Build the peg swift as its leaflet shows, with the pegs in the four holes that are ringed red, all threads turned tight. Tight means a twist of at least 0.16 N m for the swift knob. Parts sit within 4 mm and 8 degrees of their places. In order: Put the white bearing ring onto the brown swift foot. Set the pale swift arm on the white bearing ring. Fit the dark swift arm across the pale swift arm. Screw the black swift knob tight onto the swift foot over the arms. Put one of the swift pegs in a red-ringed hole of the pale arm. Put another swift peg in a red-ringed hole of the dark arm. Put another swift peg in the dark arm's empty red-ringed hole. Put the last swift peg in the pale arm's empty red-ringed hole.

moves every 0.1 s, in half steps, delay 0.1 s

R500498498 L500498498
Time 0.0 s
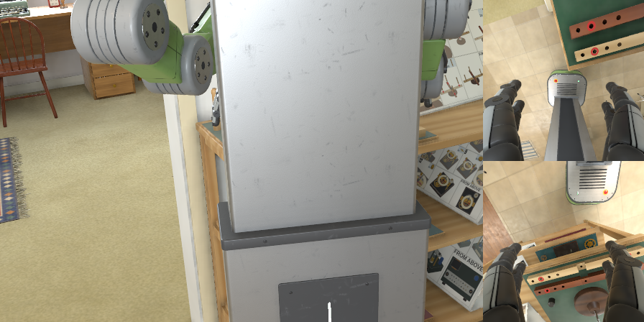C522 R571601564500600500400500492126t518426647i518574647m482574647r482426647e561564492 L494601560500600500600500508126t518574647i518426647m482426647r482574647e466555490

R498498500500496500500t500506500i500494500m500494500r500506500 L498498498500496500500
R496498502502490500500t500512500i500489500m500489500r500511500 L494498501502488500500
R491494509504478500500t500511500i500489500m500489500r500511500e500494502 L487498506502474500500
R487492513506466499500t500509499i500490499m500490499r500510499e500490504 L479498510502460500500
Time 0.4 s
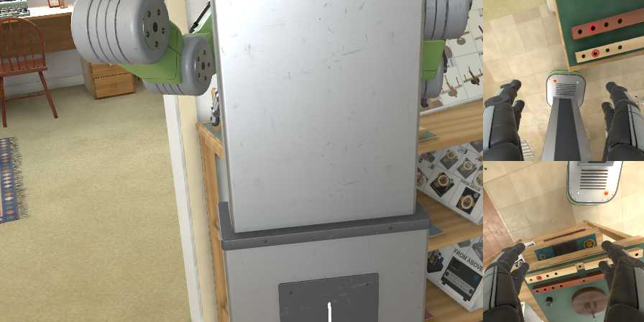C522 R571600565500600501401500484111t518437647i518563647m482563647r482437647e561564493 L492600561500600500598500517126t518574647i518426647m482426647r482574647e466555490

R482490520506452499500t500506500i500489500m500489500r500511500e501492508 L473496515502446500500
R479490526508440499500t500505500i500489500m500489500r500511500e499494510 L470496517504436500500
R477488531510434497500t500505500i500488500m500488500r500512500 L468494522504428500500
R477486529512432497500t500507500i500489500m500489500r500511500 L466494522504426500500
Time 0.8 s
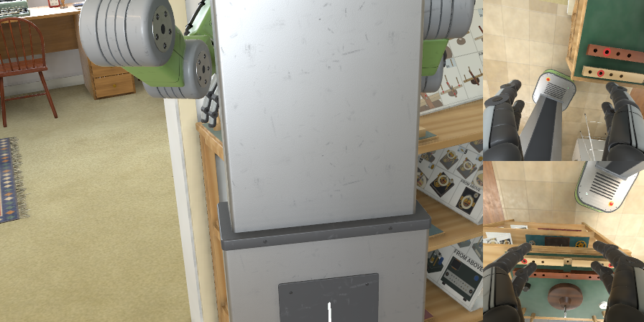C522 R567598571500600506415503447090t518444647i518551647m482551647r482449647e561562495 L486600565500600502581499558126t518574647i518426647m482426647r482574647e466557492

R477486529511432495500t500508500i500489500m500489500r500511500 L468492522504426498500
R477486529509432495500t500508500i500488500m500488500r500512500 L466494520504428498500
R475486531509432493500t500508500i500488500m500488500r500512500 L466494520504428498500
R477486531511432493500t500509500i500488500m500488500r500512500 L466494520506428497500
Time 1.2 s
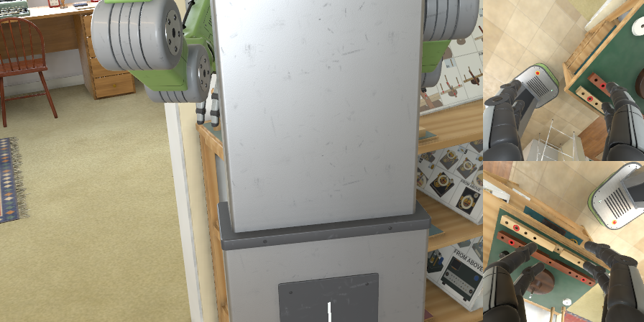C522 R562596577499599512451510413067t518454647i518537647m482537647r482463647e561560498 L479599570500600505541496591126t518574647i518426647m482426647r482574647e465560495

R477488529511436493500t500509500i500489500m500489500r500511500 L466494522506426497500
R481490524511444491500t500511500i500495500m500495500r500505500 L466496520504426496500
R482490522509452491500t500512500i500496500m500496500r500504500 L468494520503428494500
R486492518507460493500t500505500 L466494520506428495500
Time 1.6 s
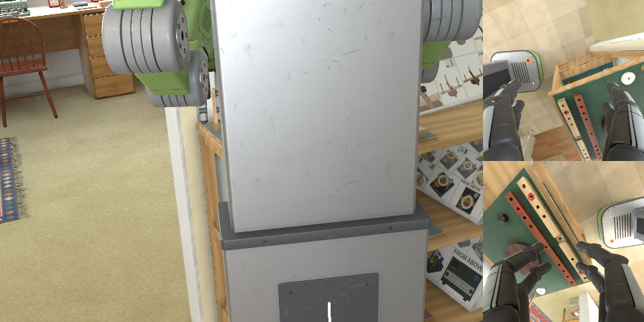C522 R557594584499598519492518402045t518467647i518528647m482528647r482472647e561560500 L472598574500600508488492599126t518574647i518426647m482426647r482574647e464563498

R491492511506472495500t500506499i500486497m500486497r500514497 L466492522506428495500
R494496505504482498500t500503500i500499500m500499500r500501500 L466494522503428494500
R496498502502490500500t500506499i500494498m500494498r500506498 L466494520503428494500
Rt500502500i500506501m500506501r500494501 L468494520505426493500e494502519
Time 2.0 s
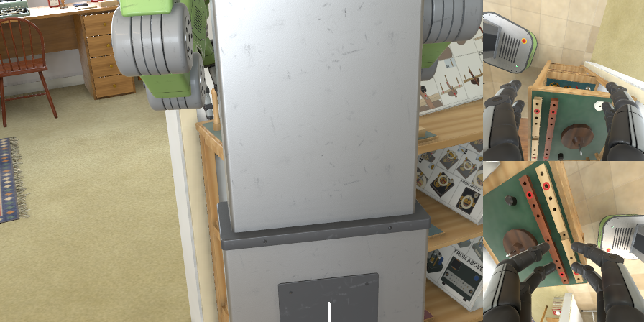C522 R556593586498598521508521403033t518473646i518522646m482522646r482478646e560559501 L465597579499599510440491579126t518574647i518426647m482426647r482574647e463565502

R500498498 L470494519505430493500e494500515
L470494517505436491500
L473496515503444494500
L479494512504454496500
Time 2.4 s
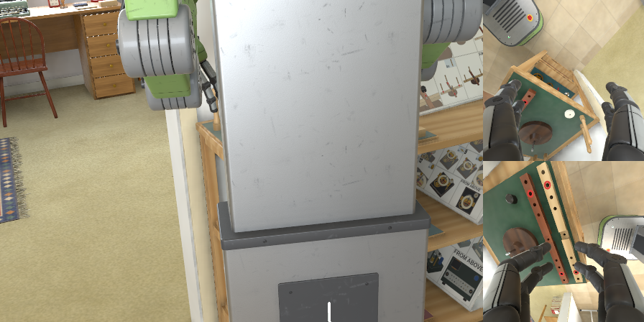C522 R556593586498598521508521403036t518474646i518526646m482526646r482474646e560559501 L460596583499599513412493547126t518574647i518426647m482426647r482574647e462565504

L487496509502468496500
L491498505502478498500
L494498503502488498500
hold
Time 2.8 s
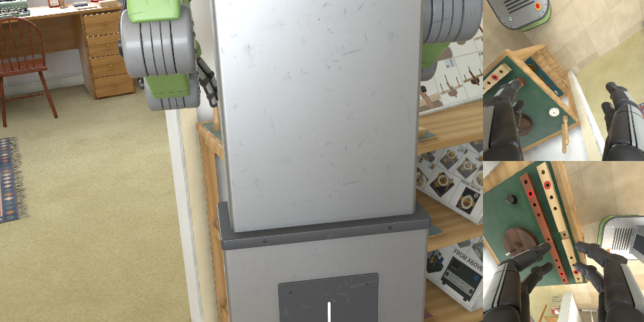C522 R556593586498598521508521403036t518474646i518526647m482526647r482474647e560559501 L457595585499599514404495526126t518574647i518426647m482426647r482574647e461566507

hold
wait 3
R500498496 L500498496
hold
L500498496
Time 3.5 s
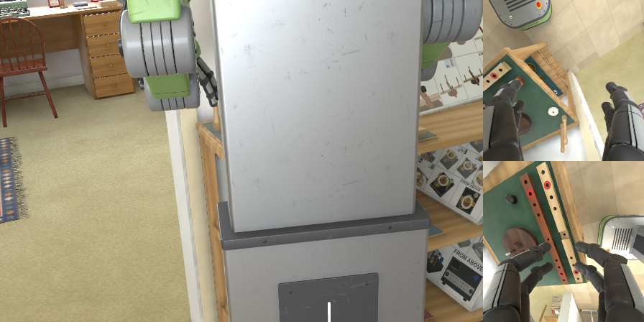C522 R556593586498598521508521403036t518474646i518526647m482526647r482474647e560559501 L457595585499599514404496526126t518574647i518426647m482426647r482574647e461566507

hold
hold
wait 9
B500499500
B502494503
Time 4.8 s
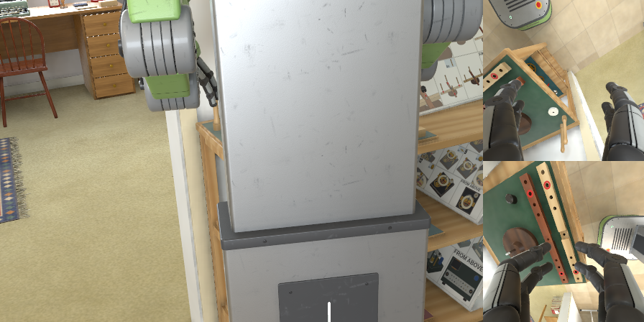C522 R556593586498598521508521403036t518474646i518526647m482526647r482474647e561559501 L457595585499599514404496526126t518574647i518426647m482426647r482574647e461566507

B505486508
B509475513
R508502501500500500500 B513465517
B516457522
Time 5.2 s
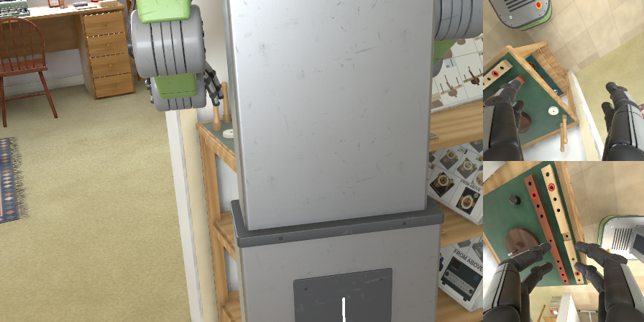C522 R560592590498598521511521403036t518474646i518526647m482526647r482474647e568559506 L461595587499599514403496523126t518574647i518426647m482426647r482574647e469566509

B519450526
B521444529
B523440531
B523438532
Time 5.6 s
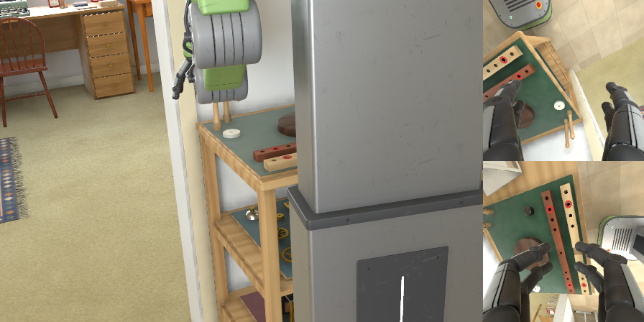C522 R572593605496598521519521404036t518474646i518526647m482526647r482474647e586559521 L474595593498599514401496515126t518574647i518426647m482426647r482574647e487566516

B524436533
B524437533
B523440532
B521443529
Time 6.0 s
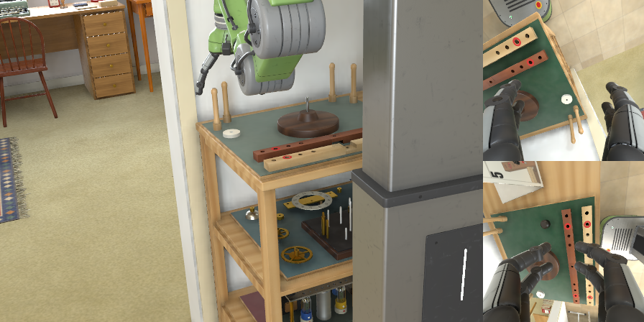C522 R584593622494598520528521406036t518474646i518526647m482526647r482474647e605559540 L487595601496599514400496505126t518574647i518426647m482426647r482574647e507566525

B519448526
B516456523
B513464519
B510473514
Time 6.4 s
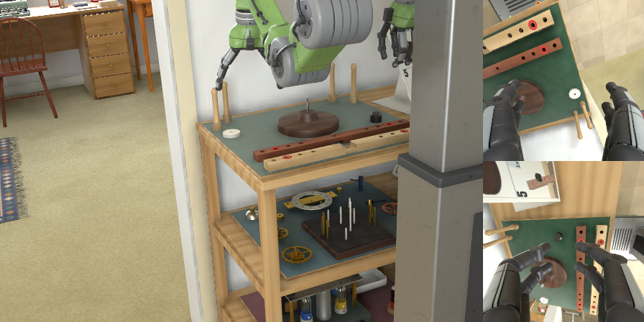C522 R592593636492598519534521408036t518474646i518526647m482526647r482474647e618559555 L496595608495599513400495499126t518574647i518426647m482426647r482574647e521566533

B506482509
hold
hold
hold
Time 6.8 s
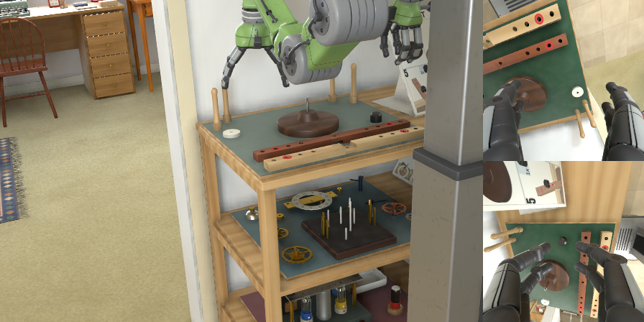C522 R593593639492598519536521409036t518474646i518526647m482526647r482474647e622559558 L498595610495599513400495497126t518574647i518426647m482426647r482574647e525566535

hold
hold
hold
hold
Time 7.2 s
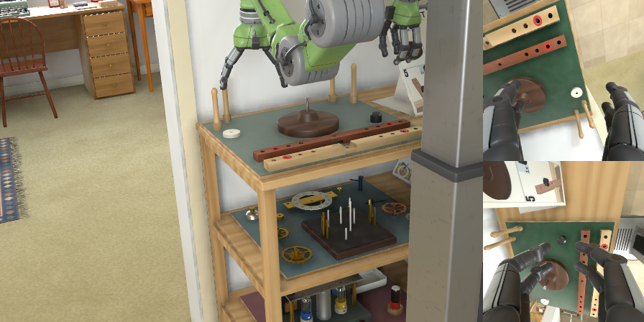C522 R592593638492598520536521409036t518474646i518526647m482526647r482474647e621559558 L497595609495599513400496497126t518574647i518426647m482426647r482574647e525566535

hold
hold
hold
hold
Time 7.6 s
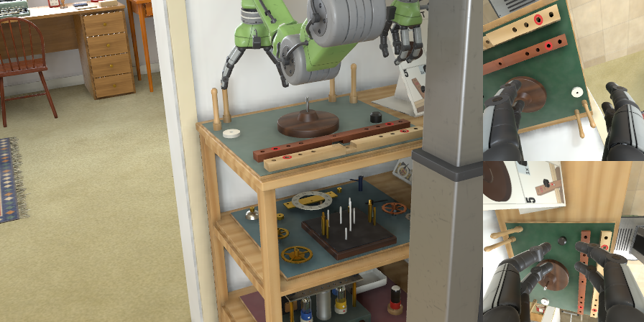C522 R593593639492598520536521409036t518474646i518526647m482526647r482474647e621559558 L498595609495599513400496497126t518574647i518426647m482426647r482574647e525566536

L497500504t500494500i500506500m500506500r500494500
L494502509498500500500t500489500i500511500m500511500r500489500
L487506518496500499500t500489500i500512500m500512500r500488500
L479508527494498497500t500491500i500511500m500511500r500489500
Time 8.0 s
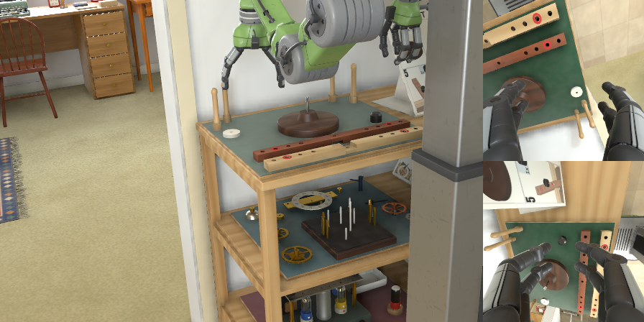C522 R593593638492598520536521409036t518474646i518526647m482526647r482474647e621559558 L496596611496599512400496497112t518564647i518436647m482436647r482564647e523565538

L473512536494498497500t500493500i500511500m500511500r500489500
L466514542494498497500t500495500i500511500m500511500r500489500
L460518550492498499500t500495500i500511500m500511500r500489500
L457520555491498496500t500494500i500511498m500511498r500489498
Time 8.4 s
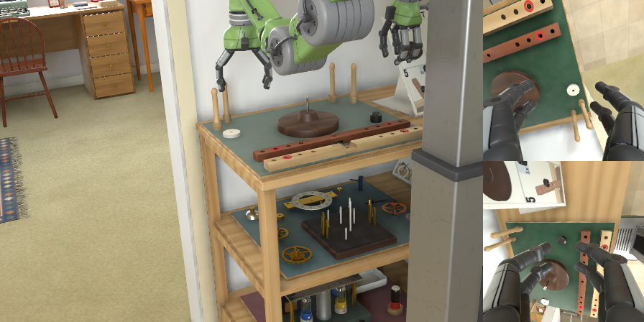C522 R592593638492598520536521409036t518474646i518526647m482526647r482474647e621559558 L490599620498600506400498496091t518556647i518449647m482449647r482551647e518562549

L459530555492498497500t500492500i500511494m500511494r500489494
L464540550494498499500t500491499i500512488m500512488r500488488
L477556536496498499500t500491498i500511487m500511487r500489487
L487564524t500491494i500504493m500504493r500496493
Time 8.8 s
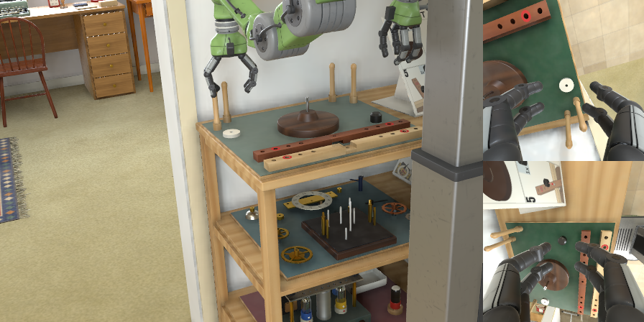C522 R592593639492598520536521409036t518474646i518526647m482526647r482474647e621559558 L482608631501600499400501494064t518545646i518465636m482465636r482535636e512558561

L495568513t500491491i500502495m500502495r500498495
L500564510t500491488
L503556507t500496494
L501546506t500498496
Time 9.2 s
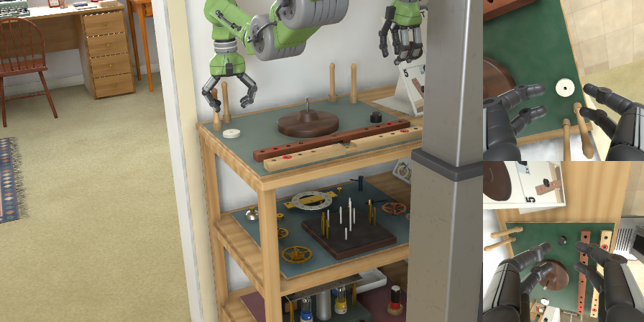C522 R592593638492598520536521409036t518474646i518526647m482526647r482474647e622559558 L482621634501600499400501494051t518534634i518467631m482467631r482533631e511560563

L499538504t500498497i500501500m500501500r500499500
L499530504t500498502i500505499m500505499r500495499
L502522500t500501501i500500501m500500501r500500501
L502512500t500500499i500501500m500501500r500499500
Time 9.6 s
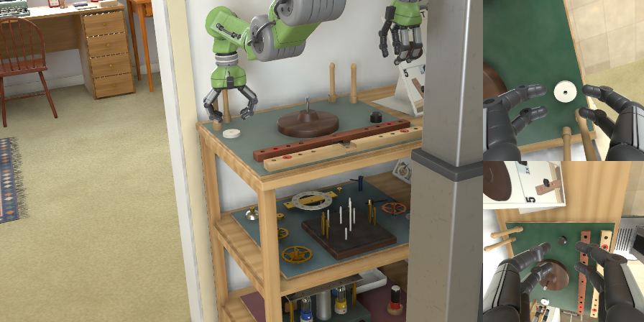C522 R592593639492598520536521409036t518474646i518526647m482526647r482474647e621559558 L482628635501600500400500494048t518533635i518470631m482470631r482530631e511560564

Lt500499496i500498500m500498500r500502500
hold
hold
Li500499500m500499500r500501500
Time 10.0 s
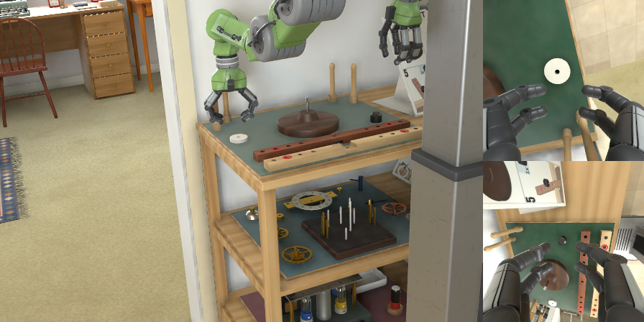C522 R593593638492598520536521409036t518474646i518526647m482526647r482474647e621559558 L482629635500600500400500494048t518532631i518468631m482468631r482532631e511560564

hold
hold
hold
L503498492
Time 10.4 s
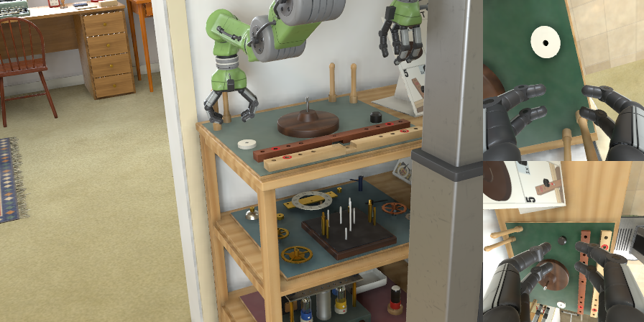C522 R592593639492598520536521409036t518474646i518526647m482526647r482474647e621559558 L482629635500600500400500494049t518532631i518468631m482468631r482532631e511560564

L507498485
L511498476
L514498468
L514498466
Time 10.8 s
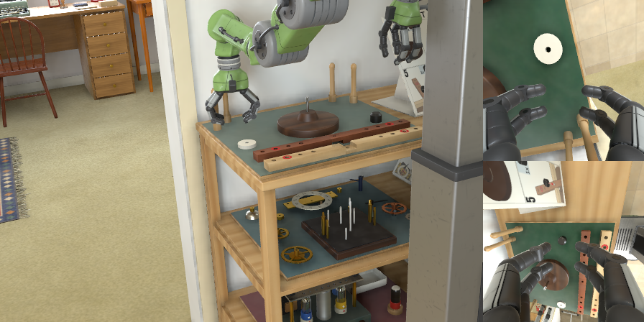C522 R592593639492598520536521409036t518474646i518526647m482526647r482474647e621559558 L483629631500600501400500494049t518532631i518468631m482468631r482532631e513564559

L514500470
L510500477
L507500485498500502500
hold
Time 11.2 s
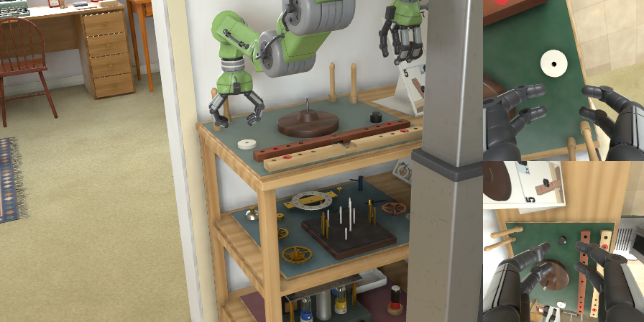C522 R592593638492598520536521409036t518474646i518526647m482526647r482474647e621559558 L485629626500600500400500494049t518532631i518468631m482468631r482532631e515567555

hold
hold
hold
L501498496
hold
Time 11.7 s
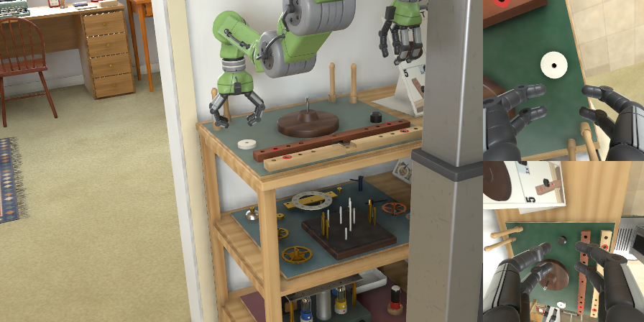C522 R592593639492598520536521409036t518474646i518526647m482526647r482474647e621559558 L486629626499600500400499494049t518532631i518468631m482468631r482532631e515567555

hold
hold
L503498492
L509498483
L514498470500500498500
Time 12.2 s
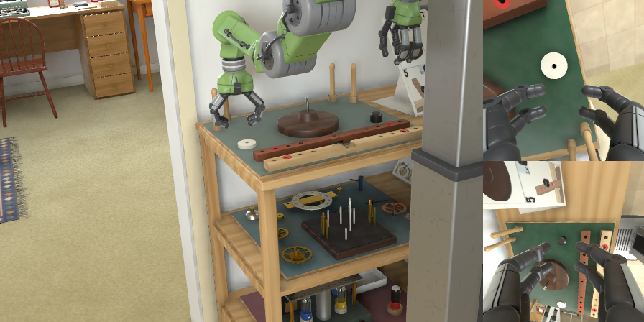C522 R592593639492598520536521409036t518474646i518526647m482526647r482474647e621559558 L486629625500600500400500494049t518532631i518468631m482468631r482532631e516568553

L517498462
L520500459
L517500464
L513500474
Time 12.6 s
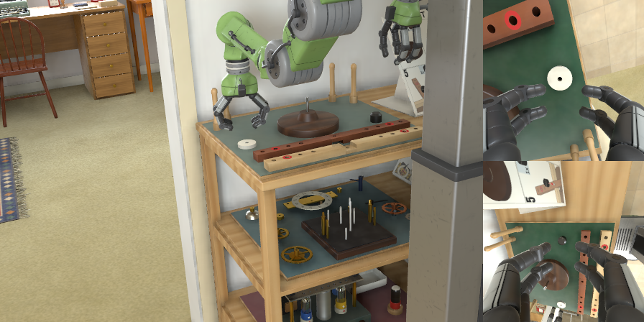C522 R592593638492598520536521409036t518474646i518526647m482526647r482474647e621559558 L489629619500600500400500494049t518532631i518468631m482468631r482532631e518571548

L507498483500500500500
hold
hold
hold
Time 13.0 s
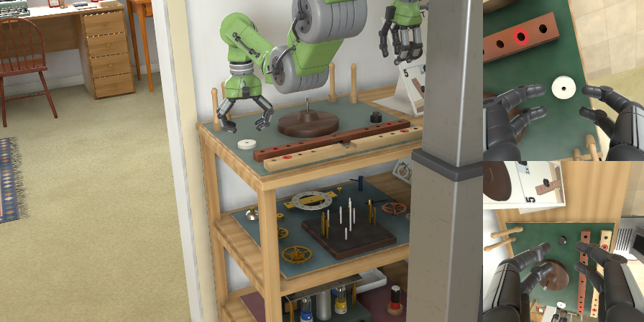C522 R592593639492598520536521409036t518474646i518526647m482526647r482474647e621559558 L491629615500600500400500494049t518532631i518468631m482468631r482532631e520572544

hold
hold
L502504498
L502514498
L500526498
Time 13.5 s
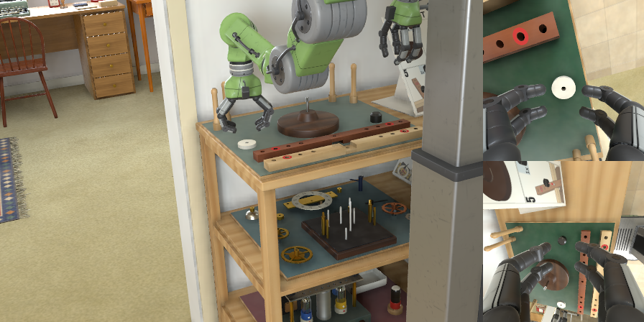C522 R592593638492598520536521409036t518474646i518526647m482526647r482474647e621559558 L491630615500600500400500494049t518532631i518468631m482468631r482532631e520573544

L500534500
L500536500
L500534498
L502528498
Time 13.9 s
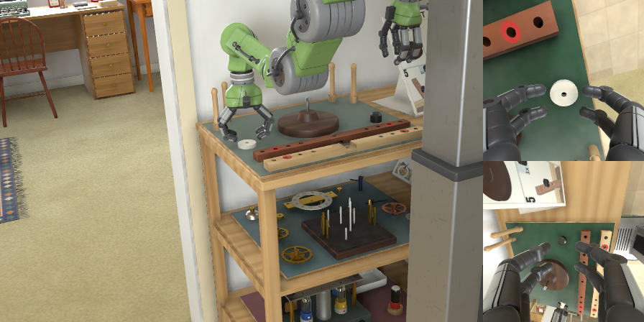C522 R592593639492598520536521409036t518474646i518526647m482526647r482474647e621559558 L491637616500600500400500494049t518532631i518468631m482468631r482532631e520574544

L502520498
L500512498
L500508498
hold
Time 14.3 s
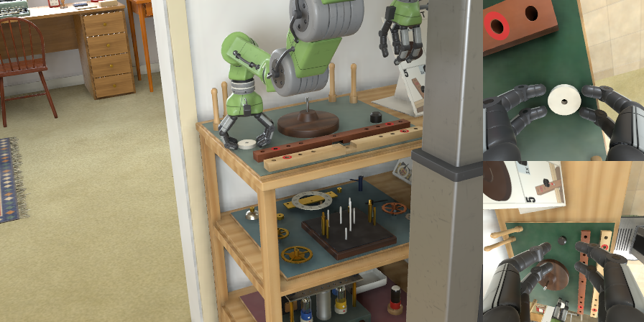C522 R593593638492598520536521409036t518474646i518526647m482526647r482474647e621559558 L491641615500600500400500494049t518532631i518467631m482467631r482532631e520574544

L500506498i500500501m500500501
Lr500501501
Lt500500501
hold
Lr500501502
hold
Li500500502
Lt500498499i500503500m500503500r500498500
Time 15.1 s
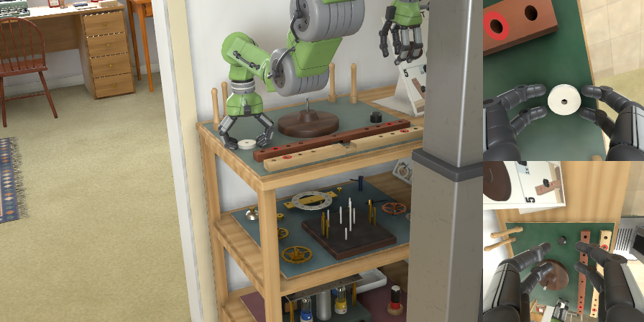C522 R593593638492598520536521409036t518474646i518526647m482526647r482474647e621559559 L491640616500600500400500494049t518532631i518468631m482468631r482532631e520574544

Lt500492500i500509500m500509500r500492500
Lt500489500i500512500m500512500r500488500
Lt500489500i500512500m500512500r500488500
Lt500493500r500491500
Lt500500498i500503498m500503498r500497498
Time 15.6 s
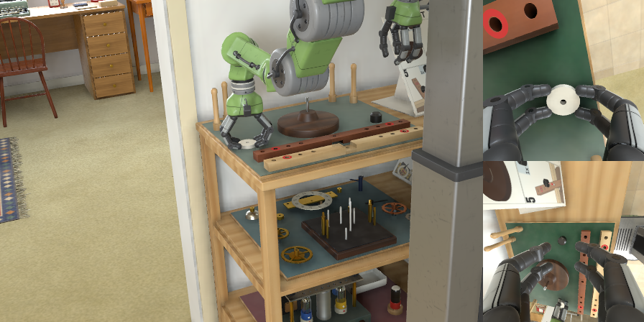C522 R593593639492598520536521409036t518474646i518526647m482526647r482474647e621559558 L491641616500600500400500494029t518522631i518477631m482477631r482522631e520574544

Lt500497496i500508495m500508495r500493495
Lt500495496i500511494m500512494r500490494
Lm500511495
Li500510496
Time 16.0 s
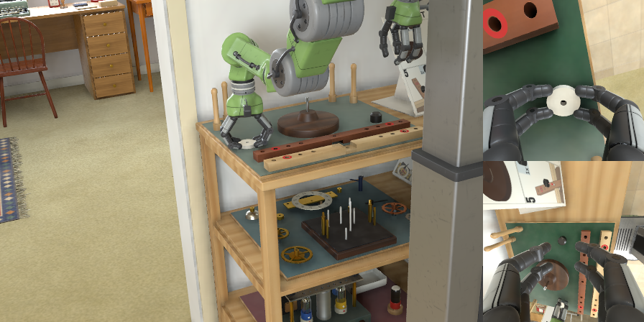C522 R593593638492598520536521409036t518474646i518526647m482526647r482474647e621559558 L491641616500600500400500494029t519522630i518478630m482478630r482523630e520574544

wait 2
L499488496
L501472496
L506446501500502500500
L517428507500506500500
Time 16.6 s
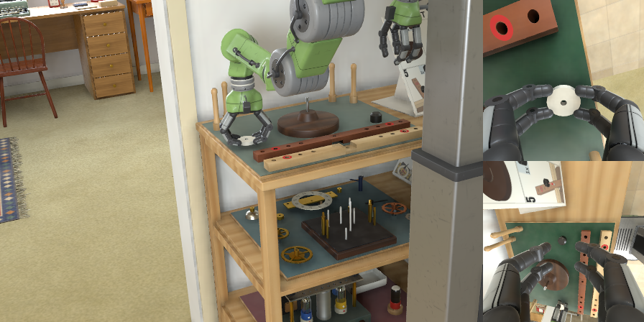C522 R592593639492598520536521409036t518474646i518526647m482526647r482474647e621559558 L491637616500600500400500494029t519523630i518478630m482478630r482523630e520574544

L535414521500512500500
L555414533500516500500
L571424544500522500500
L582440550498526500500
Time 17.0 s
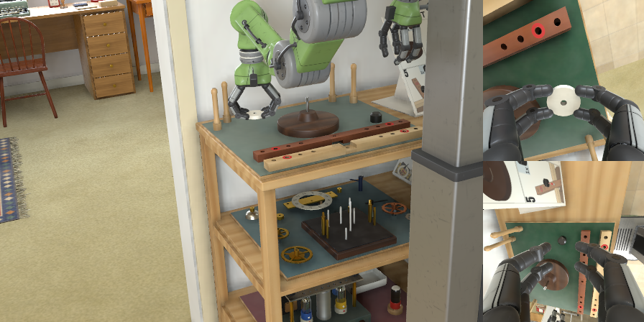C522 R592593638492598520536521409036t518474646i518526647m482526647r482474647e621559558 L501619622500600501400500506029t519523630i518478630m482478630r482523630e523569548

L591458556498528500500
L595472558500528500500
L593482556500528500500
L588486553500528498500
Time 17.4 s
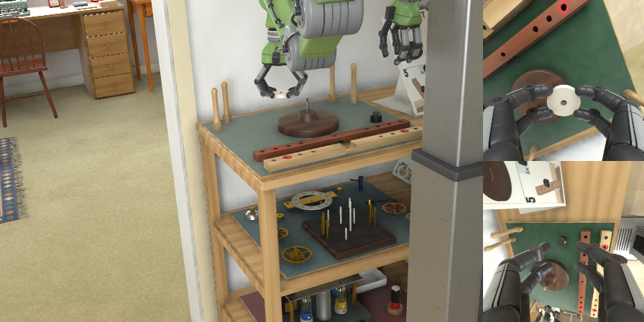C522 R593593639492598520536521409036t518474646i518526647m482526647r482474647e621559558 L520613634499600500403499526029t519523630i518478630m482478630r482523630e529564559

L575492544500524498500
L561496536502518498500
L539506519502512498500
L519516508
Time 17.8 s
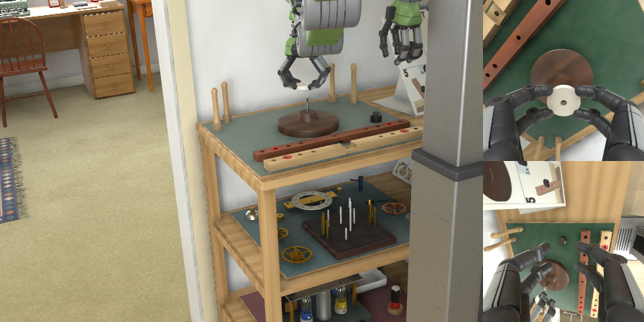C522 R593593639492598520536521409036t518474646i518526647m482526647r482474647e621559558 L533612642500600500408500539029t519523630i518478630m482478630r482523630e533560566

L506518501
L500512500
L498508498
L498508498
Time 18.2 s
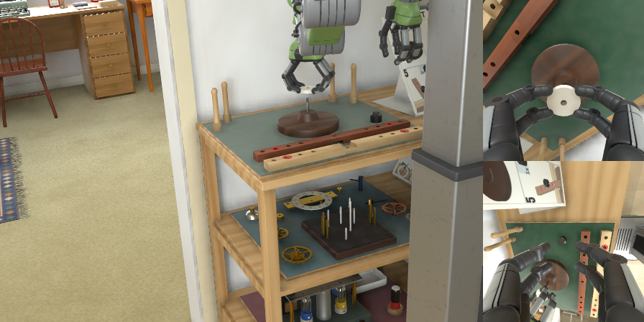C522 R593593638492598520536521409036t518474646i518526647m482526647r482474647e621559558 L534616643500600500408500540029t519523630i518478630m482478630r482523630e534560566

L498508498
L498506498
hold
L501500496500502500500
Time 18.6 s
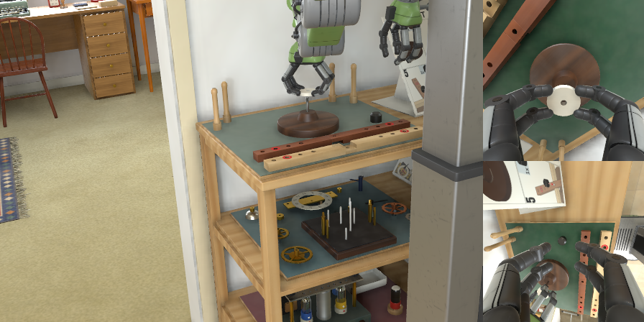C522 R593593639492598520536521409036t518474646i518526647m482526647r482474647e621559558 L534617643500600500408500540029t519523630i518478630m482478630r482523630e534561566

hold
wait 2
L498500498
L498500500
L496502499
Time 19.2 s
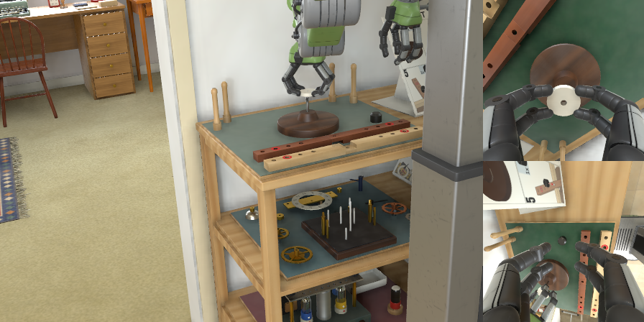C522 R593593639492598520536521409036t518474646i518526647m482526647r482474647e621559558 L534617643500600500408500540029t519523630i518478630m482478630r482523630e534561566

L496504499
L498508498
L498508498
L498510498
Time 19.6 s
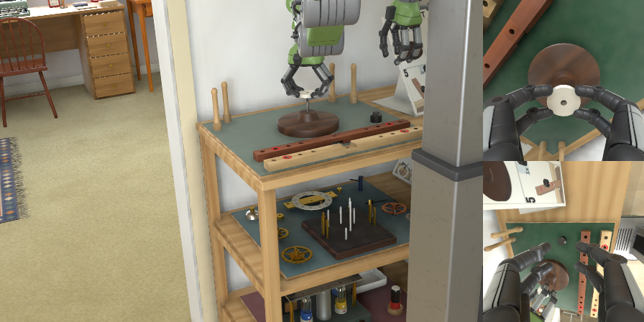C522 R593593639492598520536521409036t518474646i518526647m482526647r482474647e621559558 L534619643500600500408500540029t519523630i518478630m482478630r482523630e533561566

L498510498
L500510498
L500510498
L500510498
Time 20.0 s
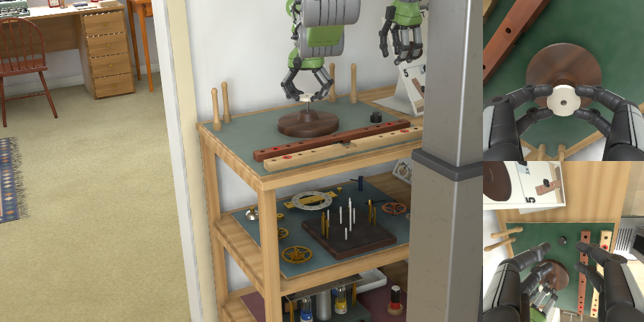C522 R593593639492598520536521409036t518474646i518526647m482526647r482474647e621559558 L533621643500600500408500540029t519523630i518478630m482478630r482523630e533561566

L501510496
L501510496
L500510498
L500512498
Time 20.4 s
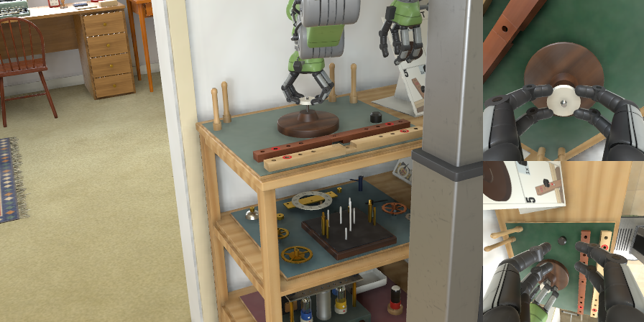C522 R593593639492598520536521409036t518474646i518526647m482526647r482474647e621559558 L534624643500600500409500540029t519523630i518478630m482478630r482523630e533562566

L498510498
L499510496
L501510496
L501512496
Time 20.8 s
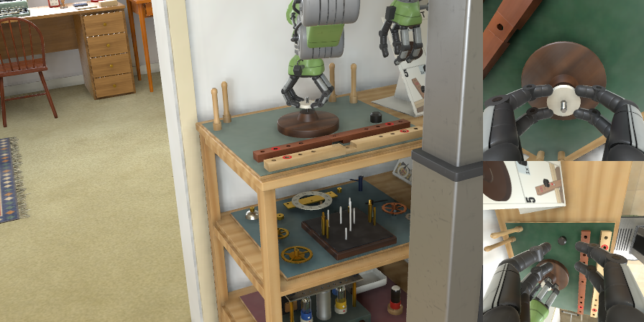C522 R593593639492598520536521409036t518474646i518526647m482526647r482474647e621559558 L533626643500600500408500540029t519523630i518478630m482478630r482523630e533562566

L500512498
L498510498
L498508498
L500506498
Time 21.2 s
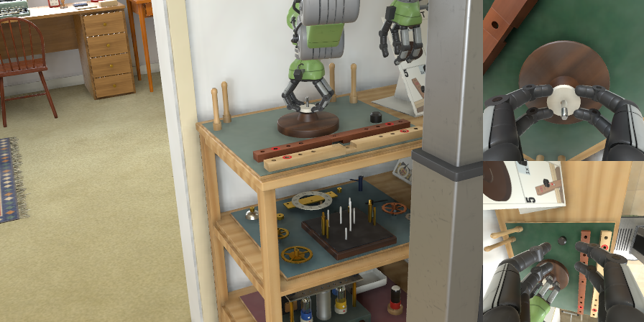C522 R593593639492598520536521409036t518474646i518526647m482526647r482474647e621559558 L533629643500600500408500540029t519523630i518478630m482478630r482523630e533562566

L500504498
L500502498
L498502498
hold
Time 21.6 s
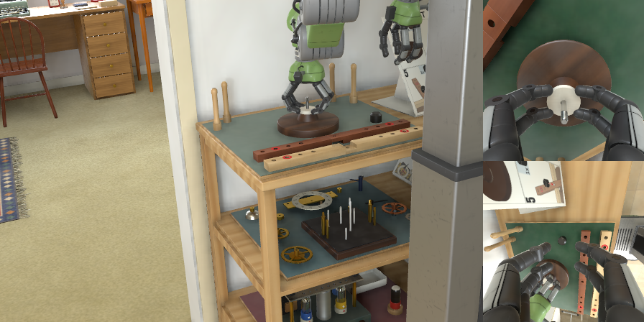C522 R593593638492598520536521409036t518474646i518526647m482526647r482474647e621559558 L533630643500600500408500540029t519523630i518478630m482478630r482523630e533562566

hold
Lt500495498m500510496r500490496
Lt500501505i500502504m500503504r500497504
Lt500519516i500483516m500483516r500516516
Lt500539518i500460518m500460518r500540518
L501506496t500543512i500456512m500456512r500544512
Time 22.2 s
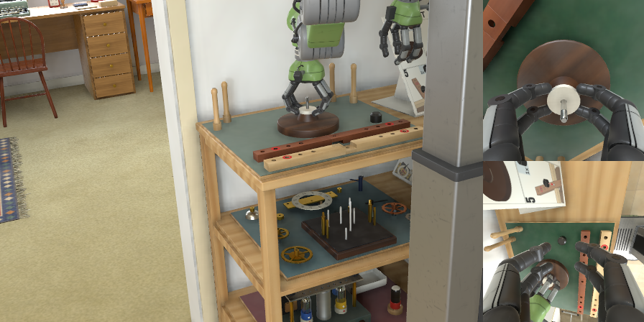C522 R593593638492598520536521409036t518474646i518526647m482526647r482474647e621559558 L533630643500600500408500540063t519541645i518461645m482462645r482539645e533562566

Lt500531502i500465502m500465502r500535502
Lt500516498i500482498m500482498r500518498
Lt500508498
hold
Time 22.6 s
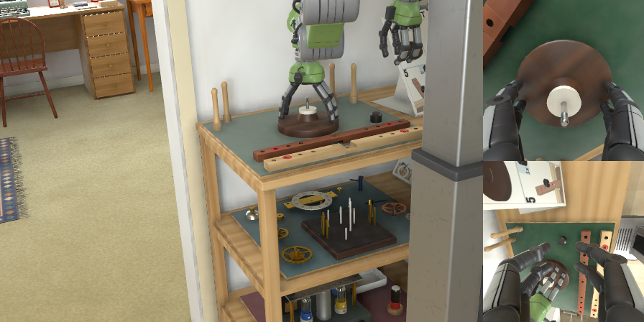C522 R593593639492598520536521409036t518474646i518526647m482526647r482474647e621559558 L534630643500600500408500540126t519573647i518427647m482427647r482573647e534563566

L498494498t500495500i500503500m500502500r500497500
L498484498t500488500i500509500m500508500r500491500
L498470498t500487500i500511500m500511500r500489500
L501448496t500490499i500510499m500510499r500490499
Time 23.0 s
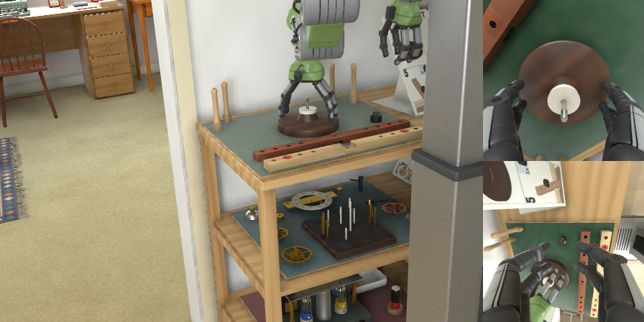C522 R593593639492598520536521409036t518474646i518526647m482526647r482474647e621559558 L533627643500600500408500540112t519563647i518435647m482434647r482565647e533562565

L506430489500504500500t500494500i500510499m500510499r500490499
L523428466500516500500t500496500i500511500m500510500r500490500
L540440440498528500500t500496500i500512500m500512500r500488500
L554464418498538502500t500495500i500512500m500512500r500488500
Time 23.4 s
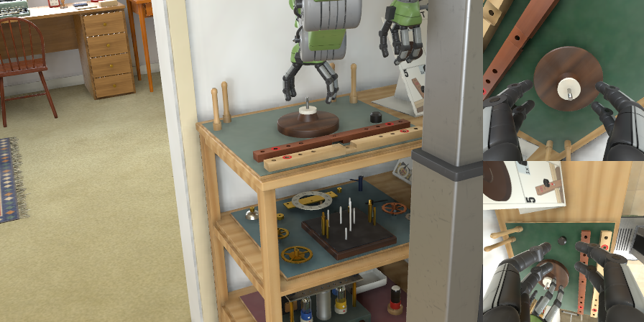C522 R593593639492598519536521409036t518474646i518526647m482526647r482474647e621559558 L538614637500600501413500549092t519556647i518448647m482447647r482553647e535563560

L562484408498546502500t500493500i500512500m500511500r500489500
L565496402498548500500t500492500i500512500m500512500r500488500
L565496402498548500500t500492500i500511500m500512500r500489500
L565498402498548500500t500492500i500505500m500505500r500495500
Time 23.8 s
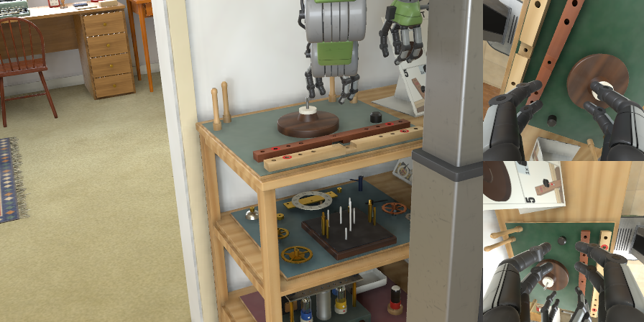C522 R593593638492598520536521409036t518474646i518526647m482526647r482474647e621559558 L549611620500600501430499572071t519548647i518461647m482459647r482540647e538567548

L563500404496548499500t500491500i500504500m500505500r500496500
L557514413496542499500t500490500
L548532428498536500500t500498499i500506499m500506499r500494499
L529548454498522500500t500494499i500512498m500512498r500487498
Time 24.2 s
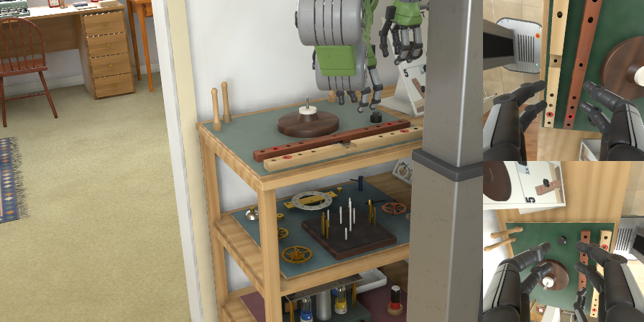C522 R593593638492598520536521409036t518474646i518526647m482526647r482474647e621559558 L562614601500600501459499591054t519536646i518466647m482466647r482534647e539572529

L512552480498510500500t500499500i500501500m500501500r500499500
L503540494t500493499i500505499m500505499r500495499
L500526498t500499501i500493501m500494501r500506501
L501512496i500495501
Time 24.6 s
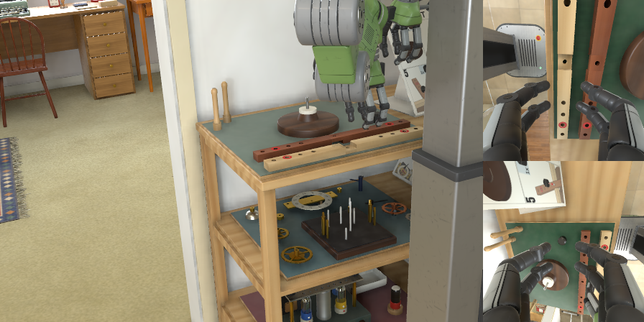C522 R593593639492598520536521409036t518474646i518526647m482526647r482474647e621559559 L564623598500600500463500593044t519532646i518472646m482472646r482529646e539575527

Lt500502501
hold
hold
Lm500499500r500501500
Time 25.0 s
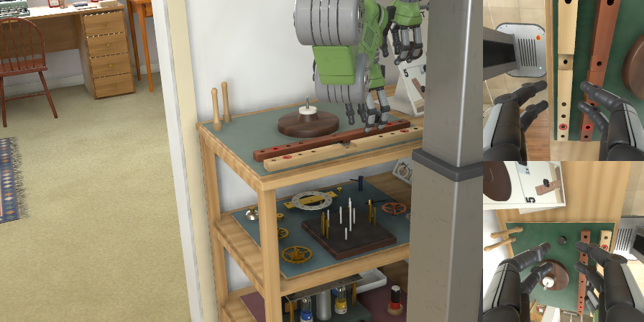C522 R593593638492598520536521409036t518474646i518526647m482526647r482474647e621559558 L564623598500600500463500593051t519534647i518467647m482467647r482533647e539575527

hold
hold
hold
L498506498
L498514500
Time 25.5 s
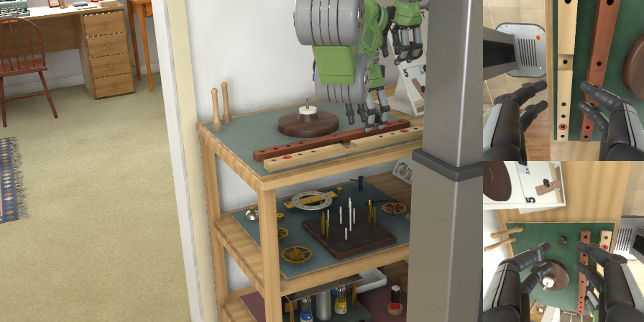C522 R593593639492598520536521409036t518474646i518526647m482526647r482474647e621559558 L564624598500600500463500593051t519534647i518467647m482466647r482534647e539575527

L496526499500502500500
L496534501
L496538499
L498534500
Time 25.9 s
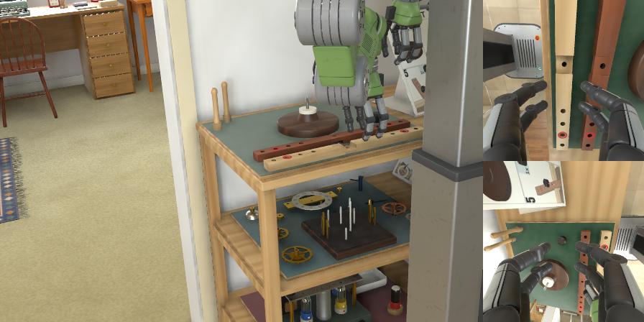C522 R593593639492598520536521409036t518474646i518526647m482526647r482474647e621559558 L563630599500600499464500593051t519534647i518466647m482466647r482534647e539577526

L500526498
L500522498502502498500
L498514498
L498508498
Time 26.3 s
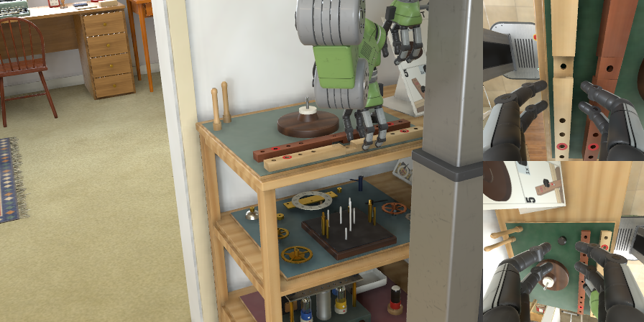C522 R593593639492598520536521409036t518474646i518526647m482526647r482474647e621559558 L563635599500600500465500593051t519534647i518466647m482466647r482534647e538578526

L498504498
hold
hold
L500500498
hold
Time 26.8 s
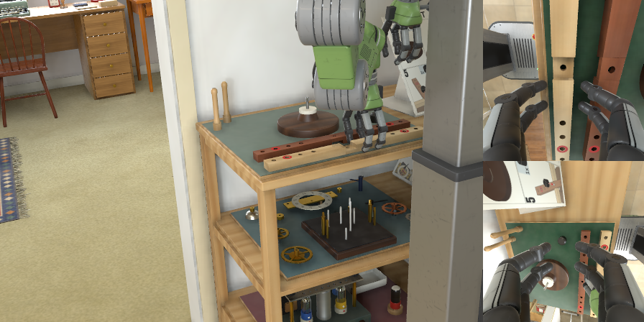C522 R593593638492598520536521409036t518474646i518526647m482526647r482474647e621559558 L563636599500600501464500593051t519534647i518466647m482466647r482533646e538578525

Lr500501500
hold
Lr500502500
Lt500497500i500503500m500503500r500498500
Lt500491500i500509500m500508500r500492500
Lt500488500i500512500m500512500r500488500
Lt500487500i500512500m500512500r500488500
Lt500492500i500511500m500512500r500488500
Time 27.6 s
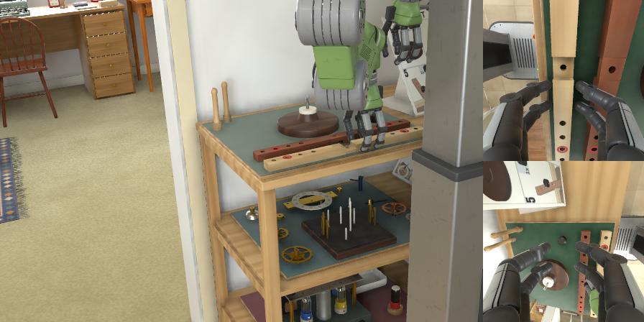C522 R593593639492598520536521409036t518474646i518526647m482526647r482474647e621559558 L563636599500600500464500593029t519522647i518477647m482476647r482523646e538578525

Lt500494500i500501500m500505500r500495500
Lt500494498i500508497m500507498r500494498
Lt500484493i500523490m500522491r500479491
Lt500475488i500536482m500534483r500467483
Lt500474487i500537481m500536481r500466482
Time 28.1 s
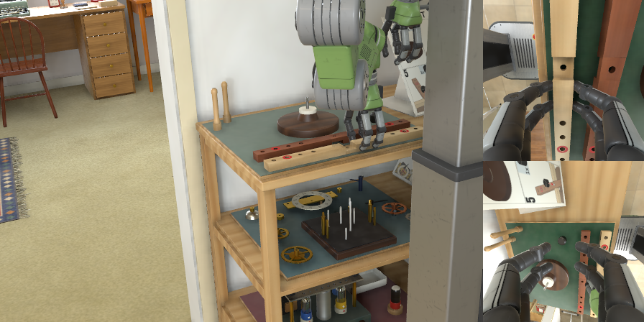C522 R593593639492598520536521409036t518474646i518526647m482526647r482474647e621559558 L563636599500600500465500594025t519519647i518478647m482479647r482520647e538578526

Lt500474487i500538480m500537480r500465481
Li500538479r500465481
Lt500474487i500539479m500537480
L500496498
L500486498
L498472500500498500500
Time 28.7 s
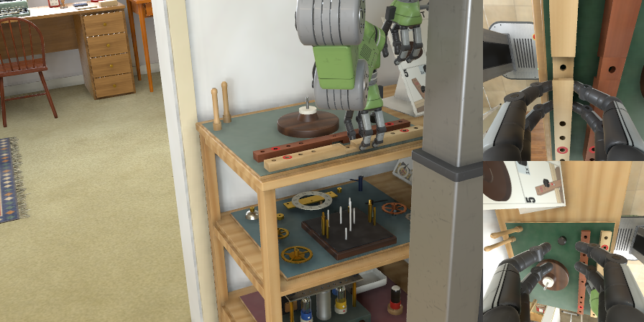C522 R593593639492598520536521409036t518474646i518526647m482526647r482474647e621559558 L563635599500600500465500593023t519518646i518479646m482480646r482519646e538578525

L495450505500496500500
L491432517500492500500
L480426543500482502500
L469428568500472502500
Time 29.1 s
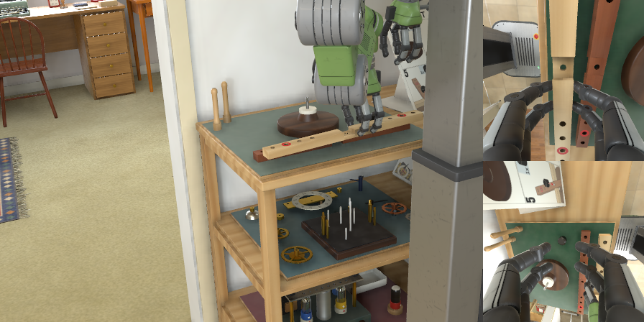C522 R593593638492598520536521409036t518474646i518526647m482526647r482474647e621559558 L561623603500600501458500591023t519518646i518479646m482480646r482519646e539575530

L462432584498466500500
L459440588498464500500
L457450590500462502500
L457462590502462502500
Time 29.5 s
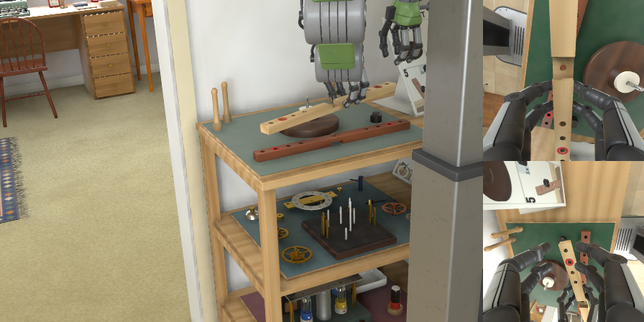C522 R593593639492598520536521409036t518474646i518526647m482526647r482474647e621559558 L553611621500600499436501577023t519518646i518479646m482480646r482519646e540567547

L457472592502462502500
L457482592502462500500
L457488588502462500500
L461490580502464500500
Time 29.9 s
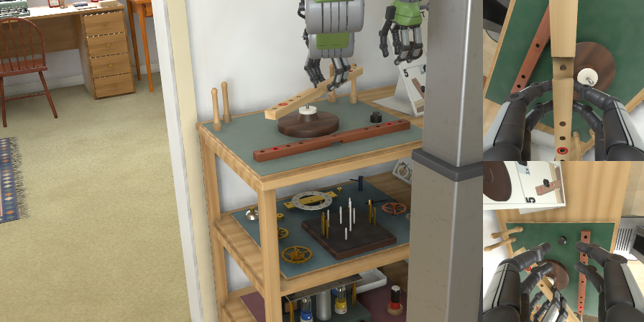C522 R593593639492598520536521409036t518474646i518526647m482526647r482474647e621559558 L544607640500600499418501557023t519518646i518479646m482480646r482519646e538559565

L467492567502470500500
L474498552502478500500
L484508534502486500500
L491514517502492500500
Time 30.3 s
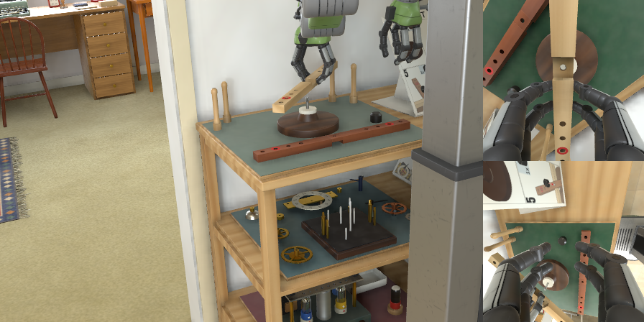C522 R593593639492598520536521409036t518474646i518526647m482526647r482474647e621559558 L538608653500600499409501542023t519518646i518479646m482480646r482519646e536551576

L497514504
L500510498502498500500
L500508498
L498508498
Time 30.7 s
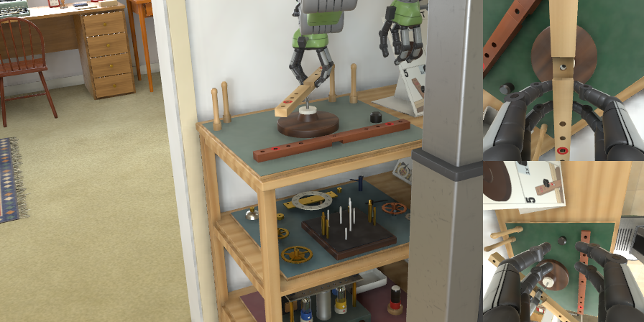C522 R593593639492598520536521409036t518474646i518526647m482526647r482474647e622559558 L538610653500600499408500540023t519518646i518479646m482480646r482519646e535551576

L498508498
L501506496
L501502496
hold
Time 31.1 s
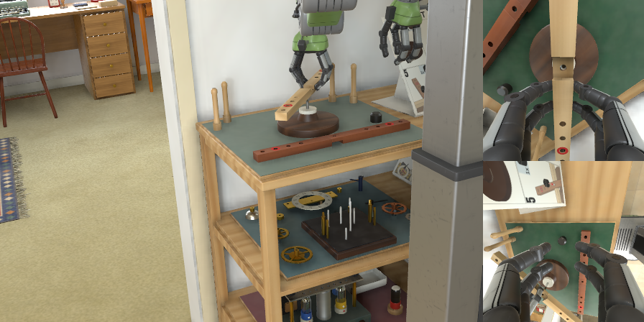C522 R593593639492598520536521409036t518474646i518526647m482526647r482474647e621559558 L538612653500600500408500540023t519518646i518479646m482480646r482519646e535552576

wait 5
L499498496
hold
hold
L498496498
hold
hold
L500498498
L500500500500502502500
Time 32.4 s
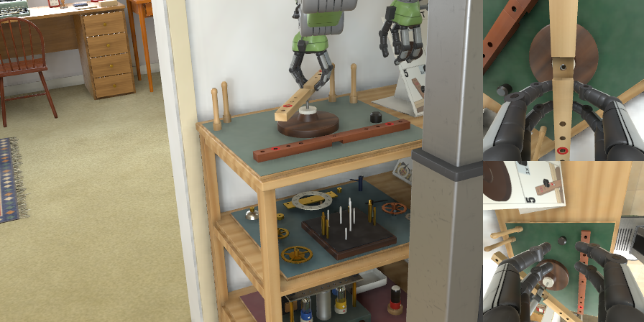C522 R593593639492598520536521409036t518474646i518526647m482526647r482474647e621559558 L537612653500600500408500540023t519518646i518479646m482480646r482519646e535552576

L500502500
L500504500
L500508498
L500510498
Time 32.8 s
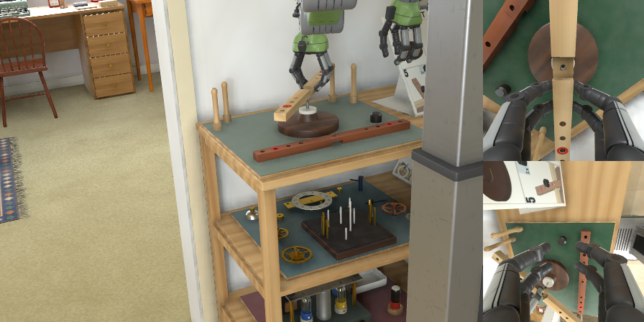C522 R593593639492598520536521409036t518474646i518526647m482526647r482474647e622559558 L538613654499600500409500541023t519518646i518479646m482480646r482519646e536551577

L501508496
L498508498
L499510496
L499510496
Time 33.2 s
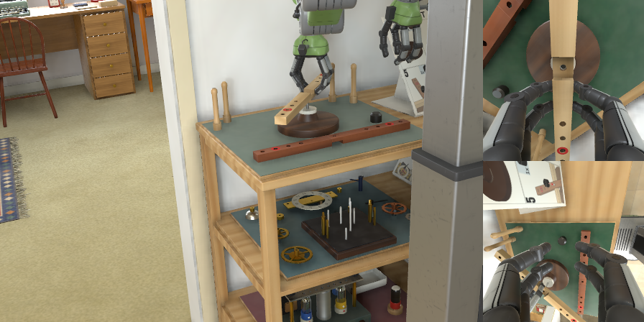C522 R593593639492598520536521409036t518474646i518526647m482526647r482474647e622559558 L538616654499600500409500541023t519518646i518479646m482480646r482519646e536551577

L499508496
L498508498
L500508498
L500510498
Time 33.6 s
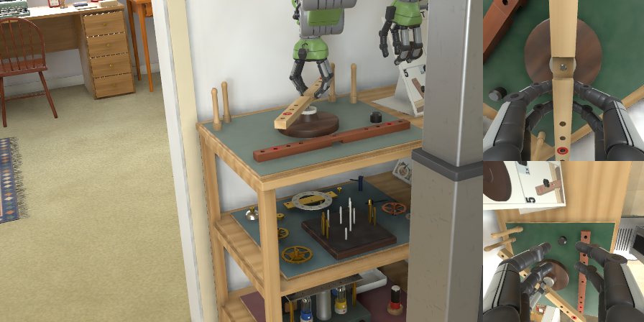C522 R593593639492598520536521409036t518474646i518526647m482526647r482474647e622559558 L538618654499600499409500541023t519518646i518479646m482480646r482519646e536552577

L499510496
L499510496
L499508496
L501508496
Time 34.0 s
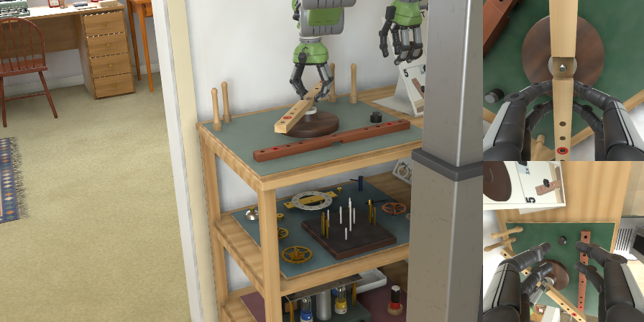C522 R593593639492598520536521409036t518474646i518526647m482526647r482474647e622559558 L538621654499600500409500541023t519518646i518479646m482480646r482519646e536552577

L500506498
L498504498
L498500498
hold
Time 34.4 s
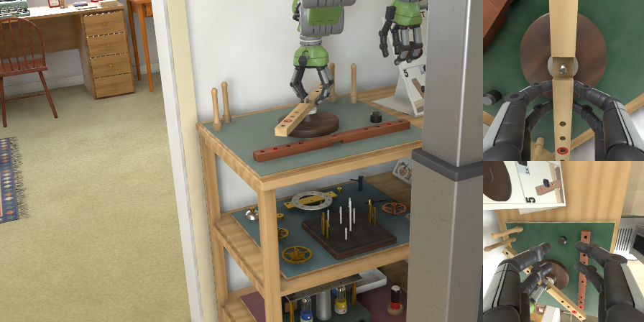C522 R593593639492598520536521409036t518474646i518526647m482526647r482474647e622559558 L538623654499600499409500541023t519518646i518479646m482480646r482519646e536552577

Lm500538479r500465482
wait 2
Lt500486495i500521492m500521492r500481493
Lt500499500i500501500m500501500r500499500
L501500496t500501500i500499500m500499500r500501500
Lt500501500i500499500m500499500r500501500
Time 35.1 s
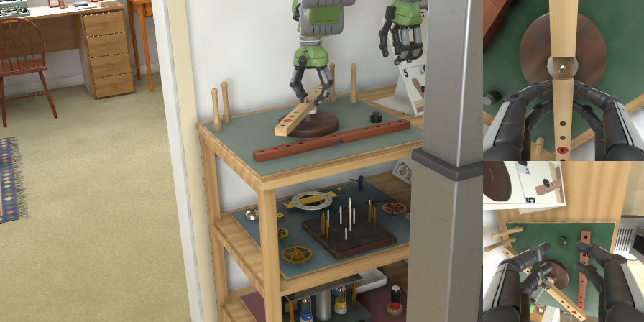C522 R593593639492598520536521409036t518474646i518526647m482526647r482474647e621559558 L538623654499600500409500541026t519520647i518478647m482478647r482521646e536552577

L499500496t500502500i500499500m500499500r500501500
Li500498500m500498500r500502500
Lt500509500i500491500m500492500r500509500
Lt500512500i500488500m500488500r500513500
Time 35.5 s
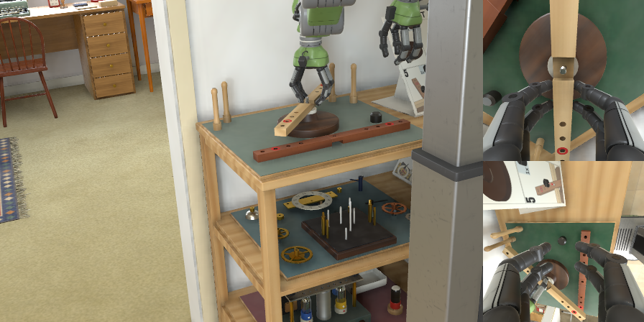C522 R593593639492598520536521409036t518474646i518526647m482526647r482474647e621559558 L538623654499600499409500541031t519522647i518476647m482476647r482523646e536552577

Li500491500m500491500r500510500
Li500496500
hold
L500498498
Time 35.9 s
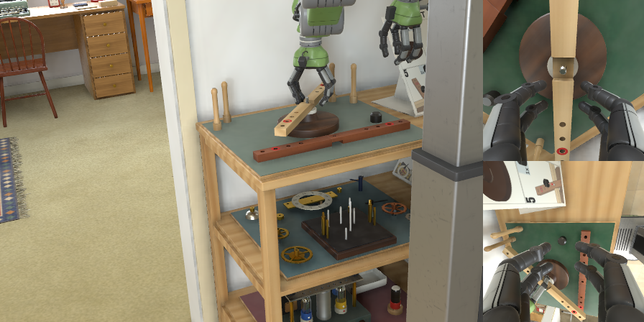C522 R593593639492598520536521409036t518474646i518526647m482526647r482474647e621559558 L538623654499600499409500541052t519534647i518466647m482466647r482534646e536552577

L500492498
L500480498
L501462494500502500500
L502442488500506500500
L512440466500518500500
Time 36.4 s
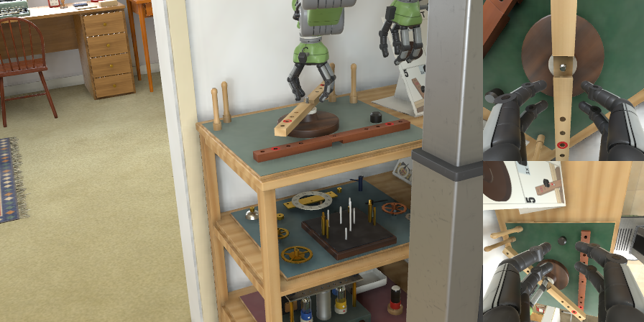C522 R593593639492598520536521409036t518474646i518526647m482526647r482474647e621559558 L538618654499600500409500542052t519534647i518466647m482466647r482534646e536552576

L531454432498534500500
L544478406498548500500
L550494397498554498500
L550502395498556500500
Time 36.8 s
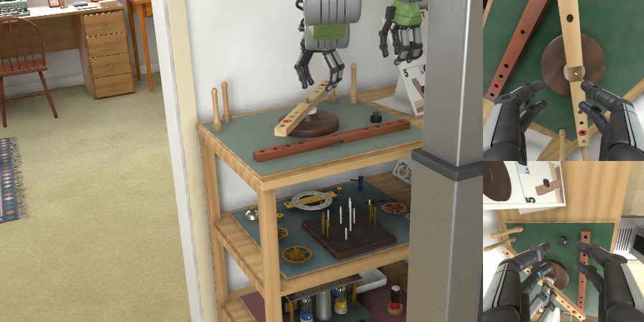C522 R593593639492598519536521409036t518474646i518526647m482526647r482474647e621559558 L545609640500600501423499564052t519534647i518466647m482466647r482534646e538562561

L550506395498558500500
L546514403498554500500
L543530412496546499500
L530544436496534499500
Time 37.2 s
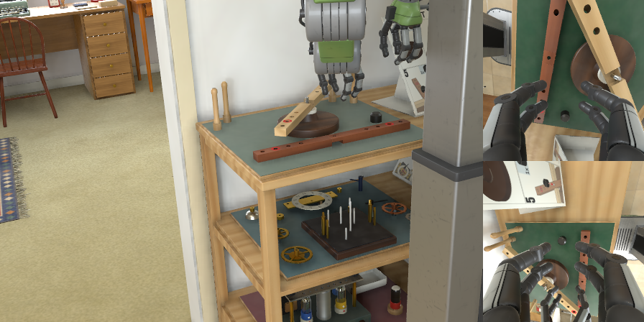C522 R593593638492598520536521409036t518474646i518526647m482526647r482474647e621559558 L555611620500600501453499588052t519534647i518466647m482466647r482534646e540569544

L515554464498518500500
L505550487
L501536496
L500520498
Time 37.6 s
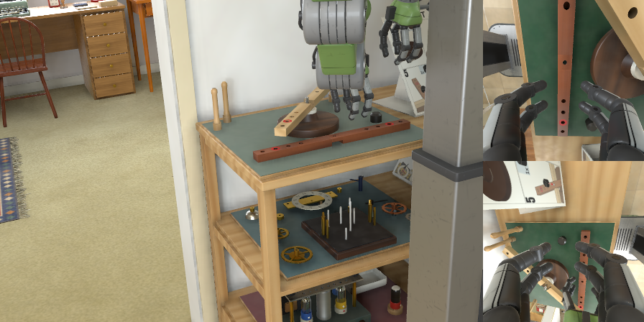C522 R593593638492598520536521409036t518474646i518526647m482526647r482474647e621559558 L558621613500600500463500593052t519534647i518466647m482466647r482534646e540572540

L501508496500502500500
L501500496
hold
hold
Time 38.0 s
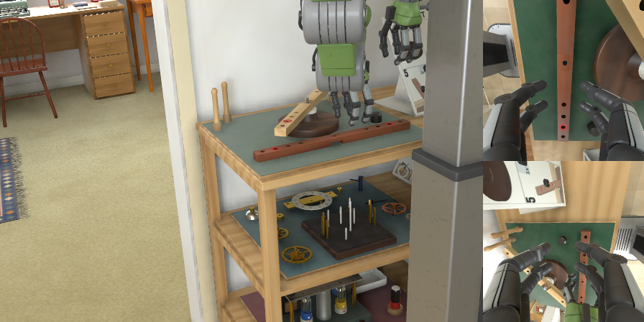C522 R593593639492598520536521409036t518474646i518526647m482526647r482474647e621559558 L558623613500600500464500593052t519534647i518466647m482466647r482534646e540573539

hold
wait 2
L498506498
L498514498
L498526498
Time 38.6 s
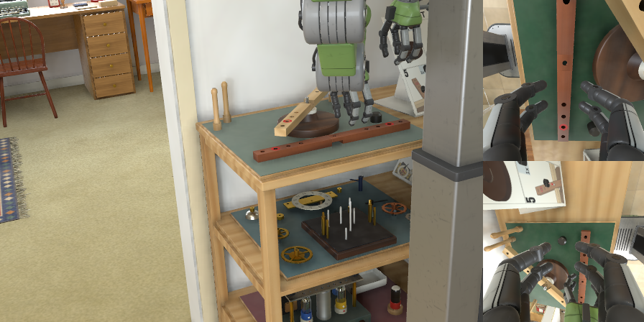C522 R593593639492598520536521409036t518474646i518526647m482526647r482474647e621559558 L558624613500600500464500593052t519534647i518466647m482466647r482534646e540573539

L498534500
L498536500
L498532500
L498528498
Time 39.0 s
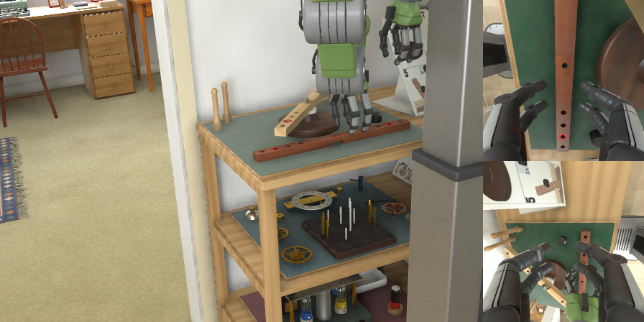C522 R593593639492598520536521409036t518474646i518526647m482526647r482474647e621559558 L557631614500600499464501593052t519534647i518466647m482466647r482534646e540575539

L498522498
L498514498
L498508498
L500504498
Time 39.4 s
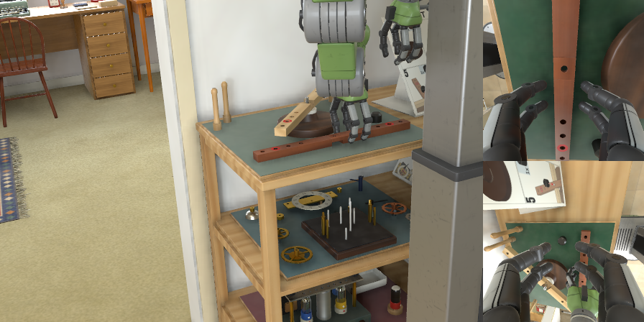C522 R593593639492598520536521409036t518474646i518526647m482526647r482474647e621559558 L557636613500600499464501593052t519534647i518466647m482466647r482534646e540575539

L500500498
hold
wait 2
Lt500494500i500506500m500506500r500495500
Lt500488500i500512500m500512500r500489500
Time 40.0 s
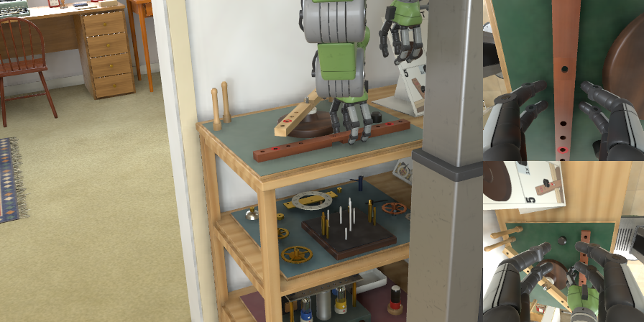C522 R593593639492598520536521409036t518474646i518526647m482526647r482474647e621559558 L557636613500600500464500593052t519534647i518466647m482466647r482534646e540576538

Lt500487500i500513500m500512500r500488500
Lt500487500i500513500m500513500r500488500
Lt500494500i500506500m500506500r500490500
Lt500500499i500501499m500501499r500495500
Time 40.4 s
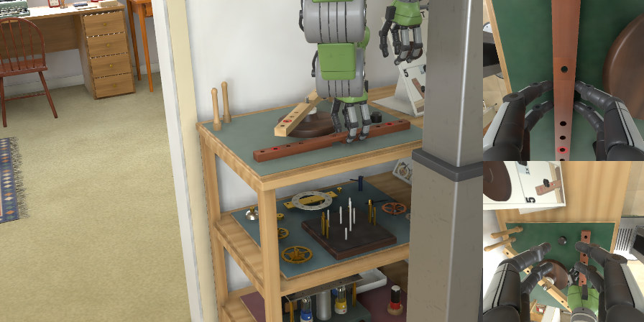C522 R593593639492598520536521409036t518474646i518526647m482526647r482474647e621559558 L557636614500600500464500593027t519521648i518478648m482478647r482522647e540575538

Lt500488495i500516494m500515494r500487495
Lt500479491i500529487m500528487r500475488
Lt500471487i500539480m500538480r500465481
Lt500472486i500539478m500539479r500465480
Lr500465481
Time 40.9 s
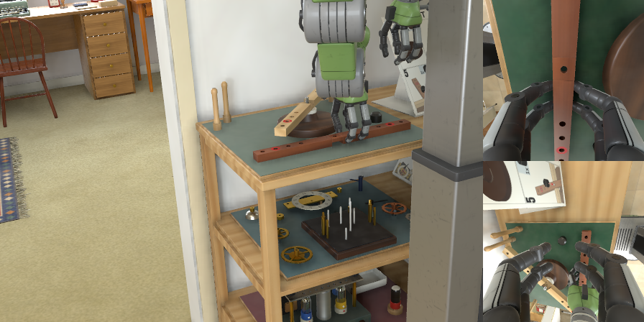C522 R593593639492598520536521409036t518474646i518526647m482526647r482474647e621559558 L557636613500600500464500593023t519519646i518480646m482480646r482519646e540576538

Li500539479
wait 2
L501488494
L505478487
L512476466
L521476443
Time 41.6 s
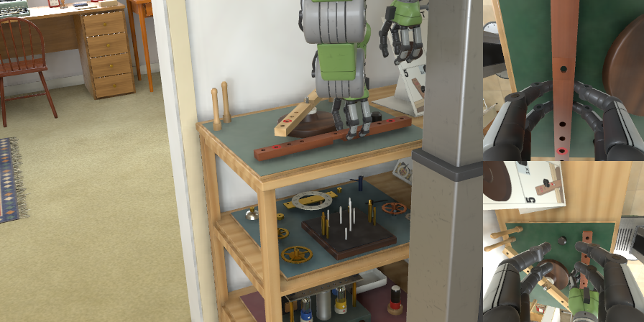C522 R593593639492598520536521409036t518474646i518526647m482526647r482474647e621559558 L558633611500600500464500593023t519519646i518480647m482480646r482519646e540576536

L521454441
L514426456
L505406483500504500500
L497404508498508500500
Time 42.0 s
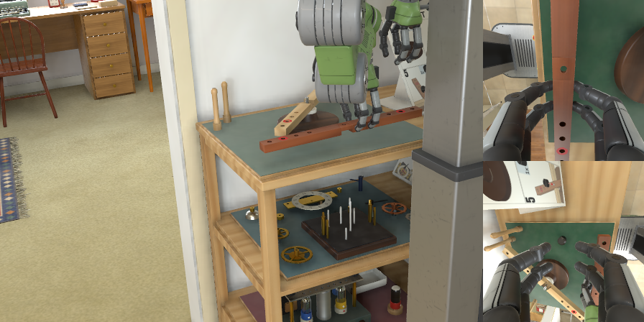C522 R593593638492598520536521409036t518474646i518526647m482526647r482474647e621559558 L561620602500600501465499594023t519519646i518480647m482480646r482519646e539574529

L483428536498520500500
L474460554498532502500
L468482563500538502500
L468486563500540500500
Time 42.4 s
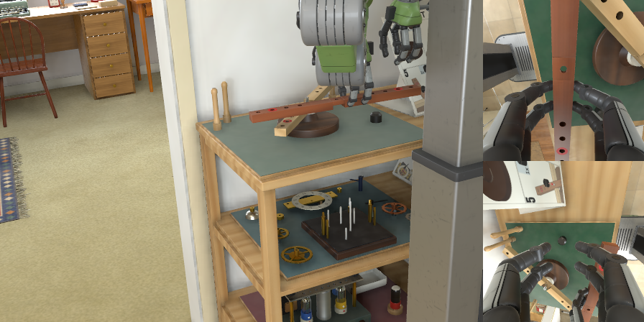C522 R593593639492598520536521409036t518474646i518526647m482526647r482474647e621559559 L557610612500600500484500599023t519519646i518480647m482480646r482519646e540568539

L468488561502538500500
L468488561502538500500
L468488561502538500500
L468488561502538500500
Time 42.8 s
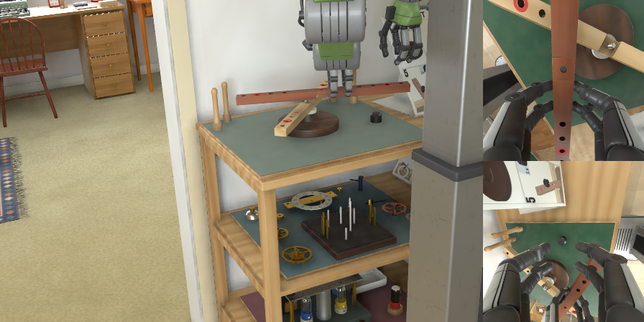C522 R593593639492598520536521409036t518474646i518526647m482526647r482474647e621559558 L551608623501600499508501600023t519519646i518480647m482480646r482519646e539564548

L471490558502536500500
L474492552504534501500
L480504543504528501500
L484516530502520500500
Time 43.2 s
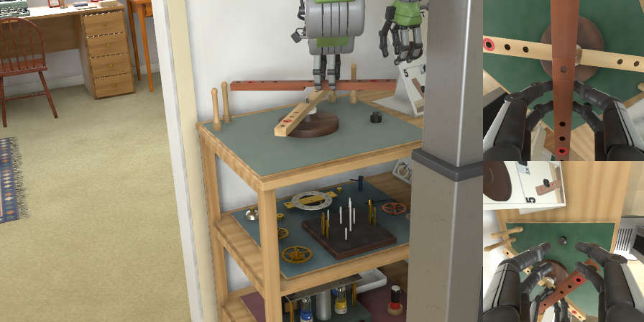C522 R593593639492598520536521409036t518474646i518526647m482526647r482474647e621559558 L545607636501600500535500594023t519519646i518480647m482480646r482519646e538558560

L491522515
L495522503
L498516498
L501510496
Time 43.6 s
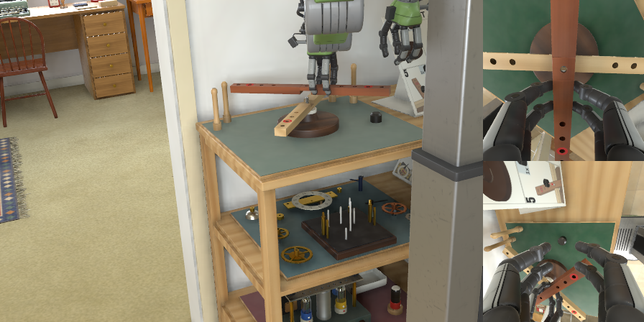C522 R593593639492598520536521409036t518474646i518526647m482526647r482474647e621559558 L544612639501600500539500592023t519519646i518480647m482480646r482519646e537558562

L500506498
L500508498502500502500
L498508498
L501506496
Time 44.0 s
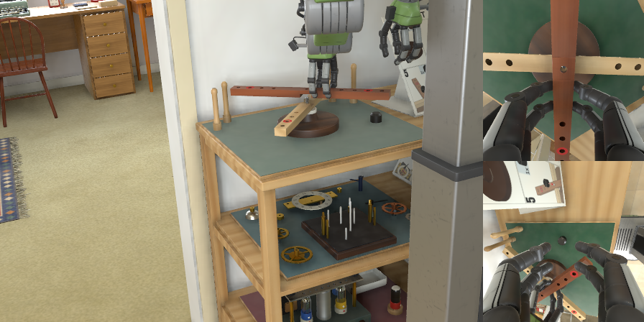C522 R593593639492598520536521409036t518474646i518526647m482526647r482474647e621559558 L544614639500600500539500592023t519519646i518480647m482480646r482519646e538559562

L501502496
hold
L498498498
hold
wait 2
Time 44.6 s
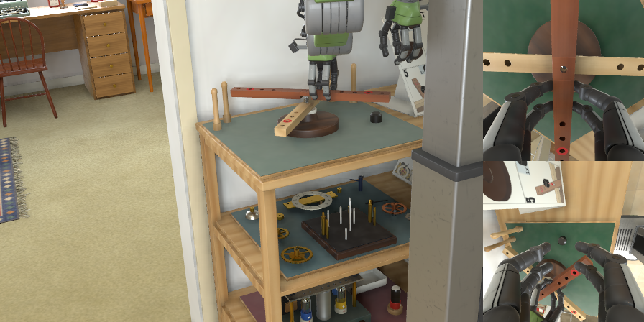C522 R593593639492598520536521409036t518474646i518526647m482526647r482474647e621559558 L544615639500600500539500592023t519519646i518480647m482480646r482519646e538559562

hold
L500500498502502500500
L500502500
L498504500502502502500
L498506500
L500508498
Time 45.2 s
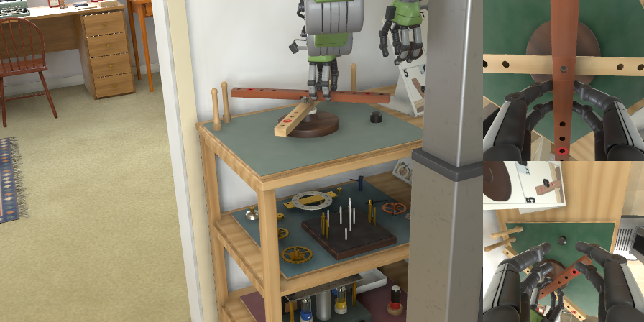C522 R593593639492598520536521409036t518474646i518526647m482526647r482474647e621559558 L544616639499600501540499592023t519519646i518480647m482480646r482519646e538560561

L501510496
L501510496
L498510498
L498506500
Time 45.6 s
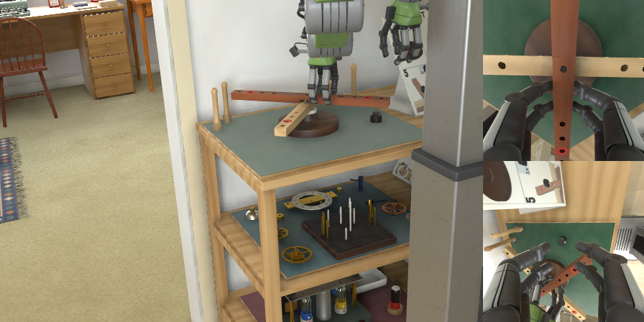C522 R593593639492598520536521409036t518474646i518526647m482526647r482474647e621559558 L544618639499600501540499592023t519519646i518480647m482480646r482519646e538560561

L498504498
L500504498
L500506498
L500506498
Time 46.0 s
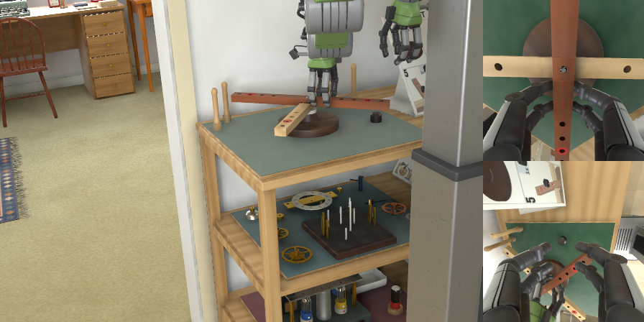C522 R593593639492598520536521409036t518474646i518526647m482526647r482474647e621559558 L544620639499600501540499592023t519519646i518480647m482480646r482519646e538561561

L499504496
L499506496
L498510498
L498512498
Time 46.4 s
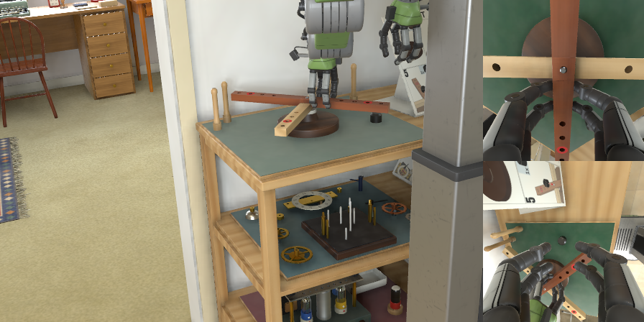C522 R593593638492598520536521409036t518474646i518526647m482526647r482474647e621559558 L544621639499600502540499592023t519519646i518480646m482480646r482519646e538561561

L499514496t499474488
L498498498
Lr500464480
hold
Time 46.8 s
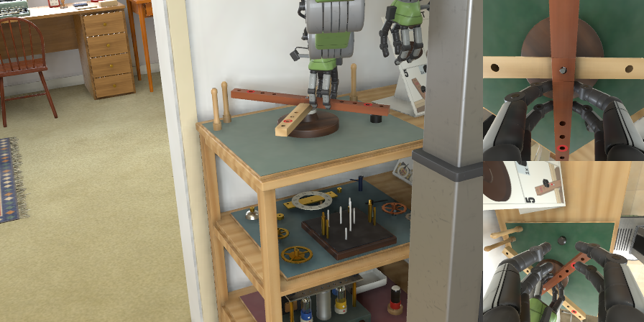C522 R593593638492598520536521409036t518474646i518526647m482526647r482474647e621559558 L544620639498600502540499592023t518519646i518480646m482480646r482519646e538561561

hold
hold
hold
L499496496
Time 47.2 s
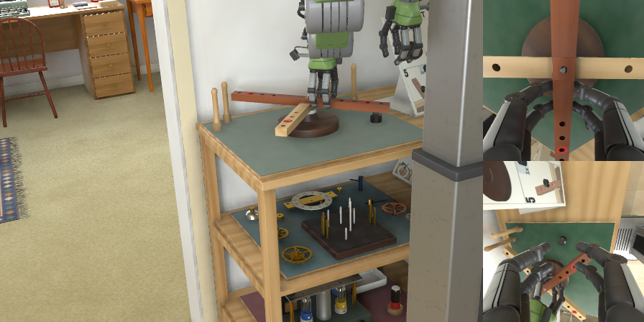C522 R593593638492598520536521409036t518474646i518526647m482526647r482474647e621559558 L544620639499600501540499592023t518519646i518480646m482480646r482519646e538561561

L499492496
hold
hold
L500496498
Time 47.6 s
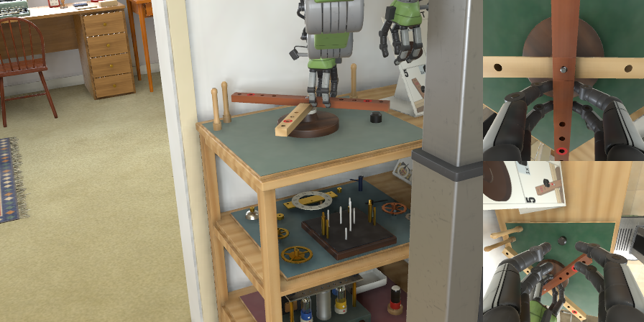C522 R593593639492598520536521409036t518474646i518526647m482526647r482474647e621559558 L544620639499600501540499592023t518519646i518480646m482480646r482519646e538561561

hold
hold
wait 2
L500498498500498500500
hold
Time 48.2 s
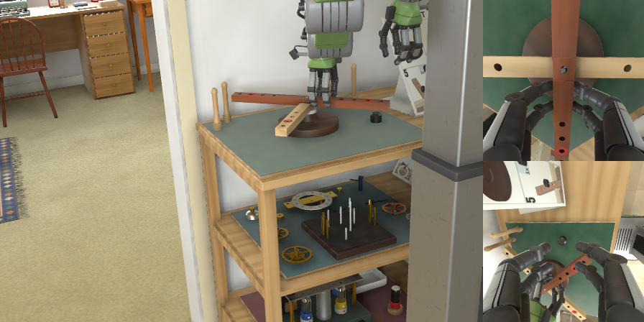C522 R593593639492598520536521409036t518474646i518526647m482526647r482474647e621559558 L544620639499600501540499592023t518519646i518480646m482480646r482519646e538561561

L500500498
L500502498
L498504498
L498504498
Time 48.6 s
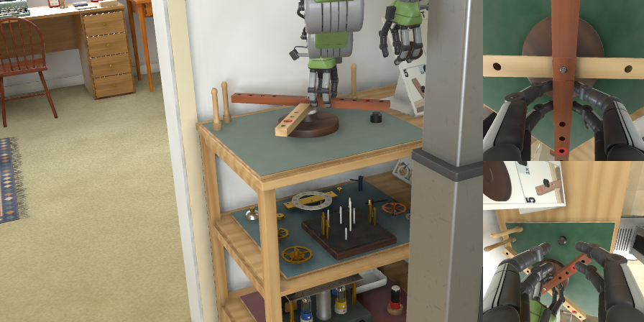C522 R593593639492598520536521409036t518474646i518526647m482526647r482474647e621559558 L544620639499600501539499592023t518519646i518480646m482480646r482519646e538561561

L498506498
L500508498
L499510496
L499512496
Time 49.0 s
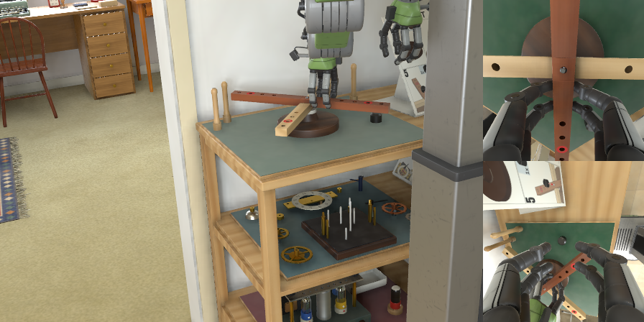C522 R593593638492598520536521409036t518474646i518526647m482526647r482474647e621559558 L544621639499600501539499592023t518519646i518480646m482480646r482519646e538561561

L499512496
L498498498500500500500
hold
hold
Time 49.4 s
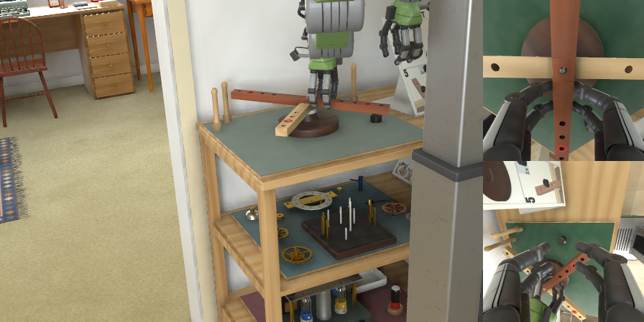C522 R593593638492598520536521409036t518474646i518526647m482526647r482474647e621559558 L544620639498600502539499592023t518519646i518480646m482480646r482519646e538561561

hold
hold
hold
L500496498498500498500
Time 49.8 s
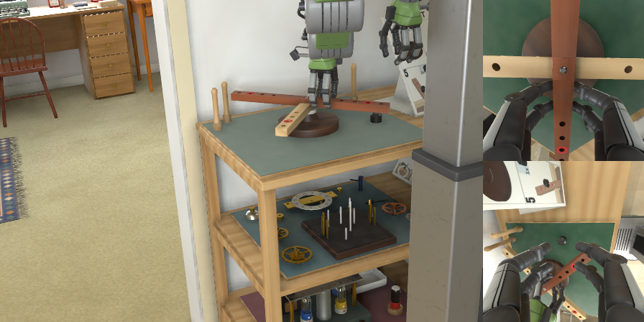C522 R593593638492598520536521409036t518474646i518526647m482526647r482474647e621559558 L544620639498600502539499592023t518519646i518480646m482480646r482519646e538561561

L500492498
L498492498
hold
hold
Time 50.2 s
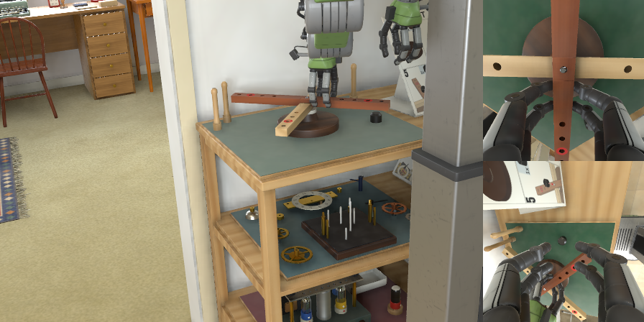C522 R593593639492598520536521409036t518474646i518526647m482526647r482474647e621559558 L544620639499600501539499592023t518519646i518480646m482480646r482519646e538561561

hold
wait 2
L500498498
hold
L501498496
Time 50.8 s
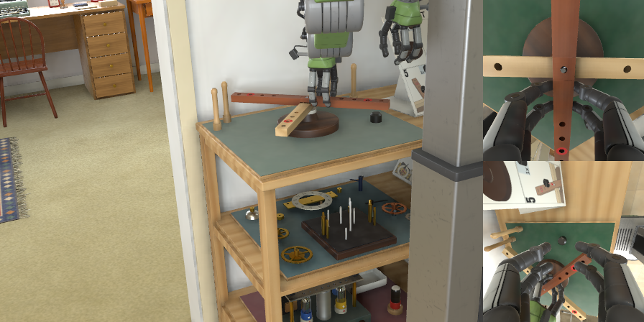C522 R593593639492598520536521409036t518474646i518526647m482526647r482474647e621559558 L544620639499600501539499592023t518519646i518480646m482480646r482519646e538561561

L501500496
L501504496
L498504498
L498504498
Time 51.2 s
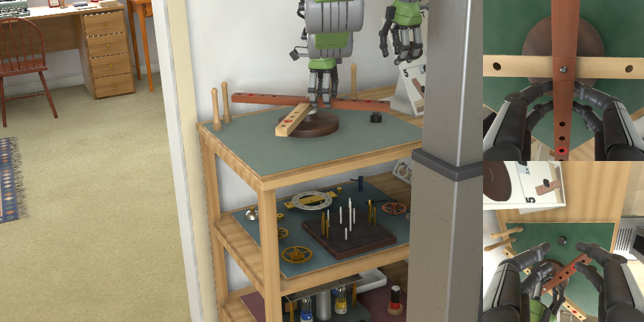C522 R593593639492598520536521409036t518474646i518526647m482526647r482474647e621559558 L544620639499600501539499592023t518519646i518480646m482480646r482519646e538561561

L498504498
L500504498
L500504498
L500504498
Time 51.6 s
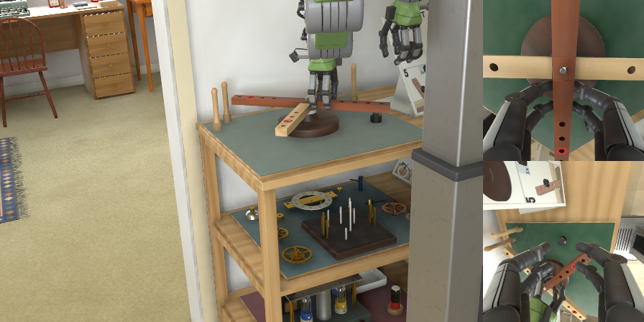C522 R593593639492598520536521409036t518474646i518526647m482526647r482474647e621559558 L544622639499600501539499592023t518519646i518480646m482480646r482519646e538561561

L498504498t500473488i499539478m499538480r499464480
hold
hold
hold
Lt500486495i500522492m500521492r500480492
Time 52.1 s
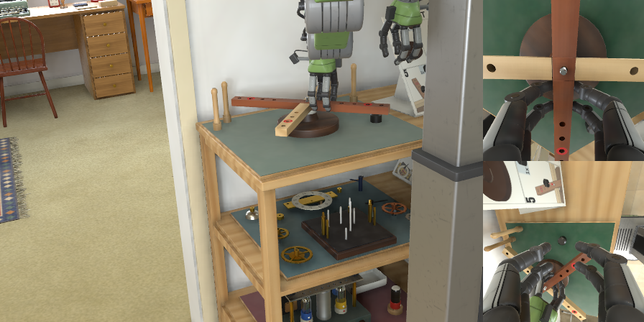C522 R593593639492598520536521409036t518474646i518526647m482526647r482474647e621559558 L544623639499600501539499592024t519519647i518480646m482480646r482519646e538561561

Lt500501500i500501500m500501500r500499500
L500500498i500499500m500499500r500501500
Lt500501500i500499500m500499500r500501500
Lt500501500i500499500m500499500r500501500
Lt500502500i500498500m500498500r500502500
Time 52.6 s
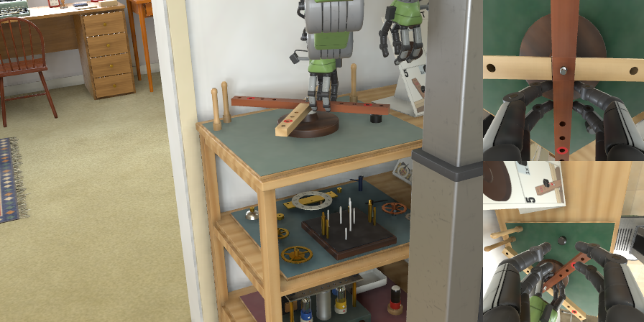C522 R593593638492598520536521409036t518474646i518526647m482526647r482474647e621559558 L544623639499600501539499592029t519522647i518477647m482477647r482522646e538561561

Lt500509500i500492500m500491500r500509500
Lt500511500i500489500m500489500r500511500
Li500492500m500492500
Lr500504500
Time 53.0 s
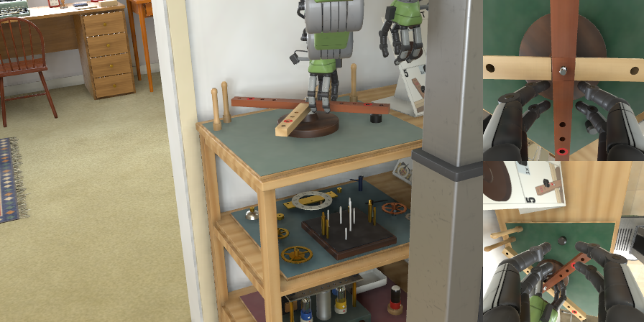C522 R593593639492598520536521409036t518474646i518526647m482526647r482474647e621559558 L544623639499600501539499592048t519532647i518468647m482468647r482532647e538561561

hold
hold
R496502499500496498500 L499492496
R494506501498488498500 L499480496
R487514506495476493500 L499462496500498500500
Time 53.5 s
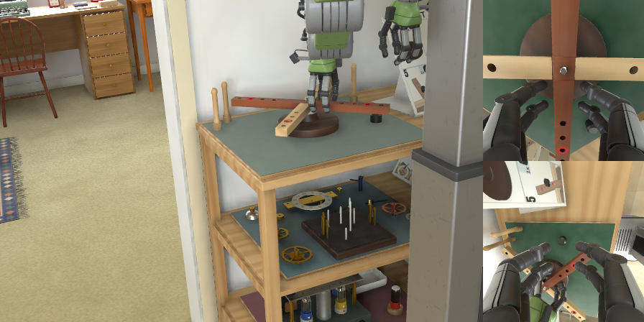C522 R592594639492598519539520410036t518474646i518526647m482526647r482474647e621559559 L544621639499600501539499592050t519533647i518467647m482467647r482533647e538561561

R477522512492462490500 L495440495
R468532517488448488500 L479428484502490500500
R462542519486436485500 L454432463504480501500
R460554519486432487500 L431444444506470501500
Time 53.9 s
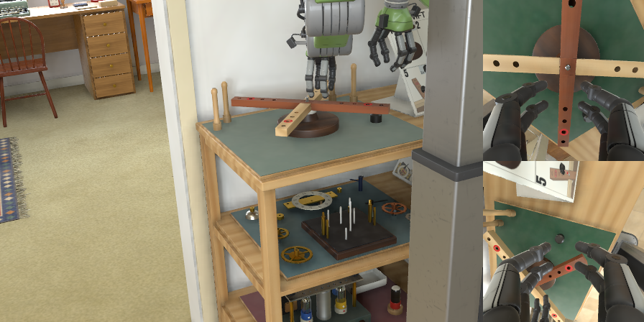C522 R586601642496600508569508428036t518474646i518526647m482526647r482474647e617557568 L540608636499600503532497595050t519533647i518467647m482467647r482533647e536560557

R464566518487438492500 L419460432508464501500
R473570511491456494500 L412470427508460501500
R487566506496476497500 L412474427508460501500
R496554499 L412472429508460501500
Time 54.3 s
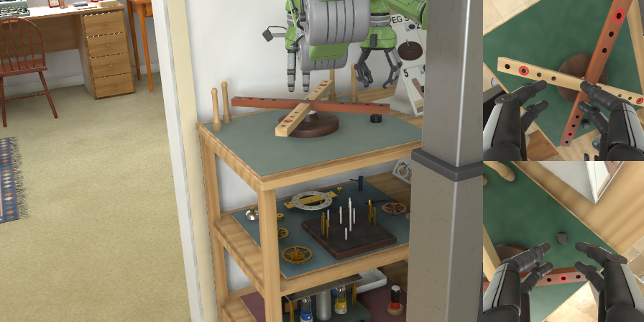C522 R581613645501600500589499454036t518474646i518526647m482526647r482474647e613557575 L524601624497600509509491599050t519533647i518467647m482467647r482533647e532563546

R500536498 L413472429510460502500
R502520498 L415474431510462500500
L421478434508464499500
L429480442506468499500
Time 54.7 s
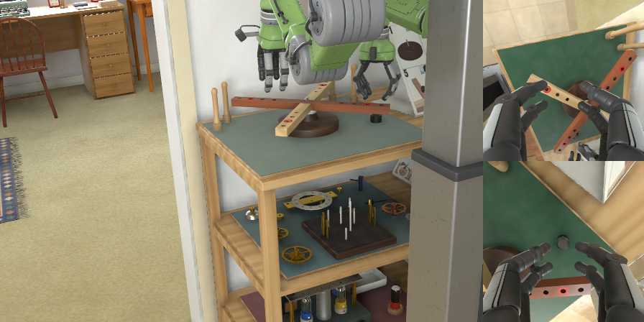C522 R581620645500600500589500455036t518474646i518526647m482526647r482474647e613560575 L505595608494598517479482596050t519533647i518467647m482467647r482533647e528566531

L444484453504474499500
R500498498500500500500 L458488466504480499500
L472492476502486500500
L484494485502492500500
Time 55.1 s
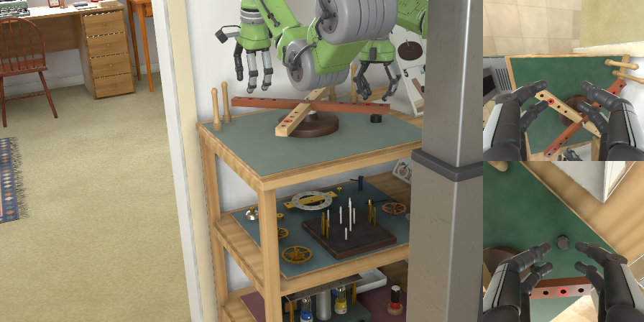C522 R581620645500600500589500455036t518474646i518526647m482526647r482474647e613560575 L495593601492598519465479591050t519533647i518467647m482467647r482533647e527567526

L493496493
hold
hold
hold
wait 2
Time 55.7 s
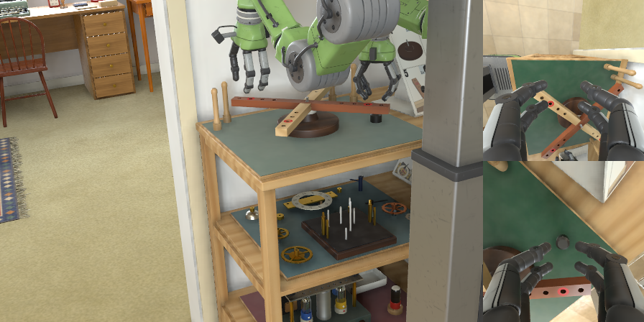C522 R581620645500600500589500455036t518474646i518526647m482526647r482474647e613560575 L494592600492598520464479591050t519533647i518467647m482467647r482533647e527567525

hold
L502500498
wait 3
R500506500
R500512500
R502522500
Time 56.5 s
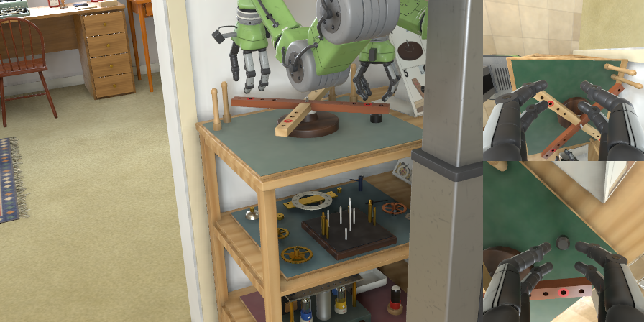C522 R581621645500600500589500455036t518474646i518526647m482526647r482474647e613560575 L495593600492598520464479591050t519533647i518467647m482467647r482533647e527567525

R502532500
R502538500
R502538500
R502534500
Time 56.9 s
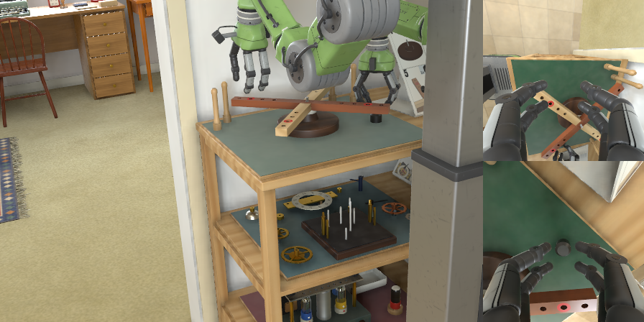C522 R581629646500600500589500455036t518474646i518526647m482526647r482474647e613563576 L495593600492598520464479591050t519533647i518467647m482467647r482533647e527567525

R500528498
R500522500
R500518498
R502512498
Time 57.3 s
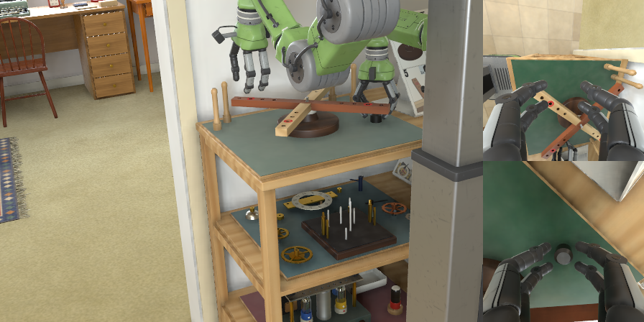C522 R581634646500600500589500455036t518474646i518526647m482526647r482474647e612564576 L495593600492598520464479591050t519533647i518467647m482467647r482533647e527567525

R502506498
R500502498
hold
hold
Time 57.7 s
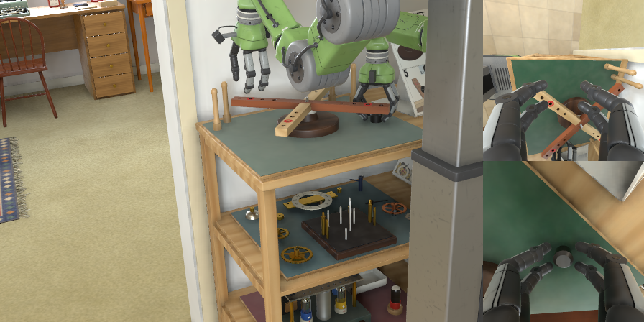C522 R581635646500600500589500455036t518474646i518526647m482526647r482474647e612565576 L495593600492598520464479591050t519533647i518467647m482467647r482533647e527567525

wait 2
Rt500505500i500495500m500495500r500505500
Rt500510500i500489500m500489500r500511500
Rt500511500i500488500m500488500r500512500
Rt500508500
Rt500504499i500494498m500494498r500506498
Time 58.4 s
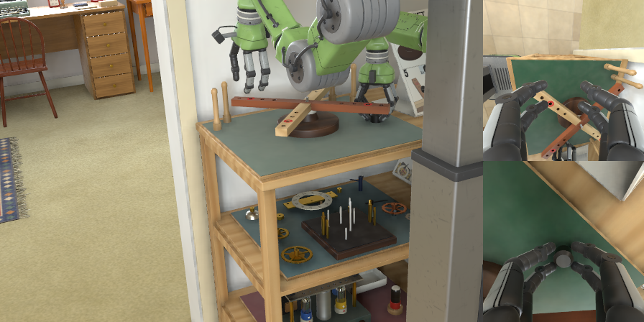C522 R581635646500600500589500455019t518483646i518518647m482518647r482482647e612565576 L495593600492598520464479591050t519533647i518467647m482467647r482533647e527567525

Rt500501500i500498500m500498500r500502500
Ri500498500m500498500r500502500
Rt500506498i500491497m500491497r500509497
Rt500511496i500484493m500484493r500517493
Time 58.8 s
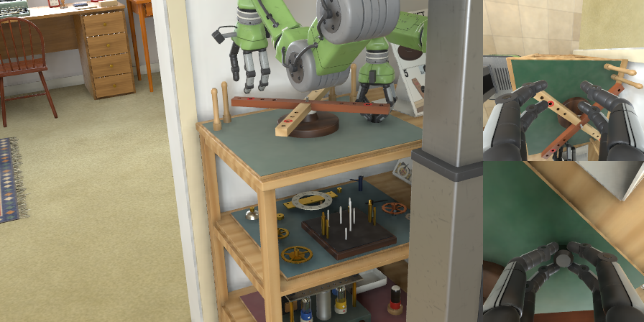C522 R581635646500600500589500455012t518486646i518513647m482513647r482486647e612565576 L495593600492598520464479591050t519533647i518467647m482467647r482533647e527567525

Rt500513494i500482491m500482491r500519491
Rt500511495r500517492
Ri500485493m500485493
hold
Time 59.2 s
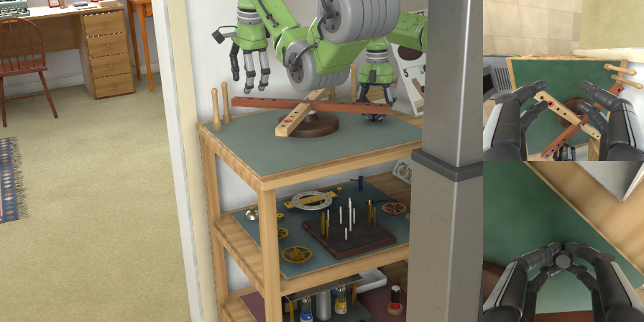C522 R581635646500600500589500455004t519489645i518510645m482510645r482490645e612565576 L495593600492598520464479591050t519533647i518467647m482467647r482533647e527567525

hold
R500486498500498500500
R500472498
R502450498500496500500
R502432498500492500500
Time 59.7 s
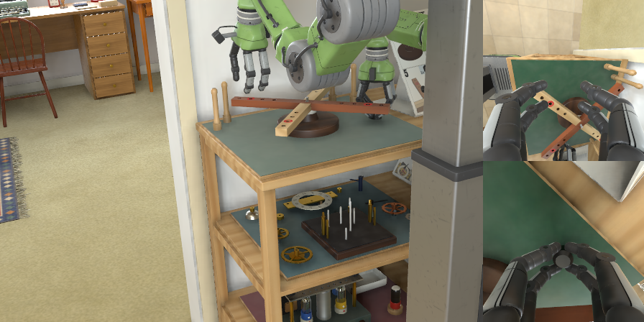C522 R581631646500600500590500456004t519489645i518510645m482510645r482490645e613563575 L495593600492598520464479591050t519533647i518467647m482467647r482533647e527567525

R498410500500488500500
R490402498500482500500
R464420495500462500500
R438450495498440500500
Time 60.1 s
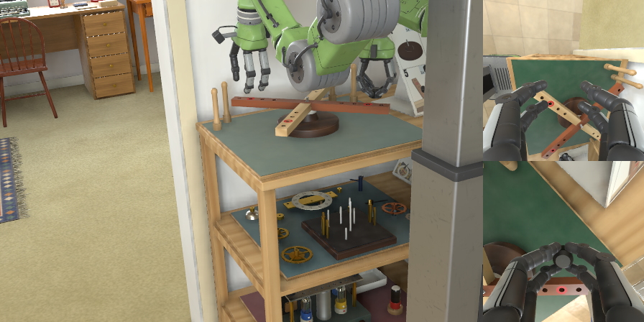C522 R580616646500600501593501463004t519489645i518510645m482510645r482490645e612559575 L495593600492598520464479591050t519533647i518467647m482467647r482533647e527567525

R421474496498428500500
R418484495500426500500
R418490493500426500500
R418490493500426500500
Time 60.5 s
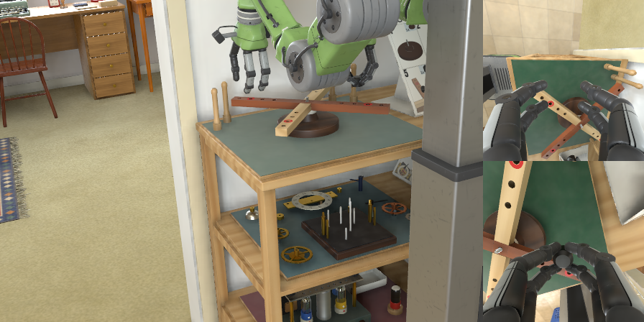C522 R563609645500600500599500517004t519489645i518510645m482510645r482490645e603552580 L494593600492598519464479591050t519533647i518467647m482467647r482533647e527567525

R418490493500426502500
R418490493500426502500
R424490494502430502500
R432492494502438502500
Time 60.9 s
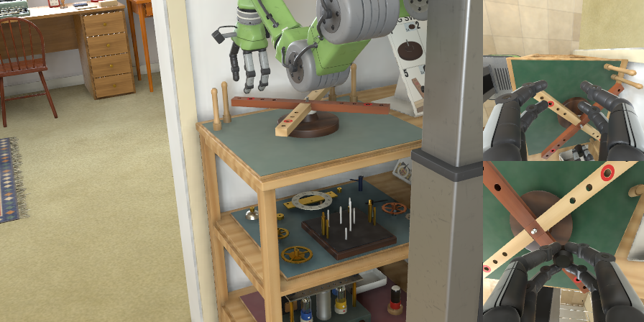C522 R546607644501600500576500565004t519489645i518510645m482510645r482490645e594546585 L495593600492598520464479591050t519533647i518467647m482467647r482533647e527567525

R444496496502448502500
R456502496500458502500
R472510495500474502500
R486514497502486502500
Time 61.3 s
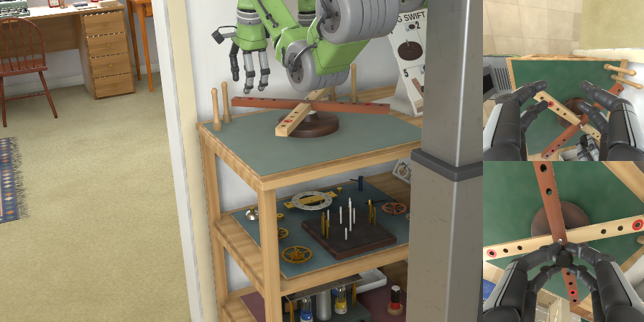C522 R534607643500600499549500587004t519489645i518510645m482510645r482490645e587543587 L494593600492598520464479591050t519533647i518467647m482467647r482533647e527567525

R496514497i501485494m501486494r501516492
R500508500
R502508498500500500500
R502508498
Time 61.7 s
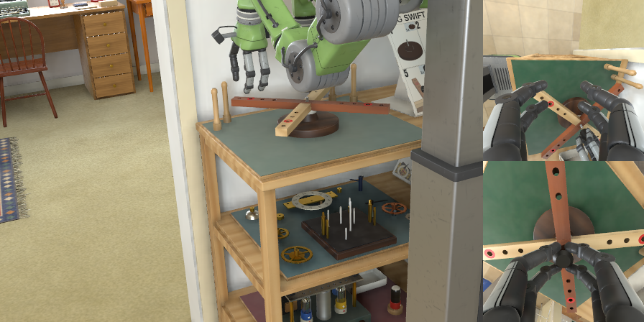C522 R533610643500600500546500589004t519489645i518510645m482510645r482490645e587544587 L494593600492598520464479591050t519533647i518467647m482467647r482533647e527567525

R502508498
R502506498
hold
hold
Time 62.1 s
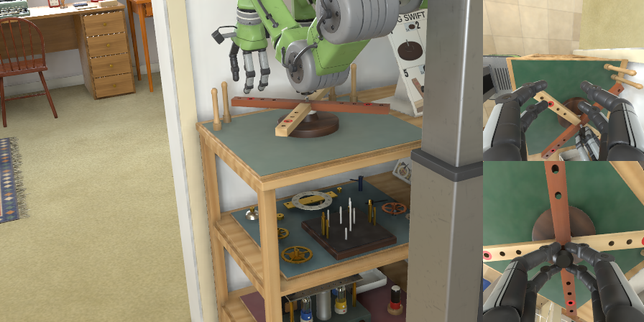C522 R533612643500600500546500589004t519489645i518510645m482510645r482490645e587545587 L494593600492598520464479591050t519533647i518467647m482467647r482533647e527567525

hold
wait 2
R502500500
hold
R504502501i501485493m501486494r501516493
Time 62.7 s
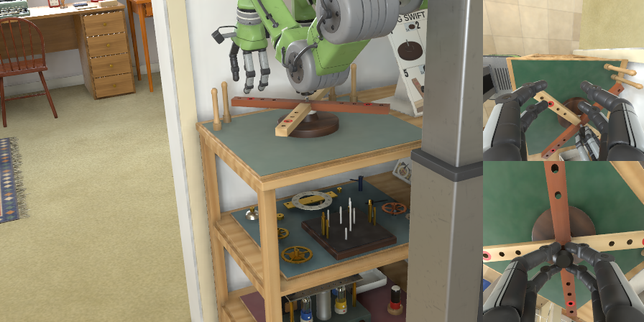C522 R533612643500600500546500589004t519489645i518510645m482510645r482490645e587545587 L494593600492598520464479591050t519533647i518467647m482467647r482533647e527567525

R504506499
R504508499
R502510498
R502510500t499510495i501485492m501486494r501516492
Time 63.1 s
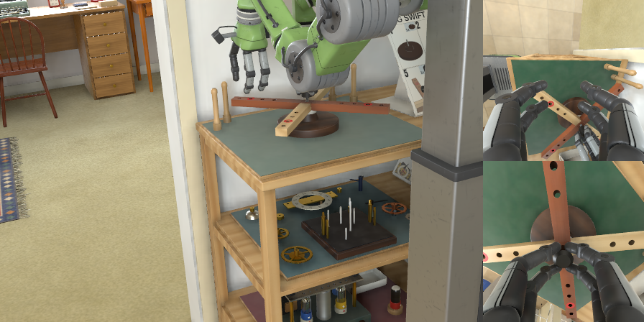C522 R533614643500600500546500589004t519489645i518510645m482510645r482490645e587546587 L494593600492598520464479591050t519533647i518467647m482467647r482533647e527567525

R502510498i501485492m501486494r501516492
R502508498i501485493m501486494r501516492
R502508498
R502506498i501485493m501486494r501516492
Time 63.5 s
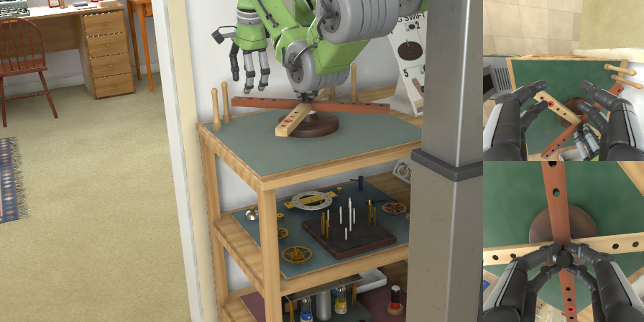C522 R533616643500600500546500589004t519490645i518509645m482510645r482490645e587546588 L494593600492598520464479591050t519533647i518467647m482467647r482533647e527567525

Ri501485493m501486494r501516492
R502504500i501485493m501486494r501516493
Ri501485493m501486494r501515493
Rt499509496i501485493m501486494r501515493
Ri501485493m501486494r501516493
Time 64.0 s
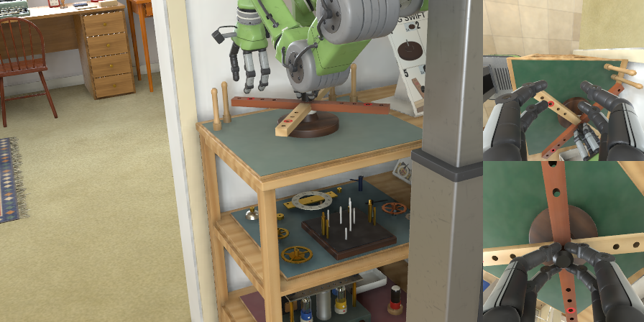C522 R533616643500600500546500589004t519490645i518509645m482510645r482490645e587546588 L494593600492598520464479591050t519533647i518467647m482467647r482533647e527567525

Ri501485494m501486494r501516493
R502504498500506500500i501485494m501486494r501516493
R502504498500526500500i501485493m501486494r501516492
R502502498500552500500i501486493m501486494r501515493
R502502500500580500500i501486493m501486494r501515493
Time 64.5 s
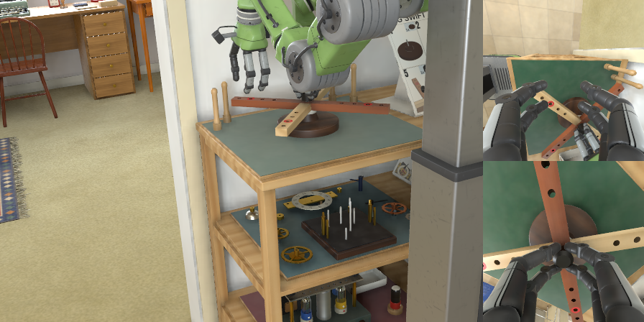C522 R533616643500600500561500579004t518489645i518509645m482510645r482490645e587547587 L494593600492598520464479591050t519533647i518467647m482467647r482533647e527567525

R502502500500598500500i501486494m501486494r501515493
R502502500500608500500i501486494m501486494r501515493
R502502500500610500500i501486494m501486494r501515493
R502500500500610500500i501486494m501485494r501515493
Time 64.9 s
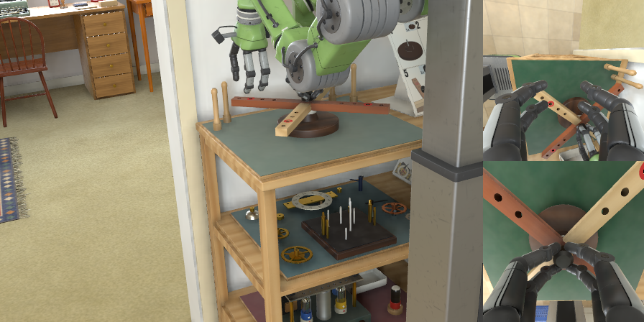C522 R533616643500600500596500528004t518489645i518509645m482510645r482490645e587549587 L494592600492598520464479591050t519533647i518467647m482467647r482533647e527567525

R502500500500610500500i501486493m501485494r501515493
R502500500500610500500i501486493m501485494r501515493
R502502500500612500500i501485493m501485493r501515492
R502502500500612500500i501485494m501485494r501515493
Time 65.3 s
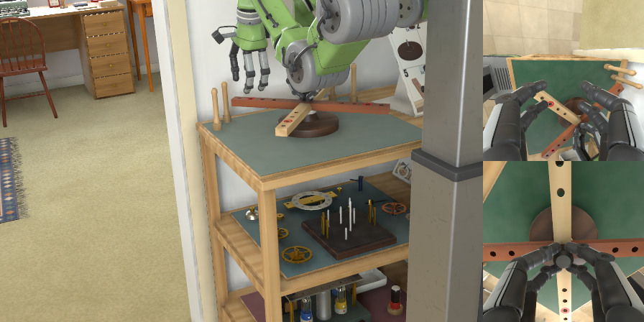C522 R533616643500600500582500443004t518489645i518509645m482510645r482491645e587553587 L494593600492598520464479591050t519533647i518467647m482467647r482533647e527567525

R502502500500610500500i501485493m501485493r501515493
R502502500500610500500i501485493m501485493r501515493
R502502500500610500500i501485493m501485493r501515493
R502502500500610500500i501485493m501485494r501515493
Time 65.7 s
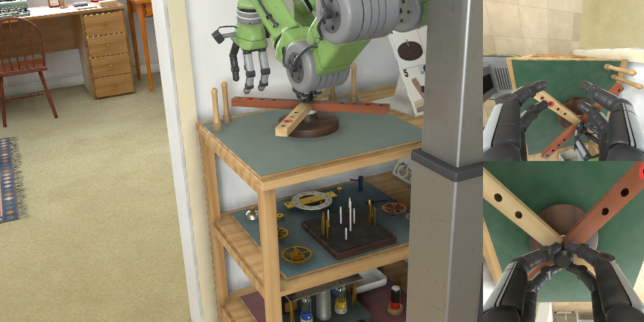C522 R533616643500600500528500404004t518489645i518510645m482510645r482491645e587554587 L494593600492598520464479591050t519533647i518467647m482467647r482533647e527567525

R502502500500610500500i501485493m501485494r501515493
R502502500500612500500i501485493m501485494r501515493
R502502500500610502500i501485493m501485493r501515493
R504502501500610502500i501485493m501485493r501515493
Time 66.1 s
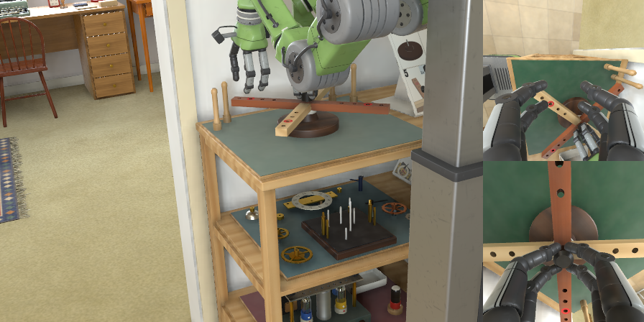C522 R533616643500600500444500417004t518489645i518510645m482510645r482491645e587557587 L494593600492598520464479591050t519533647i518467647m482467647r482533647e527567525

R504502501500610500500i501485493m501485493r501515493
R502502500500612500500i501485493m501485493r501515493
R502502500500612500500i501485493m501485493r501514493
R504502501500610500500i501485493m501485494r501515493
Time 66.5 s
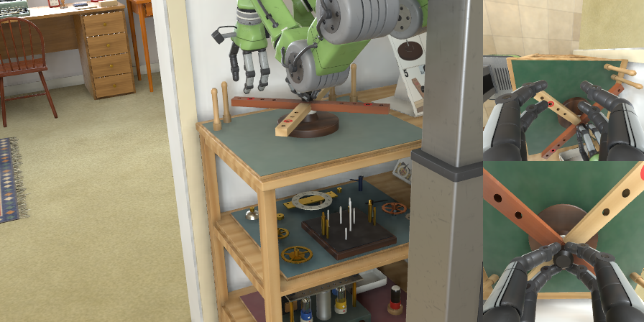C522 R533616643500600500402500481004t518489645i518509645m482510645r482491645e587559588 L494593600492598520464479591050t519533647i518467647m482467647r482533647e527567525

R504502501500610500500i501485493m501485494r501515493
R502502498500610500500i501485493m501485494r501515493
R502502498500610500500i501485493m501485493r501515493
R502502498500610500500i501486493m501485493r501515493
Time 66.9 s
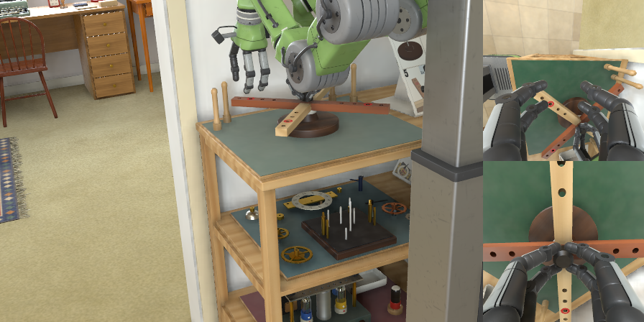C522 R533616643500600500412500547004t518489645i518509645m482510645r482490645e587560588 L494593600492598520464479591050t519533647i518467647m482467647r482533647e527567525

R504502499500604500500i501486493m501485493r501515493
R502502498500584500500i501486493m501486494r501515493
R502502498500560500500i501486494m501486494r501515493
R502502498500532500500i501486494m501486494r501515493
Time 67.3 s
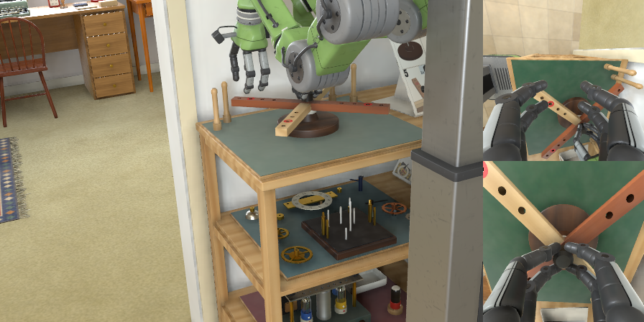C522 R533616643500600500460500591004t518489645i518509645m482510645r482490645e586561588 L494593600492598520464479591050t519533647i518467647m482467647r482533647e527567525

Ri501486494m501485494r501515493
Ri501486494m501486494r501515493
Ri501486494m501485494r501515493
R502498498t500507497i501490496m501490496r501510496
R502498498500496500500t500502499i500498499m500498499r500502499
R502498498502488500500t500499500i500501500m500501500r500499500
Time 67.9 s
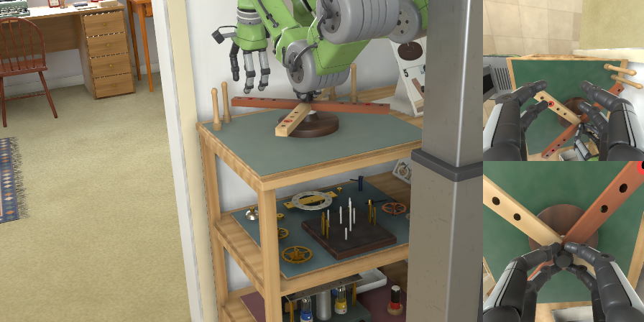C522 R533616643500600500468500595005t519489645i518510645m482510645r482490645e586561588 L494593600492598520464479591050t519533647i518467647m482467647r482533647e527567525

R503498496502478500500t500498500i500501500r500499500
R503498496500466500500t500498500i500501500m500502500r500499500
R502498498500446500500t500497500i500502500m500503500r500498500
R502498498500426500500t499492501i500508500m500510501r500492500
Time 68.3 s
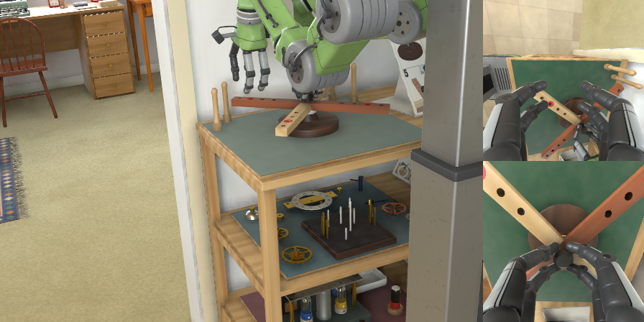C522 R533616643500600500450500587010t519487645i518513646m482512645r482488646e587561587 L494593600492598520464479591050t519533647i518467647m482467647r482533647e527567525

R502498498500408500500t499484501i500515500m500517501r500484500
R502500498500396500500t500488501i500515500
R502500498500390500500t500494501i500508501m500508501r500492501
R502498498500390500500m500502500
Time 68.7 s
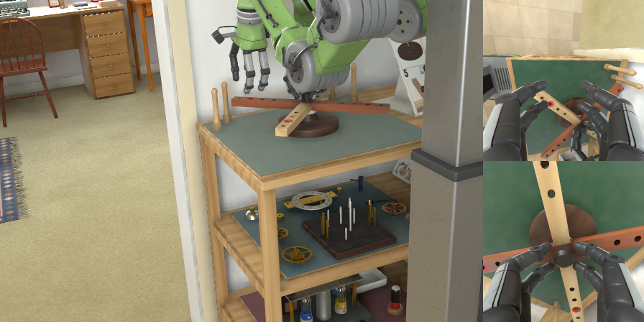C522 R533616643500600500407500536038t518473646i518527646m482527647r482474646e587560587 L494593600492598520464479591050t519533647i518467647m482467647r482533647e527567525

R500498502500388500500
R499498504500388500500i500499500m500499500
R497498504500390500500
R496498501500390500500
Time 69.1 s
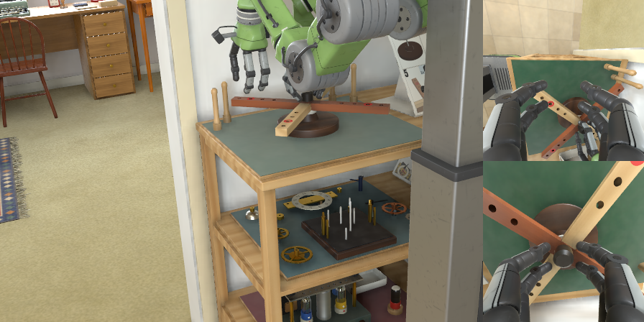C522 R533616644500600500409500458039t518473647i518527647m482527647r482473647e586558588 L494593600492598520464479591050t519533647i518467647m482467647r482533647e527567525

R494498499502390500500
R492498497502388500500
R493498493500388500500
R496498491500390500500
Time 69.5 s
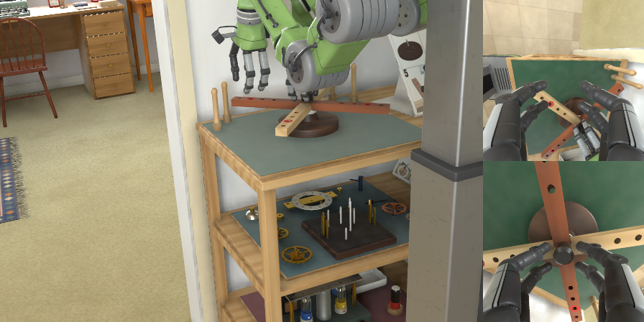C522 R531616644500600500467500406038t518473647i518527647m482527647r482473647e585556588 L494593600492598520464479591050t519533647i518467647m482467647r482533647e527567525

R498498489500390500500
R499500486502390500500
R501498484502390500500
R505498485500388500500
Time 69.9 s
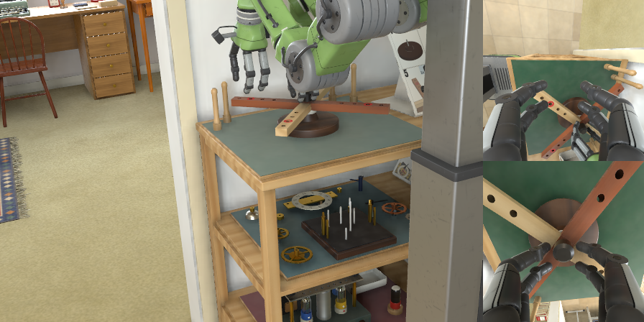C522 R531616642500600500535500406038t518473647i518527647m482527647r482473647e585555587 L494593600492598520464479591050t519533647i518467647m482467647r482533647e527567525

R509498485500388500500
R513500486500388500500
R516498491500390500500
R517498495500390500500
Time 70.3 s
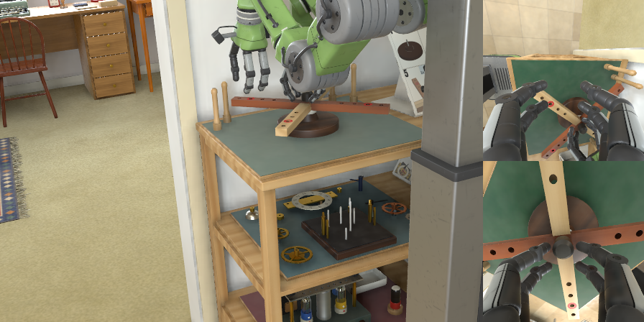C522 R532616639500600500595500470038t518473647i518527647m482527647r482473647e588555584 L494593600492598520464479591050t519533647i518467647m482467647r482533647e527567525

R518498499500390500500
R518500501500390500500e508484499 Le500502502
R517498505500388500500
R517500509502390500500
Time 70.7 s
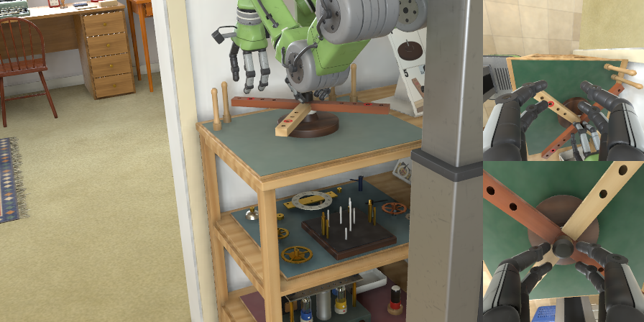C522 R535616639500600500593500538038t518473647i518527647m482527647r482473647e589553584 L494593600492598520464479591050t519533647i518467647m482467647r482533647e527567525

R514500511500390500500
R510498512500396500500
R506498511500414500500
R505498507502440500500
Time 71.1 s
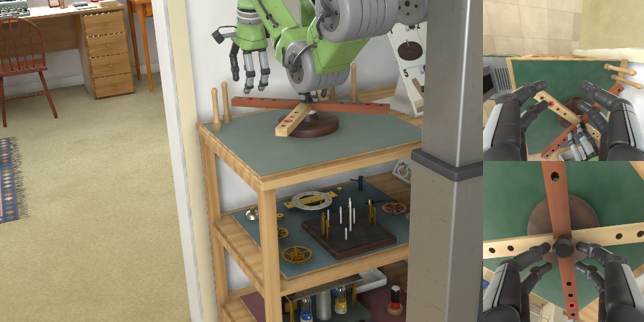C522 R538616642500600500532500595038t518473647i518527647m482527647r482473647e590549585 L494593600492598520464479591050t519533647i518467647m482467647r482533647e527567525

R504498503500470500500
hold
R500498498500500500500
R500498498
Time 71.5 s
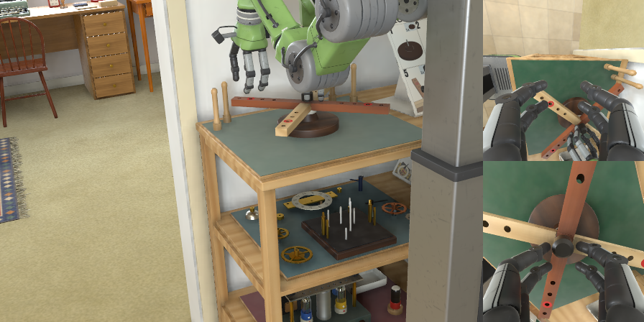C522 R538616643500600500512500599038t518473647i518527647m482527647r482473647e590549586 L494593600492598520464479591050t519533647i518467647m482467647r482533647e527567525

Rt500504500i500496500m500496500r500504500
R500496498500502500500t500510500i500490500m500490500r500510500
R501496496502506500500t500502499i500497499m500497499r500503499
R501496496502510500500t500509497i500487496m500487496r500513496
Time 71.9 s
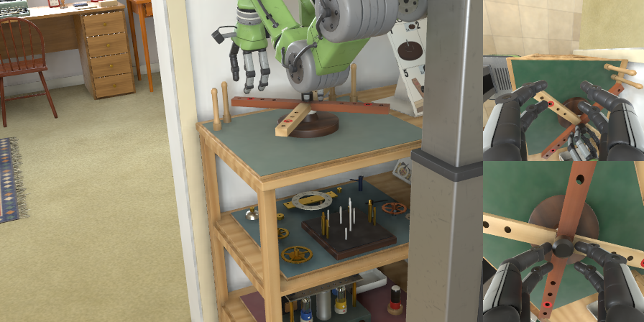C522 R538616643500600500513500599028t518478647i518522647m482522647r482478647e590549585 L494593600492598520464479591050t519533647i518467647m482467647r482533647e527567525

R501498496500518500500t500516494i500477491m500478491r500522491
R501498494500536500500t500523491i500468485m500470486r500530486
R500496490500556502500m500479489r500521489
R496496487500582502500t500523490i500468485m500484492r500516492
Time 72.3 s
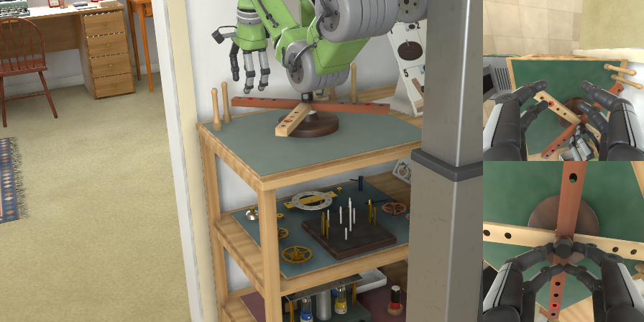C522 R537616642500600500532500595024t518480646i518520646m482505641r482495641e590550585 L494593600492598520464479591050t519533647i518467647m482467647r482533647e527567525

R492496486500600500500
R490496488500608500500
R488496490502610502500
R487496492502610502500
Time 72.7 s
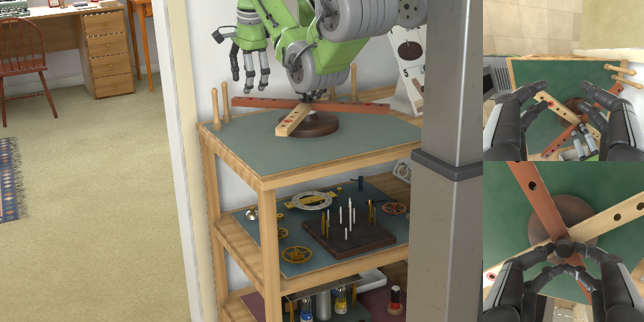C522 R536616640500600500581500559024t518481646i518520646m482505641r482495641e590552584 L494593600492598520464479591050t519533647i518467647m482467647r482533647e527567525

R485496495500610500500
R484496499500610500500
R486496501500610502500
R487496504500610502500
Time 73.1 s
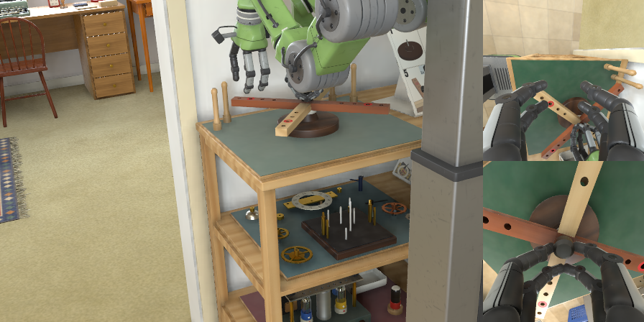C522 R532616639500600500597500474024t518481646i518521646m482505641r482495641e587554585 L494593600492598520464479591050t519533647i518467647m482467647r482533647e527567525

R489496506500610500500
R490496508502610500500
R492496511502610500500
R495496513502610502500
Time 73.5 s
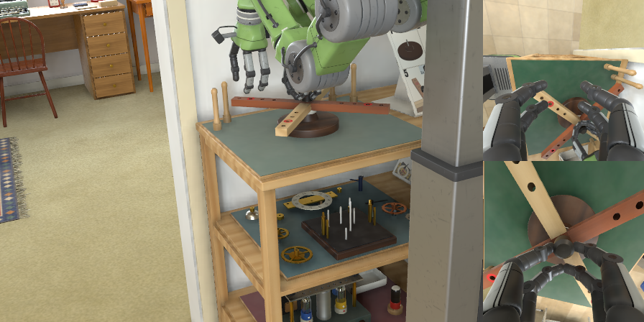C522 R529616641500600500550500413024t518481646i518520646m482505641r482495641e585555587 L494593600492598520464479591050t519533647i518467647m482467647r482533647e527567525

R499496514500610502500
R501496514500610500500
R504496513500610500500
R508496512502608500500
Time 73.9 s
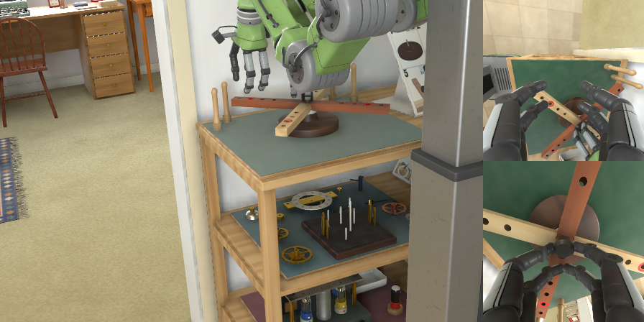C522 R529616645500600500473500404024t518481646i518520646m482505641r482495641e584555590 L494593600492598520464479591050t519533647i518467647m482467647r482533647e527567525

R510496512500610500500
R513496508500610500500
R515496507500610500500
R515496505500610500500
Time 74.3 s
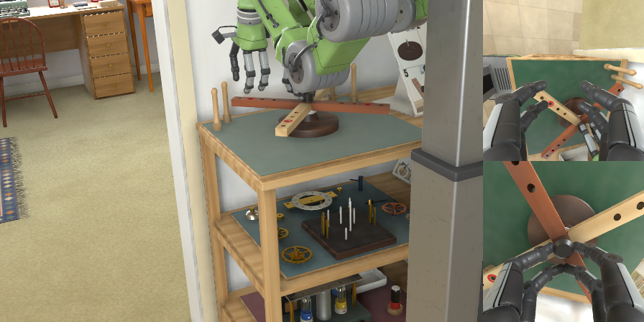C522 R531616647500600500413500451023t518481646i518520646m482505641r482495641e585556591 L495593600492598520464479591050t519533647i518467647m482467647r482533647e527567525

R516496501500610500500
R517496497502610500500
R517496495502610500500
R516496493500610502500
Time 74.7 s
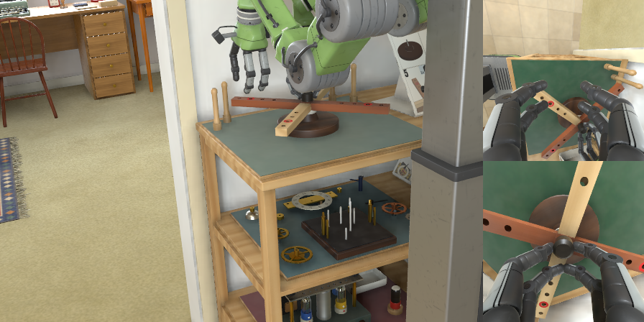C522 R535616647500600501404500527023t518481646i518520646m482505641r482495641e587559589 L495593600492598520464479591050t519533647i518467647m482467647r482533647e527567525

R514496488500610502500
R513496486500610500500
R511496486500604500500
R506496487500584502500
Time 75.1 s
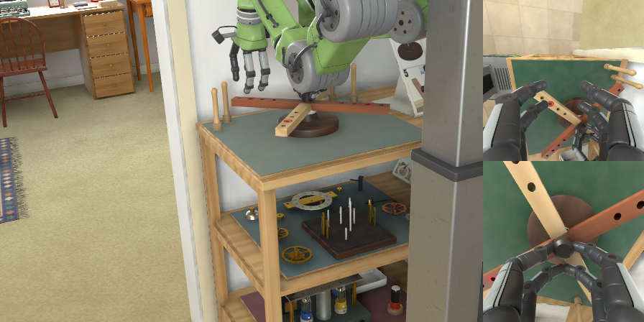C522 R537616645500600501451499587023t518481646i518520646m482505641r482495641e589562587 L494593600492598520464479591050t519533647i518467647m482467647r482533647e527567525

R504496491500558502500
R503496494500530500500
hold
hold
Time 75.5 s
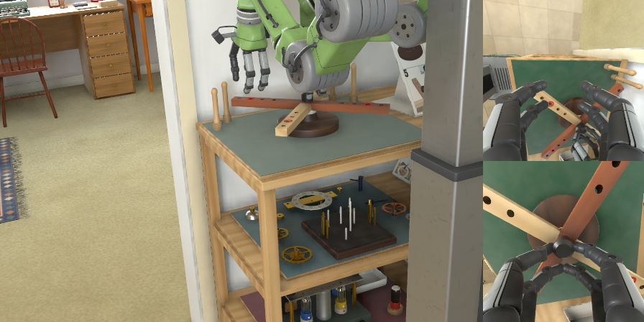C522 R538616644500600501485499599023t518481646i518520646m482505641r482495641e589563587 L494593600492598520464479591050t519533647i518467647m482467647r482533647e527567525

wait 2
Ri499467485
R504494501i499467485
Ri499467485
Rt501523490i499467484
Ri499468485
Ri499468485
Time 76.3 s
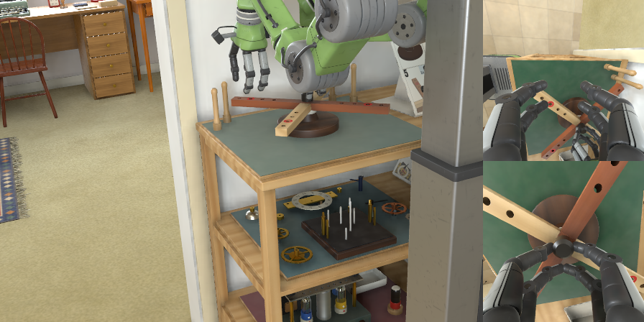C522 R538616644500600501484499599023t518480646i518520646m482505641r482495641e589563587 L494593600492598520464479591050t519533647i518467647m482467647r482533647e527567525

R502494498500500502500t500515494i499478491m500489495r500511495
R502492500500496502500t500504499i500494499m500497499r500503499
R504492501498490502500t500499500i500501500m500501500r500499500
R504494503498480502500t500499500i500501500m500501500r500499500
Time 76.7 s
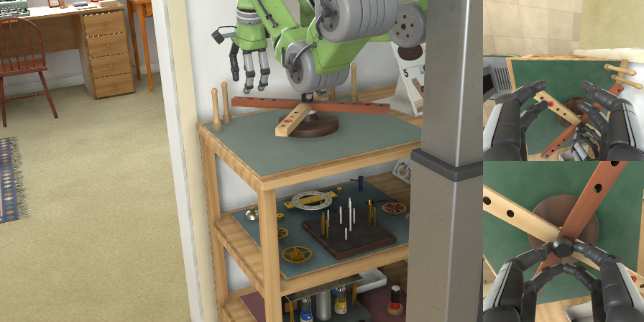C522 R538616644500600500482500598026t519479647i518521647m482506642r482494642e589563587 L494593600492598520464479591050t519533647i518467647m482467647r482533647e527567525

R501494504500466502500t499499499i500501499m500502499r500498499
R499496506502446500500t499499499i500502499
R499498508500428500500t500495499i500506499m500511502r500489502
R494500509500410500500t500494500i500506500m500515504r500486504
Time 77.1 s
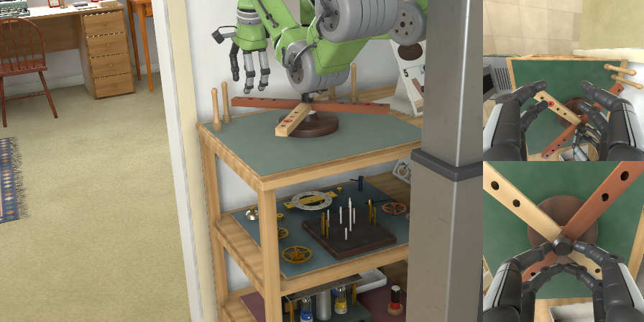C522 R538615645499600500460500592031t518476646i518523646m482508641r482492641e589562588 L494593600492598520464479591050t519533647i518467647m482467647r482533647e527567525

R490500510500398500500t500496500i500503500m500515504r500485504
R489500506500394500500t500500501m500510503r500490503
R487498504500394500500t500502500m500506502r500494502 L502498498
R486498501502394502500
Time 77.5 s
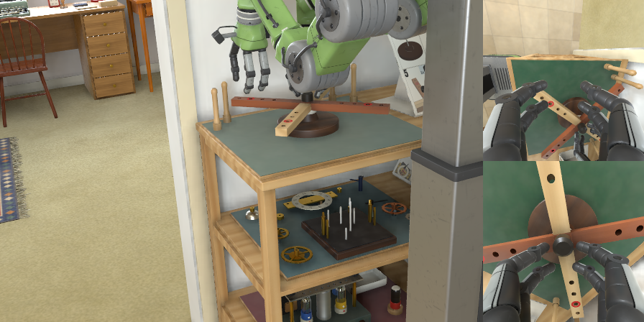C522 R535615647500600499410500544040t518471646i518528646m482523645r482477645e587559590 L494593600492598520464479591050t519533647i518467647m482467647r482533647e527567525

R486498497502392502500r500498501
R487498495502392500500m500501500
R487498494502394500500r500499500
R488498490500394500500m500501500
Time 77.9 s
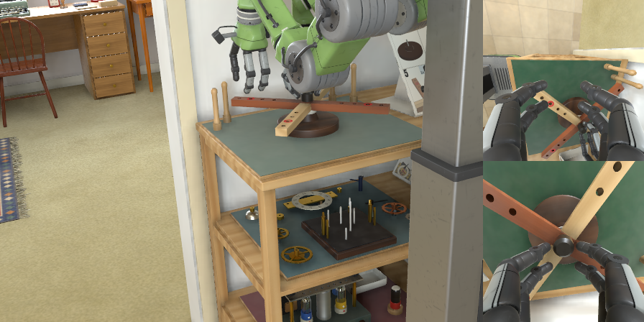C522 R532615648499600500405499469038t518473646i518528646m482526647r482474647e585556591 L495593600492598520464479591050t519533647i518467647m482467647r482533647e527567525

R490498488500394500500
R493498484502394500500
R497498483502394500500
R499498482500394500500
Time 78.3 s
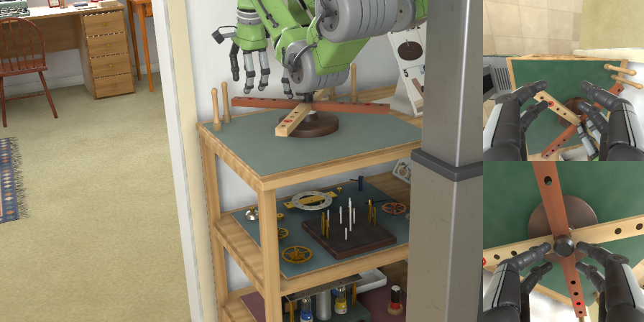C522 R529615646499600500452500412038t518473646i518528646m482527646r482473647e584555590 L494593600492598520464479591050t519533647i518467647m482467647r482533647e527567525

R501498482500394500500
R503500482500392500500
R507498483502392500500
R511498486502394500500
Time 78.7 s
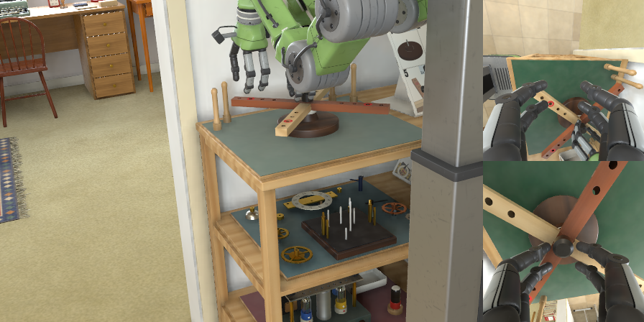C522 R529615642500600500536500407038t518473646i518528646m482527646r482473647e585555587 L494593600492598520464479591050t519533647i518467647m482467647r482533647e527567525

R513498486500394500500
R514498488500394500500
R516500491500394500500
R517500495500394500500
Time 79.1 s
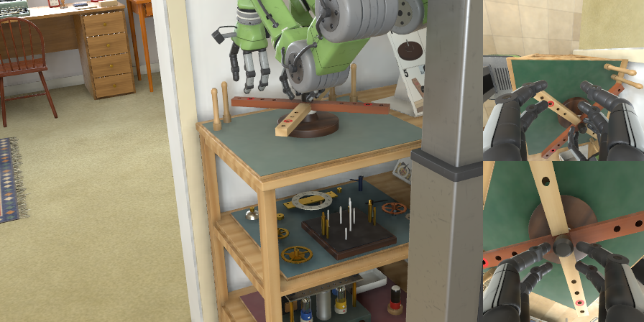C522 R531615639499600500586500449038t518473646i518528646m482527646r482473647e587555585 L494593600492598520464479591050t519533647i518467647m482467647r482533647e527567525

R519498497500392500500
R518498499500394500500
R518498503502394500500
R515500505502394500500
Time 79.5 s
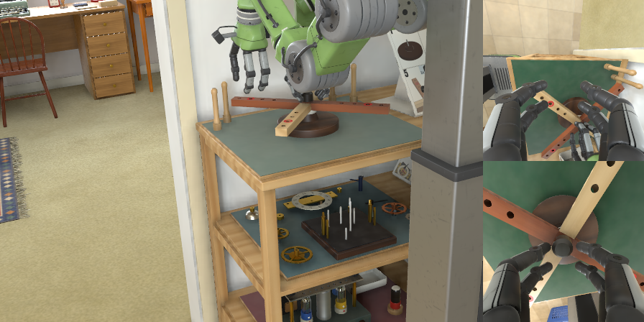C522 R535615639500600500595500532038t518473646i518528646m482527646r482473647e590554584 L494593600492598520464479591050t519533647i518467647m482467647r482533647e527567525

R515498509500394500500
R512498510500394500500
R510498512500398500500
R506500509500418500500
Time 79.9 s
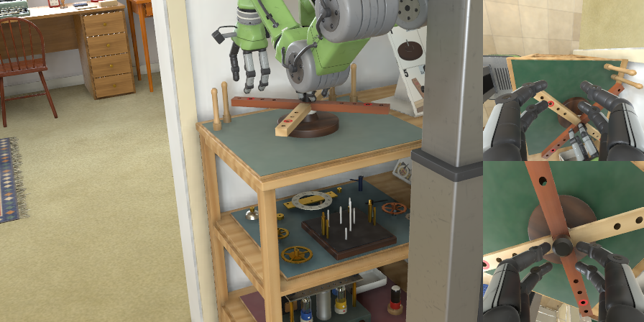C522 R537615641499600500546500589038t518473646i518528646m482527646r482473647e590552585 L495593600492598520464479591050t519533647i518467647m482467647r482533647e527567525

R505498507500444500500
R504498503502470500500
R502498500
hold
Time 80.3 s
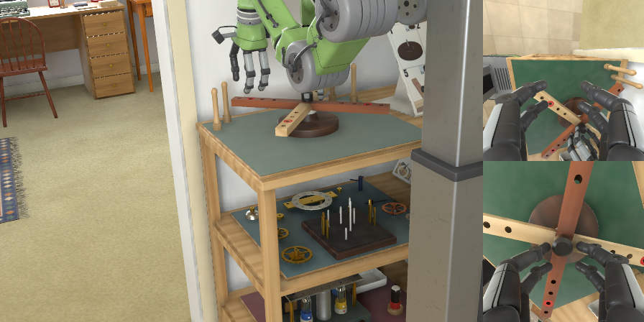C522 R538615643500600500512500599038t518473646i518528646m482527646r482473647e591551585 L494593600492598520464479591050t519533647i518467647m482467647r482533647e527567525

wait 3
R502500498
hold
R501500496
hold
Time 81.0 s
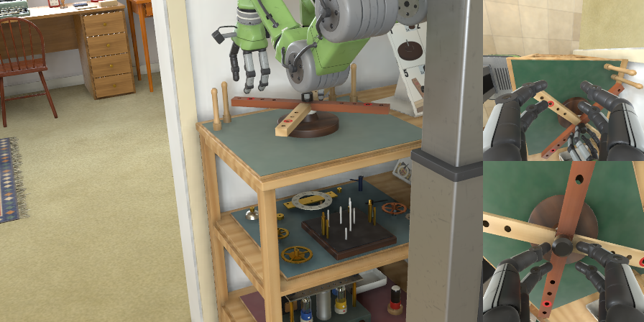C522 R538616643500600500512500599038t518473646i518528646m482527646r482473647e590551585 L494593600492598520464479591050t519533647i518467647m482467647r482533647e527567525

hold
R502500498498502500500m500499500r500501500
R502502498498504500500t500506500i500494500m500494500r500507500
R502500498500510500500t500511500i500489500m500489500r500511500
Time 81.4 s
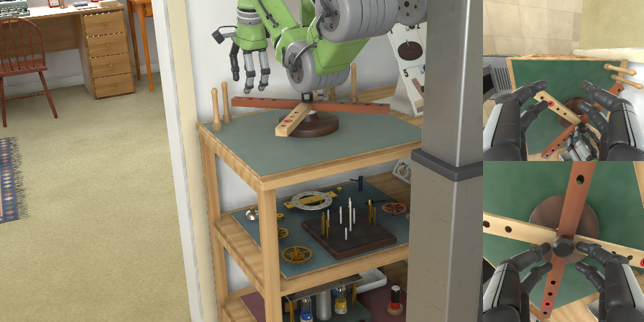C522 R538616643500600499513501599038t518473646i518527646m482526646r482474647e590551586 L495593600492598520464479591050t519533647i518467647m482467647r482533647e527567525

R501500496500516500500i500489500r500506500
R499498494500532500500t500504499i500494498m500493498r500507498
R499498492500550500500t500512495i500483493m500485493r500516493
R496500489500576500500t500520491i500471486m500476487r500526487
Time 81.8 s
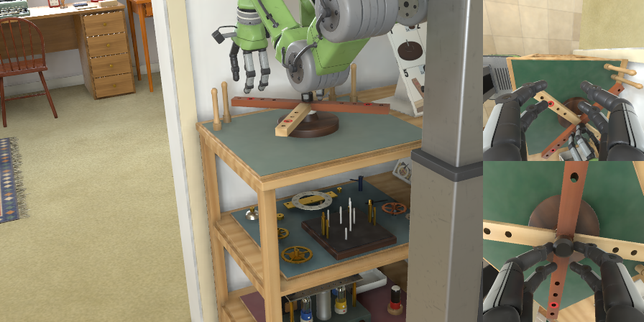C522 R538616642500600499530501595027t518479647i518522647m482516645r482483646e590552585 L495592600492598520464479591050t519533647i518467647m482467647r482533647e527567525

R492498486500598500500t500521490i500471486m500478488r500523488
R490496488500608500500t500524489i500468485m500482491r500518491
R488496490500610500500t501523490m500483492r500517492
R487496494500610500500
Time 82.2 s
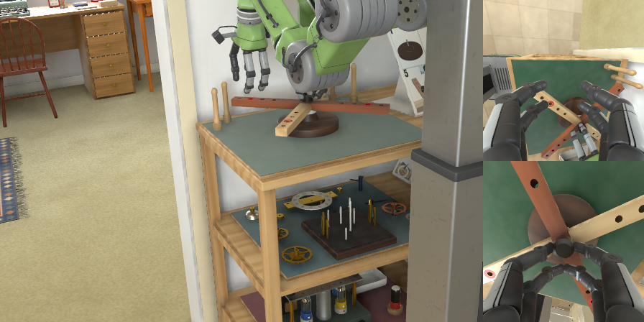C522 R536616640500600499578501562024t518480646i518520646m482506640r482495641e590554584 L494593600492598520464479591050t519533647i518467647m482467647r482533647e527567525

R487496495500610500500
R486496499500610500500
R485496503500610500500
R487496506500610500500
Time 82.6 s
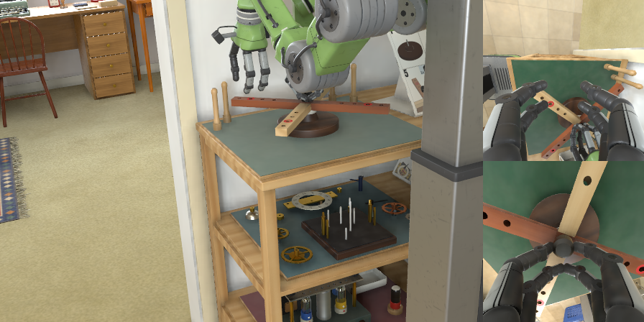C522 R532616639500600499598500479024t519481646i518520646m482505641r482495642e587556585 L494593600492598520464479591050t519533647i518467647m482467647r482533647e527567525

R488496508502610500500
R492496511500610498500
R494496513500610498500
R497498516500610500500
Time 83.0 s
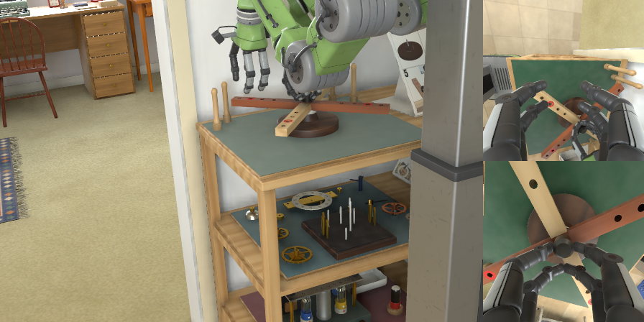C522 R529616641500600499553499415024t519481646i518520646m482505641r482495642e584555587 L494593600492598520464479591050t519533647i518467647m482467647r482533647e527567525

R501496514500610500500
R503496515500610500500
R505498515500610500500
R510496512500610500500
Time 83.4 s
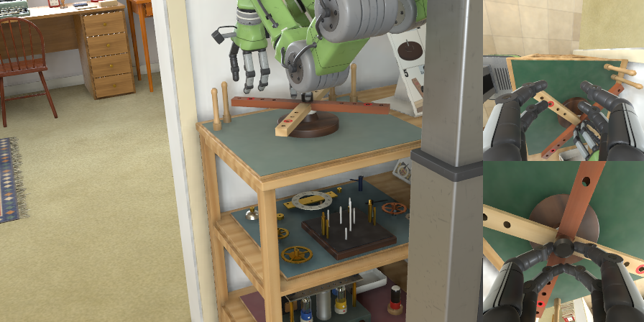C522 R529616644499600499477499403024t519481646i518521646m482505641r482495642e584555590 L494593600492598520464479591050t519533647i518467647m482467647r482533647e527567525

R512496510500610500500
R515498509498610500500
R517498507498610500500
R518496503498610498500
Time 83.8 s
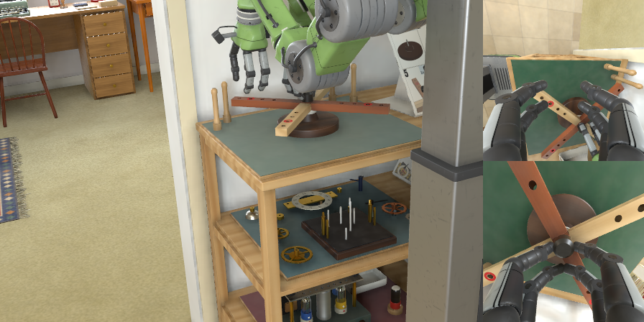C522 R531616647499600499415499447024t519481646i518521646m482505641r482495642e585556591 L494593600492598520464479591050t519533647i518467647m482467647r482533647e527567525

R518496501500610498500
R519498497500610500500
R518496493500608500500
R516498491498608500500
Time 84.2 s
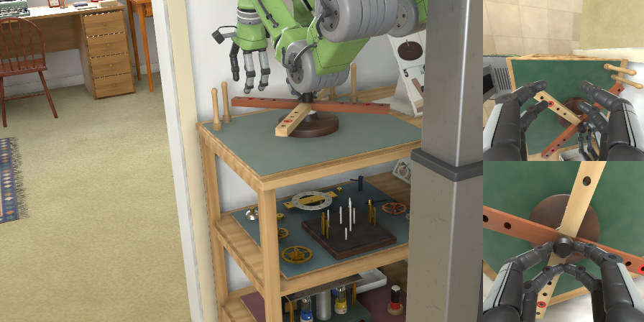C522 R535616648499600500403500524024t519481646i518521646m482505641r482495642e587559590 L495593600492598520464479591050t519533647i518467647m482467647r482533647e527567525

R514498488498610500500
R513496486500610500500
R511496486500608500500
R506498487500588500500i501467484
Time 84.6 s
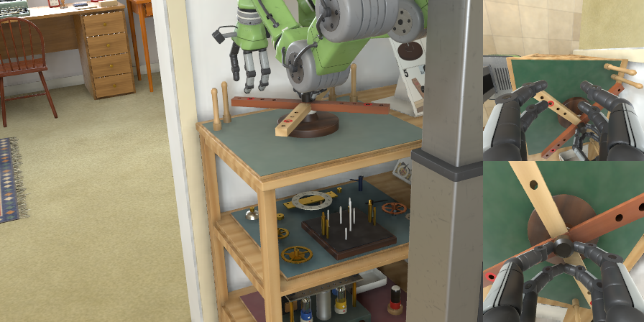C522 R537617646500600500448500585024t519481646i518521646m482505641r482495642e589562588 L495593600492598520464479591050t519533647i518467647m482467647r482533647e527567525

R504498491500564500500
R501496494500536500500
Rt499523490i501467484
Ri501467484
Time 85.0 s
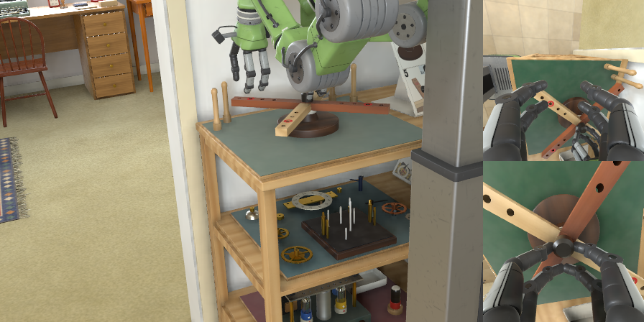C522 R538617644500600500485500599024t519481646i518520646m482505641r482495642e589563587 L495593600492598520464479591050t519533647i518467647m482467647r482533647e527567525

Ri501467484
Rt500517493i501475489m500487493r500513493
R502496500500496500500t500506498i500491497m500495498r500505498
R502494502500490500500t500499500i500501500m500501500r500499500
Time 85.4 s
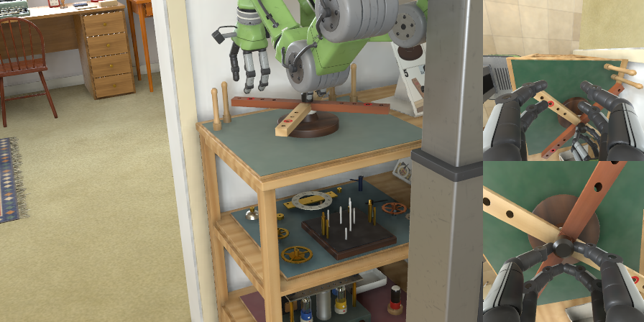C522 R538617644500600500485500599024t518480646i518520646m482506641r482495642e589563587 L495593600492598520464479591050t519533647i518467647m482467647r482533647e527567525

R500494502502480500500t500499500i500501500m500501500r500499500
R499496504502468500500t500499500i500502500m500501500r500498500
R499498506500448500500t500499499i500502500m500502500r500498500
R499498508500430500500t500496499i500506500m500508501r500492501
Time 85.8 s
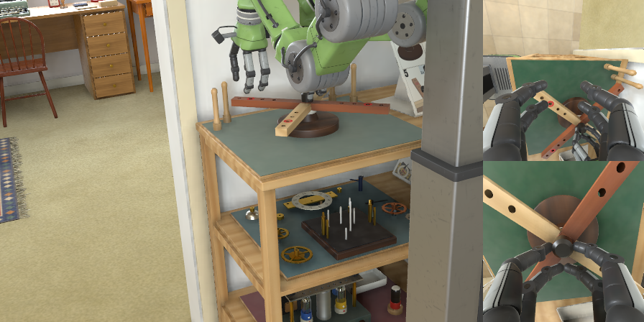C522 R537616645500600500468500595030t518477647i518523646m482508642r482492642e589562588 L494593600492598520464479591050t519533647i518467647m482467647r482533647e527567525

R496498509500412500500t500494499m500514503r500485503
R492498509500402500500t500495500i500503500m500515503r500485503
R488498508500396500500t500499501m500512503r500488503
R487498506500394502500t500502501
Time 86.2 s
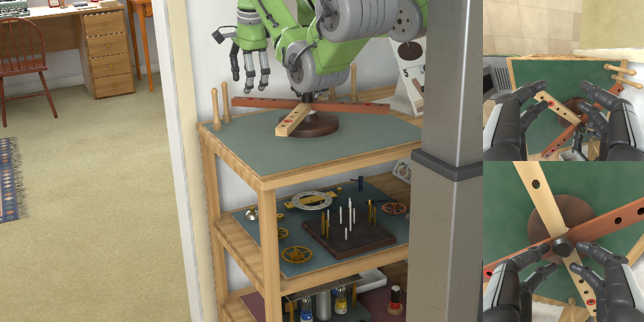C522 R536616647500600500417500556040t518471646i518527646m482521645r482479645e587559590 L495593600492598520464479591050t519533647i518467647m482467647r482533647e527567525

R487498502500392502500m500504501r500496501
R488498500500394500500
R487498495502394500500
R485498493502394500500
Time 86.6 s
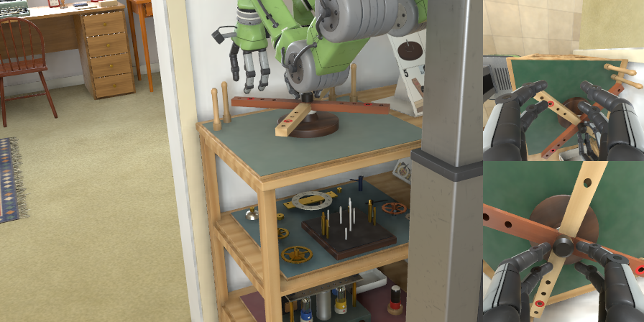C522 R533616648500600500401500483038t518473647i518527646m482526646r482474646e585557591 L494593600492598520464479591050t519533647i518467647m482467647r482533647e527567525

R488500490500392500500
R490498488500394500500
R492498486500394500500
R495498483500394500500
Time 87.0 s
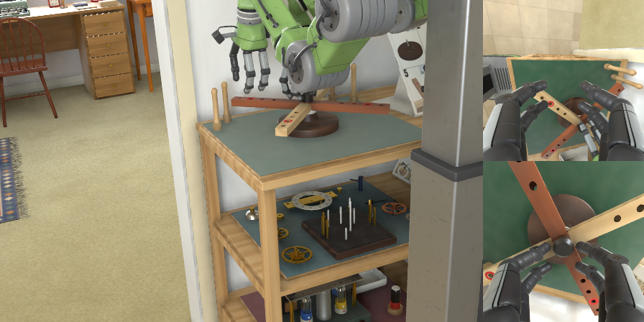C522 R530616646500600500441500419038t518473647i518527646m482526646r482474646e584555590 L494593600492598520464479591050t519533647i518467647m482467647r482533647e527567525

R497498483502394500500
R501500482502394500500
R503498482500392500500
R507498483500394500500
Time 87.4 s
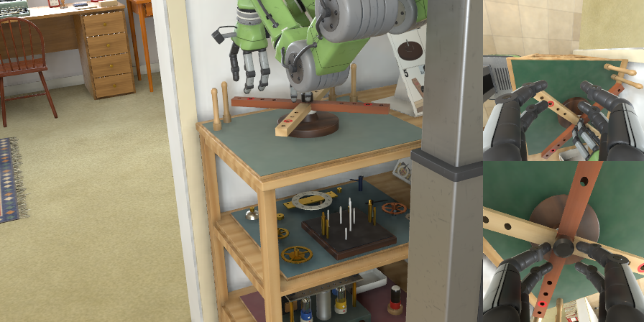C522 R529616643500600500514500401038t518473647i518527646m482526646r482473646e584556588 L494593600492598520464479591050t519533647i518467647m482467647r482533647e527567525

R509498483500394500500
R513500486500394500500
R514498488500392500500
R516498491500392500500
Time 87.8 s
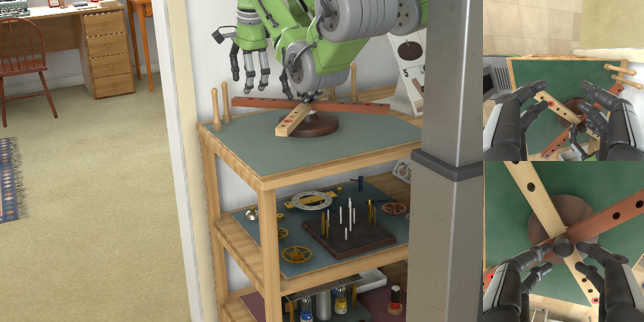C522 R530616640500600500578500438038t518473647i518527646m482526646r482473646e586556585 L494593600492598520464479591050t519533647i518467647m482467647r482533647e527567525

R518498493500394500500
R519498497500394500500
R518500499500394500500
R518500503500392500500
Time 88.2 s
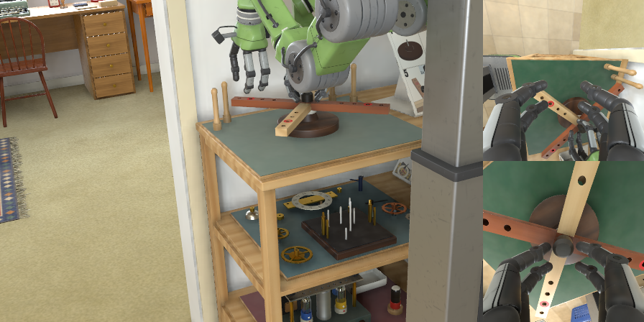C522 R534616639500600500600500510038t518473647i518527646m482526646r482473646e589556584 L494593600492598520464479591050t519533647i518467647m482467647r482533647e527567525

R515498505500392500500
R515498507500394500500
R512498510502394500500
R510498512500396500500
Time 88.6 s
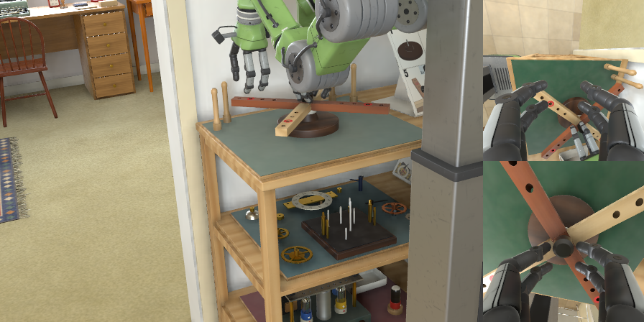C522 R537616641500600500564500576038t518473647i518527646m482526646r482473646e590554584 L494593600492598520464479591050t519533647i518467647m482467647r482533647e527567525

R508500510500414500500
R505498507500438500500
R504500503500466500500
hold
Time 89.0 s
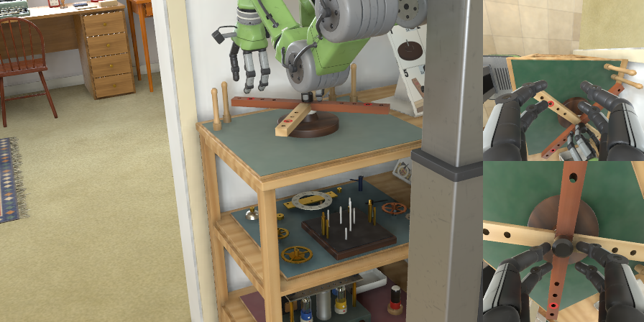C522 R538616643500600500515500599038t518473647i518527646m482526646r482473646e590552586 L495593600492598520464479591050t519533647i518467647m482467647r482533647e527567525

hold
hold
R503498496500502500500t500506499i500495500m500495500r500505500
R501498496500506500500t500511499i500489500m500490500r500511500
R501498496502510500500t500503500i500498500m500498500r500502500
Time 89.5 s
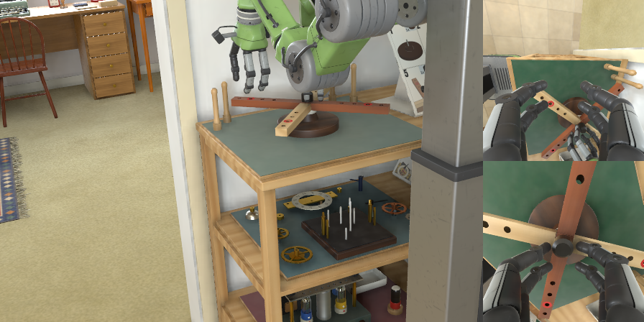C522 R538616643500600500513500599033t518476646i518525646m482524646r482476646e590552586 L495593600492598520464479591050t519533647i518467647m482467647r482533647e527567525

R501498496502516500500t500505499i500492498m500493498r500507498
R501500494500532500500t500513494i500481492m500483493r500517492
R499500492500550502500t500522490i500470486m500472487r500528486
R496498487500576502500r500523489
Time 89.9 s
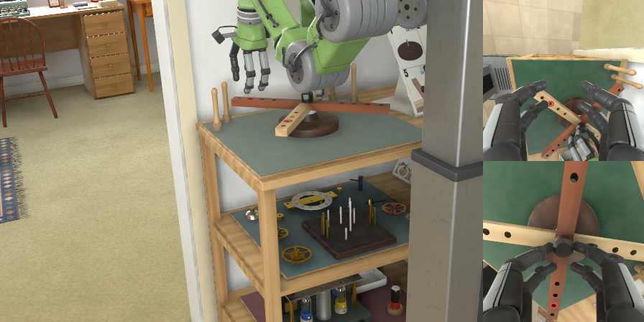C522 R538616642500600500526500597027t518479646i518522646m482515644r482485644e590553585 L495593600492598520464479591050t519533647i518467647m482467647r482533647e527567525

R492496486500598500500t501524490i500469486m500485493r500515493
R490496488500608500500r500514494
R488496490500610500500
R487496494500610502500i500468486
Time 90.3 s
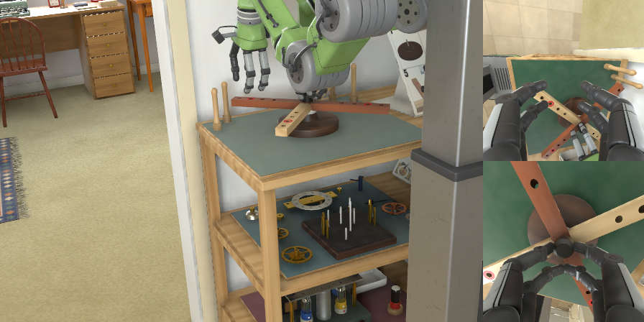C522 R536616639500600500584500554024t519481646i518521646m482506641r482495640e589555584 L494593600492598520464479591050t519533647i518467647m482467647r482533647e527567525

R487496495500610502500
R486496499500610500500
R486496501500610500500
R487496504502610500500
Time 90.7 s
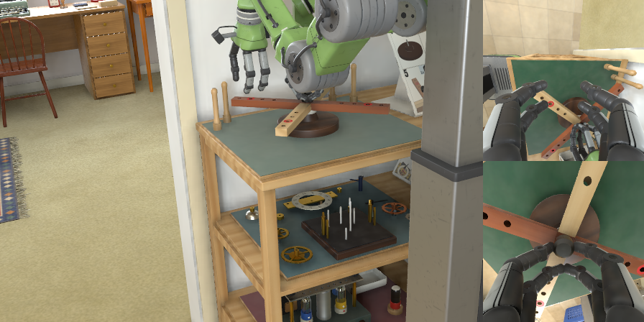C522 R532616639500600500598500478024t519481646i518521646m482506641r482495641e587556585 L494593600492598520464479591050t519533647i518467647m482467647r482533647e527567525

R488496508502610500500
R492496511500610500500
R494496511500610502500
R497496514502610500500
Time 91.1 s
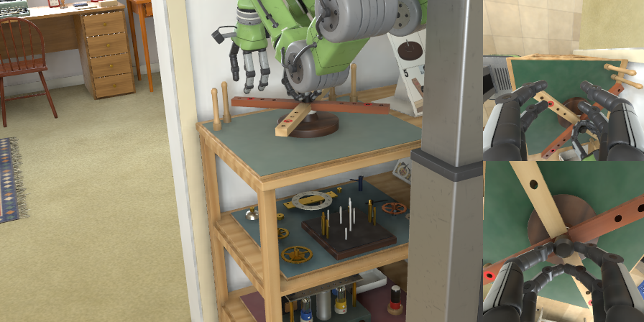C522 R529616641500600500553500415024t519481646i518521646m482506641r482495641e585556587 L494593600492598520464479591050t519533647i518467647m482467647r482533647e527567525

R499496514500610500500
R503496515500610500500
R506496513500610500500
R508496512500610500500
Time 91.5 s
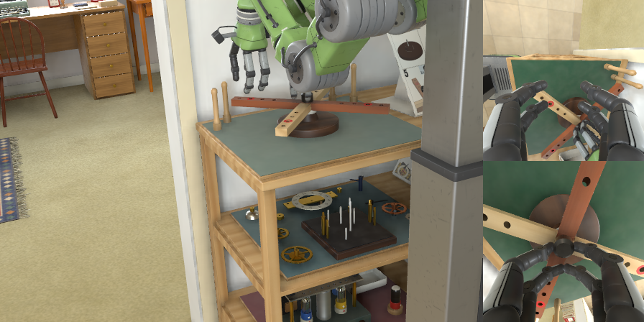C522 R529616644500600500478500403024t519481646i518521646m482506641r482495641e584556590 L494593600492598520464479591050t519533647i518467647m482467647r482533647e527567525

R512496510500610500500
R515496509500610500500
R515496507500610500500
R518496503500610500500
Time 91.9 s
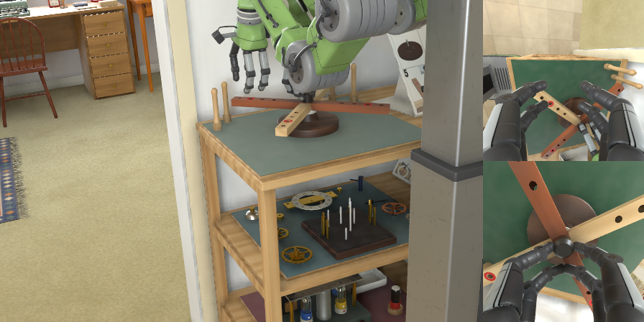C522 R531617647500600500415500447024t519481646i518521646m482506641r482495641e585557591 L495593600492598520464479591050t519533647i518467647m482467647r482533647e527567525

R518496499500610500500
R517496497500610500500
R518496493500610500500
R516496491500610500500
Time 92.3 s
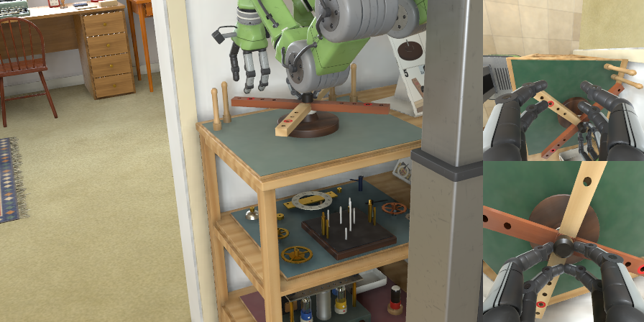C522 R534617648500600500403500523024t519480646i518521646m482506641r482495641e587559590 L495593600492598520464479591050t519533647i518467647m482467647r482533647e527567525

R514496488500610500500
R513496486500610502500
R509498485500606502500
R506496487498588500500i501468485m500485492
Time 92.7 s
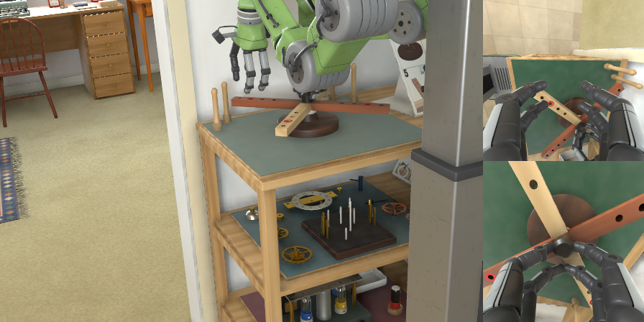C522 R537617645499600501447499585024t519481646i518521646m482506641r482495641e589563587 L495593600492598520464479591050t519533647i518467647m482467647r482533647e527567525

R504496489498566500500i501469485
R501496494500536500500i501468485
Ri501468485
Ri502468485
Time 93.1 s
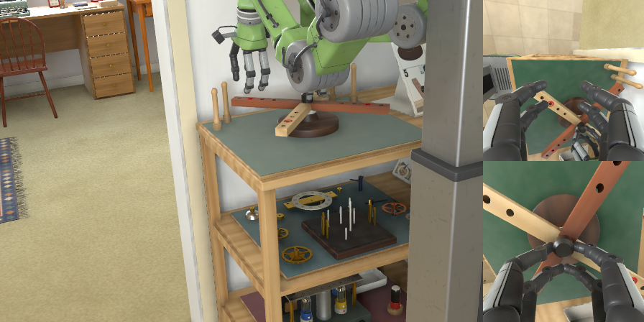C522 R538617644500600500485500599024t519480646i518521646m482506641r482495641e589563587 L495593600492598520464479591050t519533647i518467647m482467647r482533647e527567525

Ri502468485
Rt500518493i501475490m500489495r500511495
R500496500500496502500t500506498i500491497m500496498r500504498
R500496500500490502500t500499500i500501500m500501500r500499500
R500496502500480500500t500499500m500501500r500499500
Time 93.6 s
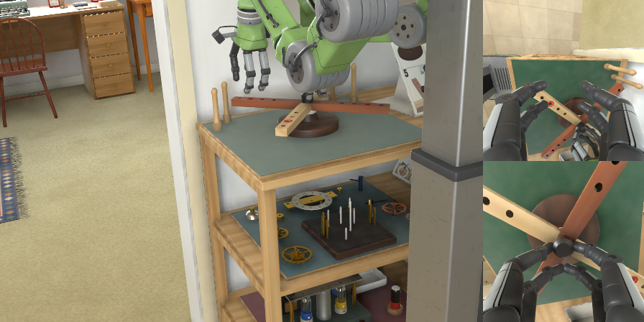C522 R538616644500600500483500599026t519479647i518521646m482507641r482495641e589563587 L495593600492598520464479591050t519533647i518467647m482467647r482533647e527567525

R499498504500468500500t500499500i500502500m500501500r500498500
R499498506500450500500t500499500i500502500m500502500r500498500
R499498508500430500500t500496499i500505500m500508501r500492501
R496498511500410500500t500494499m500514503r500486503
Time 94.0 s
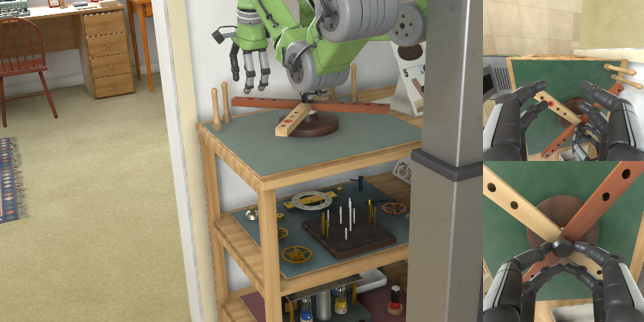C522 R537616645500600500456500590031t519476647i518524646m482509642r482492641e589562588 L494593600492598520464479591050t519533647i518467647m482467647r482533647e527567525

R492498511500396500500t500495500i500502500m500514504r500485504
R488498508500390500500t500499500m500511503r500488504
R487500504500388500500m500507502
R486498501500386502500r500496501
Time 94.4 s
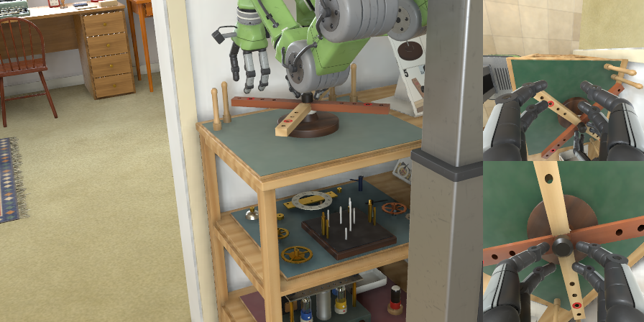C522 R535616647500600500411500546040t519471646i518527646m482523645r482478645e587559590 L495593600492598520464479591050t519533647i518467647m482467647r482533647e527567525

R484498499502386502500
R485498495502386500500
R487498492502388500500
R488498488500388500500
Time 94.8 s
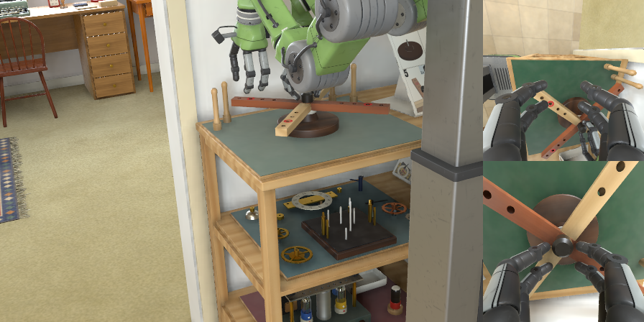C522 R531616647500600500410500457038t519472646i518527646m482526646r482474646e584556591 L494593600492598520464479591050t519533647i518467647m482467647r482533647e527567525

R490498486500388500500
R493498484500388500500
R497498483500390500500
R499498484502408500500
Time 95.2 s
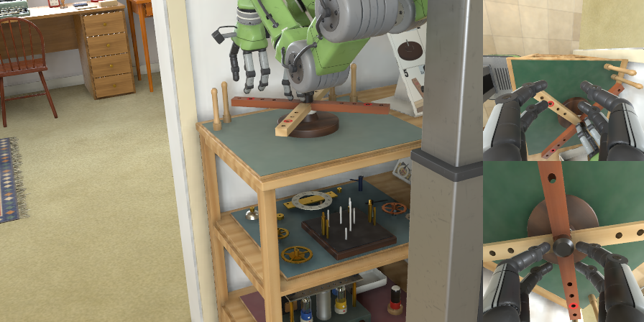C522 R529616645500600500459500409038t519472646i518527646m482526646r482474646e583555590 L494593600492598520464479591050t519533647i518467647m482467647r482533647e527567525

R500498488502434500500m500501500
R501498492500464500500
hold
hold
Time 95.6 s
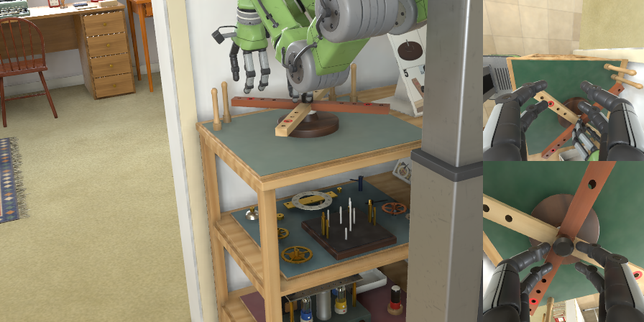C522 R529616643500600500510500400038t519472646i518527646m482527646r482474646e584556588 L495593600492598520464479591050t519533647i518467647m482467647r482533647e527567525

hold
R504500501500502500500t500505500i500495500m500495500r500505500
R504500501500506500500t500510500i500489500m500489500r500510500
R504500501502510502500t500511500i500488500m500489500r500511500
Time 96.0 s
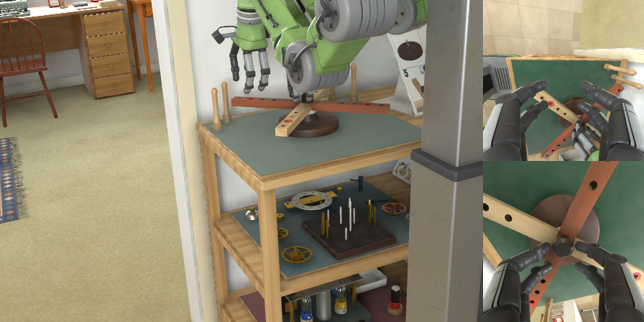C522 R529616643500600500508500400030t519477646i518523647m482523646r482478646e584556589 L494593600492598520464479591050t519533647i518467647m482467647r482533647e527567525

R502498500502516502500t500502500i500498499m500499500r500501500
R504500503500532500500t500507496i500485493m500490495r500510495
R503500507500550500500t500518491i500471486m500477488r500523488
R504498509500568500500t500525487i500464480m500468482r500531482
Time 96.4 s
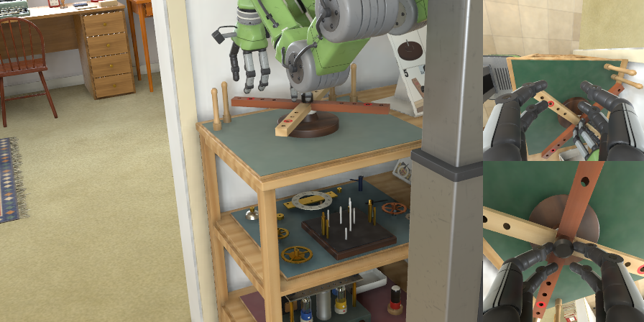C522 R529617644500600500485500401024t519480645i518520646m482510642r482491642e584556589 L494593600492598520464479591050t519533647i518467647m482467647r482533647e527567525

R506496511500580500500t500524489i500465482m500478488r500522488
R508496512500586500500t500526489i500463481m500480490r500520490
R510494510500588500500
R511494508500588500500t500525489
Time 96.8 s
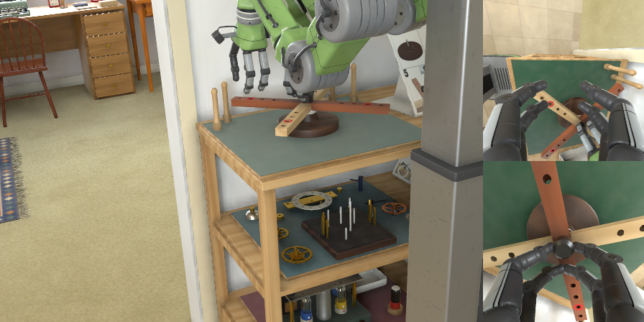C522 R530617646500600500432500427023t518481645i518520646m482505641r482495641e584556590 L494593600492598520464479591050t519533647i518467647m482467647r482533647e527567525

R511496506500584500500m500480488r500520488
R511496504500570500500
R510496502500552500500
R506498501500528500500
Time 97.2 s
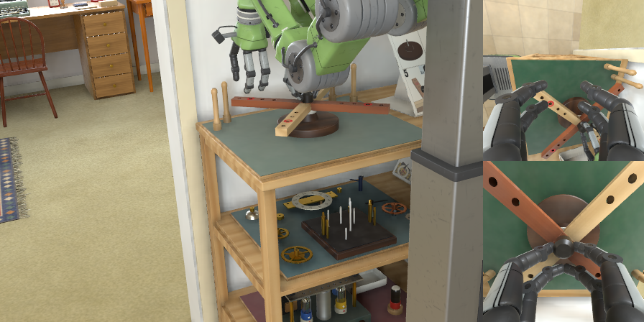C522 R532617647500600500405500469023t519481646i518520646m482505641r482495641e585557591 L495593600492598520464479591050t519533647i518467647m482467647r482533647e527567525

hold
hold
R504496501500514500500
R506496501500530500500
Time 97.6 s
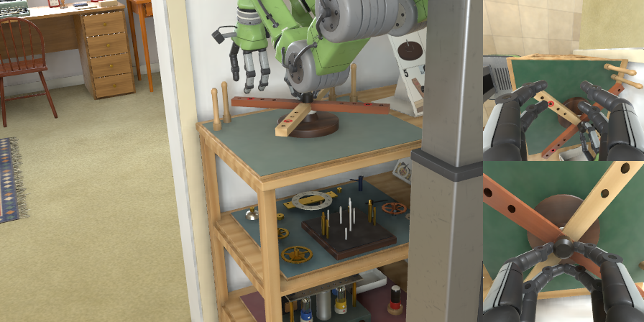C522 R532617648500600500403500476023t519481646i518520646m482505641r482495641e585557591 L494593600492598520464479591050t519533647i518467647m482467647r482533647e527567525

R506496501500538500500
R506496499500538500500
R506496499500538500500
R506496499500538500500
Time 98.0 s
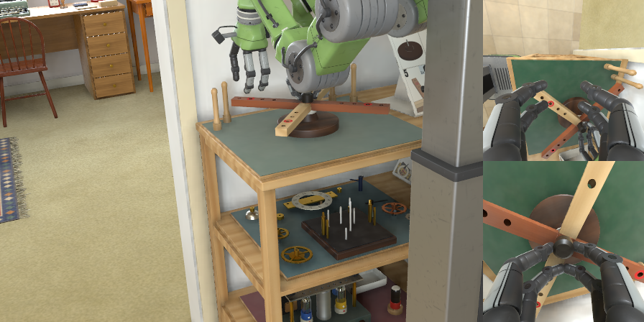C522 R533617648500600500400500500023t518481646i518520646m482505641r482495641e586558591 L495593600492598520464479591050t519533647i518467647m482467647r482533647e527567525

R506496499500538500500
R508496499500538500500
R508496499500540500500
R506496499500538500500
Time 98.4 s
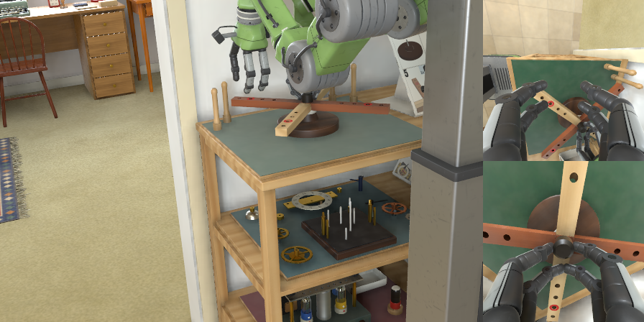C522 R535617647500600500405500530023t518481646i518520646m482505641r482495641e586559590 L494593600492598520464479591050t519533647i518467647m482467647r482533647e527567525

R506496499500524502500
R504496501500510502500
hold
R502496500
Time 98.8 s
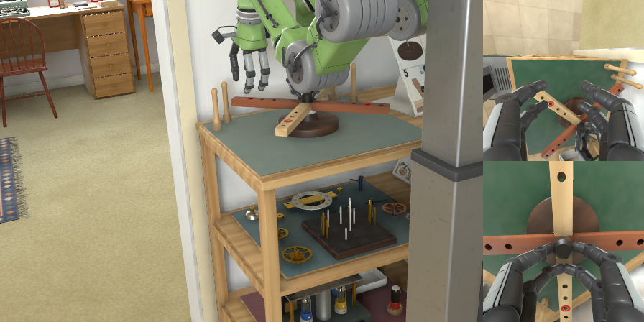C522 R535617647500600500408500539023t518481646i518520646m482505641r482495641e587559590 L494593600492598520464479591050t519533647i518467647m482467647r482533647e527567525

R502496500500504500500
R504496499500514500500
R504496499500522500500
R504496499500518500500
hold
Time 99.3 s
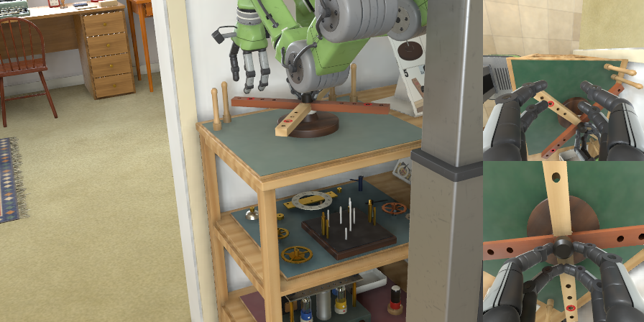C522 R535617647500600500412500547023t518481646i518519646m482505641r482495641e587560590 L494593600492598520464479591050t519533647i518467647m482467647r482533647e527567525

hold
Rt501520491i499471487m500484491r500515491
Rt500507498i500490497m500494498r500506498
Rt500499500i500501500m500501500r500499500
Rt500499500i500501500m500501500r500499500
Rt500499500i500501500m500501500r500499500
Rt500499500i500501500m500502500r500498500
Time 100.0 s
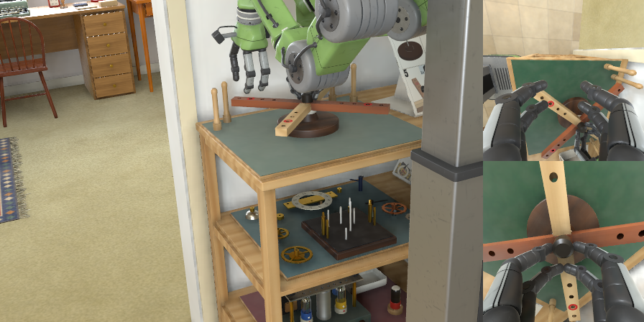C522 R535617647500600500413500549029t517478646i518522647m482507642r482493642e587560590 L495593600492598520464479591050t519533647i518467647m482467647r482533647e527567525

Rt501495500i500505500m500508501r500492501
Rt501493500i500507500m500514503r500486503
Ri500505500m500515504r500485504
Rt500499500i500501500m500512503r500488503
Rt500502500r500493502
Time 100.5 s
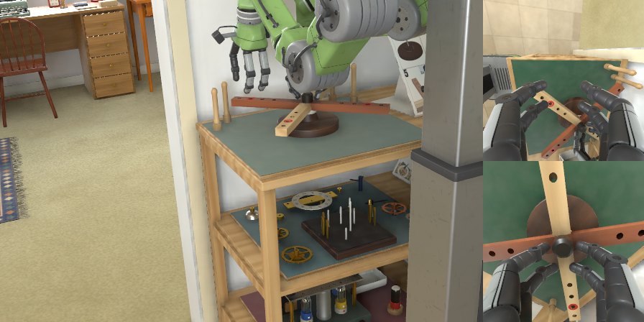C522 R535617647500600500413500549041t518471646i518528647m482521645r482479645e587560590 L494593600492598520464479591050t519533647i518467647m482467647r482533647e527567525

Rm500504501r500496501
hold
hold
R502488498t500501500i500498500m500498500r500502500 L501498504500494500500t500494500i500506500m500505500r500495500
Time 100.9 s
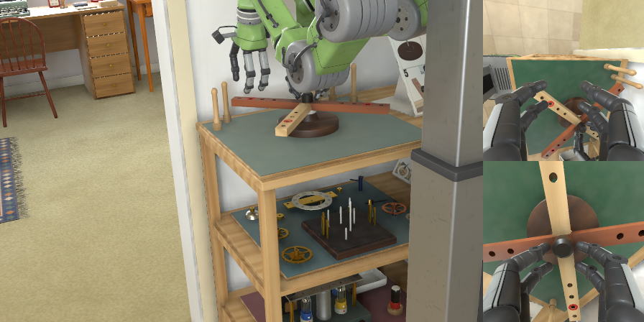C522 R535617647500600500413500549038t518473646i518527647m482526647r482474646e587560590 L494593600492598520464479591050t519533647i518467647m482467647r482533647e527567525

R504474499t500506499i500491498m500491498r500509498 L500500510502484498500
R508454501502498500500t500502500i500497500m500497500r500503500 L501500518507470497500t500494500i500506500m500505500r500495500
R517440507506492501500i500501500m500501500r500499500 L499502526509458496500t500498499i500502499m500502500r500499500
R543440520514476501500m500504501r500496501 L497502536512446492500t500493498i500509497m500509498r500491498
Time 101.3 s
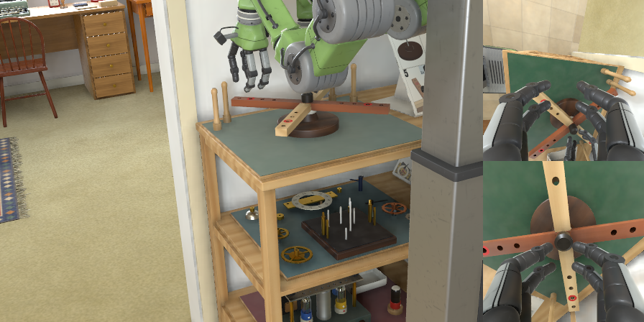C522 R537608648499600502412498547031t518476646i518523646m482522646r482478646e588559590 L494593604490597521446477581038t519527647i518473647m482472647r482528647e526568528

R571450534524462500500 L498502542514438490500t500498500i500502500m500502500r500498500
R588464541529452499500 L499502547516434491500t500496499i500505499m500505499r500495499
R596472544533448496500 L499502547516432489500t500502501i500498501m500499501r500502501
R599478547534446492500 L498502546519432487500
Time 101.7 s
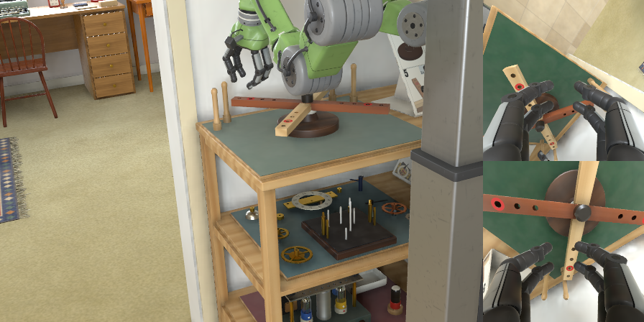C522 R553600657495598521402492516034t518475646i518525646m482525647r482476646e598565585 L493594614486596525414476545029t519523646i518478646m482477646r482523646e525571535

R595482548534450490500 L498502546519432487500
R585494558530458489500 L496502546519432485500m500499500
R572506570526466491500 L496502546521432486500
R551522577515480495500 L495506548521434484500i500499500
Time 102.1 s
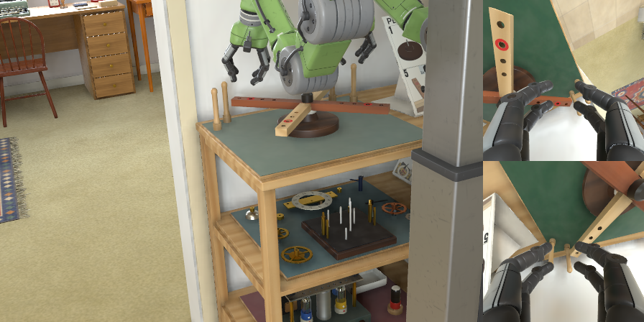C522 R569598668492592538401497486034t518475646i518525646m482525647r482476646e606569581 L492595623483594530402481503033t519525647i518476646m482475647r482525647e524572539

R531534573 L491508551521436484500
R517534562502500498500 L475516556521438484500
R511528549 L460524560519444485500
R506518532 L449532554514466490500
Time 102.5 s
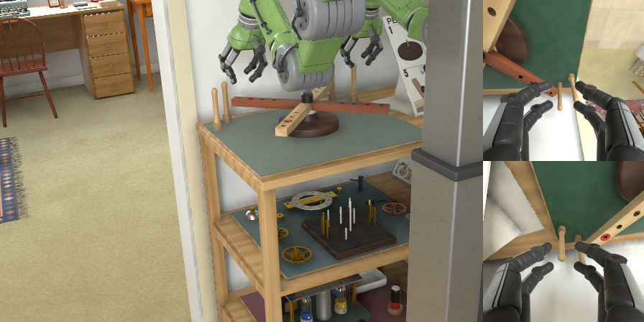C522 R575605684492591541402500480034t518475646i518525646m482525647r482476646e609568588 L487598637478591534412497453034t519525647i518475646m482475647r482525647e522572547

R505510519 L443534544507486495500
L447530531
R500498500 L455524522
L469516515
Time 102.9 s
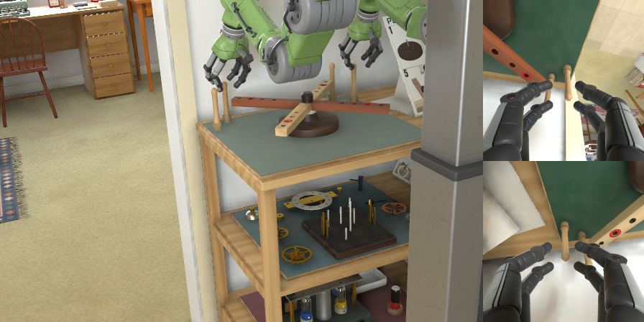C522 R576607686492591541402500480034t518475646i518525646m482525647r482476646e609567590 L477605645478591535415500448034t519525647i518475646m482475647r482525647e517569553

L480510509
L491504502
hold
hold
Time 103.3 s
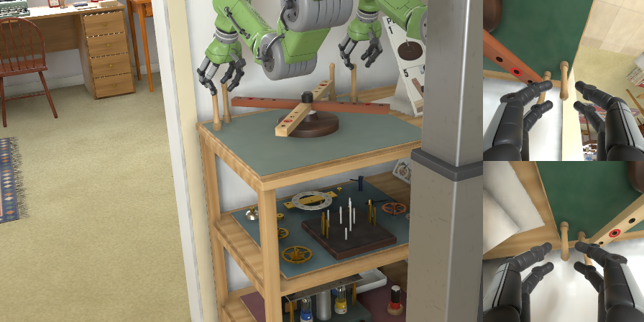C522 R576607686492591542402500480034t518475646i518525646m482525647r482476646e608567590 L474607646478591536415500448034t519525647i518475646m482475647r482525647e516568554

hold
hold
R500502502 L498502502
R499508508 L495506507
R495514515 L491514515502500500500
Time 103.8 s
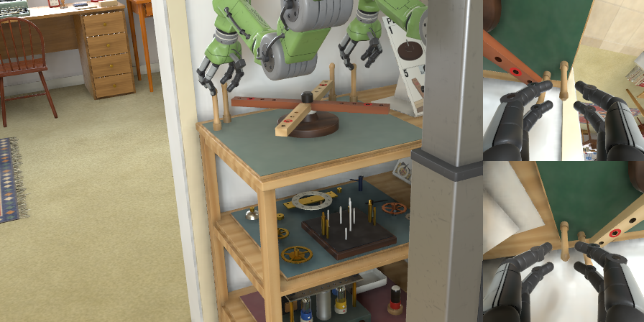C522 R575607687492591542402500481034t518475646i518525646m482525647r482476646e608567590 L474607647478591536415500448034t519525647i518475646m482475647r482525647e516568554

R494518521 L488518520
R493520525500498500500 L486520522
R493518525 L484516521
R494512521 L487514518
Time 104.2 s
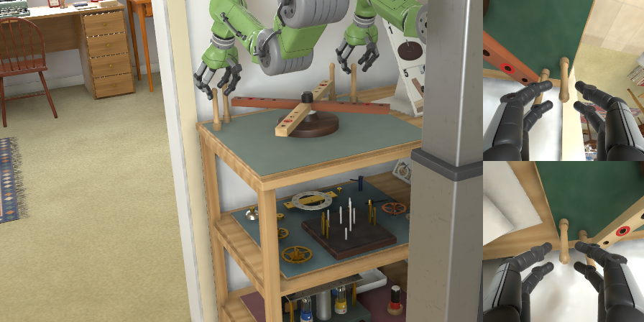C522 R574612693492591541402500480034t518475646i518525646m482525647r482476646e607564595 L470612652478591536415500448034t519525647i518475646m482475647r482525647e514565559

R497508516 L489510514
R498506510 L494504509
R499502506 L497502504
R500500502
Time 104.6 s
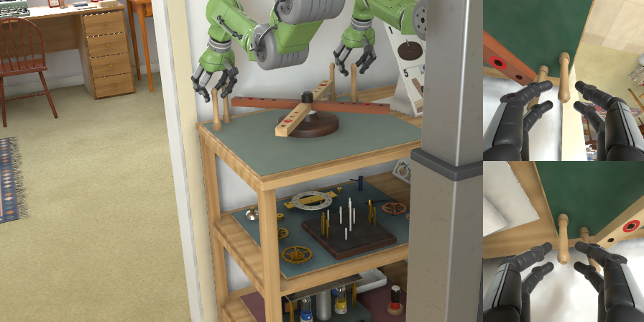C522 R573614696492591541402500480034t518475646i518525646m482525647r482476646e606563597 L469614655478591536415500448034t519525647i518475646m482475647r482525647e512564561

L500498500
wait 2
Rt500502500i500498500m500497500r500502500 Lt500497500i500502500m500503500r500497500
Rt500505500i500496500m500495500r500505500 Lt500494500i500505500m500505500r500495500
Lm500505500r500495500
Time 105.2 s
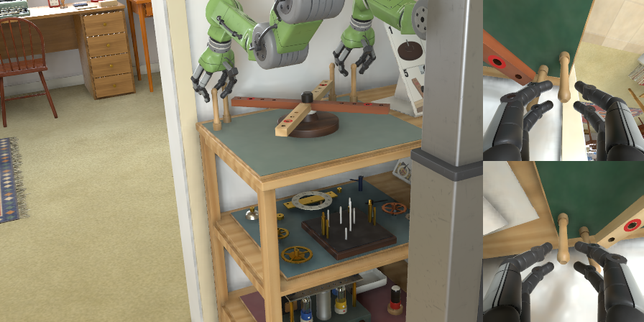C522 R573614696492591541402500480030t518477646i518524646m482523647r482477646e606563598 L469614655478591536415500448030t519522647i518477646m482477647r482523647e512564561

Rt500505500i500496500m500495500r500505500 Lt500494500i500505500m500505500r500495500
Rt500504500i500496500m500495500r500505500 Lt500494500i500505500m500505500r500495500
Rt500504500i500496500m500495500r500505500 Lt500494500i500505500m500505500r500495500
Rt500504500i500496500m500495500r500505500 Lt500494500i500505500m500505500r500495500
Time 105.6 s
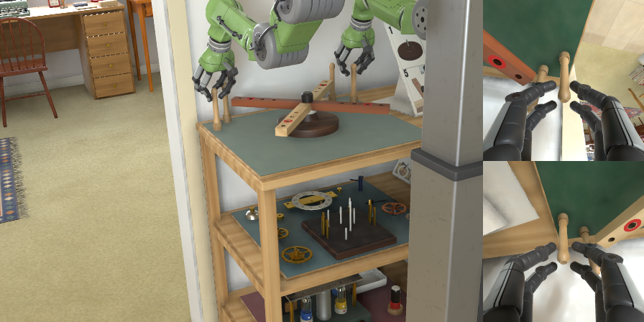C522 R573614696492591541402500480020t518483646i518519646m482517647r482483646e606563598 L469614655478591536415500448016t519515647i518483646m482483647r482517647e512564561

Rt500504500i500496500m500495500r500505500 Li500505500m500505500r500495500
Rt500504500i500496500m500495500r500505500 Lt500499500i500501500m500505500r500495500
Rt500504500i500496500m500496500r500504500 Lt500495498i500506498m500505498r500495498
Rt500501500i500499500m500499500r500501500 Lt500487494i500518492m500515493r500485493
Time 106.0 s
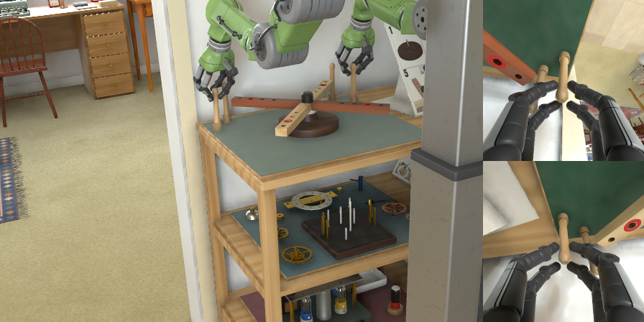C522 R573614696492591541402500480013t518487647i518516647m482511647r482489647e606563598 L469613655478591536415500448013t519513647i518484647m482489646r482512646e512564561

Rt500508497i500487495m500488495r500511495 Lt500480490i500527486m500523487r500477487
Rt500516492i500476488m500478488r500522488
Rt500519490i500473486m500476486r500524486 Lm500517491r500483491
Rt500517491i500475488m500481489r500519489 Li500526488
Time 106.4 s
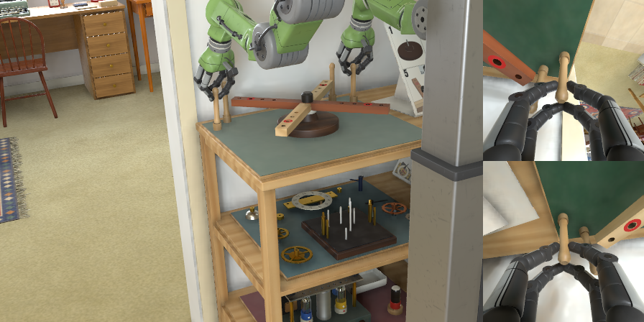C522 R573614696492591541402500480009t518489646i518514646m482505644r482495644e606563598 L469614655478591536415500448009t519510646i518485646m482495643r482505643e512564561

Rt501518491i500474487m500480489r500520489
Rt501519490i500473486m500479488r500521488
Ri500472486m500478488r500522488
hold
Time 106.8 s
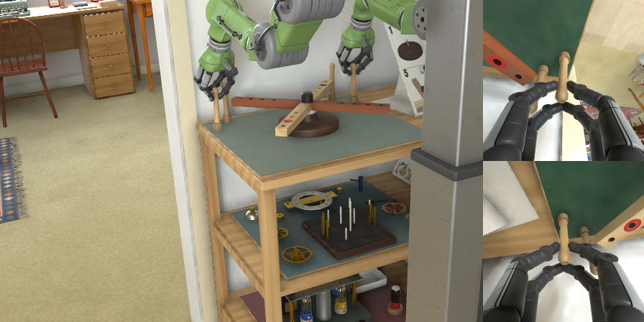C522 R573614696492591541402500480009t519489646i518514646m482505644r482495643e606563598 L469614655478591536415500448009t519510646i518485646m482495643r482505643e512564561

R500496498 L500496498
R500486498 L500486498
R500472498 L501472496
R503450496t499518491i500473487m500479488r500521488 L501448496
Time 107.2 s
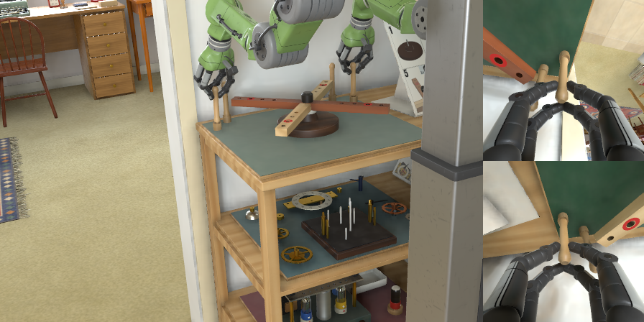C522 R573611696492591541402500480009t519489646i518514646m482505644r482495644e606562598 L468611655478590536415500448009t519510646i518485646m482495643r482505643e512563561

R501428496 L503428496
R500410490 L509408494t500483492m500516492r500484492
R497406475500498500500i501474487m500480488r500520489 L523406484500502500500
R491432441500492500500 L549432464500508500500i500525488
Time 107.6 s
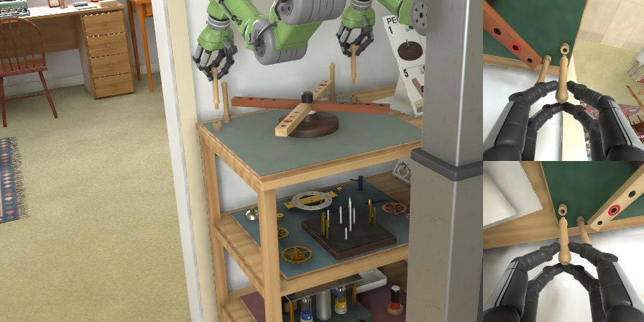C522 R573594694491590542402500479009t518489646i518514646m482505644r482495644e605560598 L470594654478590537414500448009t519511646i518485646m482495643r482505643e512561562

R484464410498488500500 L577466445498512500500m500515492
R482484391498486500500 L592486434498514502500r500485492
R482488387500486500500t501517492m500481489 L592490430498514502500
R489494386498486500500 L589494425498514500500
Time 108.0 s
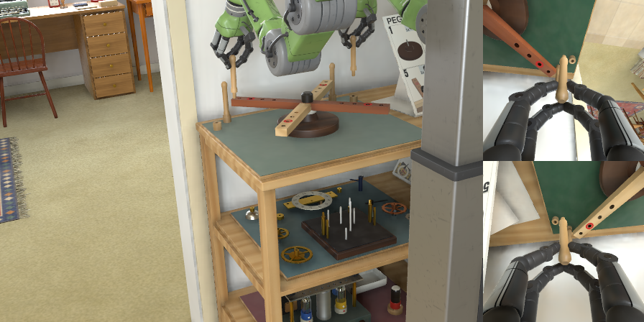C522 R569589674487590541404500470009t518489646i518514646m482505644r482495644e607566585 L487589641480590539410499456009t519511646i518485646m482495643r482505643e520568552

R495496385498486500500 L586494422498514498500
R500496388498488500500t500517492i501475488r500519490 L578496419498512498500
R505498387498488500500 L573498414498510500500
R508498394498488500500i501475488m500481490 L569498415498510500500
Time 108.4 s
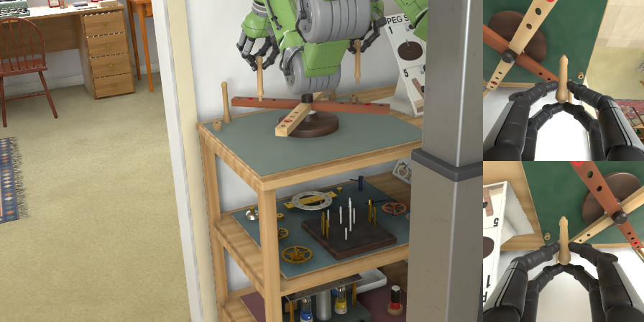C522 R569588651483590540408500462009t519489646i518514646m482505644r482495644e613572569 L504588625484590540407500464009t519511646i518485646m482495643r482505643e528574537

R508498400498490500500i501476488 L566498421498510500500i500524489
R507500416498492500500 L555500433498510500500
R506504434498494500500 L542504447498508500500
R504512458 L527510466
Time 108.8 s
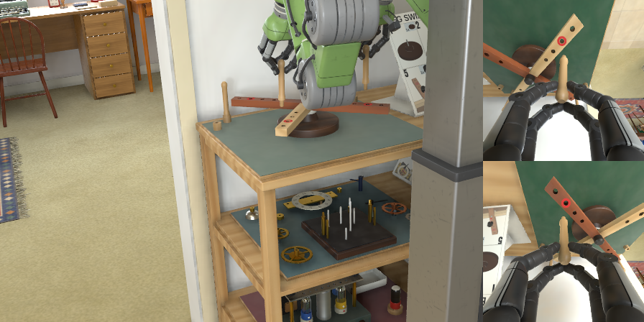C522 R570587633481590539410500456009t519489646i518514646m482505644r482495644e619574557 L515588611486590541405499470009t519510646i518485646m482495643r482505643e532577524

R502516478498498498500 L516516481
R499516492t500516492i501476489m500482490r500518490 L508516491
R501512496 L503512496
R500510498 L500510498
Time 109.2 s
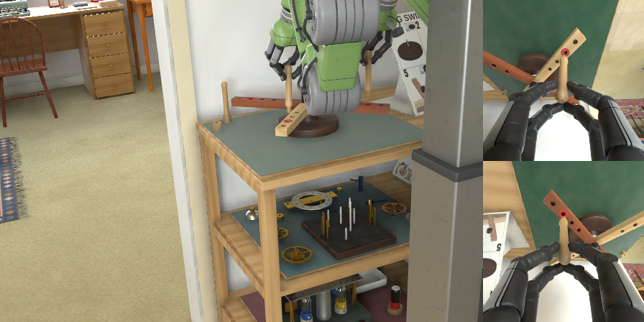C522 R570590630481591538410500456009t519489646i518514646m482505644r482495644e620575554 L517590609487590541404499471009t519510646i518485646m482495643r482505643e532577520

R501508496 L501508496500502500500
R501508496 L503508496
R501508496i501476489 L500508498
Ri501476489 Lt500484493m500514493r500486493
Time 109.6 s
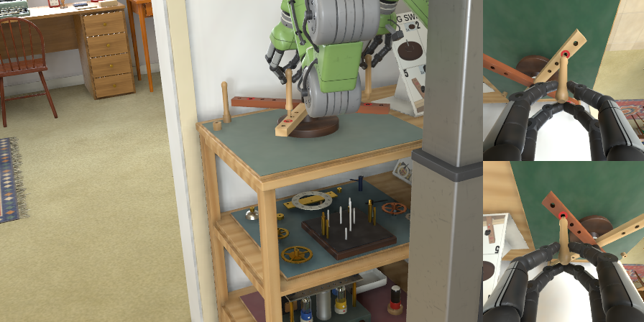C522 R570592630481591538410500456009t519489646i518514646m482505644r482495644e621576554 L517592609487590541404499471009t519510646i518485646m482495643r482505643e533578519

Ri501476489
Ri501476489
Ri502476489
Ri502476489 Lt499485493i500522490m500513494r500487494
Ri502476489
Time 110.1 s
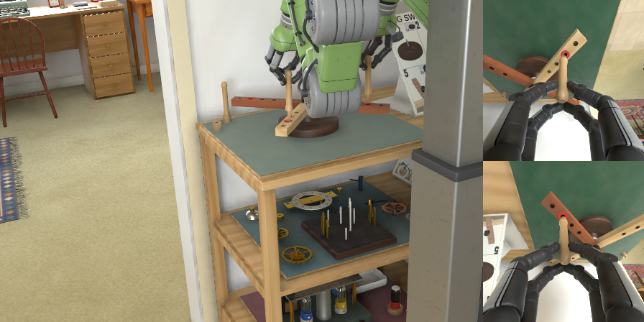C522 R570593630481591538410500456009t519489646i518514646m482505644r482495644e621576553 L517593609487590541404499471009t519511647i518485646m482495643r482506643e533578519

Ri502476488 Lm500512494r500488494
Ri502476488 Lt500486493i501521491
Ri502476489 Lm500511494
Ri502476489 Lr500489494
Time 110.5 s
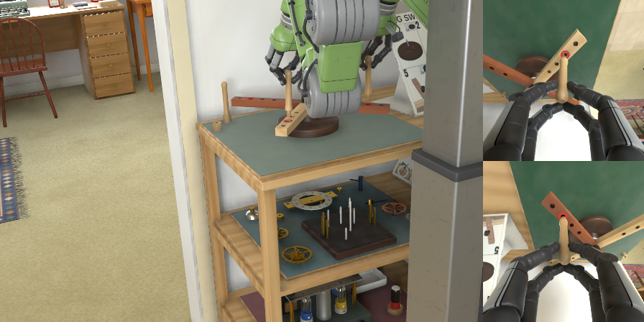C522 R570593630481591538410500456009t519489646i518514646m482505644r482495644e621576553 L517593609487590541404499471009t518511646i518485646m482495644r482506644e533578519

Ri502476489 Lt500486494
R502500500i502476488 L500500498r500488494
R502502500i502476488
R500504500i502476489 L498504498
R500506500i502476489 L496506497
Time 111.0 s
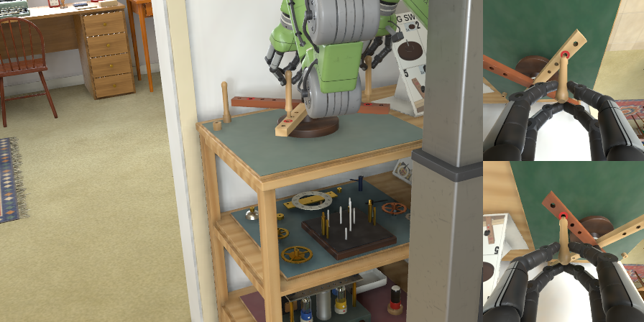C522 R570593631481591538410500456009t519489646i518514646m482505644r482495644e621576553 L517593609487590541404499471009t518511647i518485646m482495643r482506643e533578519

R500508500i502476488 L496508497
R500510500i502476488 L498510498
R500512498i502476489 L502510498
R500512498i502476489 L502510498
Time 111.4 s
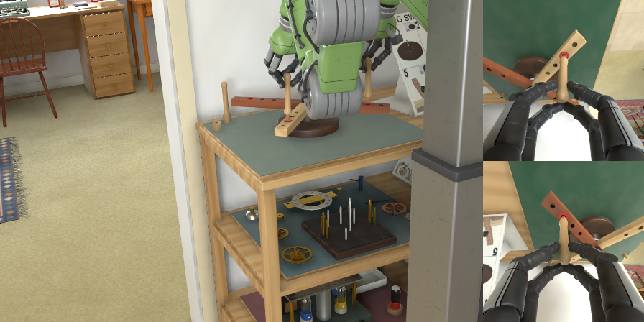C522 R570595631481591538410500456009t519489646i518514646m482505644r482495644e621577553 L516595609487590541404499471009t518511647i518485646m482495643r482506643e533579518

R500510498i502476488 L500510498i500520491m500511495r500489495
R500510498i502476488 L500512498
R500510498i503476488 L500512498
R502510498i503476489 L500510498
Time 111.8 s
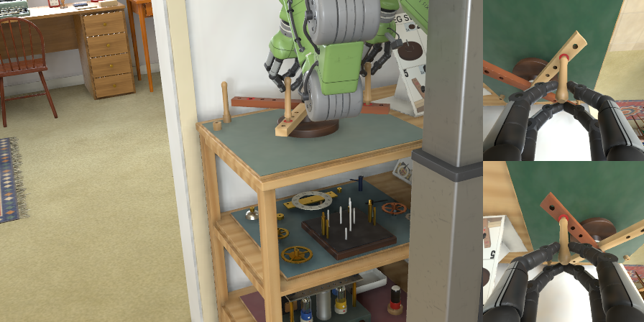C522 R570598631481591538410500456009t519489646i518514646m482505644r482495644e622577552 L516598609487590541404499471010t518511647i518485646m482495644r482506644e533579517

R502510498t499516492i503476489 L500508498
R500510498i503476488 L500508498
R500506498i503476488 L502506498
R500504498i503476488 L500504498
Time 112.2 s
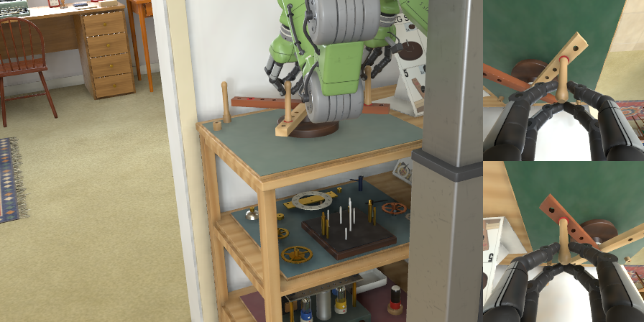C522 R570600631481591538410500456009t518489646i518514646m482505644r482495644e622578551 L516600609487590541404499471010t518511647i518485646m482495644r482506644e533580516

Ri503476489 L500502498
Ri503476489
Ri503476488
Ri503476488
Ri503476489
Rt500512495i502483493m500487494r500513494 Lt500491496i500514495m500507497r500493497
Rt500503498i501495498m500496498r500504498 Lt500497499i500504499m500502499r500498499
Rt500499500i500501500m500501500r500499500 Lt500501500i500499500m500499500r500501500
Rt500499500i500501500m500501500r500499500 Lt500501500i500499500m500499500r500501500
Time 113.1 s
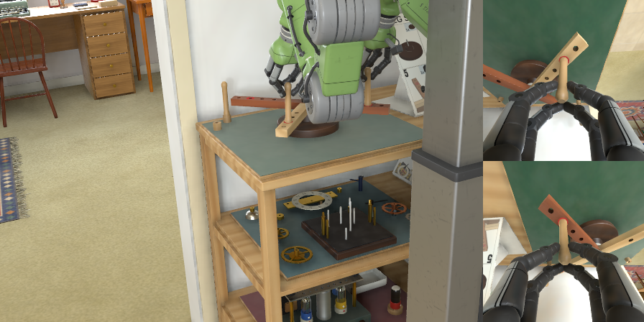C522 R570601631481591538410500456012t517487646i518515646m482506645r482493644e622578551 L516601609487590541404499471012t518512647i518484647m482493644r482507644e533580516

Rt500499500i500502500m500502500r500498500 Lt500502500i500499500m500498500r500502500
Rt500498500i500502500m500502500r500498500 Lt500502500i500498500m500498500r500502500
Rt500493500i500506500m500509501r500492501 Lt500507500i500494500m500493501r500507501
Rt501489500i500510500m500515501r500485501 Lt500512500i500489500m500486502r500514502
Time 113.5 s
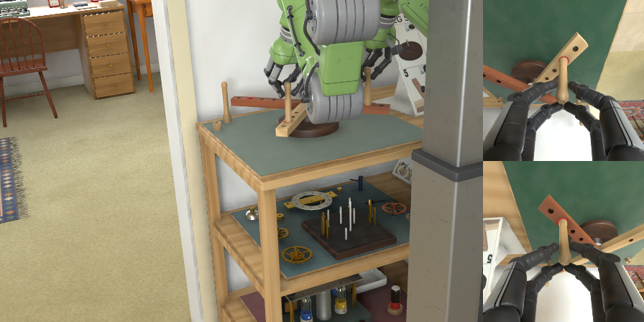C522 R570601631481591538410500456018t518484646i518518646m482510645r482490645e622578551 L516601609487590541404499471018t518515647i518481647m482490644r482510644e533580516

Ri500508500m500514501r500486501 Li500492500m500486502r500514502
Ri500504500m500510501r500490501 Lt500505499i500497499m500489501
Rr500495501 Li500501500m500494501r500505501
Li500501500
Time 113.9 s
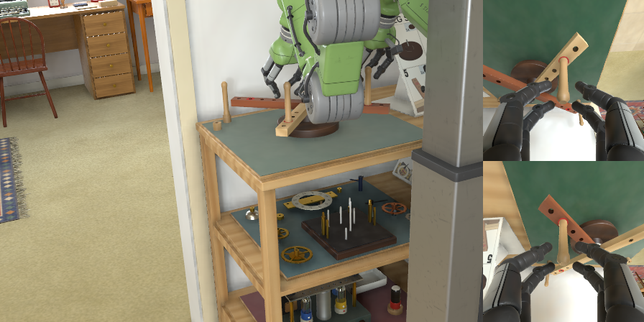C522 R570601631481591538410500456034t518475646i518525646m482524646r482476646e622578551 L516601609487590541404499471034t518525646i518475646m482476646r482523646e533580516

R500496498 L500496498r500502500
R500486498m500501500r500499500 L500486498
R500472500 L500470500r500501500
R500450512 L494450509
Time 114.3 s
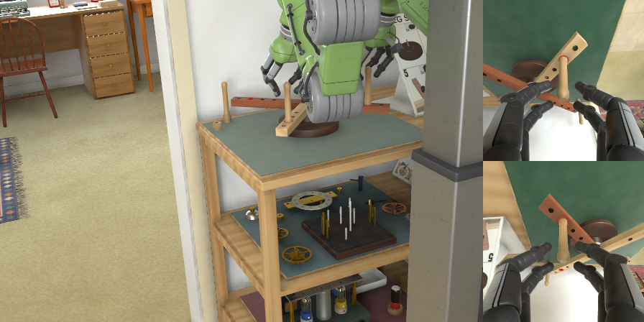C522 R570598631481591538410500456034t518475646i518525646m482525646r482475646e622577552 L516598609487590541404500471034t518525646i518475647m482475647r482525646e533579517

R497440530 L481440527500498500500
R490454563500502500500 L461454556500496500500
R487476593500504500500 L445476579498496500500
R484492611500506500500 L436492594500496500500
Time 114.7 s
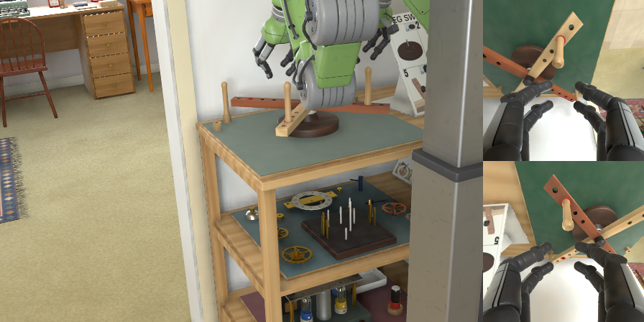C522 R568589643482591538410500457034t518475646i518525646m482525646r482475646e615573564 L509589619487591540405500470034t518525646i518475647m482475647r482525647e529575532

R485498615 L433498595500496500500
R486500611500504500500 L432500593502494500500
R486502607502504502500 L435502590
R485518603502504502500 L437518586502496500500
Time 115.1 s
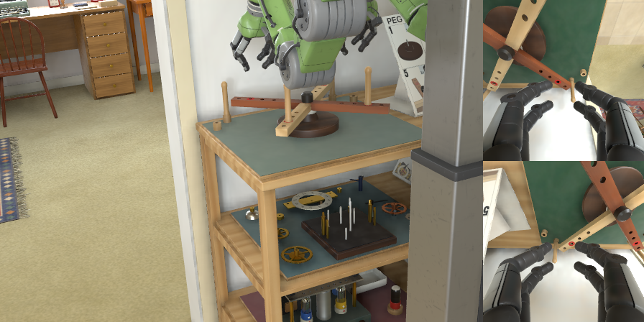C522 R565589664483591538409500459034t518475646i518525646m482525646r482475646e609569578 L497589637486591539406500467034t518525646i518475647m482475647r482525647e524571545

R486536597502504500500 L442536581502496500500
R488554585502504500500 L450552572502496500500
R491560572504504501500 L456560561
R494554556 L467556547504498501500
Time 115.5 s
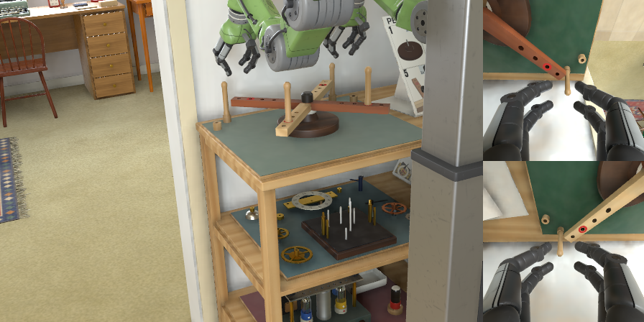C522 R562599686484591538408500462034t518475646i518525646m482525646r482475646e604562594 L484599655485591538407500464034t518525646i518475647m482475647r482525647e517564560

R494542542504502503500 L475544534504498501500
R495528526502502502500 L484530521
R497518514 L490518512502498500500
R499508506
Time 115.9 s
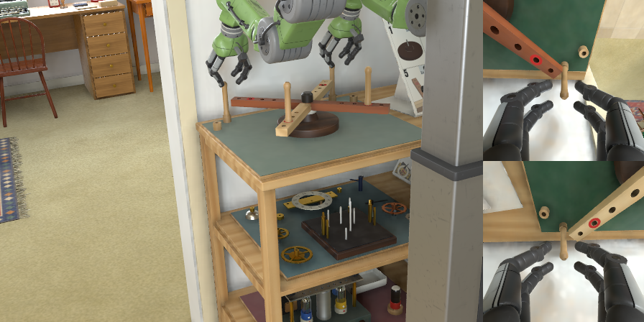C522 R561606693484591538407500463034t518475646i518525646m482525646r482475646e603560598 L480606661485591539407500464034t518525646i518475647m482475647r482525647e515562564

L500502500
hold
hold
hold
R500504502 L500502502
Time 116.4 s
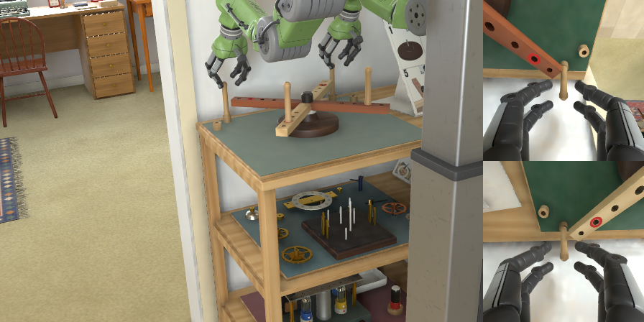C522 R561607693484591539407499463034t518475646i518525646m482525646r482475646e602560599 L479607661485591539407500463034t518525646i518475647m482475647r482525647e515561564

R499508506 L497506508
R495514513 L495514515
R490518521 L492520521
R489520524502500498500 L492520523502500502500
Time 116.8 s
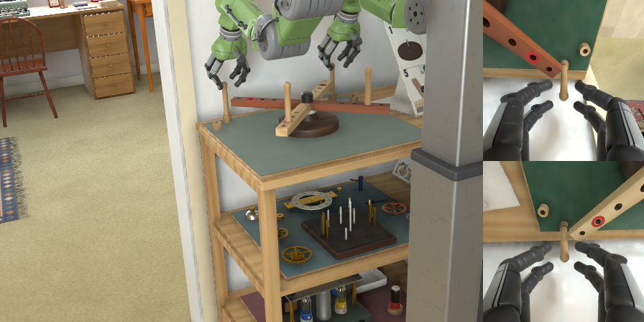C522 R560609696484591539407499463034t518475646i518525646m482525646r482475646e601558601 L478609664485591539407500463034t518525646i518475647m482475647r482525647e514559567

R490518523 L492516523
R492514519 L492514519
R494508513 L493508515
R496504509 L496504509
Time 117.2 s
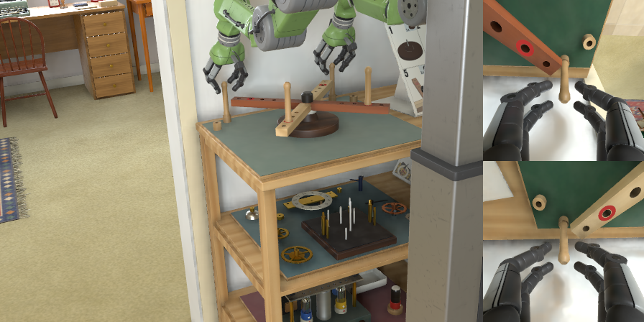C522 R558613701485591539407501463034t518475646i518525646m482525646r482475646e599554605 L477613669484591539407500463034t518525646i518475647m482475647r482525647e512555571

R497502504 L499500506
R500498502
L500498498
hold
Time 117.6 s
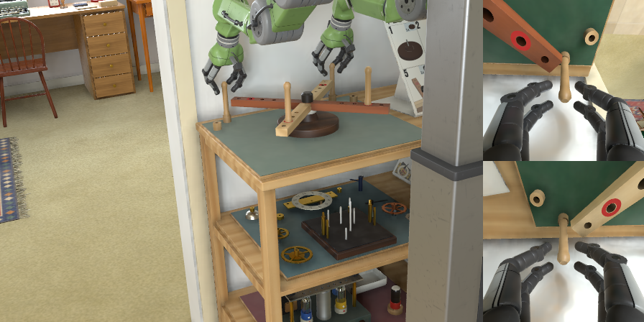C522 R557614702485591540407501463034t518475646i518525646m482525646r482475646e599552607 L476614671484591539407500463034t518525646i518475647m482475647r482525647e512553572

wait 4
R501496496
hold
hold
hold
Rt500504500i500496500m500495500r500505500 Lt500496500i500505500m500505500r500495500
hold
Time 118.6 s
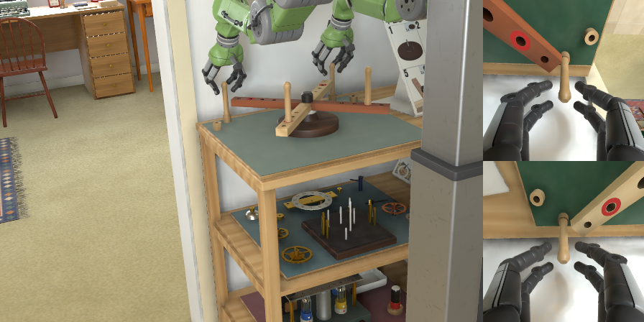C522 R557614702485591540407501463034t518475646i518525646m482525646r482475646e599553606 L476614671484590539407500463033t518524646i518475647m482475647r482525647e512553572

Rt500504500i500496500 Lt500496500i500505500m500505500r500495500
Rt500504500i500496500m500495500r500505500 Lt500496500i500505500m500505500r500495500
Rt500504500i500496500m500495500r500505500 Lt500496500i500505500m500505500r500495500
Rt500504500i500496500m500495500 Lt500496500i500505500m500505500r500495500
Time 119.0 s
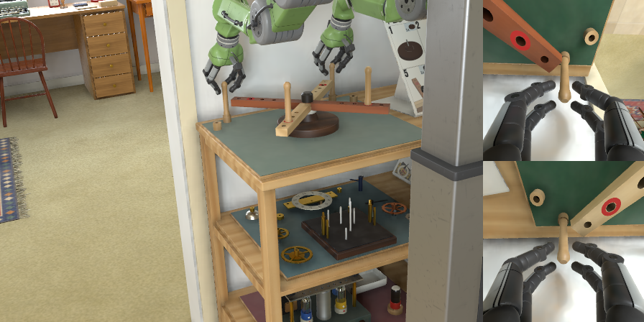C522 R557614702485591540407501463025t518480646i518521646m482520646r482480646e599553607 L476614671484590539407500463023t518520646i518480647m482481647r482520647e512553572

Rt500504500i500496500m500495500r500505500 Lt500496500i500505500m500505500r500495500
Rt500504500i500496500m500495500r500505500 Lt500496501i500505500m500505500r500495500
Rt500504500i500496500m500495500r500505500 Lt500496501i500505500m500505500r500495500
Rt500504500i500496500r500504500 Lt500497499i500506498m500506498r500495498
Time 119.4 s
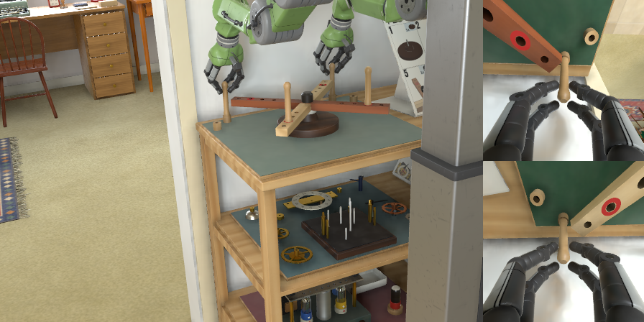C522 R557614702485590540407501463014t518486646i518516646m482513647r482487647e599553607 L476614671484590539407500463013t518515647i518486647m482487647r482513647e512553572

Rt500499500i500499500m500499500r500501500 Lt500489494i500518491m500516492r500484492
Rt500508497i500487495m500489495r500511495 Lt500482490i500528485m500524486r500476486
Rt500516492i500476488m500478488r500522488 Li500526486r500480489
Rt500521489i500470484m500473484r500527484 Lt500480490i500528484m500521487r500479488
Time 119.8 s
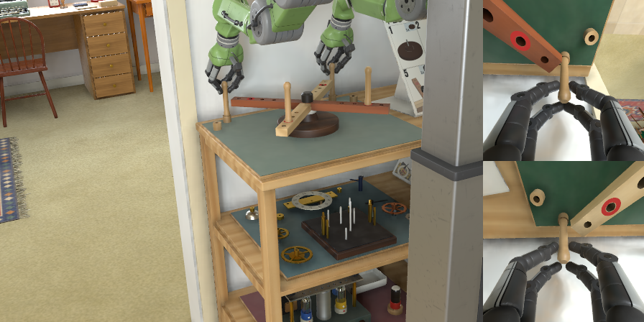C522 R557614702485591540407501463011t518487646i518514646m482507645r482493644e599553607 L476614671484590539407500463009t518513646i518488646m482495643r482506643e512553572

Ri500472484m500477486r500523486 Li500529484m500522487r500478488
Rt500521489i500471484m500476486r500524486 Li500529483r500478487
Ri500470484
hold
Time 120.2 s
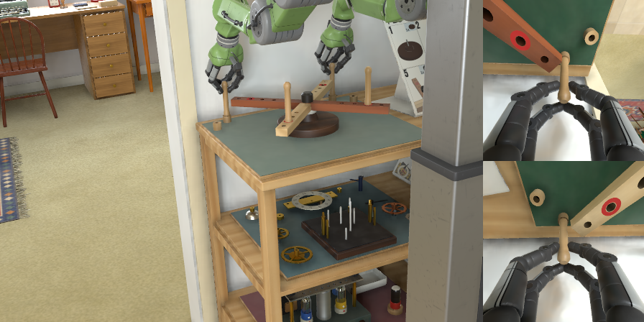C522 R557614702485591540407501463009t518488645i518513646m482505644r482495643e599553606 L476614671484590539407500463009t518513646i518488646m482495643r482505643e512553572

hold
R503486496 L501486496
R503472496 L501472496
R503448496 L501448496
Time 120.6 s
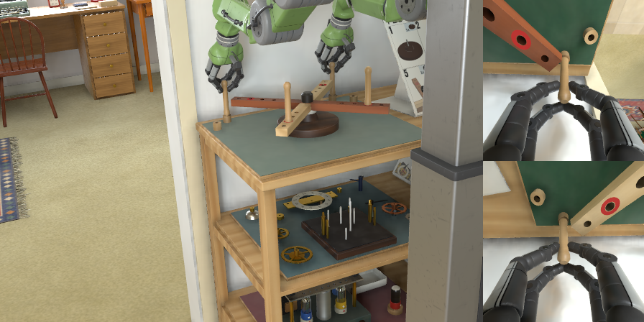C522 R557611702485590540407500463009t518488646i518513646m482505644r482495644e599553606 L476611671484590540407500463009t518513646i518488646m482495643r482505643e512553572

R501428494 L503428496
R498408491 L509408496
R492404478 L521404488
R476424453 L547424476
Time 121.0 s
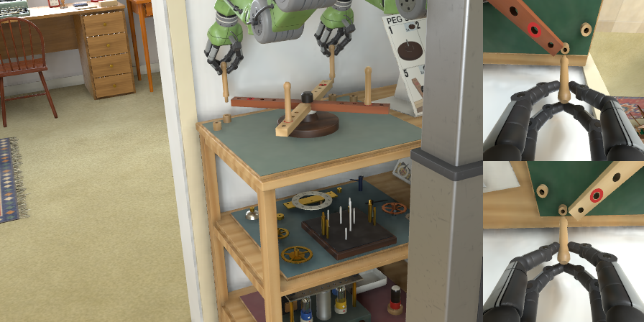C522 R557597701485590540407500463009t518488645i518513646m482505644r482495644e599552606 L477597670484590540407500463009t518513646i518488646m482495643r482505643e512553572

R464456430498500500500 L569454466498500498500
R465478426 L574478463
R469488439 L561488469
R479502460 L542502481
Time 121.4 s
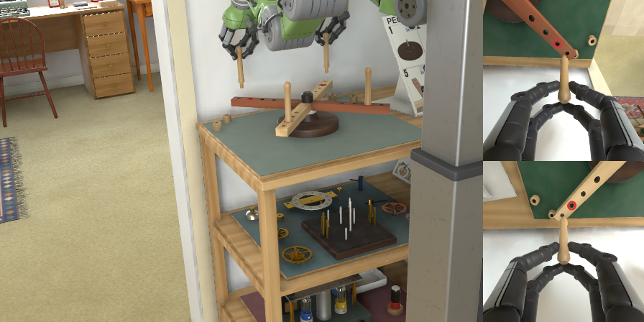C522 R550588687484590540407500463009t518488645i518513646m482505644r482495644e596555598 L491588663484590540407500463009t518513646i518488646m482495643r482505643e519557568

R488512477 L524514490
R496514489 L509514496
R499510496 L505512497
R500508498 L502508498t500480489i500529484
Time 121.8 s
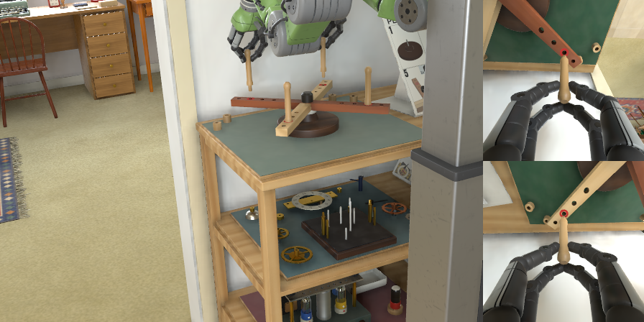C522 R548591685485591539407500463009t518488645i518513646m482505644r482495644e596557596 L494591662485591539407500463009t518513646i518488646m482495643r482505643e520559566

R501508496500500502500 L503508496
R503506496 L501506496
R503506496 L501506496
R500504498 L500504498
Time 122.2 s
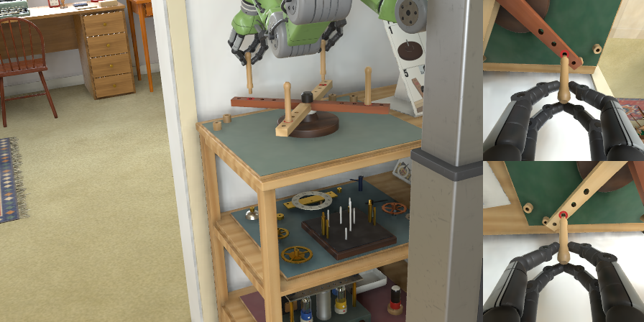C522 R548592685484591539407500463009t518488645i518513646m482505644r482495644e596558596 L494592662485591539407500463009t518513645i518488646m482495643r482505643e521560566

R500502498
hold
hold
hold
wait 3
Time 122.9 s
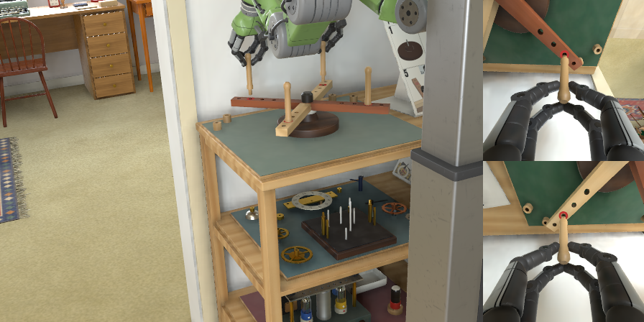C522 R548593685484591539407499463009t518488645i518513646m482505644r482495644e596558596 L494593662485591539407500463009t518513645i518488646m482495643r482505643e521560566

R500500498 L500500498
R500504500 L500502500
R500506500 L502504500
R500506500 L502506500
R500508498 L502510498
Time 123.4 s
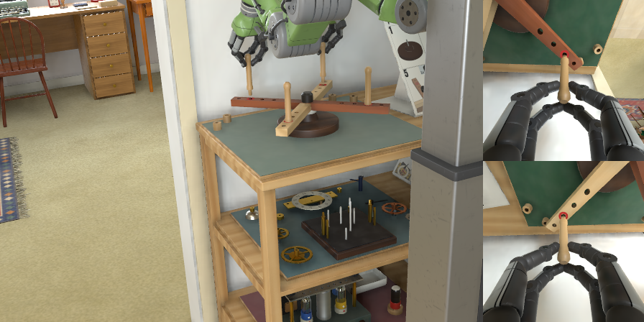C522 R548594685484591539407499463009t518488645i518513646m482505644r482495644e596558596 L494594663485591539407500463009t518513645i518488646m482495643r482505643e521560566

R500510498 L500510498
R502510498 L501510496
R502510498 L501510496
R503510496 L500510498
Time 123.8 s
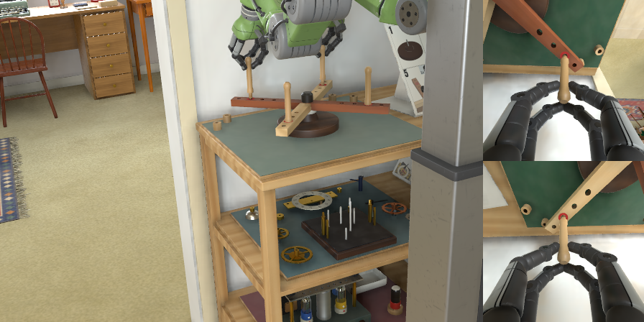C522 R548596685484591539407499463009t518488645i518513646m482505644r482495644e596559596 L494596663485591539407500463009t518513645i518488646m482495643r482505643e521561565

R501512496 L500510498
R500510498 L500510498
R500510498 L501510496
R500508498 L500508498
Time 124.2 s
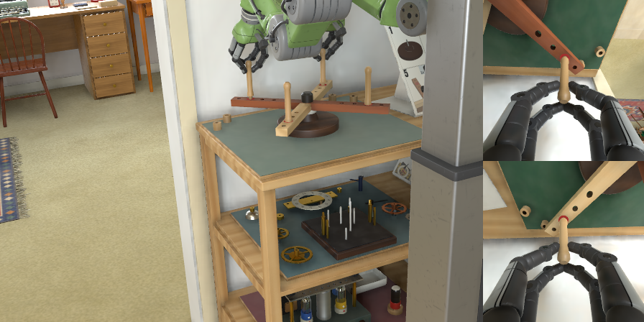C522 R548599685484591539407500463009t518488645i518513646m482505644r482495644e597559595 L494599663485591539407500463009t518513645i518488646m482495643r482505643e521561565

R501506496 L502506498
R501504496 L502504498
R502502498
L501500496
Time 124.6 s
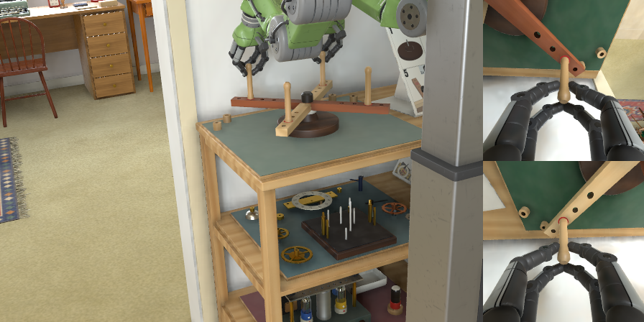C522 R548600685484591539407499463009t518488645i518513646m482505644r482495644e597560595 L494600663485591539407500463009t518513645i518488646m482495643r482505643e521562565

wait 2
Rt500520490i500471485m500477486r500523486 Lt500481490i500527485m500521487r500479487
Rt500510496i500485494m500488494r500512494 Lt500490496i500514494m500511495r500490495
Rt500499500i500499500m500499500r500501500 Lt500501500i500501500m500500501r500500501
Ri500501500m500501500r500499500 Li500499500m500499500r500501500
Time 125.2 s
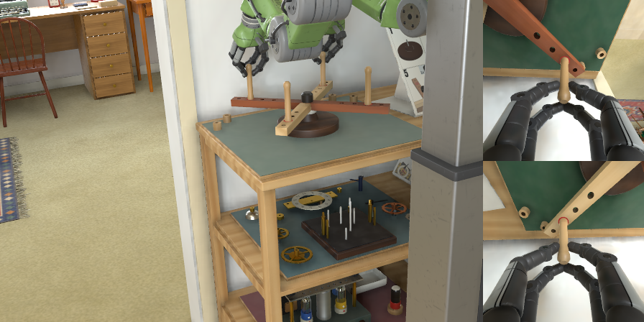C522 R548601685484591539407499463009t518488646i518513646m482505644r482495644e597560595 L494600662485591539407500463009t518513645i518488646m482495643r482505643e521562564

Rt500499500i500502500m500501500r500499500 Lt500501500i500499500m500499500r500501500
Rt500499499m500502499r500498499 Lt500501500i500498500m500498499r500501499
Rt500497500i500503500m500503500r500497500 Lt500503500i500497500m500497500r500503500
Rt500490500i500510500m500513501r500487501 Lt500511500i500489500m500487501r500513501
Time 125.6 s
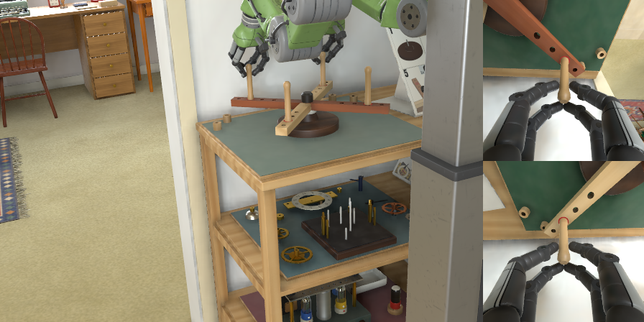C522 R548601685484591539407499463015t518485646i518516646m482508644r482492644e597560595 L494600662485591539407500463015t518516646i518485646m482492644r482508644e521562564

Rt500485501i500515500m500519502r500481502 Lt500515500i500485500m500480502r500520502
Rt500482501i500518500m500523502r500477502 Lt500518500i500482500m500476502r500524502
Rt500485500i500515500m500520501r500480501 Lt500513500i500485500m500480501r500520501
Rt500491500i500509500r500487501 Lr500512501
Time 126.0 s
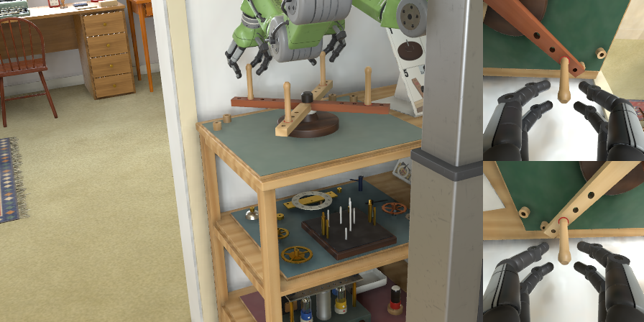C522 R548601685484591539407499463048t518468647i518532646m482528646r482472646e597560595 L494600663485591539407500463048t518533646i518469646m482471646r482529646e521562564

hold
Lr500503500
hold
R500492498r500499500 L500492498r500501500
R501480496 L500480498
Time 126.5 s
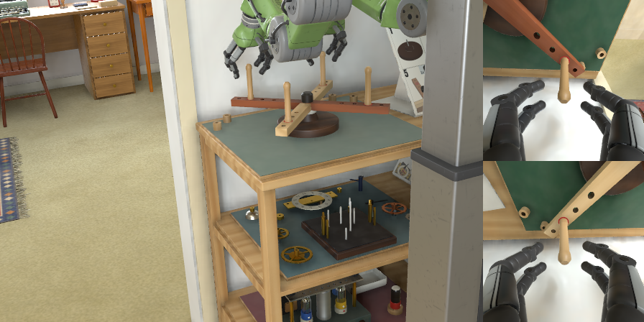C522 R548601685484591539407499463060t518462647i518538646m482537646r482463647e597560595 L494600662485591539407500463059t518538646i518463646m482463646r482538646e521562565

R503460492 L501460494500502500500
R510440488500498500500 L501442486
R530436469500494500500 L501438460500508500500
R553444445498486498500 L499444427500514500500
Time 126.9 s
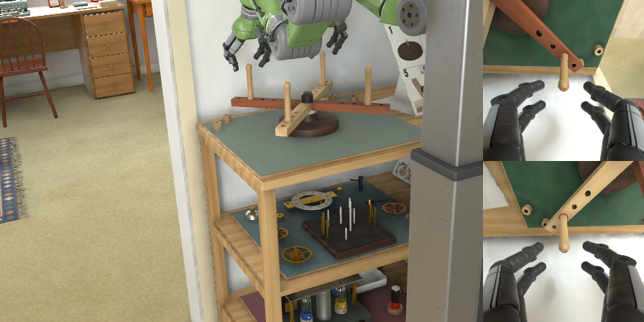C522 R549593684484590539407500463060t518462647i518538646m482537646r482462647e597559595 L494594662485591539407500464059t518538646i518463646m482463646r482538646e521560565

R571460426498482498500 L500458400500518500500
R578470421500480500500 L500468390500520500500
R578478421498482500500 L499478394498520500500
R572482428498482498500 L498484402498518500500
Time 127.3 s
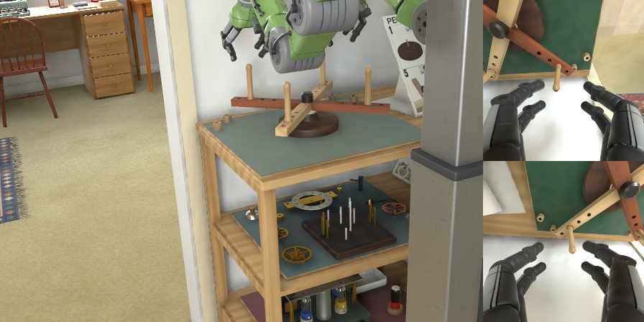C522 R561584671479590538412500452060t518462647i518538646m482537646r482462647e605564587 L494584644490590542403500475059t518538646i518463646m482463646r482538646e520566553

R560486440498484498500 L497486418498516500500
R550488452498488498500 L498490433498512500500
R537492464498492500500 L499492451498510500500
R525494474498494500500 L500496465
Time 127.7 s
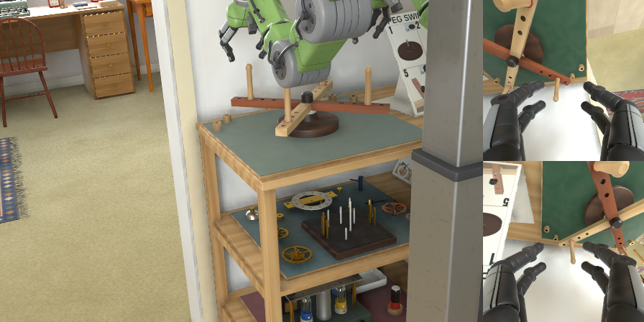C522 R575580657476590535418501442060t518462647i518538646m482537646r482462647e614568576 L494580625495590543401500487059t518538646i518463646m482463646r482538646e521570540

R513496484 L500496480
L502498490498502500500
hold
L500500500
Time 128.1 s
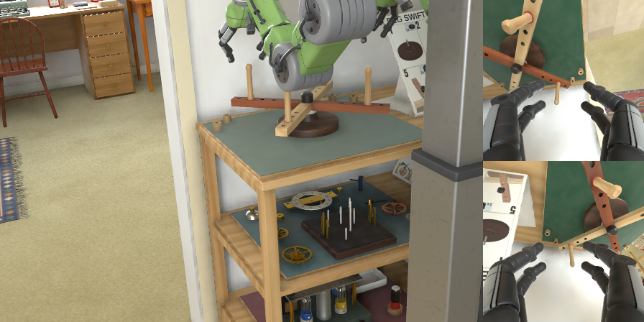C522 R578580655475591534419500441060t518462647i518538646m482537646r482462647e615568575 L494580622496590543401500490059t518538646i518463646m482463646r482538646e521570539

hold
hold
hold
hold
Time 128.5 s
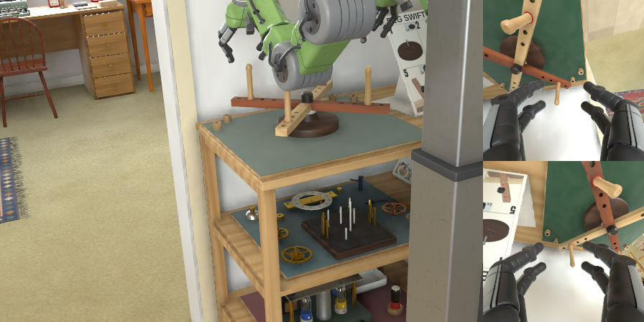C522 R577580655475591534419500441060t518462647i518538646m482537646r482462647e615568575 L494580622496591542401500490059t518538646i518463646m482463646r482538646e521570539

hold
hold
hold
hold
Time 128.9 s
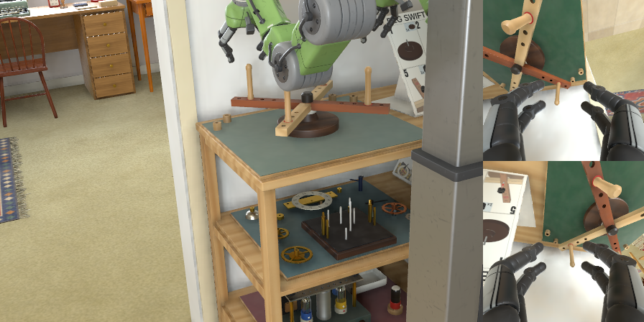C522 R577580655475591534419500441060t518462647i518538646m482537646r482462647e615568575 L494580622496590542401500490059t518538646i518463646m482463646r482538646e521570539

hold
hold
hold
hold
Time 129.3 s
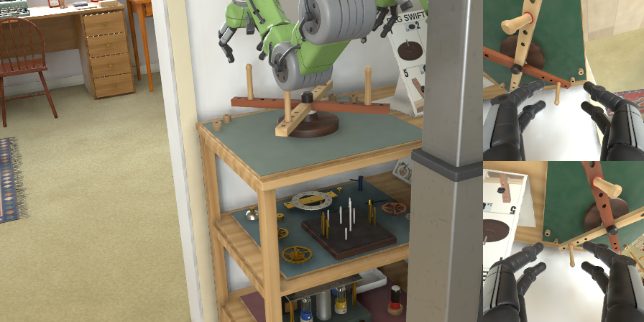C522 R577580655475591534419500441060t518462647i518538646m482537646r482462647e615568575 L494580622496591542401500490059t518538646i518463646m482463646r482538646e521570539

done
